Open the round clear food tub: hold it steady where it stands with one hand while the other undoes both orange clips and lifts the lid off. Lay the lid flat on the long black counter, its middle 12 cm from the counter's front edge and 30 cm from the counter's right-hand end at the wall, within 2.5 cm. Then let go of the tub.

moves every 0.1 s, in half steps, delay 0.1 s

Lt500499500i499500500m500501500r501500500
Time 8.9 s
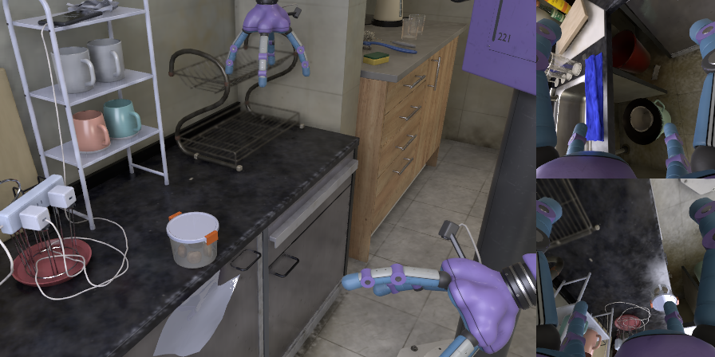C527 R498593595500600500489500401195t500390679i609500679m500609679r391500679 L545635385416554507511505599196t500610679i610500679m500390679r390500679

R499502494498504501500 L495502504504500500500
R499508483493510503500 L488506512513498499500t500499500i499500500m500501500r501500500
R497514473486516504500 L479512522521496497500t500497501i496500501m500504501r504500501
R496518465482522504500 L473514529524496496500t500499500i499500500m500501500r501500500
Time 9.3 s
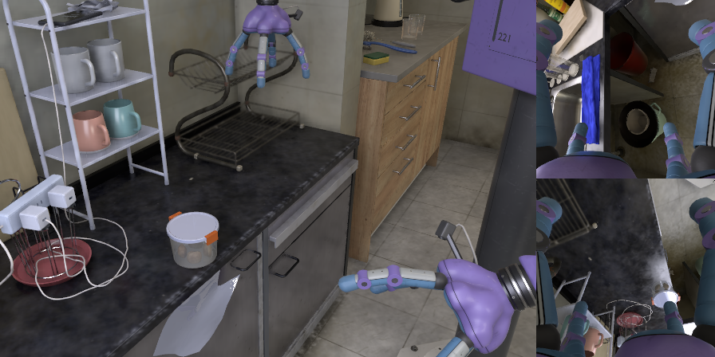C527 R498594592499600496484496401195t500390679i609500679m500609679r391500679 L543636387416554510510498599196t500609679i609500679m500391679r391500679

R494520457479526503500 L467518534530496493500t500498501i496500501m500504501r504500501
R493526449475530502500 L461524541536496493500t500495502i491500503m500509503r509500503
R491530445471532499500 L457526547540496491500t500498501i497500501m500503501r503500501
R490532441469534498500 L456528550539498489500t500493502i489500503m500511503r511500503
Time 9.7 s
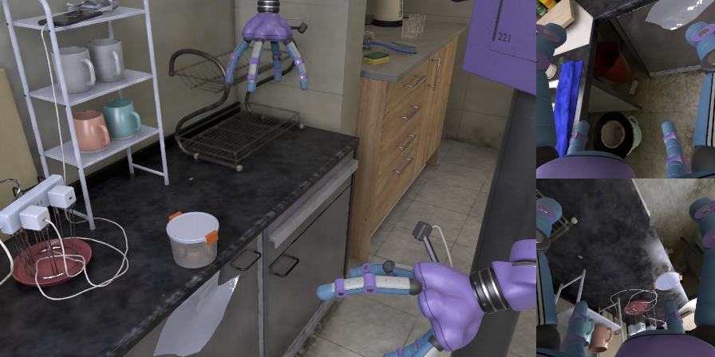C527 R497599582495598481465481408195t500390679i609500679m500609679r391500679 L535640395418554520507475596187t500605681i602500681m500398681r398500681

R490532441470532496500 L456530550538498488500t500500499i500500499m500500499r500500499
R488532442469532494500 L455530552538496488500t500491501i486500502m500514502r514500502
R484532444469532489500 L453530553537496486500t500502499i503500499m500497499r497500499
R483532442468532488500 L453532553535496485500t500493501i492500501m500508501r508500501
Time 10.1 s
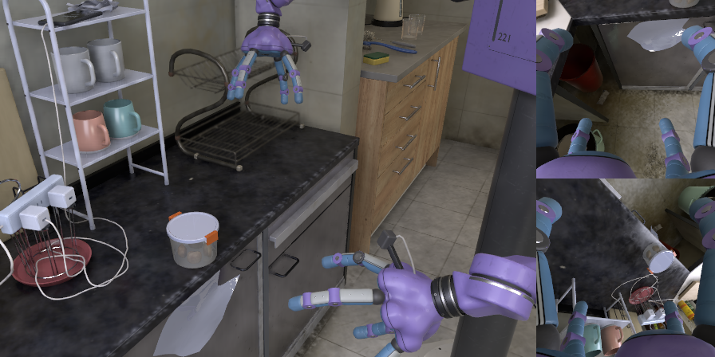C527 R496605570492592462444464426195t500390679i609500679m500609679r391500679 L526646406422552533501448585173t500599681i594500682m500406682r406500682

R483534437468534486500 L455532552535496485500t500502499i506500498m500494498r494500498
R485532446469532485500 L459530551532496484500t500496500i496500500m500504500r504500500
R484530454472530486500 L461526550530496485500t500501498i506500498m500494498r494500498
R487524466480524489500 L458528553530496483500t500502498i504500498m500496498r496500498
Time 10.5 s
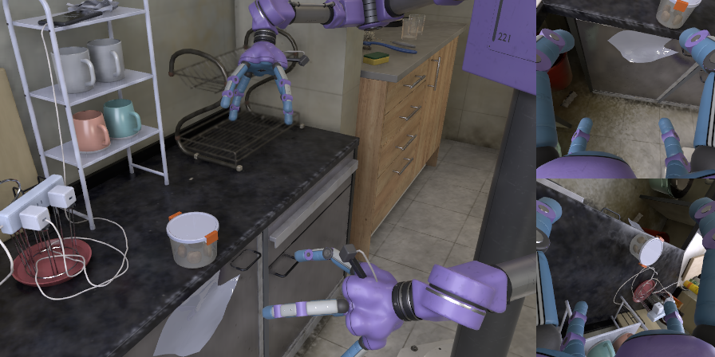C527 R492612557491581443423458453195t500390679i609500679m500609679r391500679 L515654419427551545491426567172t500597681i594500681m500405681r406500681

R494512485489512494500 L462526552528496483500
R498502496 L477514532515498489500t500502499
Li501500499m500499499r499500499
R500498500501500502500
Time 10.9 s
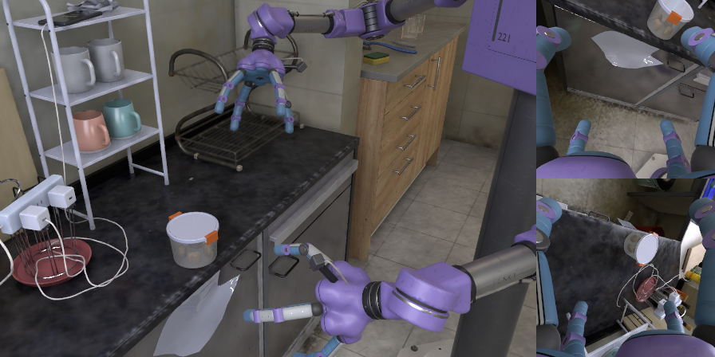C527 R491614555490579439419458459195t500390679i609500679m500609679r391500679 L510657426430550551484419557179t500600679i599500679m500401679r401500679

L501500497500500500500
hold
Lt500497500i498500500m500502500r502500500
R498504496497502497500 L496504506504500498500t500494500i490500500m500510500r510500500
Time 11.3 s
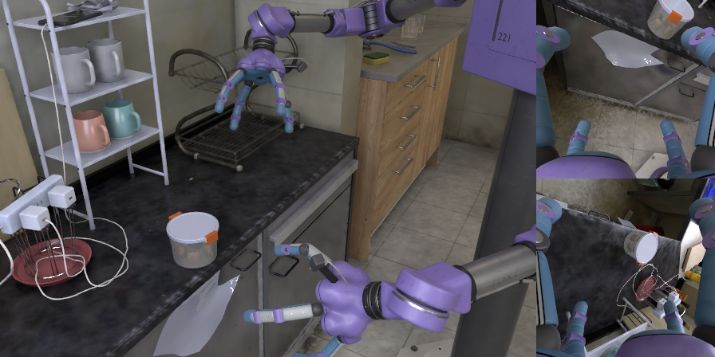C527 R491614555490579439419458459195t500390679i609500679m500609679r391500679 L510657426430550551484419557179t500600679i599500679m500401679r401500679

R492510491493506494500 L489508516507498495500i490500500m500510500r510500500
R486516484490512493500 L482510523511498491500i495500500m500505500r505500500
R484520479487516490500 L477512528513498490500t500498500i497500500m500503500r503500500
R483524470484520488500 L474516535516496486500
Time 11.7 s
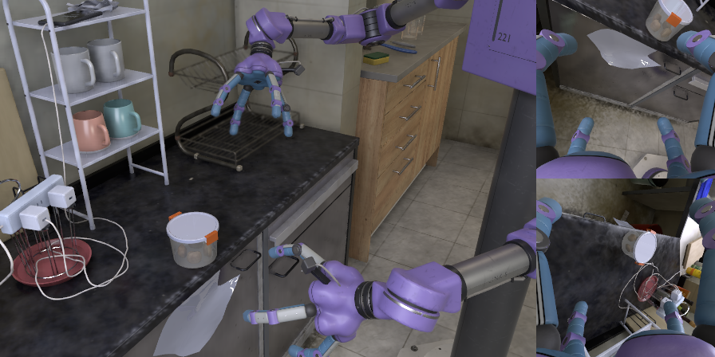C527 R489616551489575435414460468195t500390679i609500679m500609679r391500679 L507659431432550554479416550164t500593679i590500679m500410679r410500679

R480528465482522484500 L472520541519494483500t500497500
R478532459480524480500 L467518545521494482500t500499500i498500500m500502500r502500500
R477534458480526478500 L464520548522494480500t500495501i491500501m500509501r509500501
R474534457480528478500 L465522550521492478500t500499500i499500500m500501500r501500500
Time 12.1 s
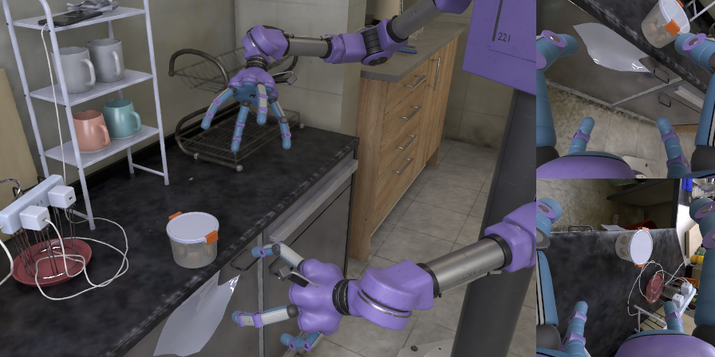C527 R484623543488567427405470489195t500390679i609500679m500609679r391500679 L500663440436550559466413536158t500591679i587500679m500413679r413500679

R473534457479528477500 L465520550519490479500t500498500i502500500m500498500r498500500
R470536456478526475500 L465520550519490479500
R468538457479526472500 L465518550518488477500
R468538457479526472500 L468518551516488478500
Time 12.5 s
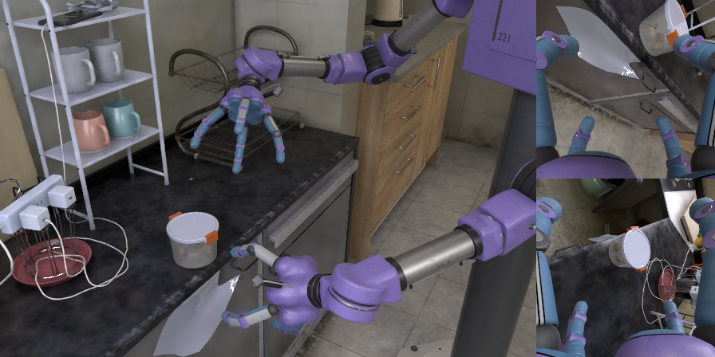C527 R478630533485558420401490511195t500390679i609500679m500609679r391500679 L493668451440551562450416520158t500589679i588500679m500412679r412500679

R468538457478524470500 L468516551516486478500
R466540458477524468500 L469518553515486478500
R464542459479522468500 L471516552514484477500
R466542458479520468500 L472516551512482477500
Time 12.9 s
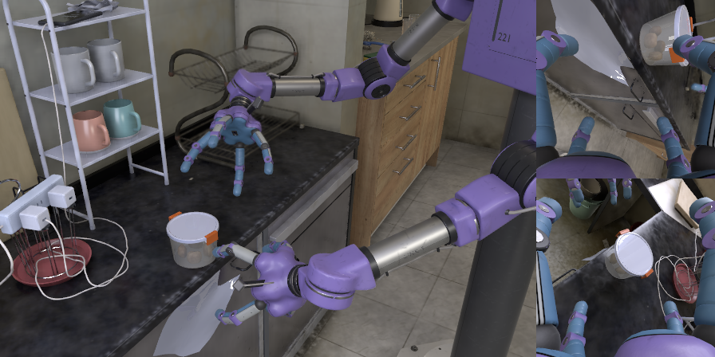C527 R471638524484548414405516527195t500390679i609500679m500609679r391500679 L486672462442553562435424504158t500589679i589500679m500411679r411500679

R466540458477520468500 L470516550513482479500
R468540462477520468500 L472514551511482480500
R469538463479518468500 L475510548509482481500
R473534468480516469500 L482510543506482484500
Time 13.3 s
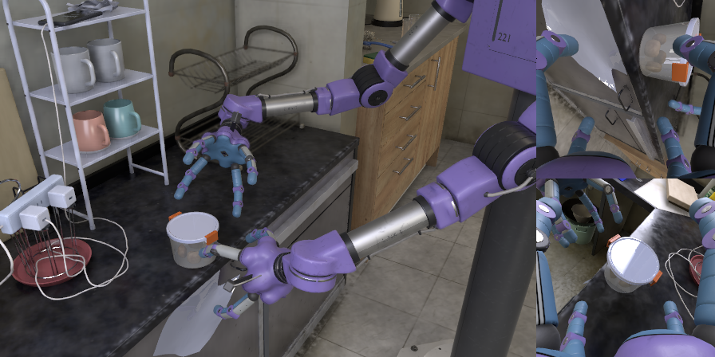C527 R464646515483537409417544533195t500390679i609500679m500609679r391500679 L480675473442556559425435488158t500589679i589500679m500411679r411500679

R477530473482514475500 L483510536505484487500
R482524479487512480500 L487508530504486489500
R484518483489510485500 L486504523503488492500
R491510489493506490500 L494504516501492493500
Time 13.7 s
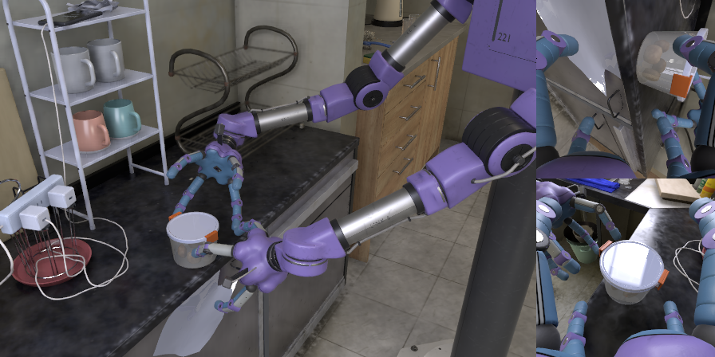C527 R460651510481530406428561534195t500390679i609500679m500609679r391500679 L477676479441558555422442477158t500589679i589500679m500411679r411500679

hold
hold
R499504494 L497502503498498501500
R496508486 L492504508497494499500
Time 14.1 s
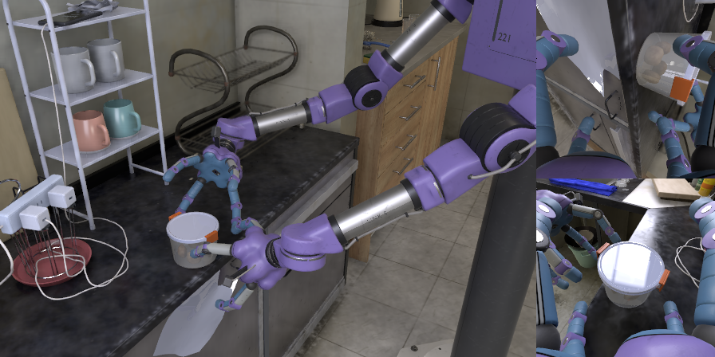C527 R459652509481529406430562534195t500390679i609500679m500609679r391500679 L476676480440559554422443476158t500589679i589500679m500411679r411500679

R494512476 L490504511497492497500
R493514470 L488502512497490497500
R497514469 L490502511498492496500
R501512471 L493502510499494498500
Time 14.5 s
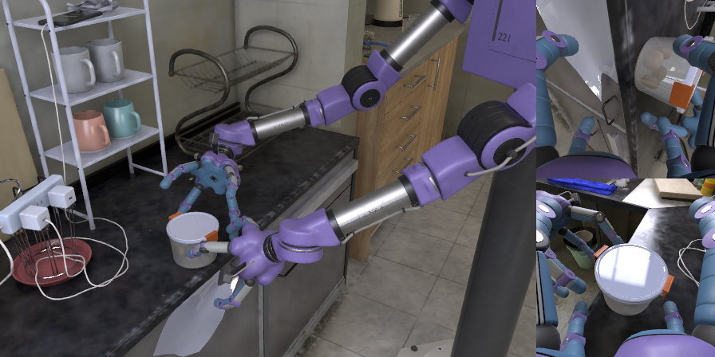C527 R459655503481529406429562534195t500390679i609500679m500609679r391500679 L474677482439562549422444472158t500589679i589500679m500411679r411500679

R505508476 L493500505497496499500
R509506481 L498502505
R512504488 L499500503500498500500
R515500489
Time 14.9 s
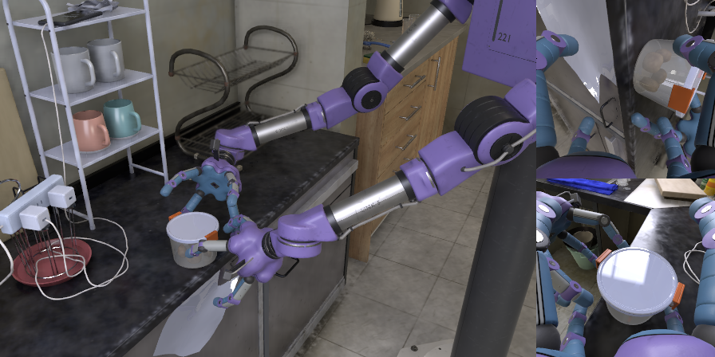C527 R460656499481529406430562534195t500390679i609500679m500609679r391500679 L473677483438562547422445471158t500589679i589500679m500411679r411500679

R517498488
R518500486
R516500486
R515500489 L500500500
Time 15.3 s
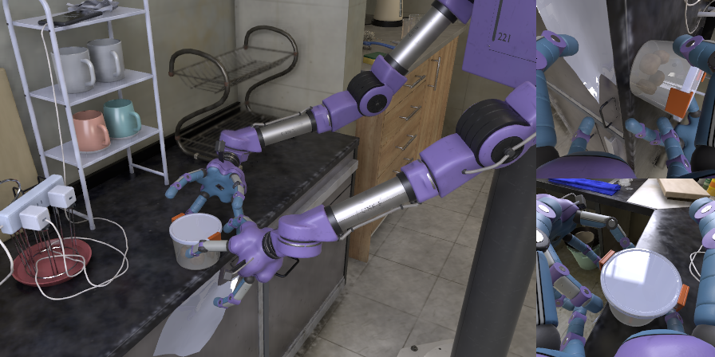C527 R464656496481530406430562534195t500390679i609500679m500610679r391500679 L473677483438562547422445470158t500589679i589500679m500411679r411500679

R512500493
R508500494
hold
hold
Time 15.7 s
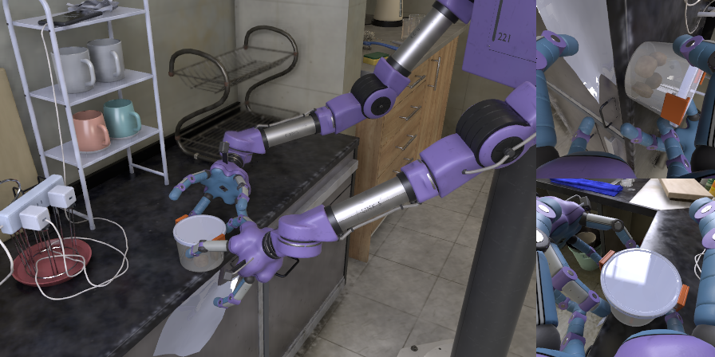C527 R466656495481529406429562534195t500390679i609500679m500610679r391500679 L473677483438562547422445470158t500589679i589500679m500411679r411500679

Lt500499500
Lt500495500i494500500m500506500r506500500
Lt500498500i498500500m500502500r502500500
Rm499499500 Lt500495501i493500501m500507501r507500501
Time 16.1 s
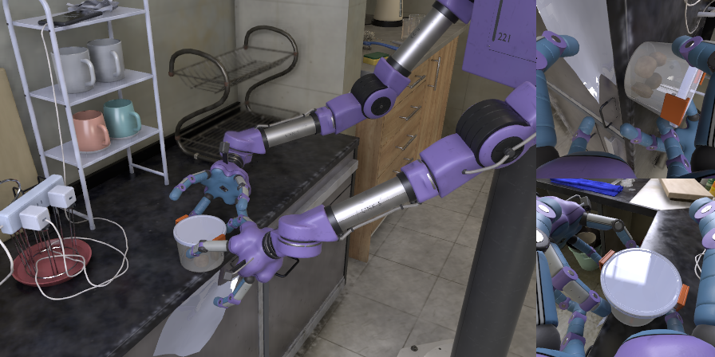C527 R466656495481529406429562534195t500390679i609500679m500610679r391500679 L473677483438562547422445470153t500586679i586500679m500414679r414500679

Rm500499500 Lt500498500i499500500m500502500r502500500
L498500501502500499500t500496500i492500500m500508500r508500500
L499498503504498498500t500490500i483500500m500516500r516500500
L497496503504498498500t500481499i471500498m500529498r529500498
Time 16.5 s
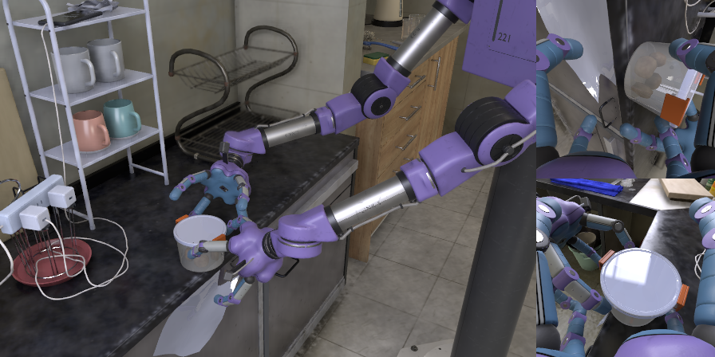C527 R465656495481529406429562534195t500390679i609500679m500610679r391500679 L473677483438562548422445470144t500583679i581500679m500420679r419500679

L500498504504498498500t500477498i469500496m500531496r533501496
L500498504504496498500t500482498i481500496m500519496r524503496
Rm499499501 L498500505503496497500t500490499i497500499m500503499r512504498
R499498503m498497502 L498498505503496497500t500499500i509500502m500491502r499504500
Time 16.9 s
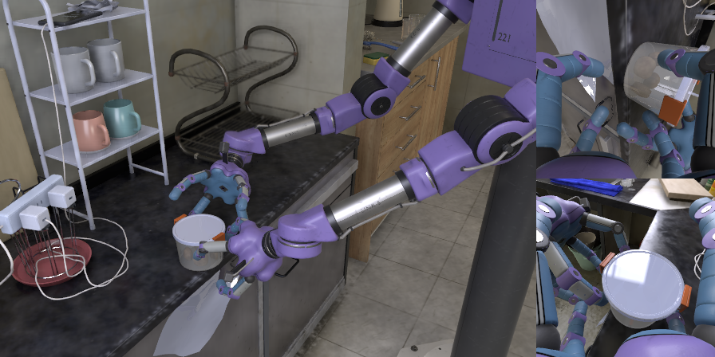C527 R465656495481529406429562534195t500390679i609500679m502612677r391500679 L473677484437561548422447466097t500567678i550500676m500450676r443493677

R497496508m498496502 L496496506504496498500i513500503m500487503r494504502
R499490513m497495502 L497496503504496498500t500507501i520500502m500480502r484504502
R504486518m497494502 L497496503503496497500t500502501i511500501m500489501r489504502
R510484524m498494502 L497498503503494497500t500504500i508500500m500492500r489505500
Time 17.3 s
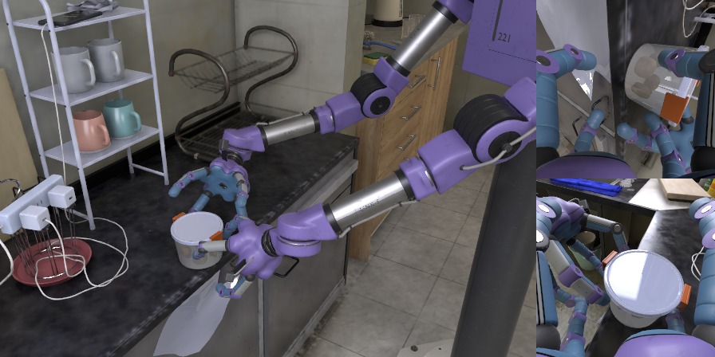C527 R465654498481530406429562534195t500390679i609500679m500612678r391500679 L473676485437561548422449463120t500571679i569500679m500431679r431495679

R516482526m499494502 L497498503504494498500t500499500i501500500m500499500r496506500
R517484523 L497498503502496499500t500499500r497507500
R514488516 Li498500500m500502500r500504500
R507494510 L499500503502498499500t500496500i493500500m500507500r507501500
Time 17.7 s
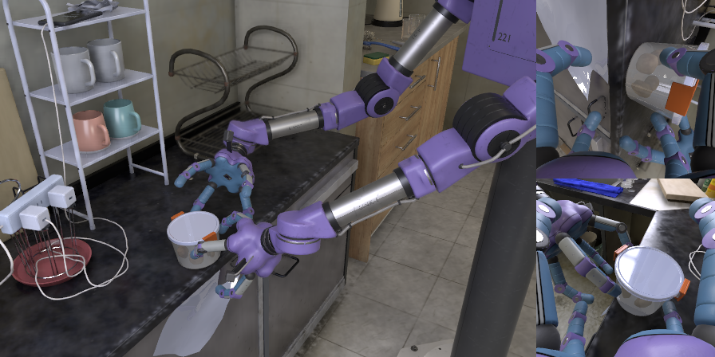C527 R468651503480530407430562535195t500390679i609500679m499608679r391500679 L472676485436561548423451460121t500570679i570500679m500430679r428500679

Rm500499501 L500500500t500492499i489500499m500511499r513500499
Rm501501500
Rm501502499 Lt500497499i497500499m500503499r506500499
Lt500501500i503500500m500497500r499500500
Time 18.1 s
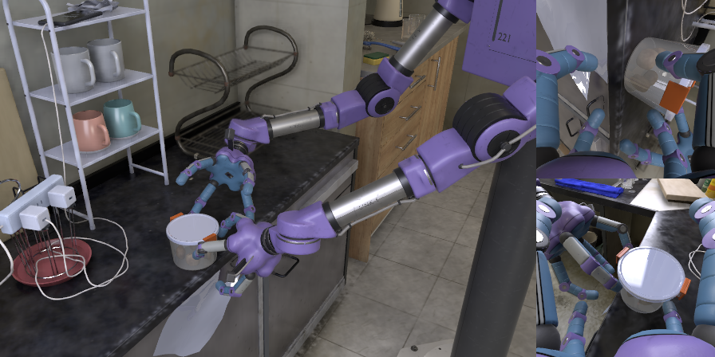C527 R468651503481530406430562534195t500390679i609500679m499608680r391500679 L472676485436560548423451459104t500564678i560500678m500440678r439500678

Lt500504501i507500501m500494501r495500501
L502502499497500499500t500515502i517500502m500483502r483500502
Lt500526501i529500501m500471501r471500501
L501502497498502501500t500524500i529500500m500470500r470500500
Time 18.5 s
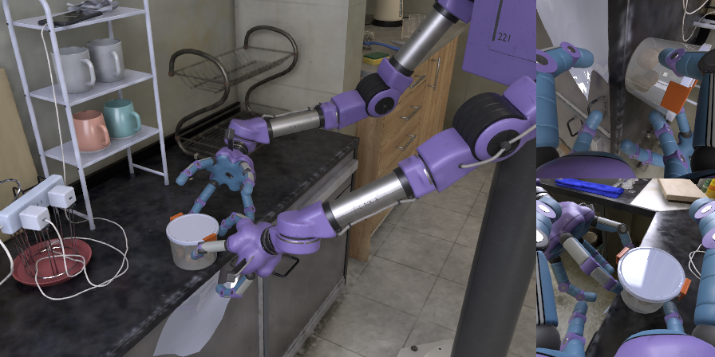C527 R468651503481529406430562534195t500390679i609500679m500609679r391500679 L472676485437561547423451459125t500573680i571500680m500429680r429500680

L501502497498502501500t500519499i520500499
R496502502498498501500 L501504497
R493504505 L501502497498500501500
R489504505497500499500 L501504497496502502500
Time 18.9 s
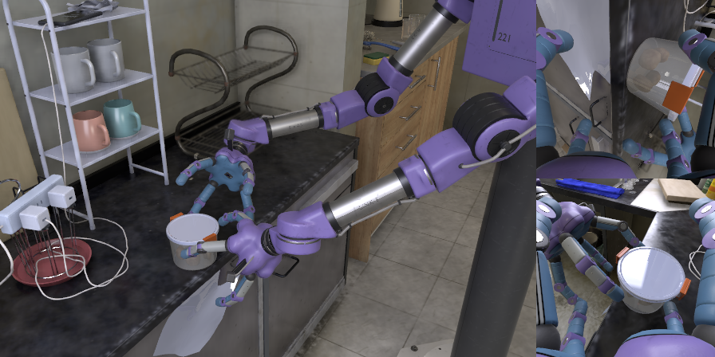C527 R468651504481529406429562533195t500390679i609500679m500609679r391500679 L472677485437561547423451460173t500597679i596500679m500404679r404500679

R484508503 L501502497t500499500
R479512498497498499500 L501502497t500499500
R478516494 L501502497497500499500
R475516489 L503504497497502499500
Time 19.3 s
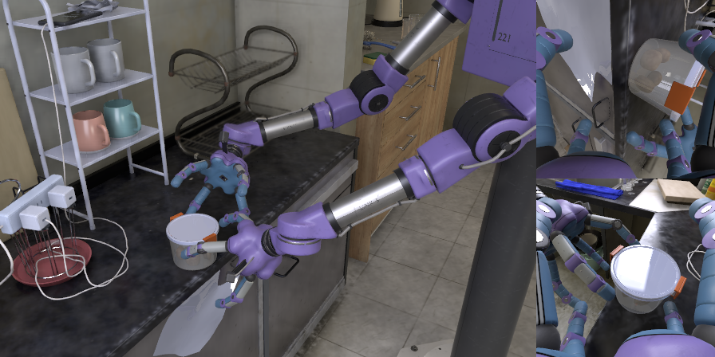C527 R464653504482527405429563531195t500390679i609500679m500609679r391500679 L473677484437562547423449462173t500596679i596500679m500404679r403500679

R477516486500500500500 L503502497498502501500
R479514483497500499500 L502504495498502501500
R486512482
R493508484 L501502497498500501500
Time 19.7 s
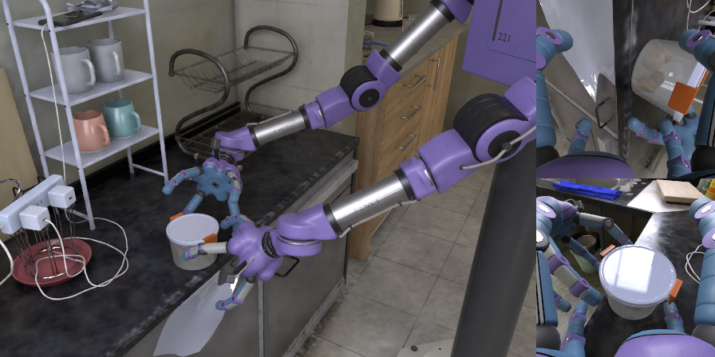C527 R460656501483525405429564530195t500390679i609500679m500609679r391500679 L473678484437563546422449464173t500596679i596500679m500404679r403500679

R500504485500500500500 L501502497496502502500
R506502489 L501504497
R509500492 L501504497497500499500
R512500493 L501504497497500499500
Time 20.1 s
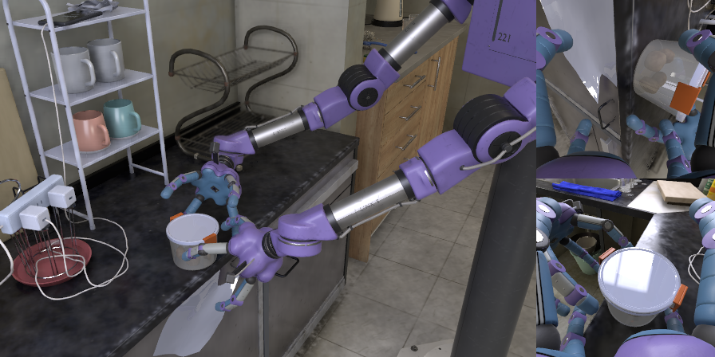C527 R461657498483525405429564529195t500390679i609500679m500609679r391500679 L473679483437564545422448466173t500596679i596500679m500404679r403500679

R513502490 L501502497498502501500
R515500489 L501502497498502501500
R515500489 L501502497
R516500491 L502502499498502501500
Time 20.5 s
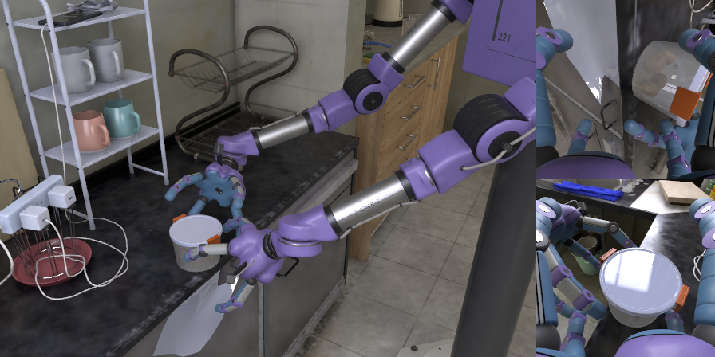C527 R463657496483525405429564530195t500390679i609500679m500610679r391500679 L474679482438564545422447467173t500596679i596500679m500404679r403500679

R514500492 L501504497496502500500
R514500492 L501504497
R512500493 L501502497
R510500493
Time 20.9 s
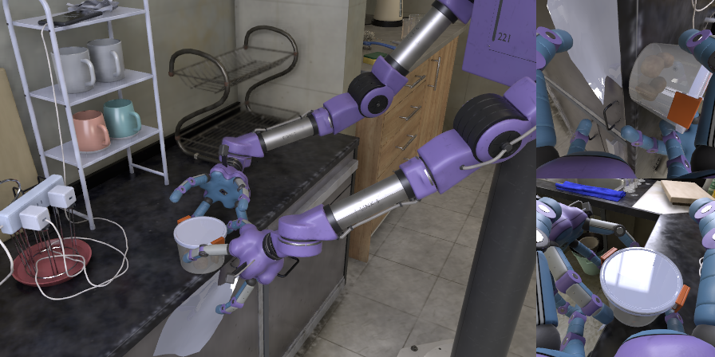C527 R466657494483525405429564530195t500390679i609500679m500610679r391500679 L474680482438565544421446469173t500596679i596500679m500404679r403500679

R508500494
R505500496
R503500497
hold
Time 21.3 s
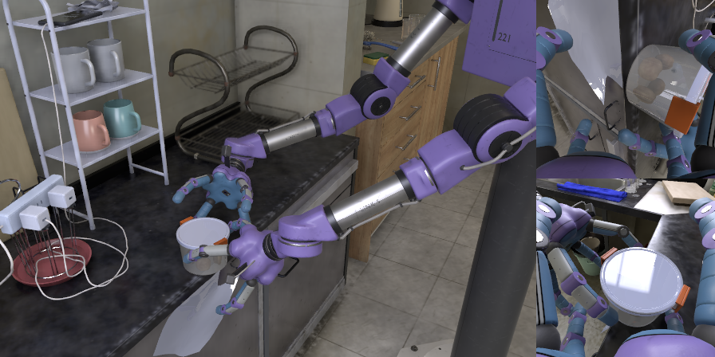C527 R468657493483525405429564530195t500390679i609500679m500610679r391500679 L474680482438565544422447469173t500596679i596500679m500404679r403500679

hold
hold
hold
Lt500499500i499500500m500501500
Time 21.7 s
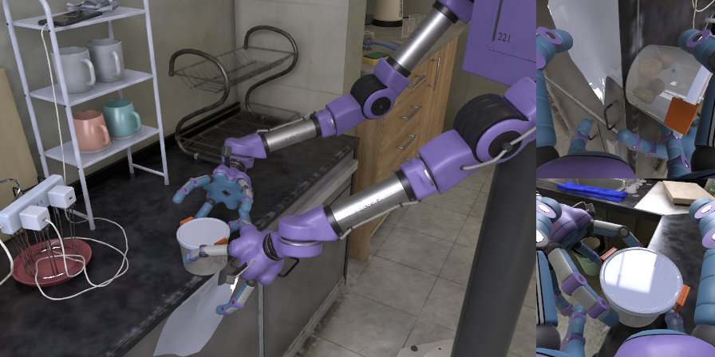C527 R468657493483525405429564530195t500390679i609500679m500610679r391500679 L474680482438565544421447469173t500596679i596500679m500404679r403500679

R502500499 Lt500488500i489500500m500511500r511500500
Rm500500501 L498500501
R504500498 L499498503501500502500i489500500m500511500r511500500
L499498503t500507500i489500500m500511500r511501500
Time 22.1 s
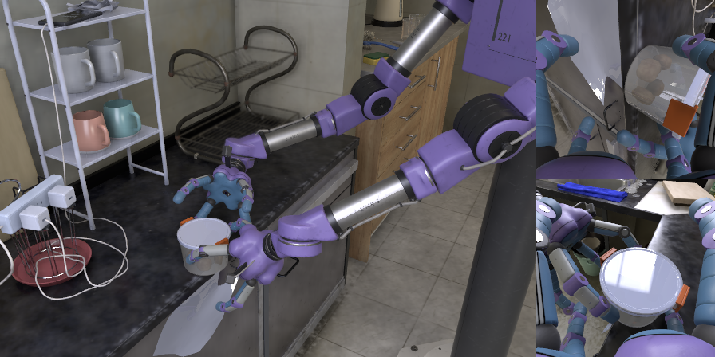C527 R468657493483525405429564530195t500390679i609500679m500611679r391500679 L474680482438564544422446469154t500587679i586500679m500414679r411498679

Rm500499500 L499498503i490500500m500511500r512502500
L499498503502498499500i496500500m500504500r512502500
Li496500500m500504500r505501500
Rm499498500 L498500501502498499500r505501500
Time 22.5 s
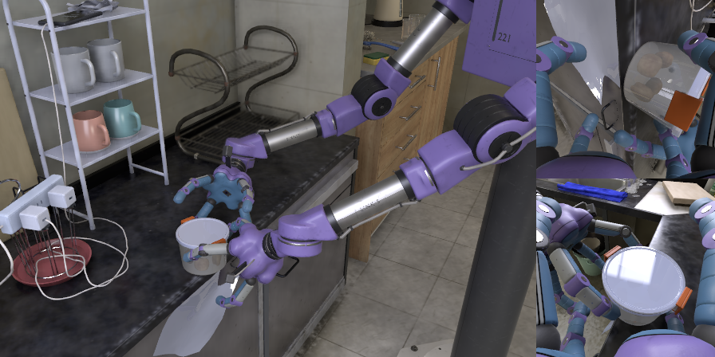C527 R468657493483525405429564530195t500390679i609500679m501611678r391500679 L474679482438564545422447467154t500595679i578500679m500422679r420499679

L499498503502498499500t500489500i494500500m500506500r506501500
Rm498497501 L499498503502498499500t500480501i483500499m500517499r519502500
L499498503502498499500t500472500i472500496m500528496r531502497
Rm499496501 L499498503502498499500t500468498i470500494m500530494r538504494
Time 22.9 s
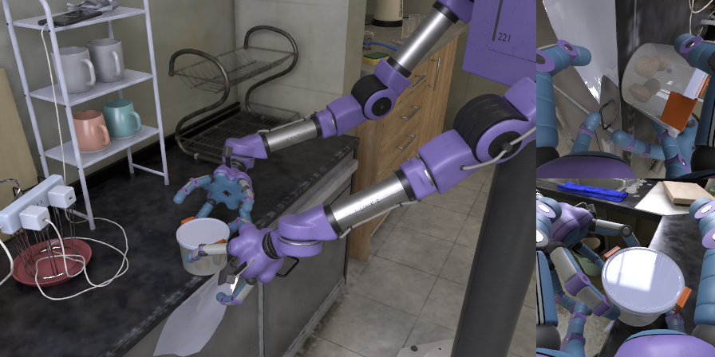C527 R468657493483525405429564530195t500390679i609500679m500611678r391500679 L473678483437563545422448465130t500588679i562500678m500438678r423493679

Rm499496501 L500502504502498499500r536507495
L502504504502498499500t500479499i498500500m500502500r524511498
Rm499498501 L504506505501498497500t500486500i510500503m500490503r517514499
L504506505t500490500i515500504m500485504r512514500
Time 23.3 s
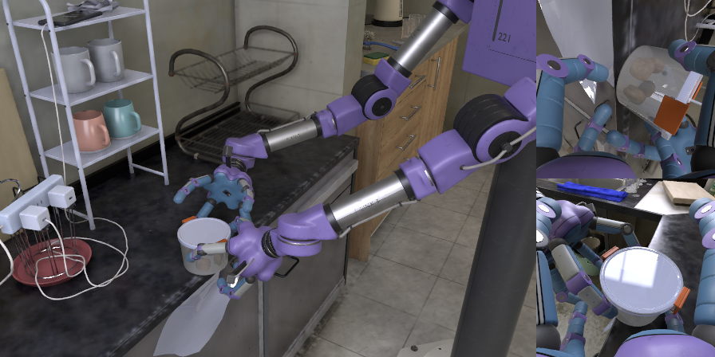C527 R468657493483525405429564530195t500390679i609500679m500610678r391500679 L472678483436562545423449462111t500583678i548500675m500452675r428486678

L502504505499500498500t500492501i514500503m500486503r509514501
Rm500497502 L502502505501498497500t500493501i511500502m500489502r507514501
L500502504t500493501i508500501m500492501r506513501
L499500503499498498500t500493500i506500500m500494500r506512500
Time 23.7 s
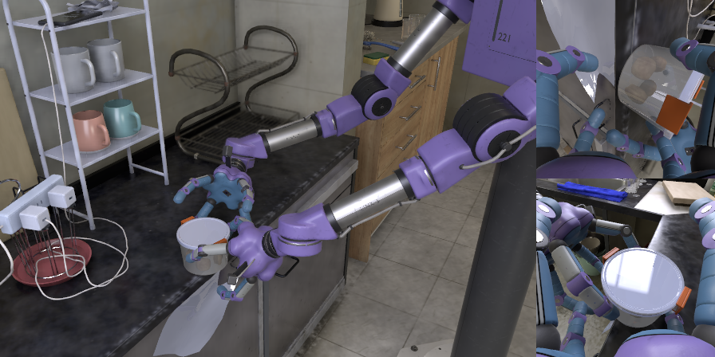C527 R468657493483525405429564530195t500390679i609500679m500612678r391500679 L473678484436562545423450460128t500585679i562500679m500438679r426489678

Rm499495502 Lt500493500i504500500m500496500r505511500
L501500502i503500500m500497500
Rm499494502 L501500502t500494500i503500500m500498500
Rm498494502 Lm500498500r506510500
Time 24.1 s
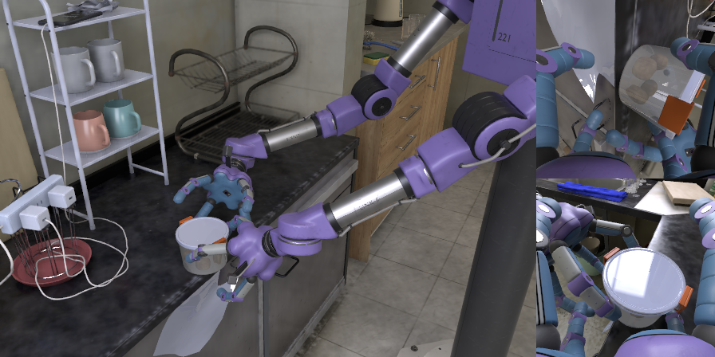C527 R468657493483525405429564530195t500390679i609500679m501612678r391500679 L473678484436563545423450460133t500586678i566500679m500434679r424490678

R498498501m498493502
R498496505 Lt500494501r505510501
R499490513m498493502 Lm500499500
R503484523 Li506500501m500493501r503509501
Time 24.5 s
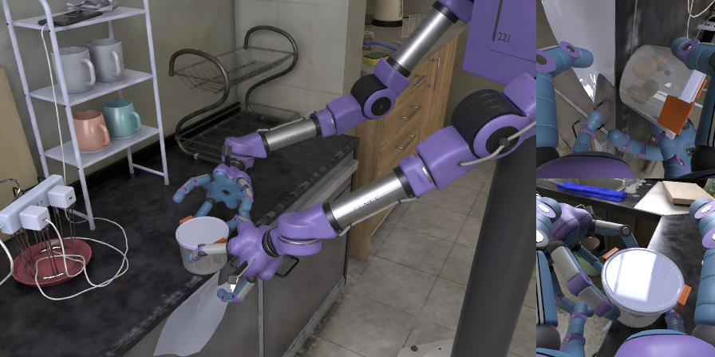C527 R468656494483525405429564530195t500390679i609500679m500610679r391500679 L473678484436563545423450460134t500586678i568500678m500433678r423491678

R510478533 Lt500493500m500494500
R516476537 Lt500491500i502500500m500498500r507508500
R518478531m500499501 Lt500488500i494500499m500506499r513508499
R515484524m501504499 Lt500484500i487500498m500513499r520508499
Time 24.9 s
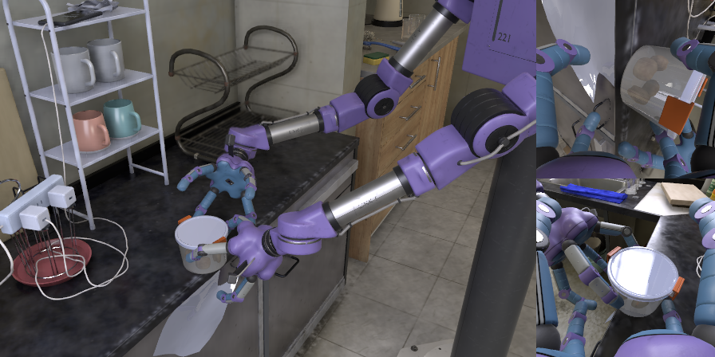C527 R470651501483526405429564530195t500390679i609500679m499605680r391500679 L473678484437563545423450460136t500585678i571500679m500429679r421492679

R508492514 Lt500481500i485500498m500515498r523508498
Lt500484500i493500499m500508499r519509499
R500500500m500502499 Lt500487501i502500501m500498501r513511500
Lt500489500i500500501m500500501r514512500
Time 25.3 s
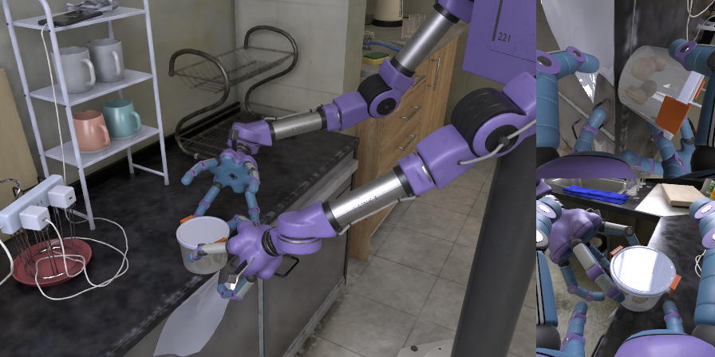C527 R472650503483525405429564530195t500390679i609500679m500609679r391500679 L472678484436563545423450460122t500583678i559500677m500442677r425488678

Lt500491501i501500501m500498501r512512501
R500498496 Lt500492500i502500500m500498500r510512500
R501496487 Lt500493500i504500500m500496500
R501496482 Lr509511500
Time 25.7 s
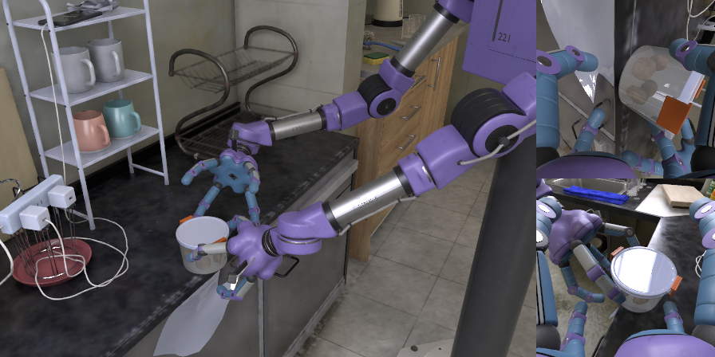C527 R472650501483525405429564529195t500390679i609500679m500610679r391500679 L473678484436563545423450460127t500584678i562500678m500438678r424489678

R502496484 Li511500501m500489501r503511501
R501494488 Lt500492501
R502492495
R501490497 L500500500502500499500t500491501i502500500m500498500r507508500
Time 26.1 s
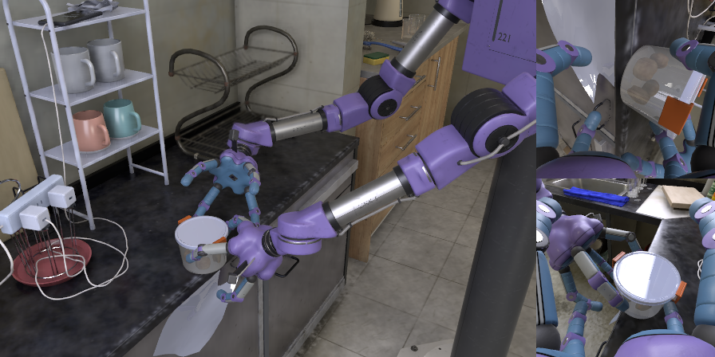C527 R472649499483525405429564530195t500390679i609500679m500610678r391500679 L473678484436563545423450460137t500585678i572500679m500428679r420492679

R500490500 L501500502t500487500i494500499m500506499r513508499
R498490501 Lt500483500i487500499m500513499r521508499
R495492504m501499501 Lt500478499i481500497m500519497r527508497
R492492508 Lt500481500i489500499m500511499r523509499
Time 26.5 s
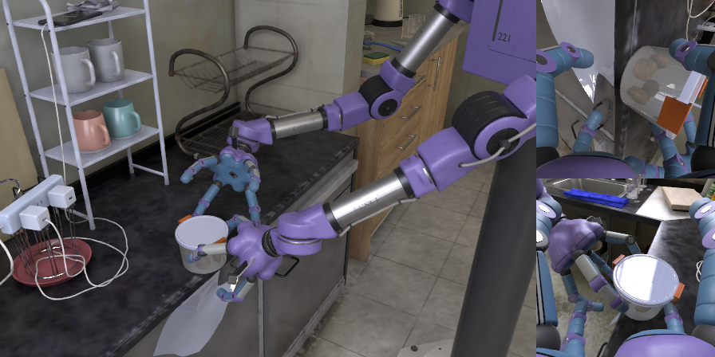C527 R472647499483525405430564530195t500390679i609500679m498610679r391500679 L472678484436563545423450460124t500582679i561500678m500439678r423490678

R491490508 Lt500486500i501500500m500499500r516510499
R487488510m503499500 Lt500488500i509500501m500491501r512511500
R485486511m504499500 Lt500490500i511500501m500489501r510511500
R488488507m504498500 Lt500491500i509500501m500491501r508511501
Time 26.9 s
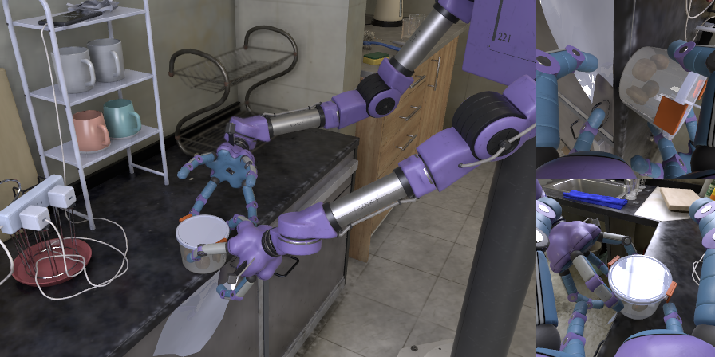C527 R470645501483525405430565530195t500390679i609500679m499611679r391500679 L472678484436562545423450459124t500581679i562500678m500438678r423489678

Rm501499500 Lt500493501i507500501m500493501r507511501
R500500500m499500500 Lt500493500i505500500m500495500r506510500
Lt500493500i504500500m500496500r506510500
Lt500491500i499500500m500501500r509509500
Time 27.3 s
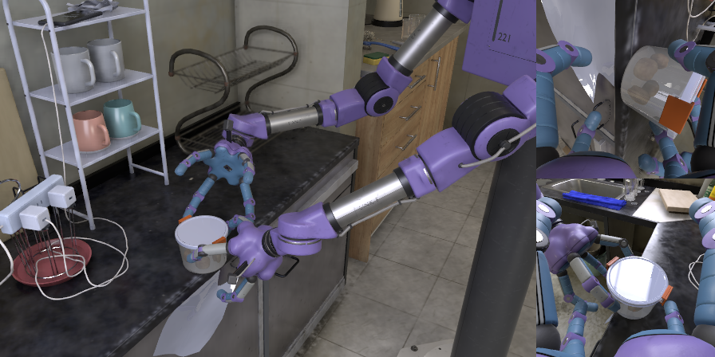C527 R469644502483525405429564530195t500390679i609500679m501610679r391500679 L473678484436563545423450460134t500582679i571500679m500429679r421491678

R498502501 Lt500487500i494500500m500507500r515509500
R495508502 Lt500485500i490500499m500510499r518508499
R489516500 Lt500486500i493500499m500507499
R486528493 Lt500488500i499500500m500501500r513509500
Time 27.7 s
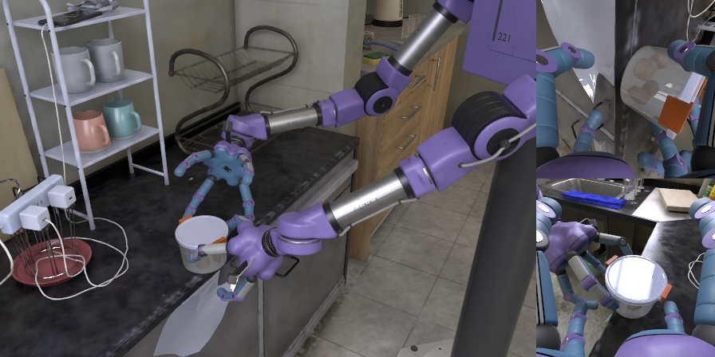C527 R468645502483525405429564529195t500390679i609500679m500610679r391500679 L473678484436563545423450460126t500581679i564500678m500436678r422490678

R485538485 Lt500487500i491500499m500509499r521510499
R487542475 Lt500480499i482500497m500518497r531510497
R493542470 Lt500472497i472500493m500528493r542511493
R501534471 Li478500494
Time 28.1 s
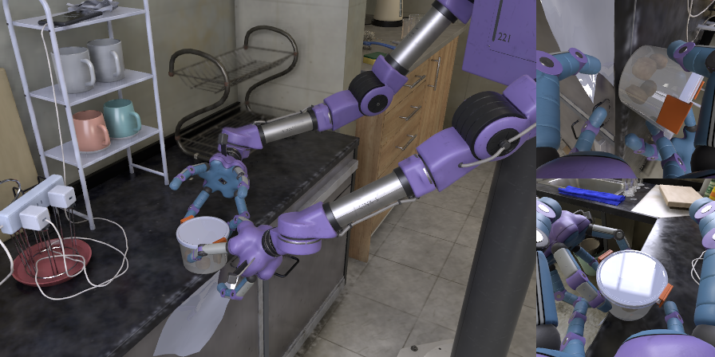C527 R465654497483525404429564529195t500390679i609500679m500610679r391500679 L472678484436563545423450460107t500580679i547500675m500453675r428486678

R506524478 Lt500473497
R508512488 L504506498497500499500i497500500m500503500
R507504495
L504508498496502500500
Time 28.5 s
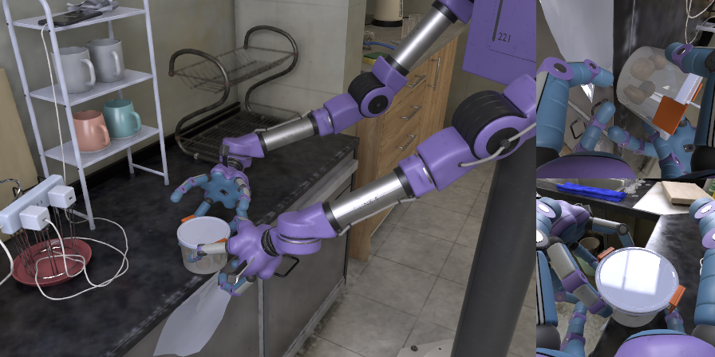C527 R466657494483525405429564529195t500390679i609500679m500610679r391500679 L472677484436563545423451459094t500578678i536500672m500464672r431483677

R503502497 L505508496
R505500496 L505510496494502501500
hold
R504500498 L505510498495502498500
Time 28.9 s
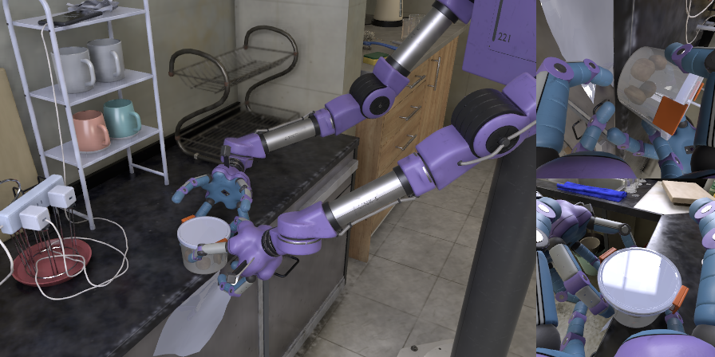C527 R467657494483525405429564530195t500390679i609500679m500610679r391500679 L472678484436563545423449461094t500577678i536500673m500464673r432483677

L505510498495502498500
R500496504
R496490511m499500500 L504510498
R502482519
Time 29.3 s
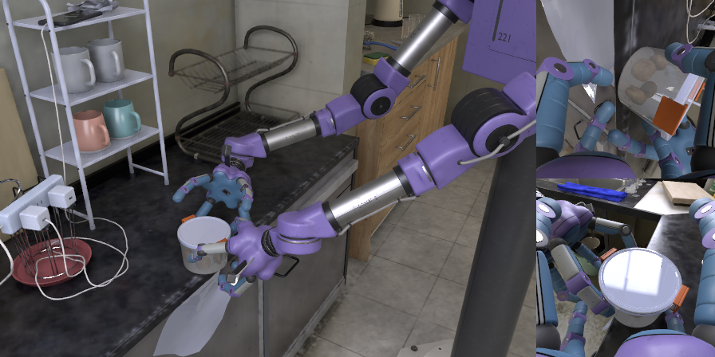C527 R467656494483525405429564530195t500390679i609500679m500610679r391500679 L472678483437563545423449462094t500577678i536500673m500464673r432483677

R511476526
R520476531
R523478527
R516488517
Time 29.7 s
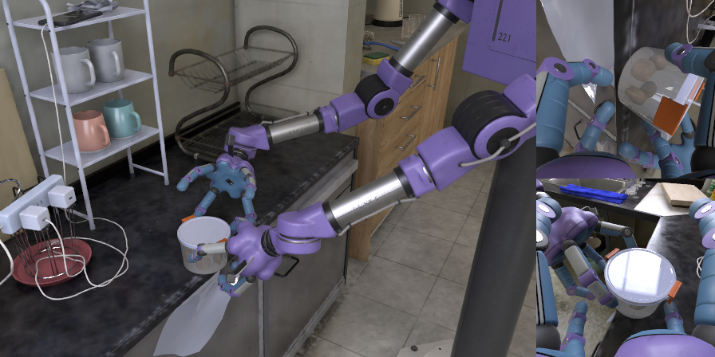C527 R470652499483526405429564530195t500390679i609500679m500610679r391500679 L472678483437563545423449462094t500577678i536500673m500464673r432483677

R505496507
hold
hold
hold
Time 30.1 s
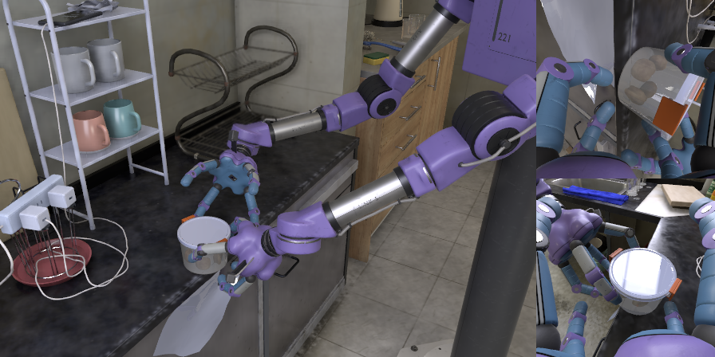C527 R471650501483525405429564530195t500390679i609500679m500610679r391500679 L472678483437563545423449462094t500577678i536500673m500464673r432483677

R508494494
R514488492
R512486493
R503486497
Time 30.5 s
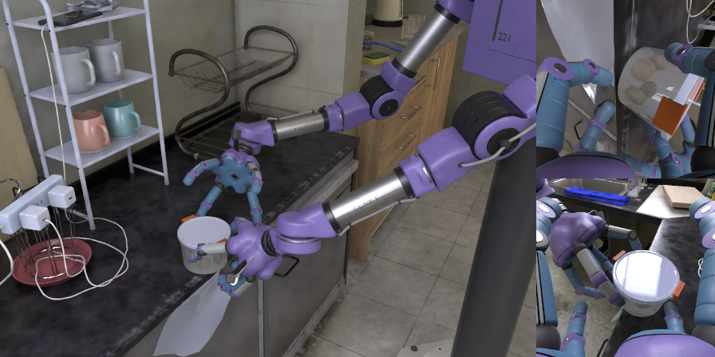C527 R473648500483525405429564530195t500390679i609500679m500610679r391500679 L472678483437563545423449462094t500577678i536500673m500464673r432483677

R499488498
R497488499
R496492500
R495494502m503497501
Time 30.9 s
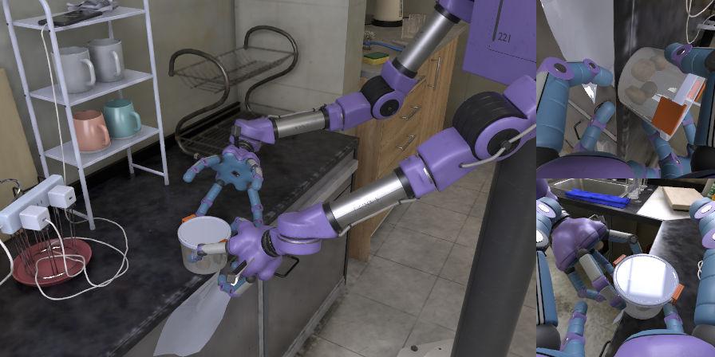C527 R473646500483525405430565530195t500390679i609500679m497612678r391500679 L472678483436563545423449462093t500577678i536500673m500464673r432483677

R491496504m505497501
R489494505
R490492507m506497501
R490492507m505496502
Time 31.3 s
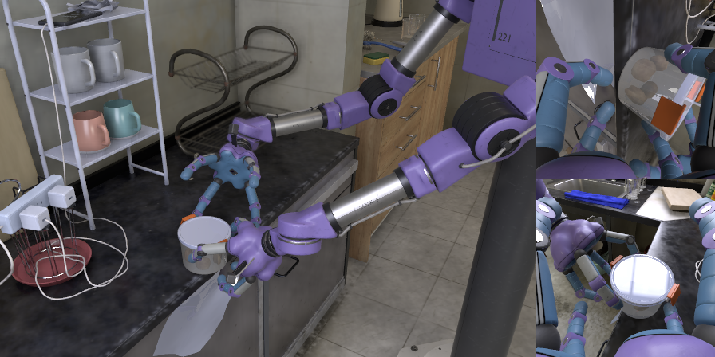C527 R472645501483525405430565530195t500390679i609500679m499612678r391500679 L472678483436563545423449462094t500577678i536500673m500464673r432483677

R488490507m505495502
R488488507
R492492506m502496502
Rm498500500
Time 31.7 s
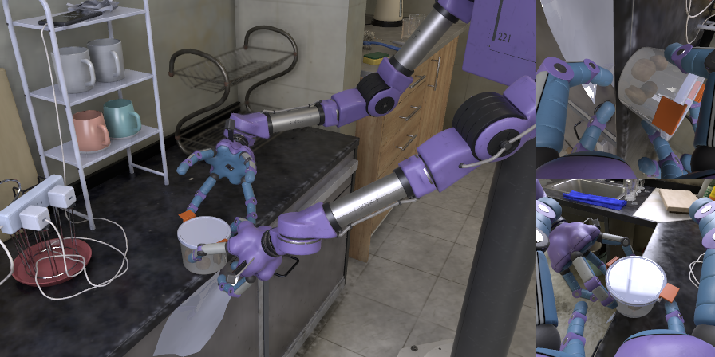C527 R469643502483525405429564530195t500390679i609500679m503608679r391500679 L472678483436563545423449462094t500577678i536500673m500464673r432483677

Rm497502499
Rm497502499
hold
hold
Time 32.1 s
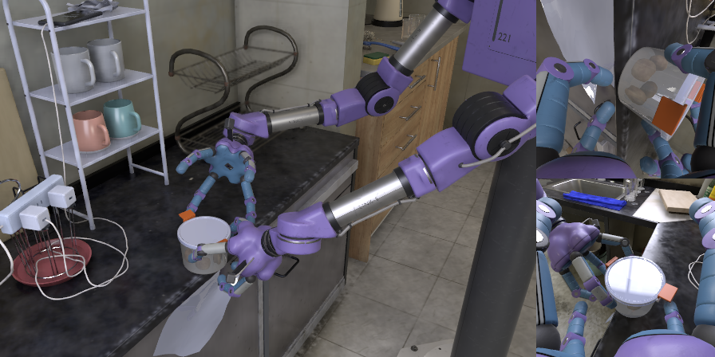C527 R469643502483525405429564530195t500390679i609500679m501609679r391500679 L472678483437563545423449462094t500577678i536500673m500464673r432483677

R512502508496500495500
R524504516493500490500
R537508521491502484500
R548510520487500481500
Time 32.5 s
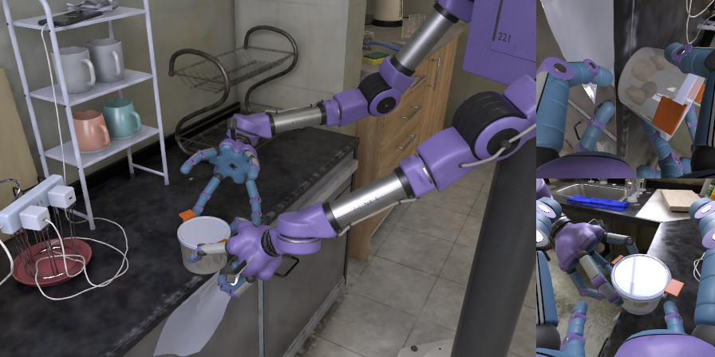C527 R474644505484523404434570527195t500390679i609500679m500609679r391500679 L472678483437563545423449462094t500577678i536500673m500464673r432483677

R563518518485498476500
R574524515486498473500
R583528510486498473500
R585530504486496473500
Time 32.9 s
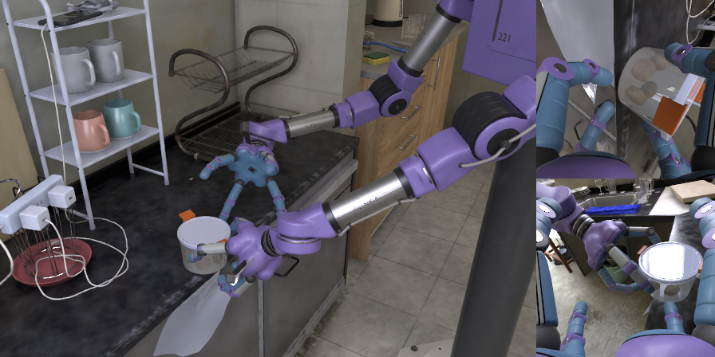C527 R487647508487517402446582521195t500390679i609500679m500609679r391500679 L472678483437563545423449462094t500577678i536500673m500464673r432483677

R584534498486494473500
R585536494485496476500
R584538487485496476500
R582538482485498476500
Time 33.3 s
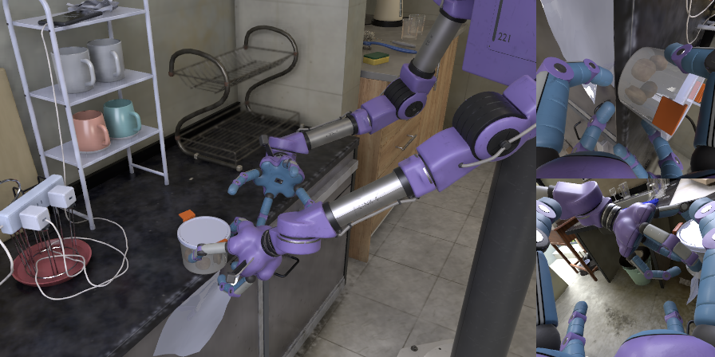C527 R505654508492509401462592512195t500390679i609500679m500609679r391500679 L472678483437563545423449462094t500577678i536500673m500464673r432483677

R574538474485500476500
R565540469483504477500
R545540458481508478500
R526538449482512479500
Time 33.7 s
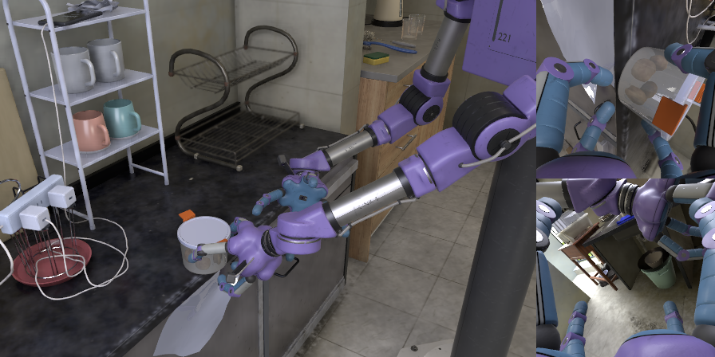C527 R520662502490499400480598501195t500390679i609500679m500609679r391500679 L472678483437563544423449462094t500577678i536500673m500464673r432483677

R499530439483514481500
R479524433484518483500
R461518432487518486500
R452512436491518489500
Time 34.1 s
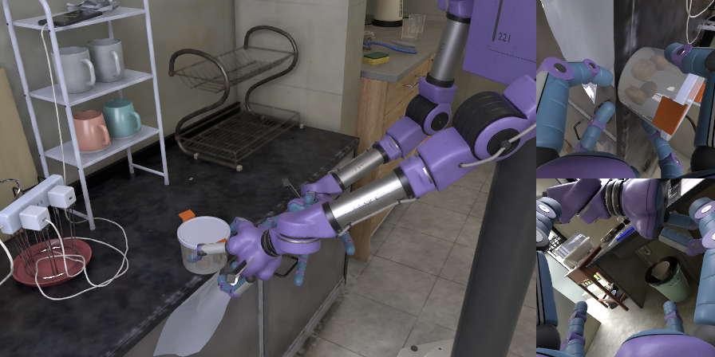C527 R519668489478488403492599490195t500390679i609500679m500609679r391500679 L472678483437563544423449462094t500577678i536500673m500464673r432483677

R449506444492518491500
R455504452494516492500
R462502462498512495500
R468500472498508496500
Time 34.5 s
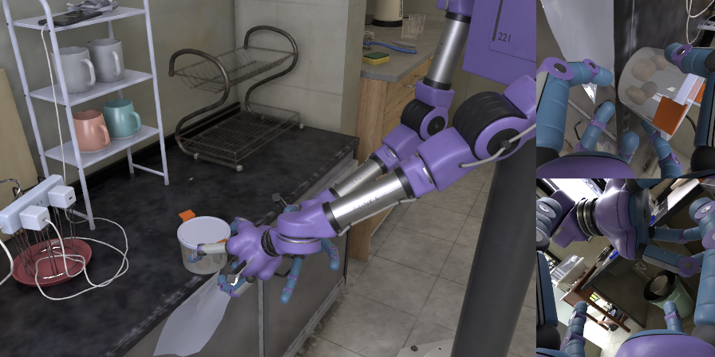C527 R509669478467484407497599484195t500390679i609500679m500609679r391500679 L472678483437563544423449462094t500577678i536500673m500464673r432483677

R482500484
hold
R500500500502502499500
hold
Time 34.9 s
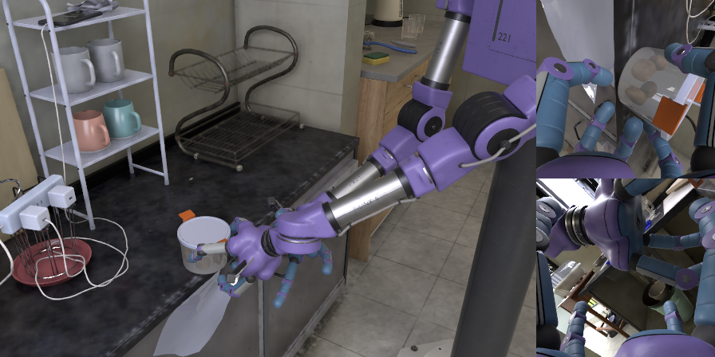C527 R506669475464484408498599483195t500390679i609500679m500609679r391500679 L472678483437563544423449462094t500577678i536500673m500464673r432483677

R500502500
R493500499
R482496493
R476492491
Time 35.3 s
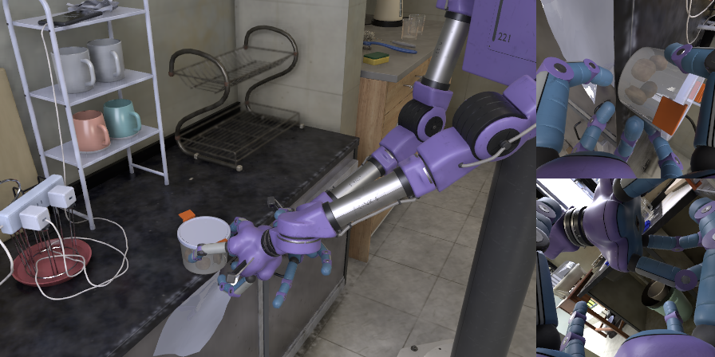C527 R505668475464484408498599484195t500390679i609500679m500609679r391500679 L472678483437563544423449462094t500577678i536500673m500464673r432483677

R479492496
R487492501
R492490501
R496488500
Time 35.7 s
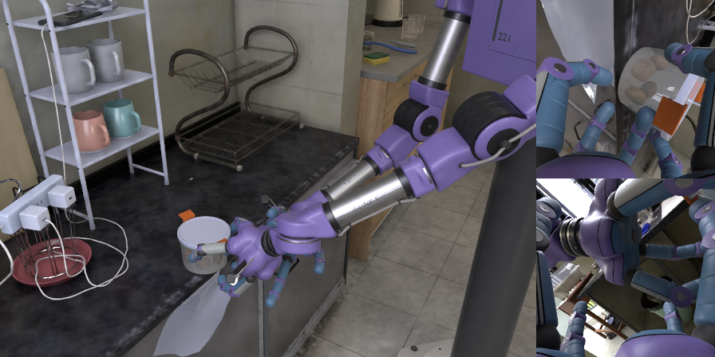C527 R501666474464484408498599484195t500390679i609501679m500609679r391500679 L472678483437563544423449462094t500577678i536500673m500464673r432483677

R497486499
R499488498
R500492496i501497500
R501494493i501495500
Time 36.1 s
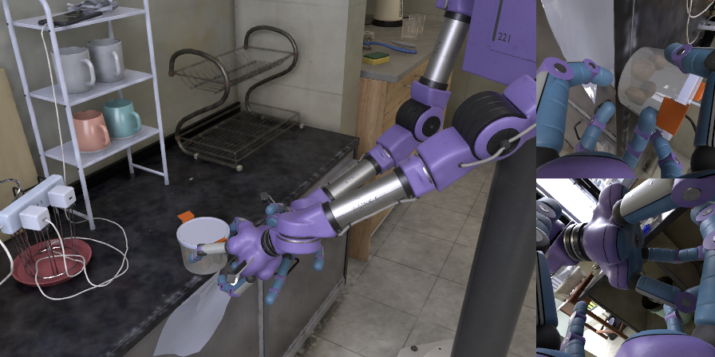C527 R501665474463484408499599484195t500390679i609504679m500609679r391500679 L472678483437563544423449462094t500577678i536500673m500464673r433483677

R503496492i501494500
R505494491i500493500
R506492489i499492500
R509488485i497491501
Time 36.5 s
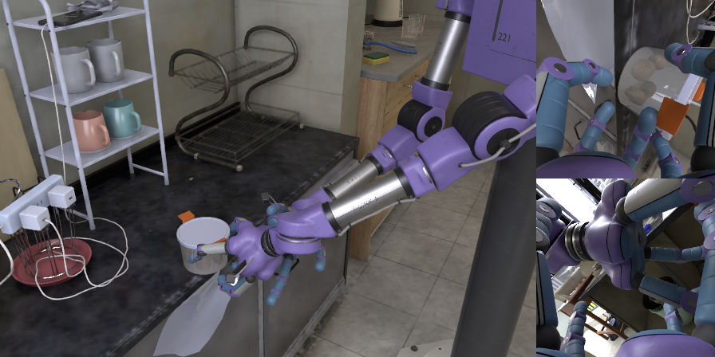C527 R502664472463485408500599483195t500390679i612504678m500609679r391500679 L472678483437563544423449462094t500577678i536500673m500464673r433483677

R509484485
R509490492i500498500
Ri500503500
Ri500504500
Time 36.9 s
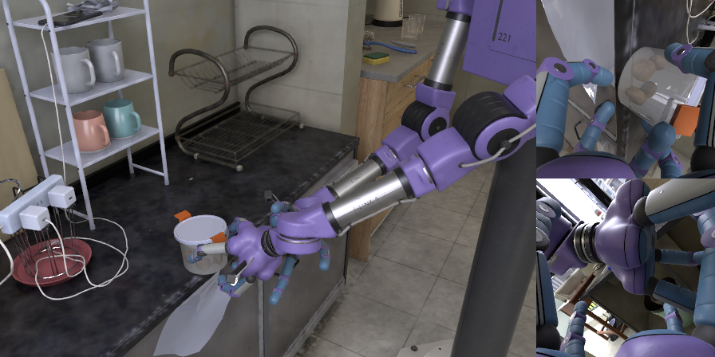C527 R504661470464484408498599484195t500390679i610496679m500609679r391500679 L472678483437563545423449462094t500577678i536500673m500464673r433483677

Ri500503500
hold
R501500502499500498500t500502500i499501500m500499500r501500500
R506502508496500491500t500505501i493500502m500493502r507500502
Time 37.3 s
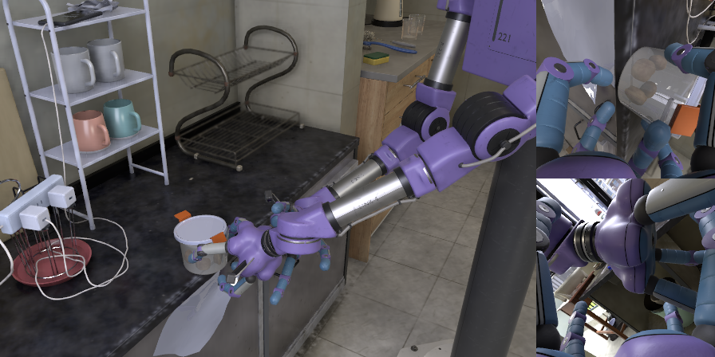C527 R504661470464484408498599484195t500390679i609500679m500609679r391500679 L472678483437563545423449462094t500577678i536500673m500464673r433483677

R511506521495500483500t500505500i496500500m500496500r504500500
R516506532491502475500t500502501i497500501m500497501r503500501
R520504539492502471500t500508502i489500503m500489503r511500503
R518500547491504469500t500502499i497500499m500497499r503500499
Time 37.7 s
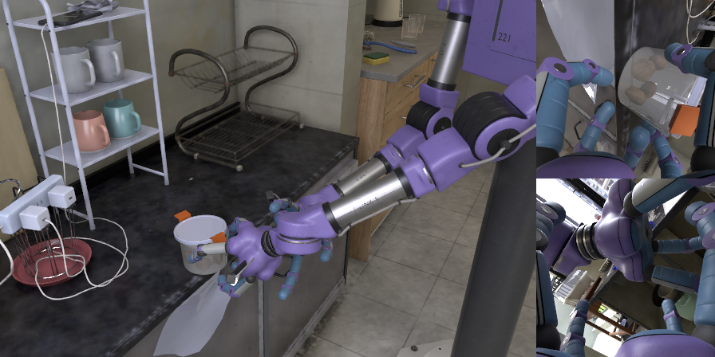C527 R507662476460486409515597479187t500396680i603500681m500603681r397500681 L472678483437563545423449462094t500577678i536500673m500464673r433483677

R514494553492506466500i499500498m500499498r501500498
R511486554495510469500t500500498i502500497m500502497r498500497
R504476553498512475500t500503500i498500499m500498499r502500499
R494468551501514482500t500505500i496500500m500496500r504500500
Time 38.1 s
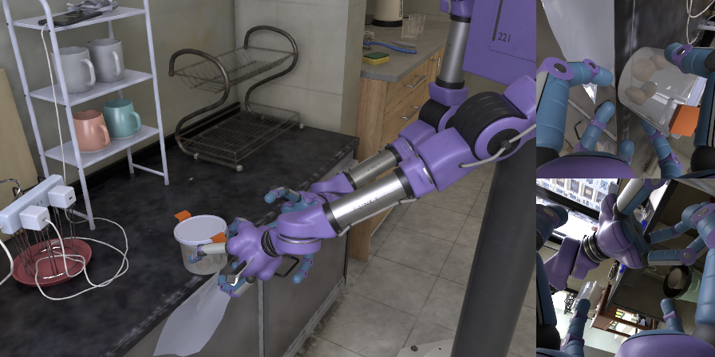C527 R509660488452493412535590474181t500400679i600500679m500600679r400500679 L472678483437563545423449462094t500577678i536500673m500464673r433483677

R483464545506514489500t500505500i495500500m500495500r505500500
R470458535511516495500t500504500i495500500m500495500r505500500
R457456527513518501500i495500500m500495500r505500500
R447458519515520504500t500502500i495500500m500495500r505500500
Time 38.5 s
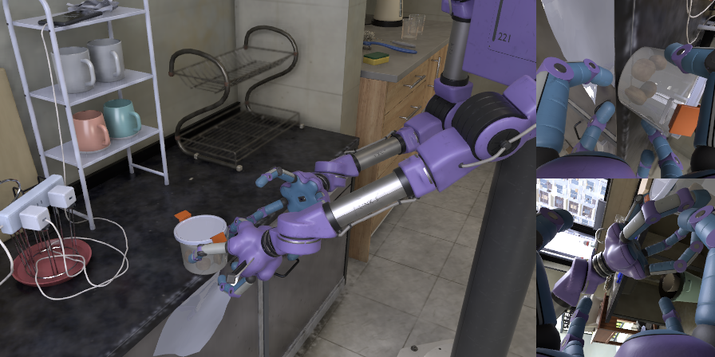C527 R502651496442502418536590477169t500405679i594500679m500594679r406500679 L472678483437563545423449462094t500577678i536500673m500464673r433483677

R439464509515520504500t500508500i495500500m500495500r505500500
R431470497513518505500t500503500i495500500m500495500r505500500
R426478486513516505500t500508500i495500500m500495500r505500500
R425490474512514501500t500501500i495500500m500495500r505500500
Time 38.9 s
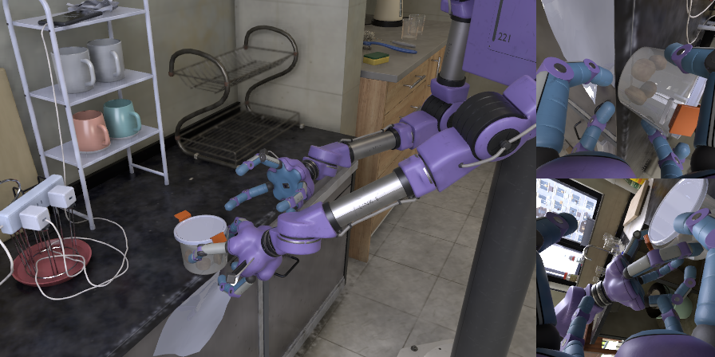C527 R490646497434507426531593481159t500410679i589500679m500589679r411500679 L472678483437563544423449462094t500577678i536500673m500464673r433483677

R430498465509512496500t500502500
R441506460508508492500t500501500
R453510457505506491500t500499500i498500500m500498500r502500500
R465512461503504492500t500504500i491500500m500491500r509500500
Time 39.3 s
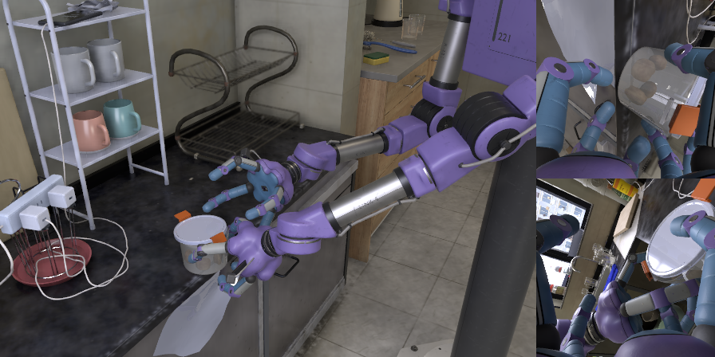C527 R476645489429513431532594484152t500413679i585500679m500585679r415500679 L472678483437563544423449462094t500577678i536500673m500464673r433483677

R476510469501502493500t500502500i500500501m499500500r500500501
R486506484i502500500m500502500r498500500
R495504493501500497500
hold
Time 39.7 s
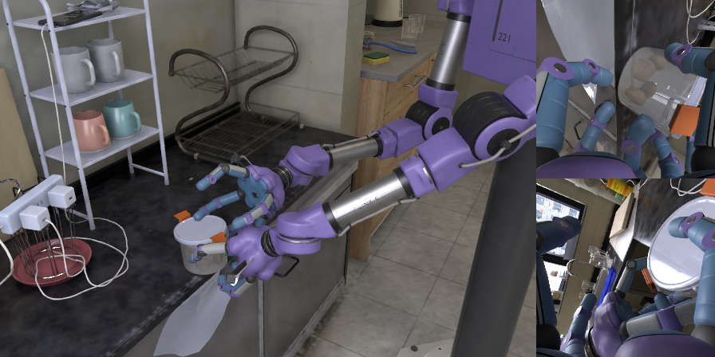C527 R472647484429516432535592485149t500415679i584500679m500583679r417500679 L472678483437563545423449462094t500577678i536500673m500464673r433483677

hold
hold
R499504503497502497500t500503500i497500500m500496500r503500500
R495508504494504492500t500508500i490500500m500490500r510500500
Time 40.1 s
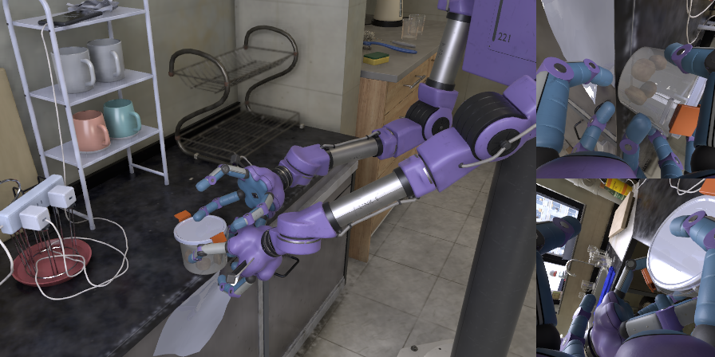C527 R471647484429516432536592485150t500415679i585500679m500584679r415500679 L472678483437563545423449462094t500577678i536500673m500464673r433483677

R493510505492502491500t500503500i497500500m500496500r503500500
R495506504492502492500t500507500i490500500m500490500r510500500
R499506503t500501500i499500500m500499500r501500500
R502508499i496501500m500497500r504500500
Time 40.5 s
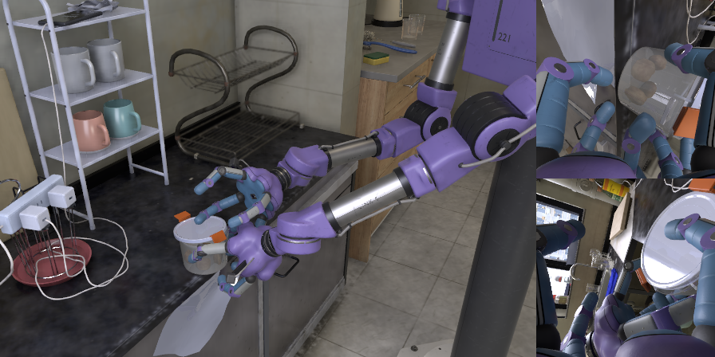C527 R471649485428517433540589479133t500423679i576498679m500575679r425500679 L472678483437563544423449462094t500577678i536500673m500464673r433483677

R504508498500502500500t500501500
R504508498t500503500i496503500m500497500r504500500
R505508496500502500500t500504500
R503510497t500505500i495504500m500495500r505500500
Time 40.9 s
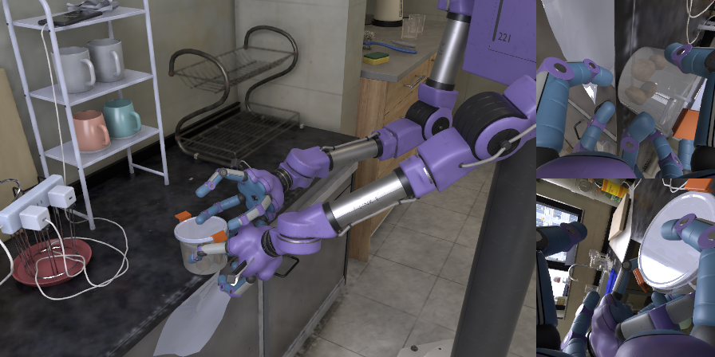C527 R471649485427517433539590480130t500424679i574496679m500574679r426500679 L472678483437563544423449462094t500577678i536500673m500464673r433483677

R505510498499502498500t500505500i495504500m500496500r504500500
R505510498499502498500t500505500
Rt500501500m500498500r502500500
Rt500506499i489506499m500490499r510500499
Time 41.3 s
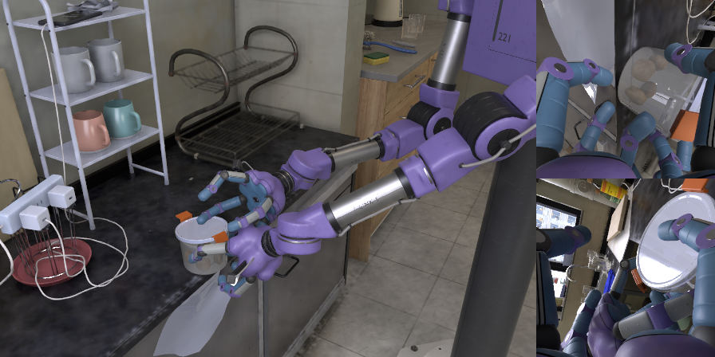C527 R471650484427517434538590481121t500430679i572494678m500570679r430500679 L472678483437563545423449462094t500577678i536500673m500464673r433483677

Rt500511499i481506499m500482498r518500498
Rt500513498i480506498m500482497r517500497
Rt500497501i505505501m500507501r493500501
Rt500492501i513506502m501514502r486501502
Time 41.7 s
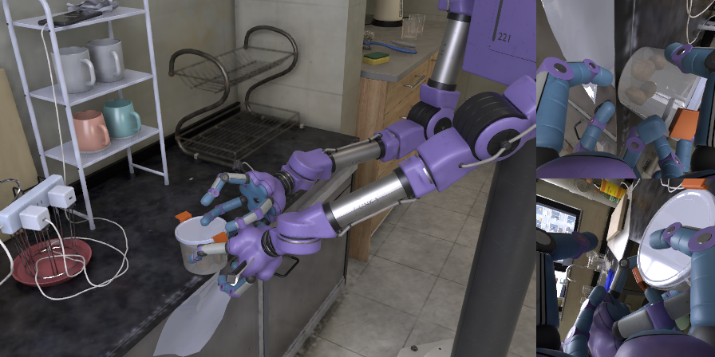C527 R472651484427517434539590480097t500440678i556495677m499557677r443499677 L472678483437563544423449462094t500577678i536500673m500464673r433483677

Ri517506502m501517502r483501502
Ri516507501m500506500r493500500
Rt500505500i502506500m500495500r505500500
R500504504497502497500t500505500i498505500m500490500r510500500
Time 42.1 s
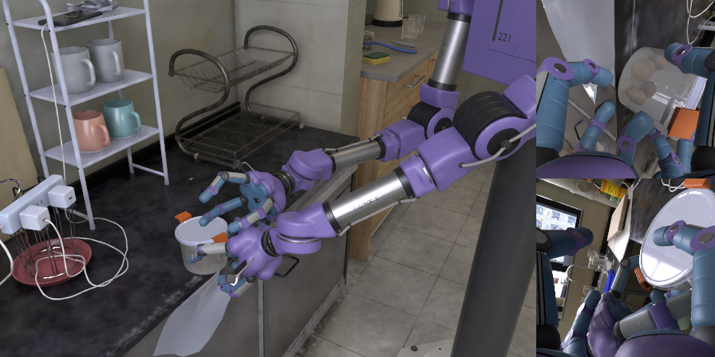C527 R472650484427517434539590480118t500432679i564496679m500570679r430500679 L472678483437563544423449462094t500577678i536500673m500464673r433483677

R498502505493502494500t500505500m500495500r505500500
R498498505490502491500t500504500i499504500m500495500r505500500
R496496506486502489500i496504499m500496499r504500499
R496496506484502489500t500504499i496504499m500494499r506500499
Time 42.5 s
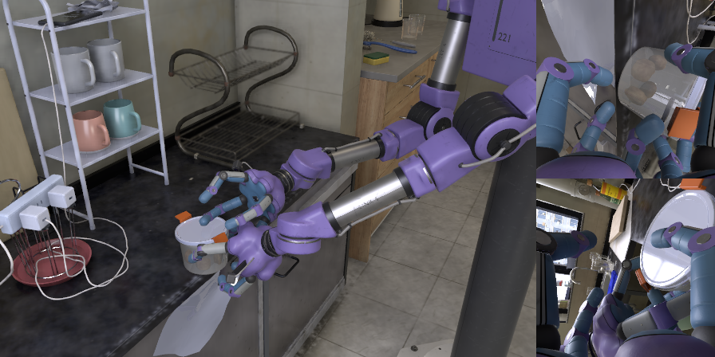C527 R471649485426517434542588476106t500438679i560496679m500563679r437500679 L472678483437563545423449462094t500577678i536500673m500464673r433483677

R496498506485502491500t500501500i502504500m500498500r501500500
R499500503490502493500i504505500
Ri505506501
Ri506507501
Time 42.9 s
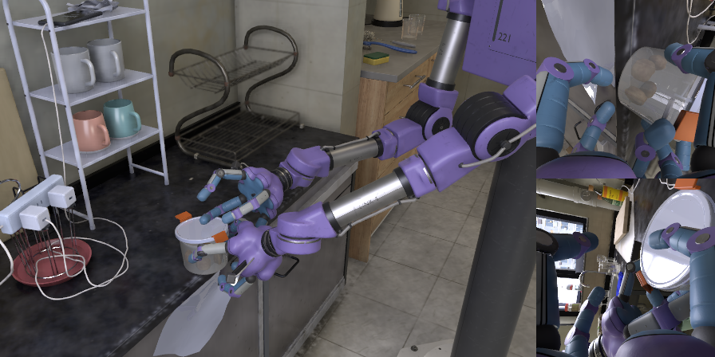C527 R470648486426516434545584469103t500440679i558495678m500562679r439500679 L472678483437563544423449462094t500577678i536500673m500464673r433483677

Ri506508501
hold
Ri506509501
Ri507510500m500498499
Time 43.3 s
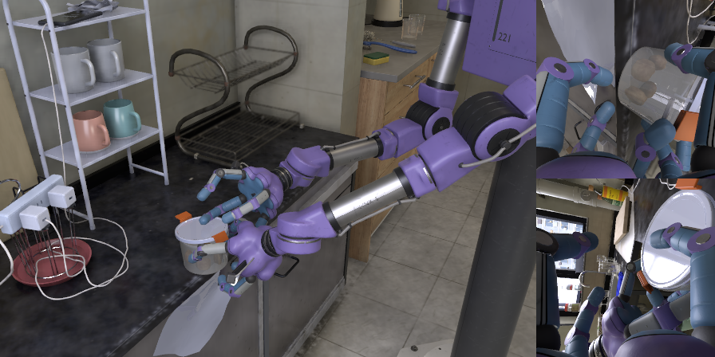C527 R470648486426516434545584470103t500440679i559496679m500562679r439500679 L472678483437563544423449462094t500577678i536500673m500464673r433483677

R503506497i507511500m500497499
R506506493i507511500
R509508492i506512500
R509508492498500496500i504513500
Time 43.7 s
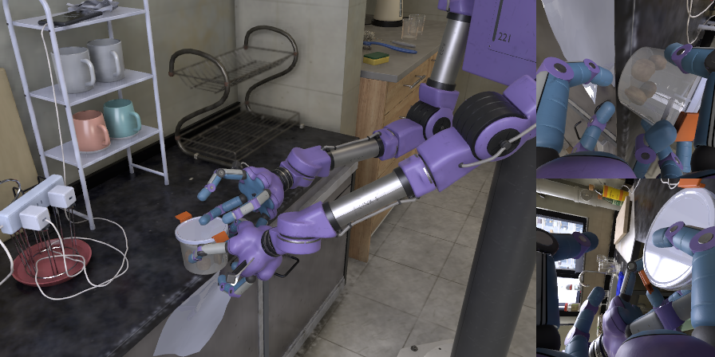C527 R471648485426516434545584470102t500440679i563496679m500562679r439500679 L472678483437563544423449462094t500577678i536500673m500464673r433483677

R509512490503500497500m501497500
R509516490506500499500i501514499
R509520490510500502500i499514499
R506522493511500504500i498515499
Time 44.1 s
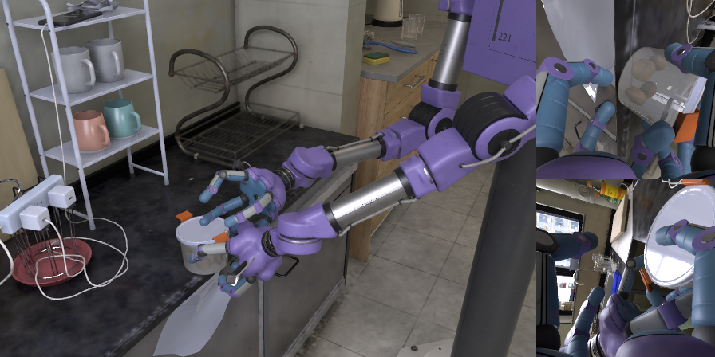C527 R472649483426518435542588477100t500440679i566498679m500559679r439500679 L473678483437563545423449462093t500577678i536500673m500464673r433483677

R505522496508500503500i497515499m500500501
R502522499505502502500i496514499m500502500
R502520499502502499500i496514499
Ri497514500
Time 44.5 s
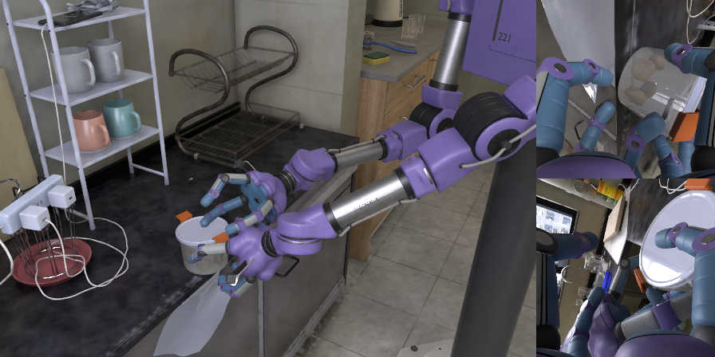C527 R472650483425519437537591484101t500440679i562499678m500560679r439500679 L472678483437563545423449462094t500577678i536500673m500464673r433483677

Ri497514500
hold
hold
R501508502489498490500
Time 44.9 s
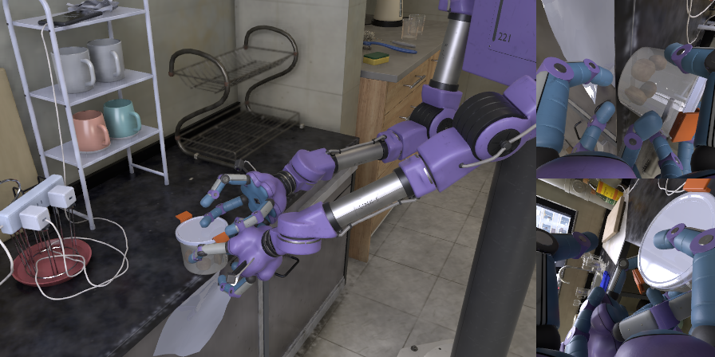C527 R472651483425520437537591484102t500440679i561500679m500561679r439500679 L472678483437563545423449462094t500577678i536500673m500464673r433483677

R499504507483494486500t500501500i498508499m500499500r501500500
R497504508480496485500t500504499i494503499m500495499r505500499
R497504508480500485500i496502499
R495502504479502483500t500502500i499503500m500497500r503500500
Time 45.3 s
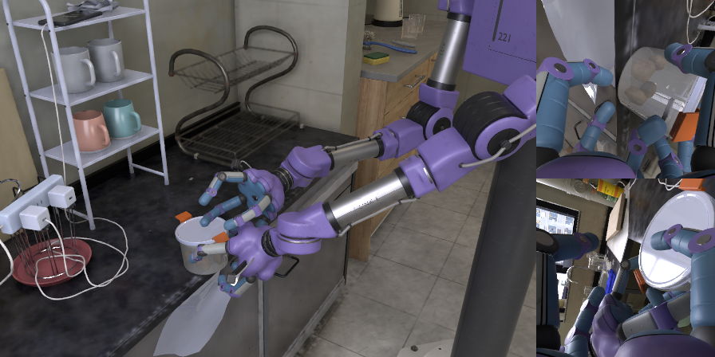C527 R471650485427520434543587478098t500442678i557496678m500560678r441500679 L472678483437563544423449462094t500577678i536500673m500464673r433483677

R495498502480502485500t500498500i503504500m500500501r498500500
R496498502481502487500t500496501i506504501m500502501r496500501
R498498501482500488500
R498500501483498490500i507505501
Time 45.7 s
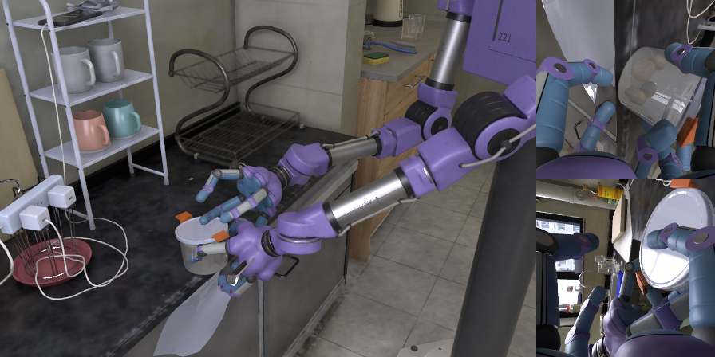C527 R470648486428519434550580468101t500440679i555492678m500560679r441500679 L472678483437563544423449462094t500577678i536500673m500464673r433483677

R498502501485498491500i508510502r499500500
Ri508512502
R499508498492500497500i509513502
Ri509513501
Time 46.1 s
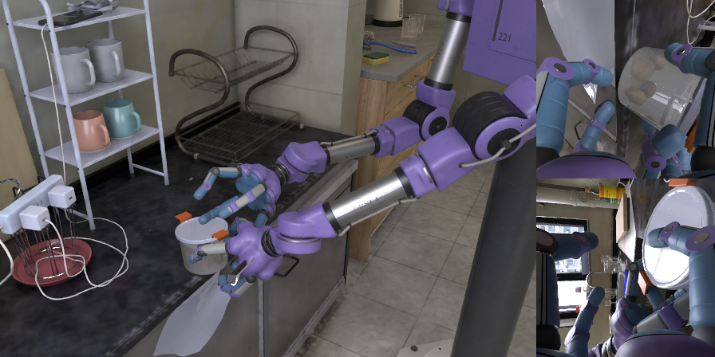C527 R470647486428518433553577464102t500439679i558493679m500561679r439500679 L472678483437563544423449462094t500577678i536500673m500464673r433483677

Ri509511501
Ri509512500
Ri510512500
R505510496498498501500t500497500i514513500m500502500r497500500
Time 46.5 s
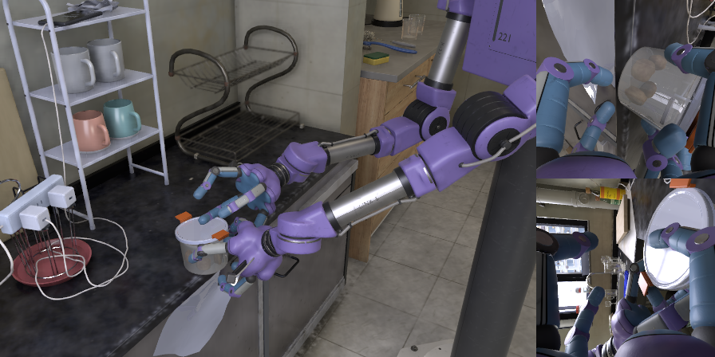C527 R469647486428518433553577464102t500439679i558495679m500561679r439500679 L472678483437563544423449462094t500577678i536500673m500464673r433483677

R506510493507498506500i515514500
R509510492515498513500t500495500i518515499m500505500r495500500
R513510494520500520500i517514499
R520508500521500523500t500495500i518511498m500505500r495500500
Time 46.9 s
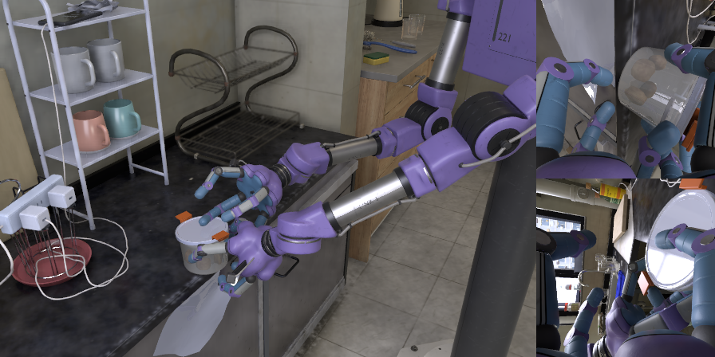C527 R471647485427518434544586474111t500435679i566503679m500565679r435500679 L472678483437563544423449462094t500577678i536500673m500464673r433483677

R526506508521500523500i516508499m500504500
R531502515515498513500t500495500i514506498m500505500r494500500
R532498514504494500500i508504499m500504500r496500500
R538494516499490492500t500495500i506502499m500506500r494500500
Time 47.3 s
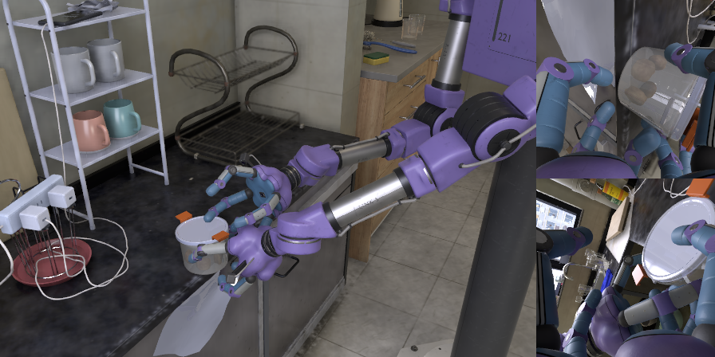C527 R477647487426518435535592485121t500430679i582510677m500570679r430500679 L472678483437563545423449462094t500577678i536500673m500464673r433483677

R547488517498484486500i502500500
R558478512504478483500t500495500i502498500m500506500r494500500
R561468504513476485500i499493501r496500500
R549456498525474493500t500494500i497491501m500505500r495500500
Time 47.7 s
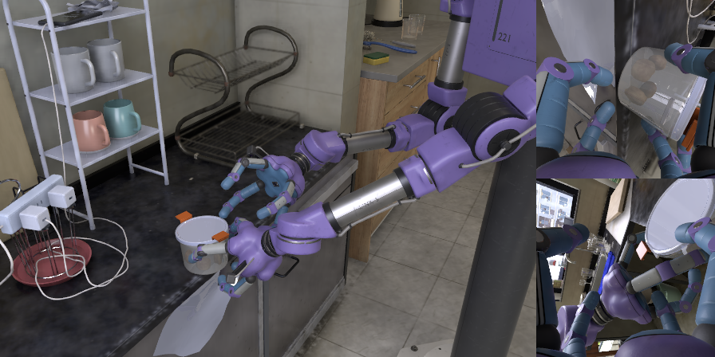C527 R487644489436525427545589492130t500425679i585509677m500575679r425500679 L472678483437563545423449462094t500577678i536500673m500464673r433483677

R530450493537474504500i495493501r496500500
R501450488545478513500t500494500i499496501m500506500r494500500
R477452486550480520500r496500500
R456458484552482523500t500495500i504499501m500506500r495500500
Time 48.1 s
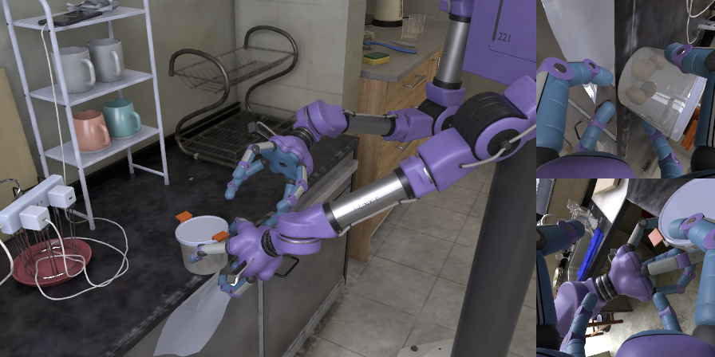C527 R492635488446543428539589524142t500419679i582501679m500580679r419500679 L472678483437563545423449462094t500577678i536500673m500464673r433483677

R443464484552484525500i503500500r496500500
R437472482552486523500t500495500i504500500m500505500r494500500
R433480481550486520500
R433488481550486515500t500495500i505500500m500505500r494500500
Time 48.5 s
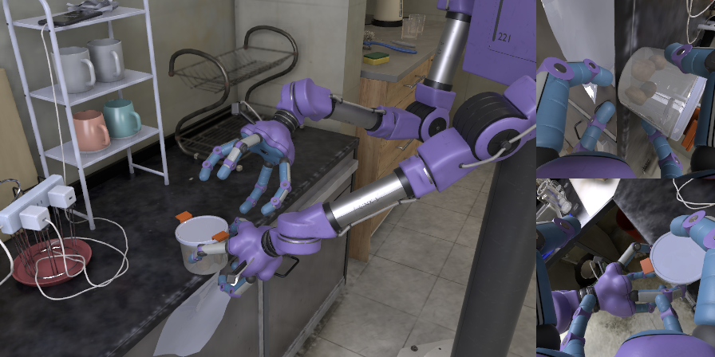C527 R480629485445558440518579559153t500414679i586500679m500586679r414500679 L472678483437563545423449462094t500577678i536500673m500464673r433483677

R433494481551486512500
R437500482552486510500t500495500i506500500m500506500r495500500
R439506485553486505500
R446512491553486501500t500495500i506500500m500506500r495500500
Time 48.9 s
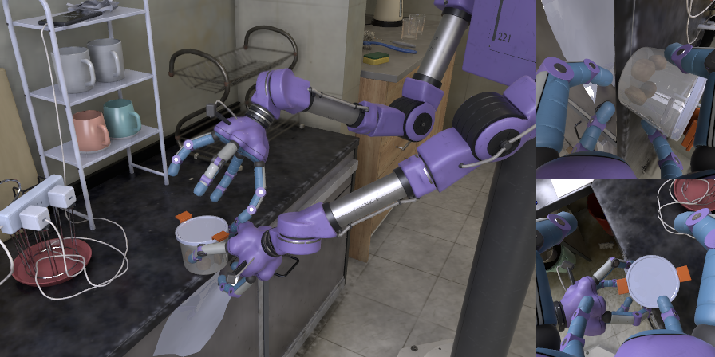C527 R464629481445574461502548588165t500408679i592500679m500592679r408500679 L472678483437563545423449462094t500577678i536500673m500464673r433483677

R451518498553486496500
R457524506552488495500t500495500i505500500m500505500r494500500
R461528515551492493500m500504499
R468532527550494489500t500495499i505500499m500505499r494500499
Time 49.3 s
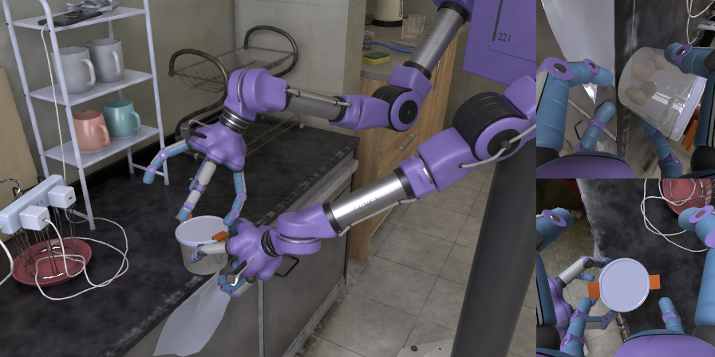C527 R456633483450585483495516599175t500403679i597500679m500597680r403500679 L472678483437563545423449462094t500577678i536500673m500464673r433483677

R475532537549496487500
R481532546546498486500t500494500i506500500m500506500r495500500
R488528547541500489500r496500500
R492524547533502490500t500495500i505500500m500505500r495500500
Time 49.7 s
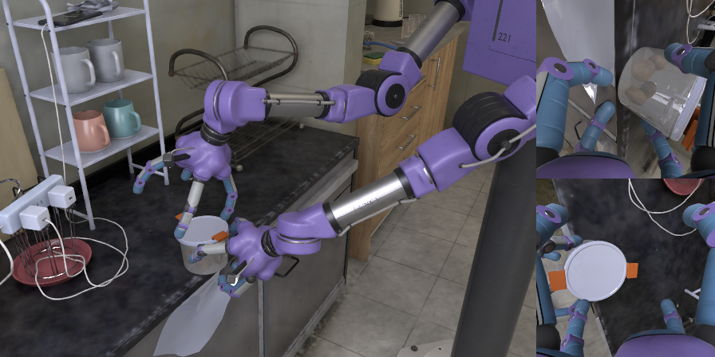C527 R451640492458590513492482598187t500397679i603500679m500603679r397500679 L472678483437563545423449462094t500577678i536500673m500464673r433483677

R496518541525502491500
R497512528517502495500
hold
hold
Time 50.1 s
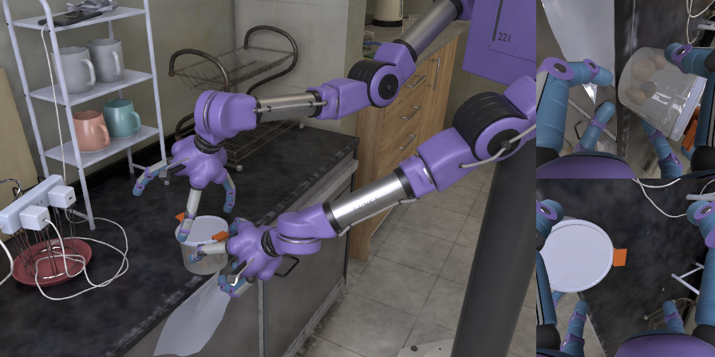C527 R450643500462588528492467594194t500393678i606500679m500607679r393500679 L472678483437563545423449462094t500577678i536500673m500464673r433483677

hold
hold
hold
R500502500
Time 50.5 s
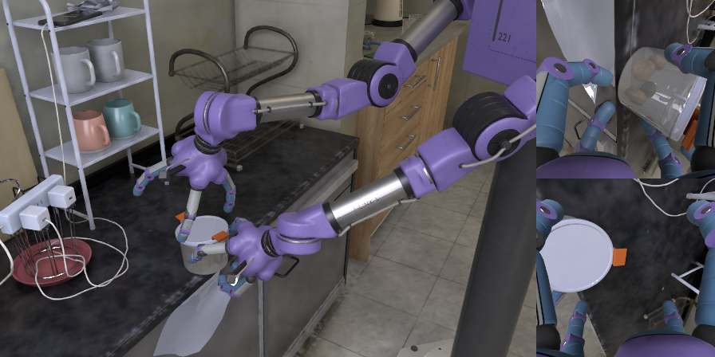C527 R450643500462588528492467594194t500393678i606500679m500607679r393500679 L472678483437563545423449462094t500577678i536500673m500464673r433483677

hold
hold
hold
R496512502
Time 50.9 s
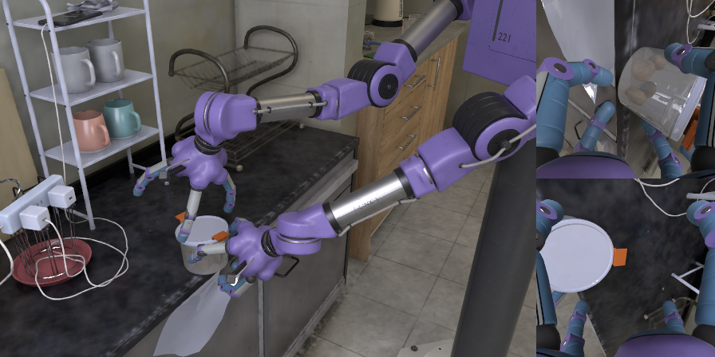C527 R450643500462588528492467594194t500393678i606500679m500607679r393500679 L472678483437563545423449462094t500577678i536500673m500464673r433483677

R495522504499500503500
R494526507
R496524506499500503500t500503501i499500501m500498501r502500501
R495520504499500503500t500507501i493500502m500493502r507500502
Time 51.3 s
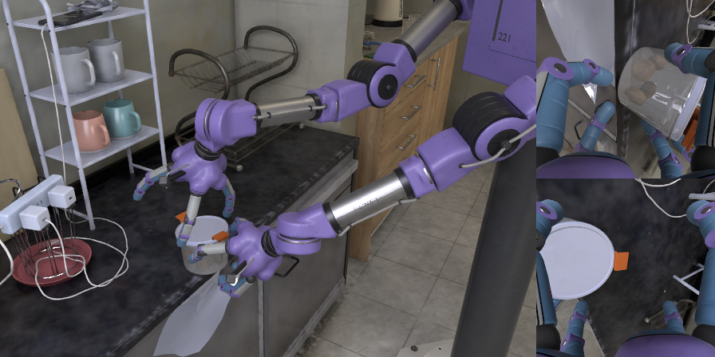C527 R449647501461588528492467594194t500393679i606500679m500607679r393500679 L472678483437563545423449462094t500577678i536500673m500464673r433483677

R497516503t500502500i499500500m500499500r501500500
Rt500503501i495500501m500495501r505500501
Rt500505501i491500502m500491502r509500502
Rt500498499i501500499m500501499r499500499
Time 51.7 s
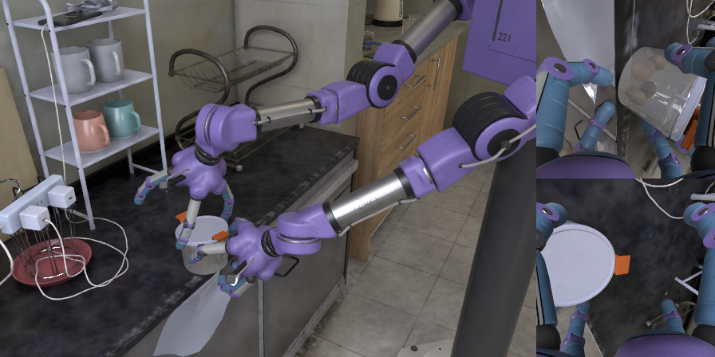C527 R449650501460588527493467594182t500399680i600500680m500600680r399500680 L472678483437563545423449462094t500577678i536500673m500464673r433483677

R500502500t500499499i499500499m500498499r502500499
Rt500496499i494500498m500493498r495499498
Ri491500499
Rt500499500i490500499m500491499
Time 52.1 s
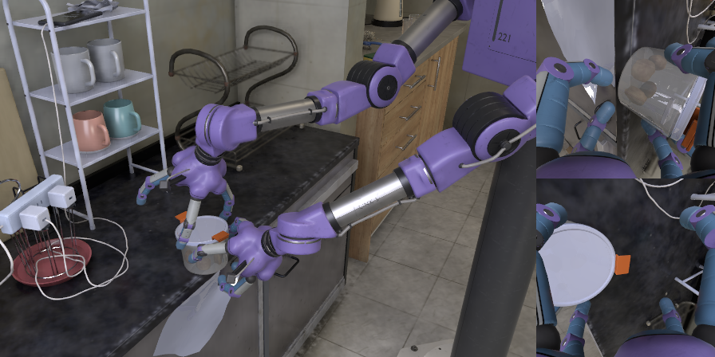C527 R449650501460588527493467594178t500397679i595500679m500595679r398500679 L472678483437563545423449462094t500577678i536500673m500464673r433483677

Rt500508501i498500501m500498501r508500501
Rt500516502i490500502m500489502r520500503
Rt500512500i498500500m500498500r510500500
Rt500503500i496500500m500496500r502498501
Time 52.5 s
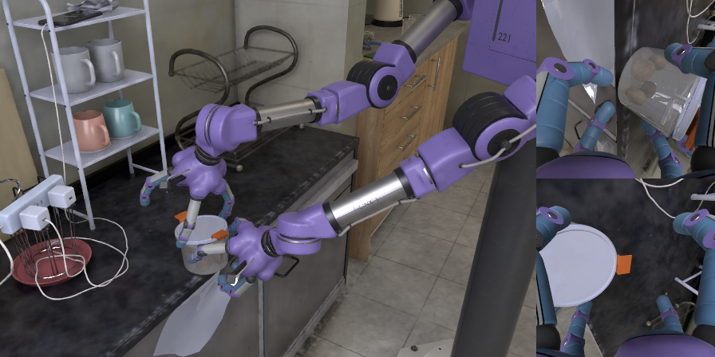C527 R449650501460588527493467594164t500403679i587500680m500586680r404503680 L472678483437563545423449462094t500577678i536500673m500464673r433483677

Rt500507501i490500500m500490500r511493502
Rt500513502i480500500m500480500r523493504
Rt500516502i480500500m500480500r526495503
Rt500523500i480500497m500480497r530493500
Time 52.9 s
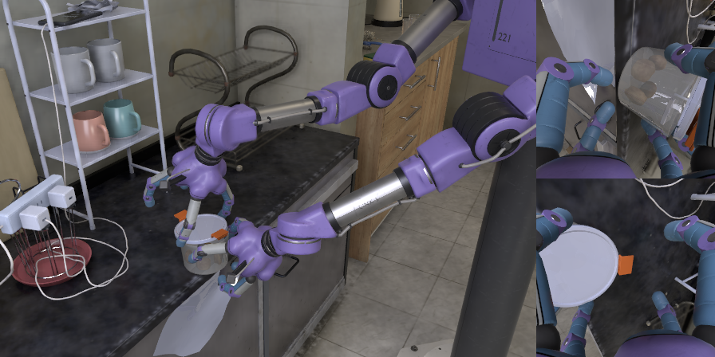C527 R449650501460588527493467594148t500404679i573500680m500572680r406505680 L472678483437563545423449462094t500577678i536500673m500464673r433483677

Rt500518501i493500499m500493499r521488500
Rt500513501i504500500m500504500r513485500
Rt500509501i512500501m500512501r508484501
Rt500507501i512500501m500512501r506486501
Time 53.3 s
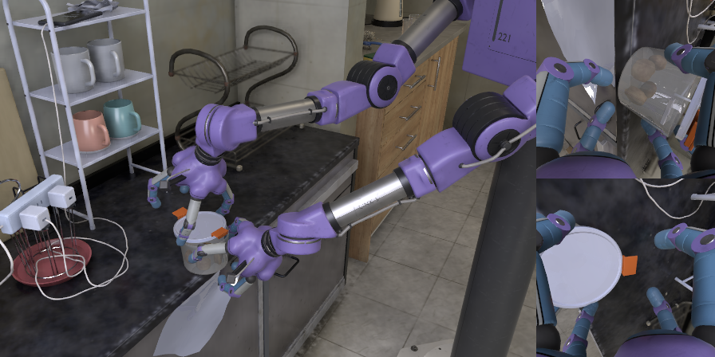C527 R449650501460588527493467594138t500407679i565500679m500564679r408509679 L472678483437563545423449462094t500577678i536500673m500464673r433483677

R498498501t500506501i511500500m500511500r506489501
R498494501t500505501i508500500m500508500r507491501
R500490500t500504500i506500499m500506499r507492501
R501486497503500503500i504500499r507493501
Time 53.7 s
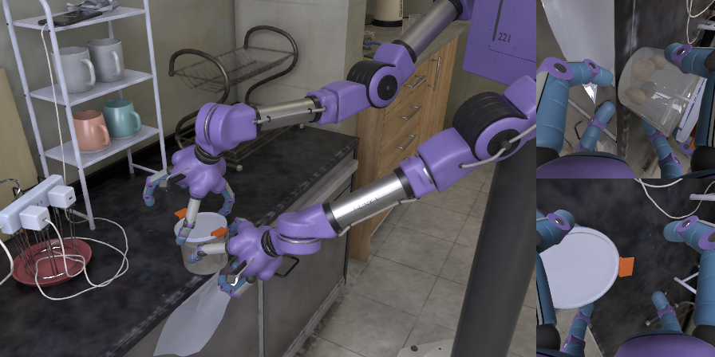C527 R449649501460588527493467594152t500406679i578500679m500577679r403505678 L472678483437563545423449462094t500577678i536500673m500464673r433483677

R501482497504500505500t500504500m500503499r507494501
R503478497506500504500i502500500m500502500r506495501
R503480497506500504500i502500500
R500482496506500504500m500501500
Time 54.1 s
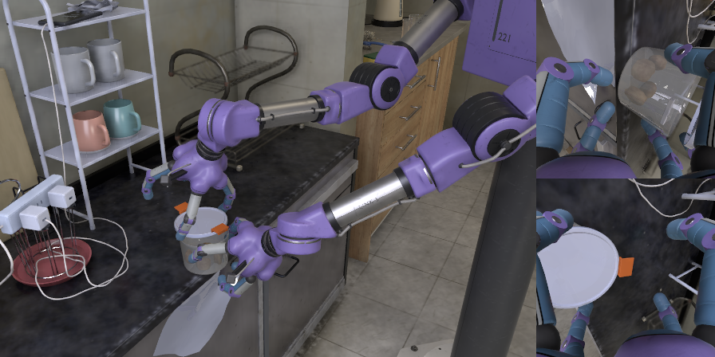C527 R449644501458585531494464593155t500405678i581500679m500580679r402504678 L472678483437563545423449462094t500577678i536500673m500464673r433483677

R501488497m500501500
R500494500503500501500
hold
Rt500504501
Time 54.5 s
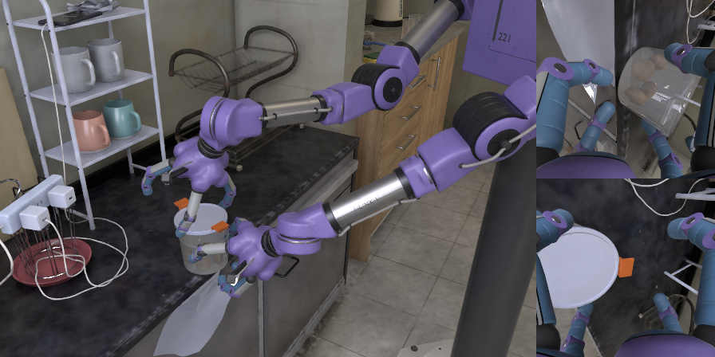C527 R449643501456584532494462592156t500405678i581500679m500581679r402504678 L472678483437563545423449462094t500577678i536500673m500464673r433483677

hold
R498498501i501500500
R498496505497496497500
R497494512496488495500
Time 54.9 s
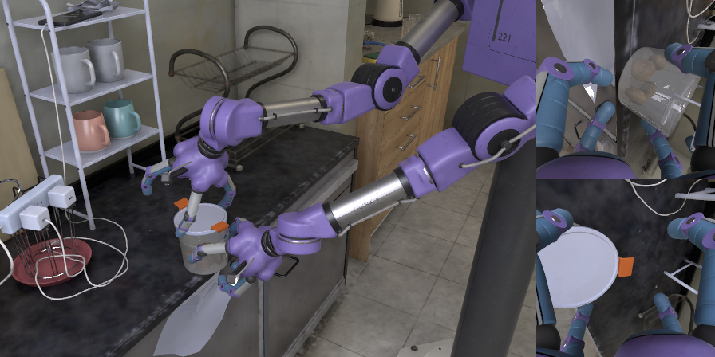C527 R449642501457584532494462592157t500405678i582500679m500581679r402504678 L472678483437563545423449462094t500577678i536500673m500464673r433483677

R498494521496482495500
R502498523497478493500
R505502531497474493500
R508504538498468495500
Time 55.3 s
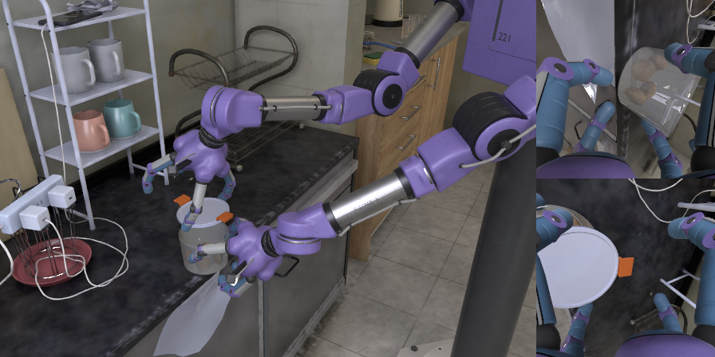C527 R449641505456587522476465591157t500405678i582500679m500581679r402504678 L472678483437563545423449462094t500577678i536500673m500464673r433483677

R516508546498462495500
R518510551498458495500
R522512556498452495500
R527514556499450494500
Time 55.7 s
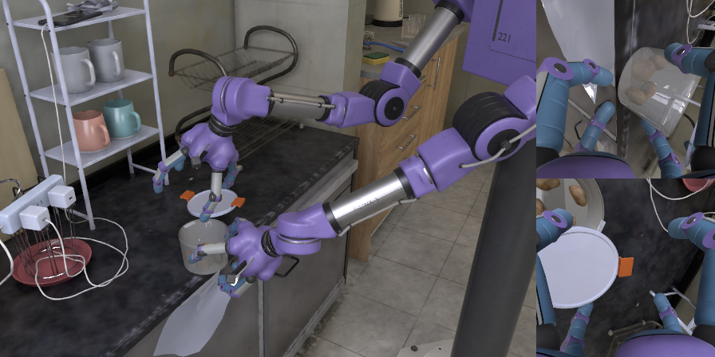C527 R453643514455589509452468582157t500405678i582500679m500581679r402504678 L472678483437563545423449462094t500577678i536500673m500464673r433483677

R530516559499450494500
R532516558499448494500
R535516559500448496500
R539518559500448496500
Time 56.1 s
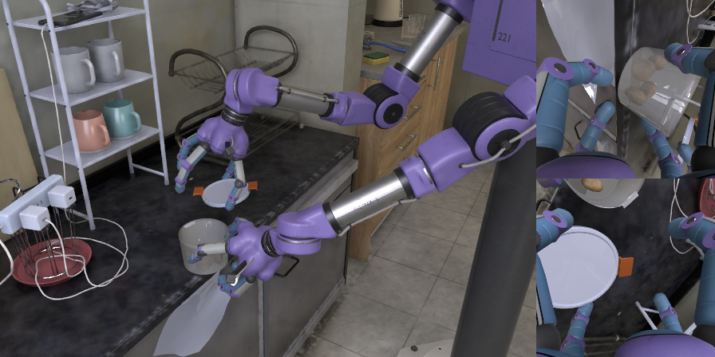C527 R460646527458590491421469554157t500405678i582500679m500581679r402504678 L472678483437563545423449462094t500577678i536500673m500464673r433483677

R541518558500450496500
R544518560500450496500
R544518560500450496500
R545518559500450496500
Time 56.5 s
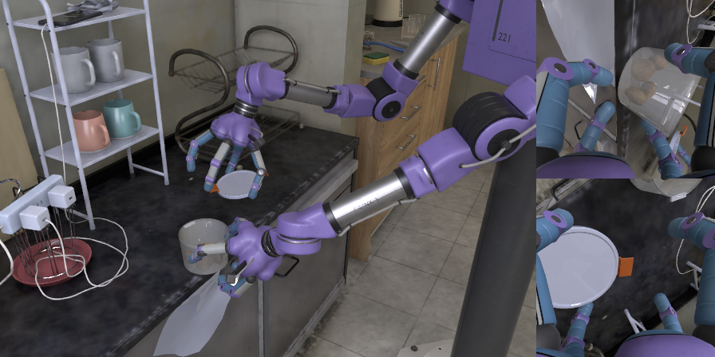C527 R469649537465591479408470525157t500405678i582500679m500581679r402504678 L472678483437563545423449462094t500577678i536500673m500464673r433483677

R546516561500452496500
R547516562500452496500
R547516562500454496500
R549518562500454496500
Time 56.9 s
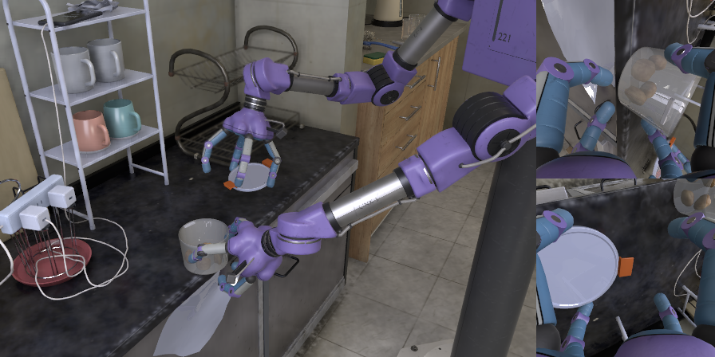C527 R479652550476592469405471491157t500405678i582500679m500581679r402504678 L472678483437563545423449462094t500577678i536500673m500464673r433483677

R550516563499454498500
R549516566499456498500
R549516566501456497500
R549516566501456497500
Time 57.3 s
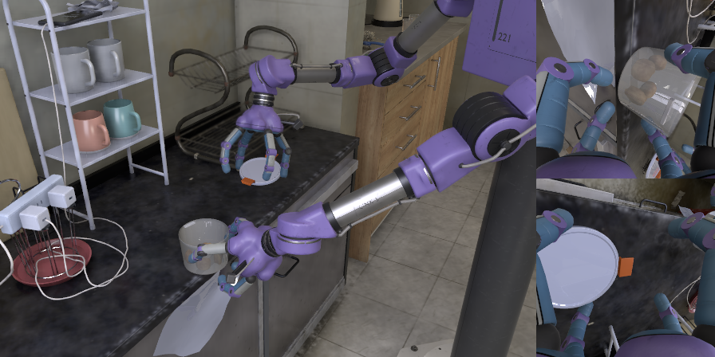C527 R490656562487592464413472460157t500405678i582500679m500581679r402504678 L472678483437563545423449462094t500577678i536500673m500464673r433483677

R549516568501456497500
R548516570499458498500
R548516570499458498500
R548516570501458497500
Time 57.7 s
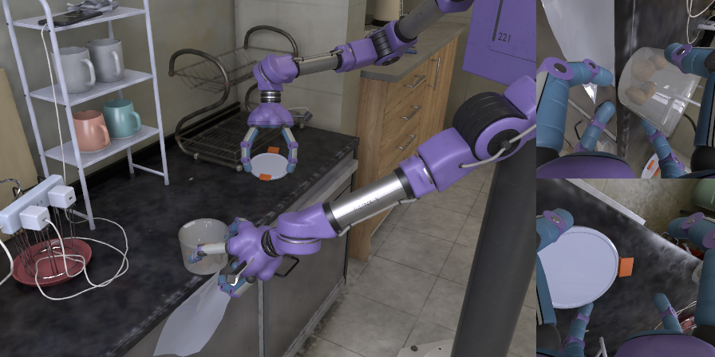C527 R501659577499592462430472434157t500405678i582500679m500581679r402504678 L472678483437563545423449462094t500577678i536500673m500464673r433483677

R548514570501460497500
R547514571501460497500
R546514574501460497500
R545514572500460500500
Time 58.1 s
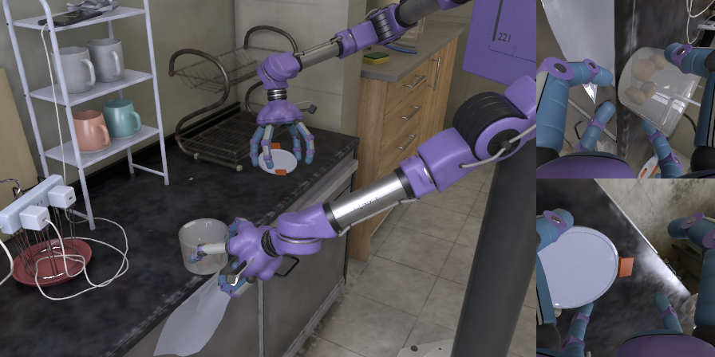C527 R512662591511593464453473416157t500405678i582500679m500581679r402504678 L472678483437563545423449462094t500577678i536500673m500464673r433483677

R544514570500462500500
R543514568501464497500
R536512563501468497500
R533510555502472499500
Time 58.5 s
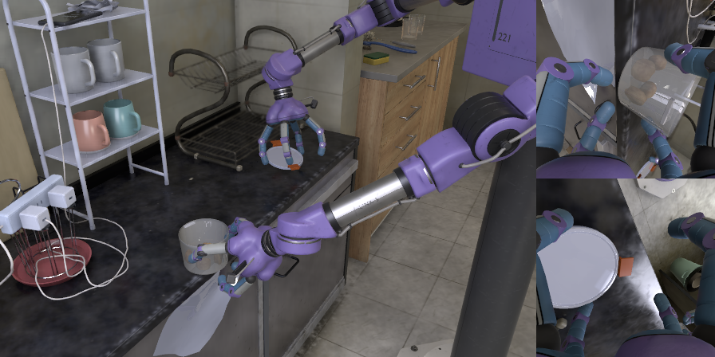C527 R522665608522593469480473406157t500405678i582500679m500581679r402504678 L472678483437563545423449462094t500577678i536500673m500464673r433483677

R527510547500476500500
R522510541500480500500
R517508534502486499500
R513506525502490499500
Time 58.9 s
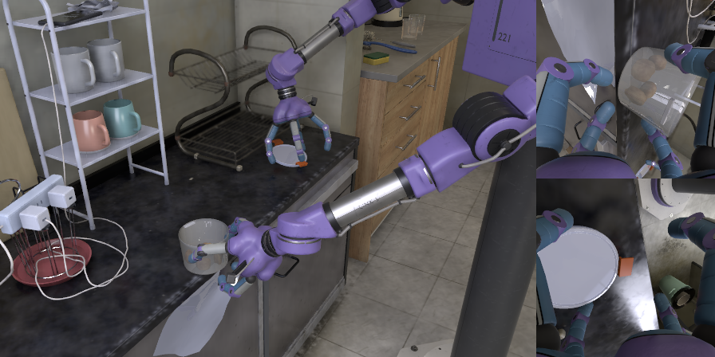C527 R527667617525593473495473404157t500405678i582500679m500581679r402504678 L472678483437563545423449462094t500577678i536500673m500464673r433483677

R508504514
hold
hold
hold
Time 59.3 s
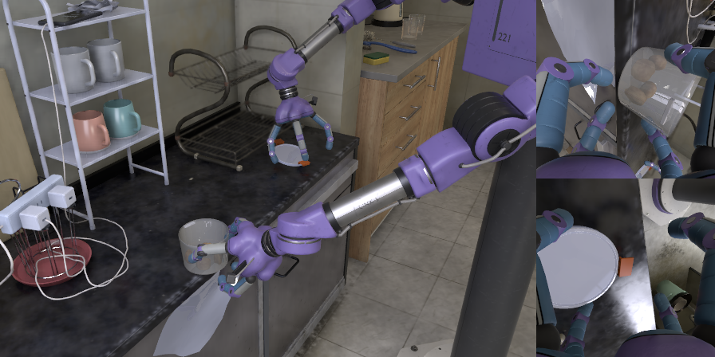C527 R528668619526593474497474404157t500405678i582500679m500581679r402504678 L472678483437563545423449462094t500577678i536500673m500464673r433483677

hold
hold
R500506500499500498500
R502512499
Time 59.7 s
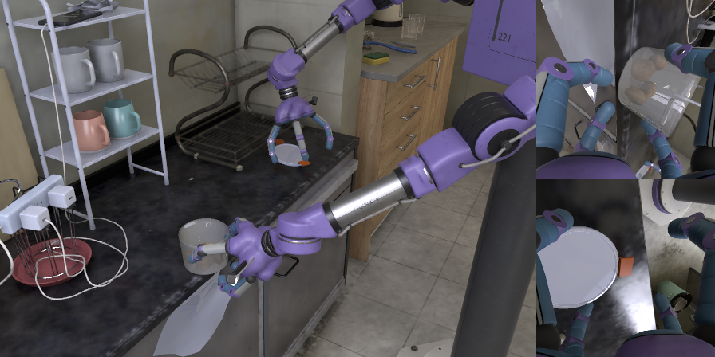C527 R528668619527593474497474404157t500405678i582500679m500581679r402504678 L472678483437563545423449462094t500577678i536500673m500464673r433483677

R504516498497500499500
R504516498
R502514499499500498500
R500510500
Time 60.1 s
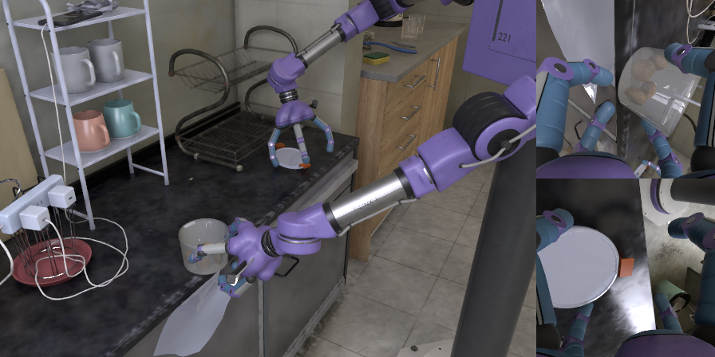C527 R528671619528592473497473404157t500405678i582500679m500581679r402504678 L472678483437563545423449462094t500577678i536500673m500464673r433483677

R499506498
hold
hold
Rt500504500r504497501
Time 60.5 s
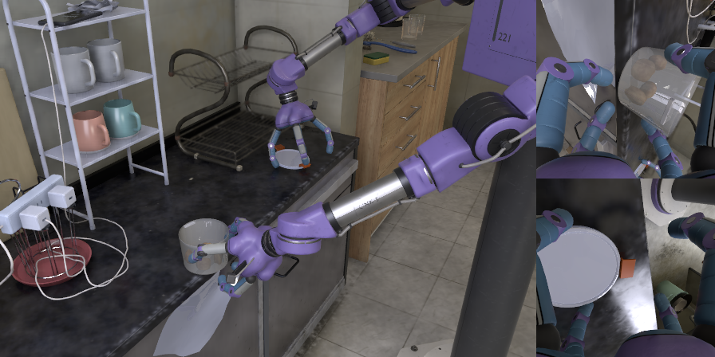C527 R528671618527592473496473404157t500404678i582500679m500581679r403504678 L472678483437563545423449462094t500577678i536500673m500464673r433483677

Rt500501500r501499500
Rt500499500i501500500m500501500r499500500
Rt500497500i504500500m500504500r497500500
Rt500495500i506500500m500506500r495499500
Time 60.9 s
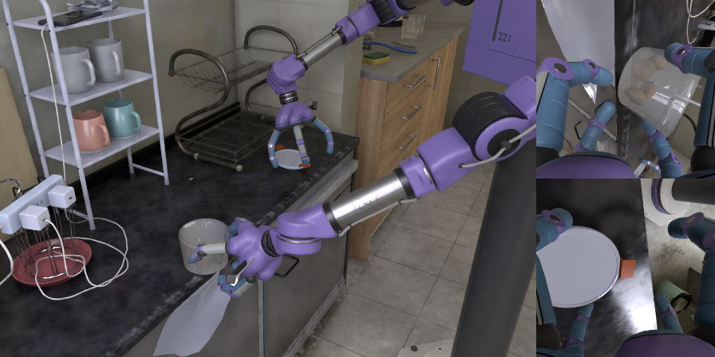C527 R528672618527592473496473404158t500404678i582500679m500581679r402505677 L472678483437563545423449462094t500577678i536500673m500464673r433483677

Rt500487500i519500500m500521500r486497500
Rr485495500
Rt500491500r486494500
Rt500494499r489493499
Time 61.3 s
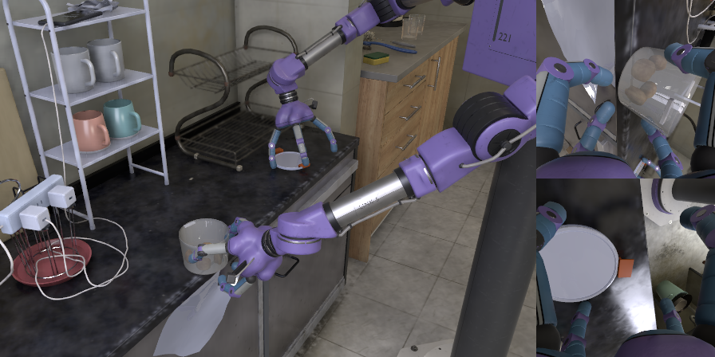C527 R528671618526593474497473404188t500394679i601500679m500602679r394504680 L473678483437563545423449462094t500577678i536500673m500464673r433483677

Rm500501500r489492497
Rt500492498i505500500m500505500r487492495
R504504505t500493498r492493496
R502498505t500495498i504500500m500503500r494494496
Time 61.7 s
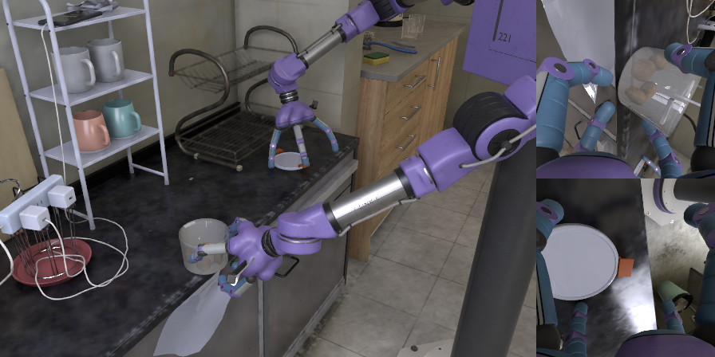C527 R528671618526593474497474403195t500391679i604500679m500605679r386500679 L473678483437563545423449462093t500577678i536500673m500464673r433483677

R502488504t500499500r498495498
R502480499t500504501r501497499
R499478498t500505502r505503502
R498482496t500505501r508504502
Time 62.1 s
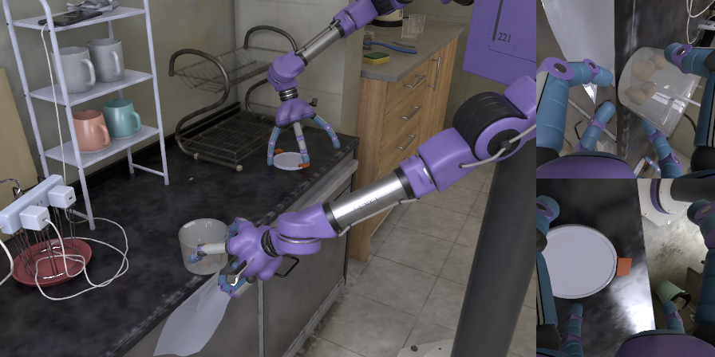C527 R528668618527592473497473404195t500389678i607500679m500607679r384495676 L472678483437563545423449462094t500577678i536500673m500464673r433483677

R499490498r509504502
R499496498
hold
Rr500501500
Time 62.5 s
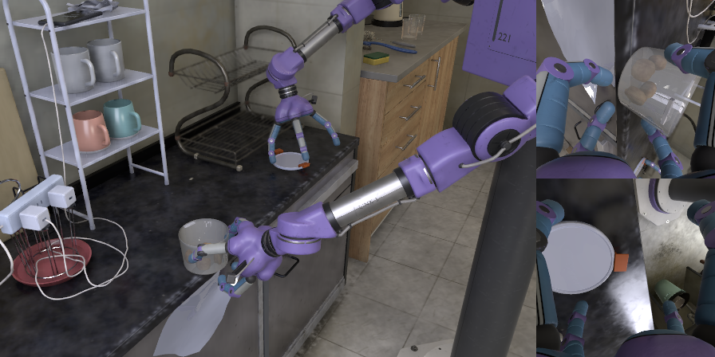C527 R528666618528592473496473404194t500393679i607500679m500607679r394499679 L472678483437563545423449462094t500577678i536500673m500464673r433483677

hold
hold
R495492489 L504510500496502500500t500476498i501500500m500499500r531514495
R491484475 Lt500484500i512500504m500488504r521514498
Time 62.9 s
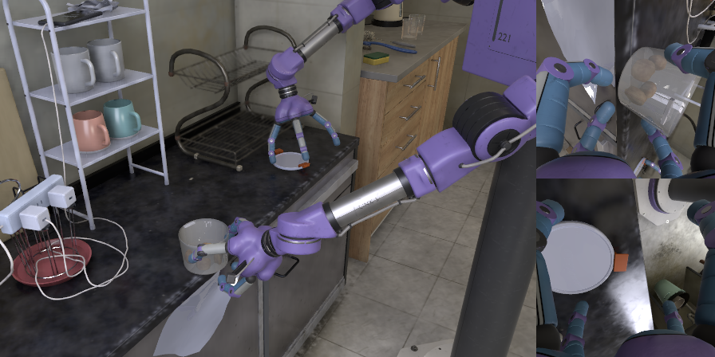C527 R528666618528592473496473404194t500393679i607500679m500607679r393500679 L472678483437563545423449462094t500577678i536500673m500464673r433483677

R486474458500504500500 L504510500494502501500t500500501i535500507m500464507r499514502
R481464443501506502500 L504510500t500512501i549500506m500450506r481514503
R476456430501506502500 L504508498t500512500i542500502m500458502r477513501
R472450421500506500500 L499502498496502500500t500511499m500476499r478509499
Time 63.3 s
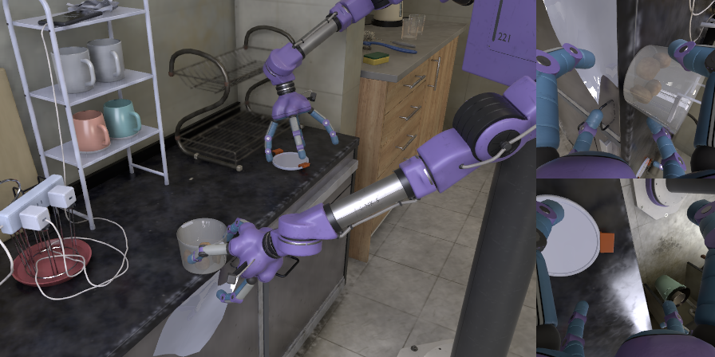C527 R524658606526593473493473404194t500393679i607500679m500607679r393500679 L473679483437564544422448464148t500587679i580500680m500419680r418495680

R470448417500506500500 Lt500504500r489506499
R469450415500506500500 L500500500496502502500t500500499r498503500
R474454422500506500500 L499500498t500498500
R477462433500504500500 L501500497498502501500r503500500
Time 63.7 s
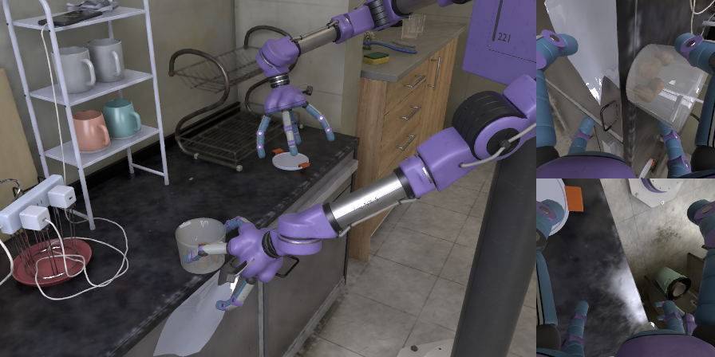C527 R518648588525593472489474404194t500393679i607500679m500607679r393500679 L473679483437565543422447467160t500590678i590500679m500411679r408500679

R483472451501504502500 L501500497
R488480464 L501500497498502501500
R495490483
L499500498498502501500
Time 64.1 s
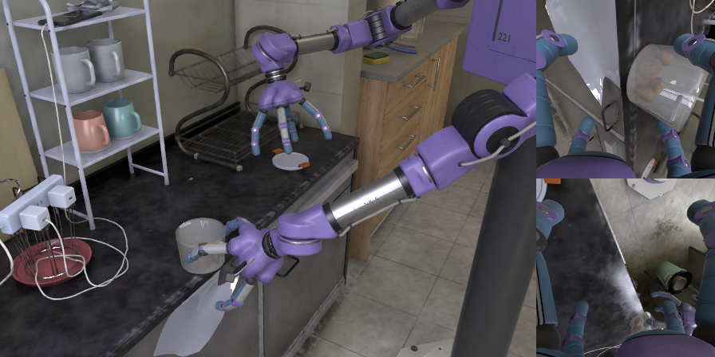C527 R516643581523593472487474404194t500393679i607500679m500607679r393500679 L473679482437565543422446468160t500590679i590500679m500411679r410500679

R500500500
L501502497498502501500
hold
L500500500498502501500
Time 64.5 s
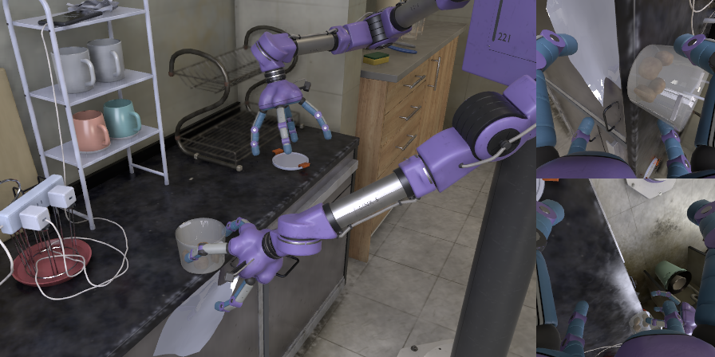C527 R515643581524593472487474404194t500393679i607500679m500607679r393500679 L473679482438565543422445470160t500590679i590500679m500411679r410500679

L500500500
L500500500498502501500
L501502497
L499500498498502501500
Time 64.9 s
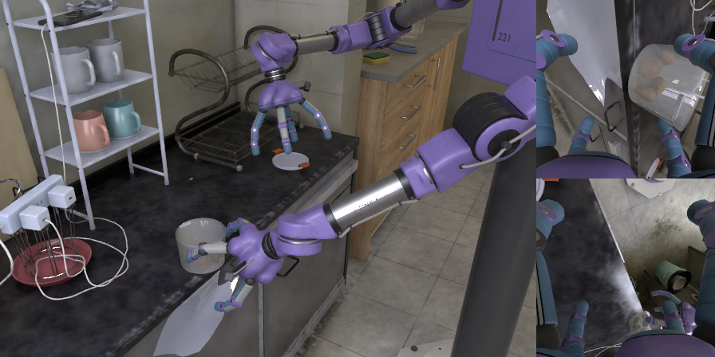C527 R515643581524593472487474404194t500393679i607500679m500607679r393500679 L473679482438565543422445471160t500590679i590500679m500411679r410500679

L499500498496502502500
L499500498
hold
L501500497498500501500
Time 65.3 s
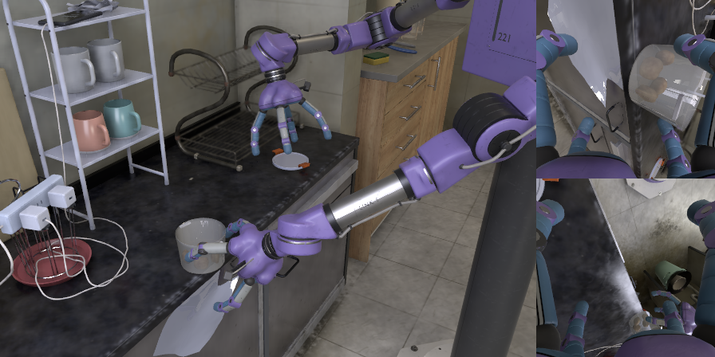C527 R515643581524593472487474404194t500393679i607500679m500607679r393500679 L473680481438565543422444473160t500590679i590500679m500411679r410500679

L502500499498502501500
L501500497498502501500
hold
L500500500498502501500
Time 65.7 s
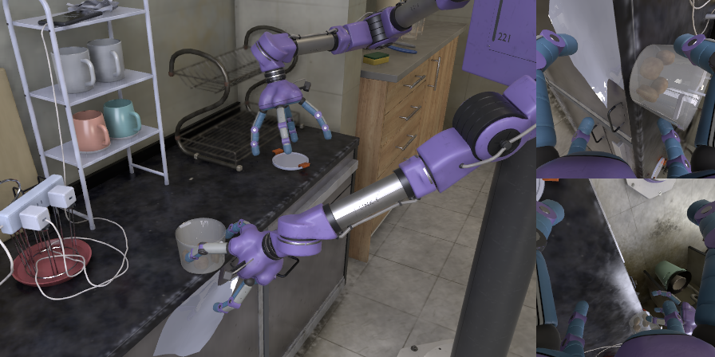C527 R515643581524593472487474404194t500393679i607500679m500607679r393500679 L473680481438566543422443475160t500590679i590500679m500411679r410500679

L500500500
L502502499498502501500
hold
L499500498498502501500
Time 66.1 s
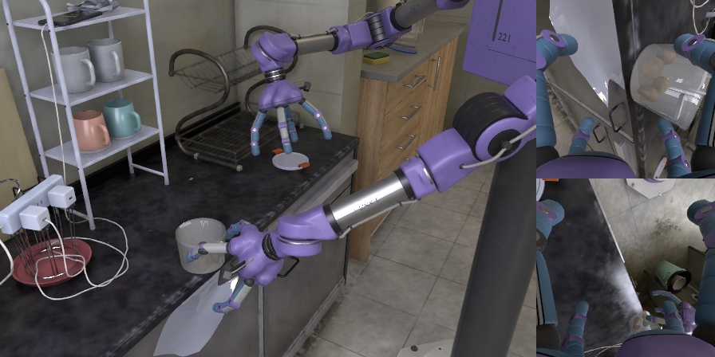C527 R515643581524593472487474404194t500393679i607500679m500607679r393500679 L474680481438566543422442476160t500590679i590500679m500411679r410500679

L499500498497502499500
L503502497497502499500
L504502494499502498500
L507502490499504498500
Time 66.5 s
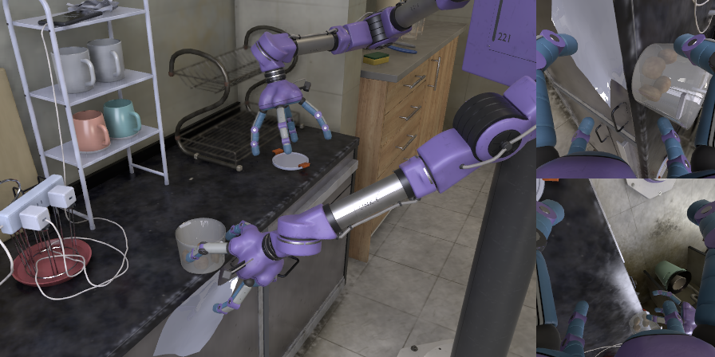C527 R515643581524593472487474404194t500393679i607500679m500607679r393500679 L474680480439567543421442478160t500590679i590500679m500411679r410500679

L509502485499506498500
L512504477499506498500
L512504468499506498500
L513504464497506499500
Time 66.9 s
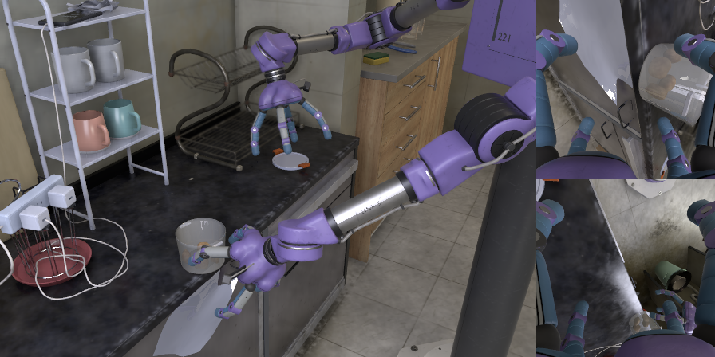C527 R515643581524593472487474404194t500393679i607500679m500607679r393500679 L476681476442568545420443482160t500590679i590500679m500411679r410500679

L511504456
L506502449499498498500
L500504445498492496500
L494504452498488496500
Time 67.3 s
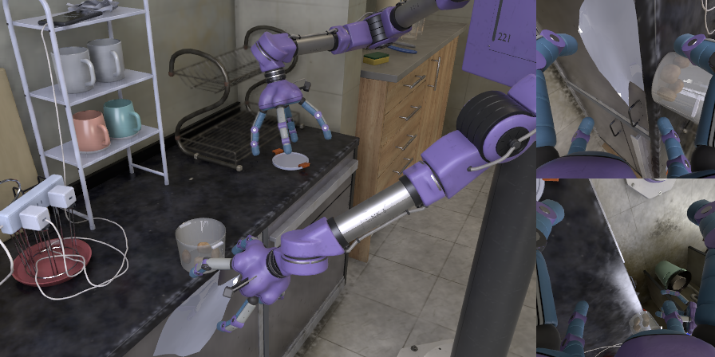C527 R515643581524593472487474404194t500393679i607500679m500607679r393500679 L478682466442569544419444483160t500590679i590500679m500410679r410500679

L493504464497486499500
L492502473498486501500
L494500485500490500500
hold
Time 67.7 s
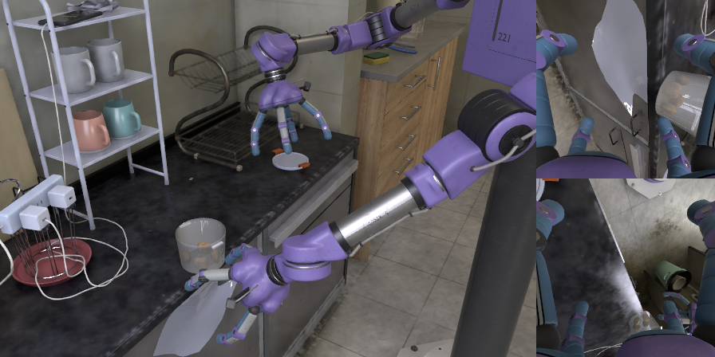C527 R515643581524593472487474404194t500393679i607500679m500607679r393500679 L477682459439570538421444476160t500590679i590500679m500410679r410500679

hold
hold
hold
hold
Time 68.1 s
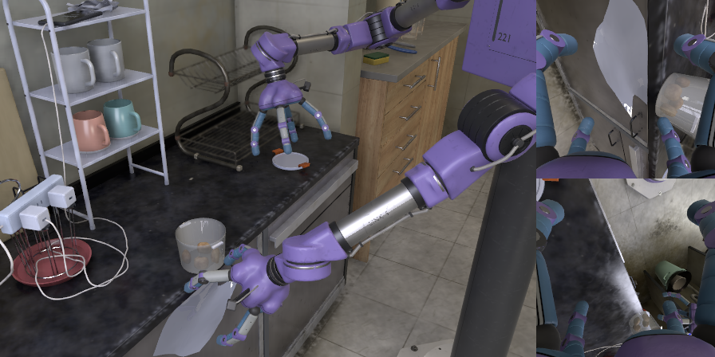C527 R515643581524593472487474404194t500393679i607500679m500607679r393500679 L476682459439570537421444475160t500590679i590500679m500410679r410500679

hold
hold
L495500498500496500500
L490500498500492500500
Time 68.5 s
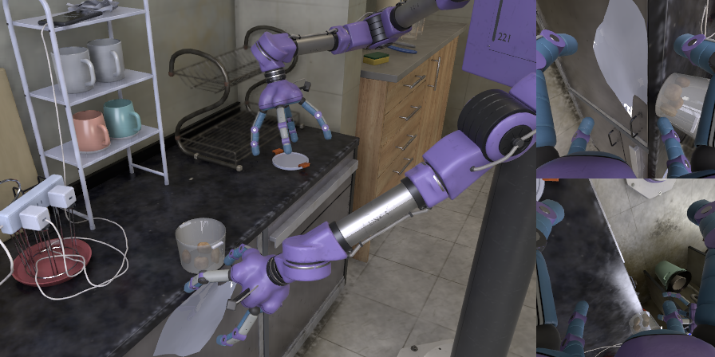C527 R515643581524593472487474404194t500393679i607500679m500607679r393500679 L476682459439570537421444474160t500590679i590500679m500410679r410500679

L489500505500492500500
L490500511500492500500
L491500515500492500500
L491502515500492500500
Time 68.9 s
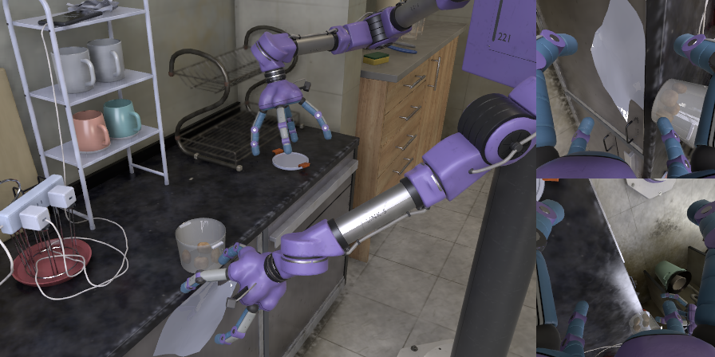C527 R515643581524593472487474404194t500393679i607500679m500607679r393500679 L474682460437570533423444469160t500590679i590500679m500410679r410500679

L491502515498492501500
L491500515498492501500
L491498515500492500500
L493500514500492500500
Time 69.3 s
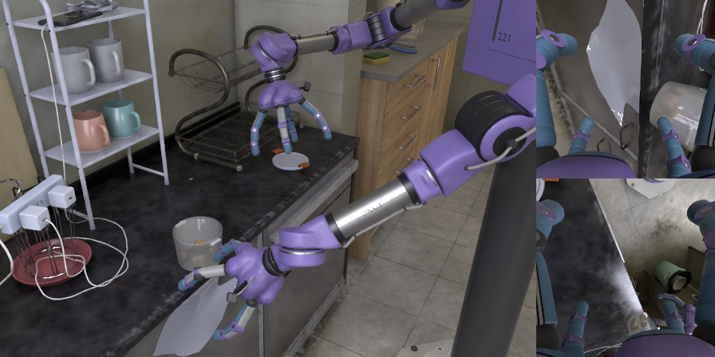C527 R515643581524593472487474404194t500393679i607500679m500607679r393500679 L472682463435570529425444465160t500590679i590500679m500410679r411500679

L495500513500492500500
L494500511500494500500
L495500509500496500500
hold
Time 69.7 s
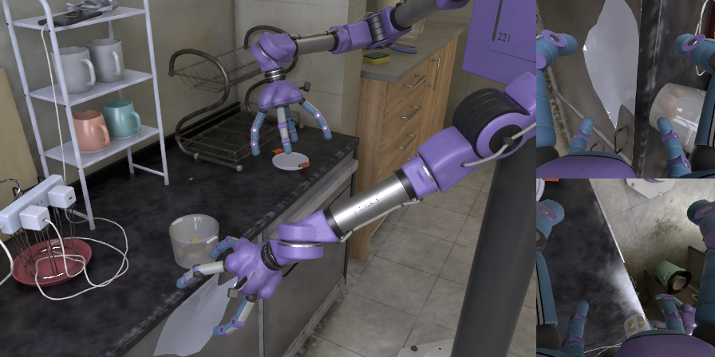C527 R515643581524593472487474404194t500393679i607500679m500607679r393500679 L471682466433570526426444462160t500590679i590500679m500410679r411500679

L498500501500498500500
hold
hold
L502500495500504500500r499500500
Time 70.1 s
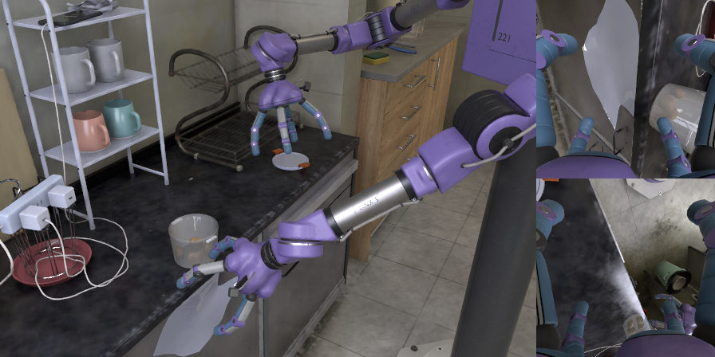C527 R515643581524593472487474404194t500393679i607500679m500607679r393500679 L471682466433570526427444461160t500590679i590500679m500410679r411500679

L505500487500508500500
L513498475500514500500
L516494467500520500500
L520488461501526502500
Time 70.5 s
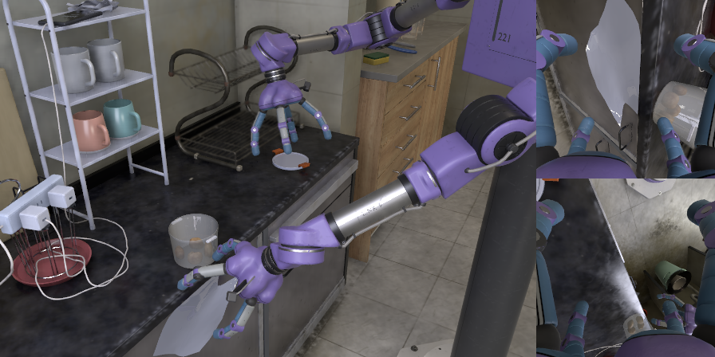C527 R515643581524593472487474404194t500393679i607500679m500607679r393500679 L473682461436570532423444469160t500590679i590500679m500410679r410500679

L524484455502528504500
L526480456504528505500
L527476457506526504500
L523476462503522503500
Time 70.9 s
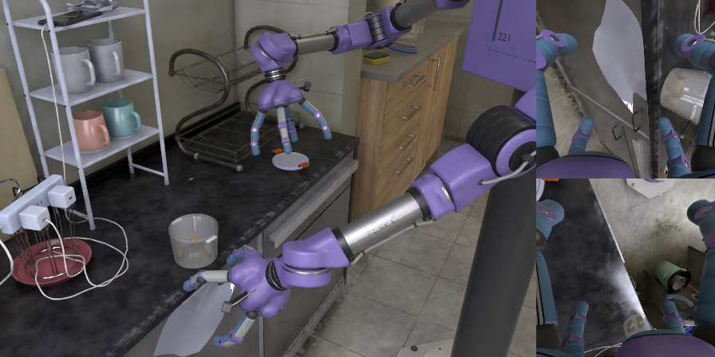C527 R515643581524593472487474404194t500393679i607500679m500607679r393500679 L478678453442567545420442483160t500590679i590500679m500410679r410500679

L519478470503518503500
L515484480503514501500
L511490486503508501500
hold
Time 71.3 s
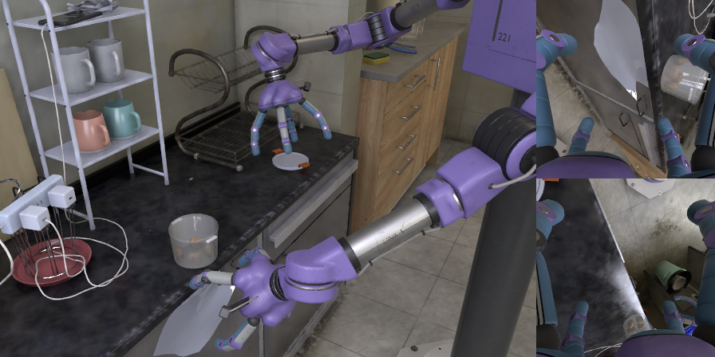C527 R515643581524593472487474404194t500393679i607500679m500607679r393500679 L481675448445566551420441490160t500590679i590500679m500410679r410500679

L504500498
hold
hold
hold
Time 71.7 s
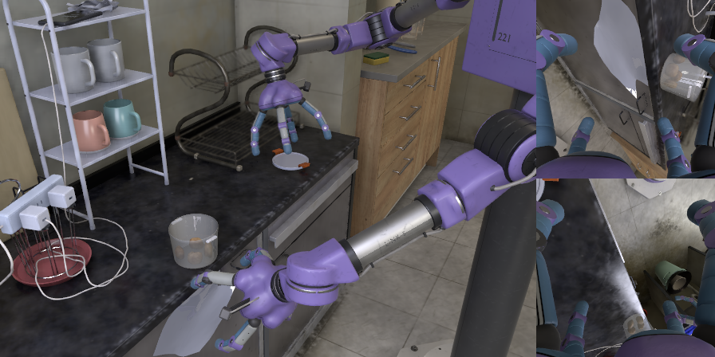C527 R515643581524593472487474404194t500393679i607500679m500607679r393500679 L482674448446566552420441490160t500590679i590500679m500410679r410500679

hold
hold
hold
hold
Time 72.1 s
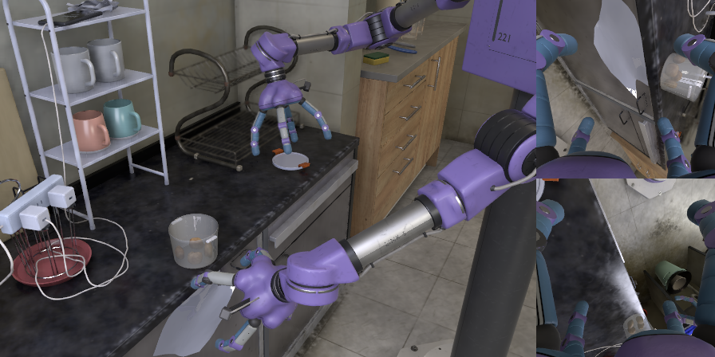C527 R515643581524593472487474404194t500393679i607500679m500607679r393500679 L482674448446566552420441490160t500590679i590500679m500410679r410500679

hold
hold
hold
hold
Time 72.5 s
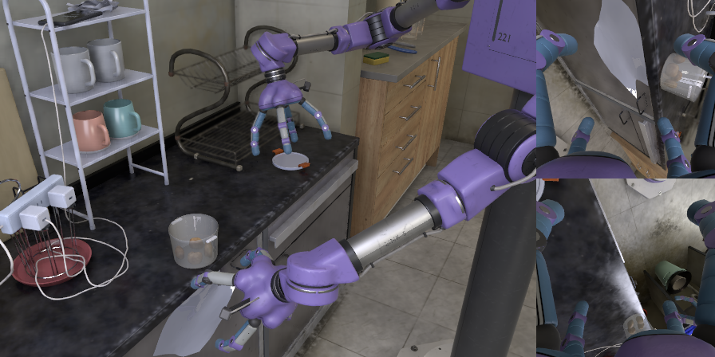C527 R515643581524593472487474404194t500393679i607500679m500607679r393500679 L482674448446566552420441490160t500590679i590500679m500410679r410500679

hold
hold
hold
hold
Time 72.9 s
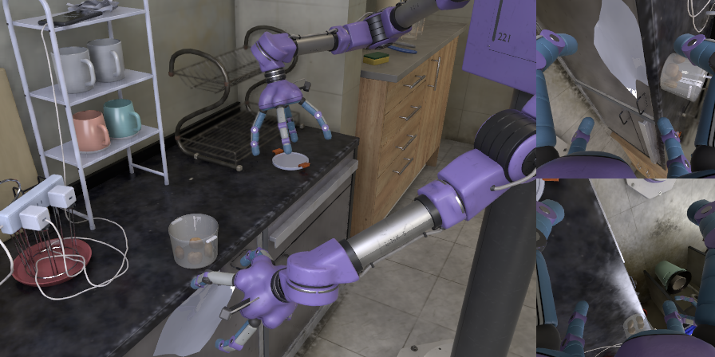C527 R515643581524593472487474404194t500393679i607500679m500607679r393500679 L482674448446566552420441490160t500590679i590500679m500410679r410500679

done
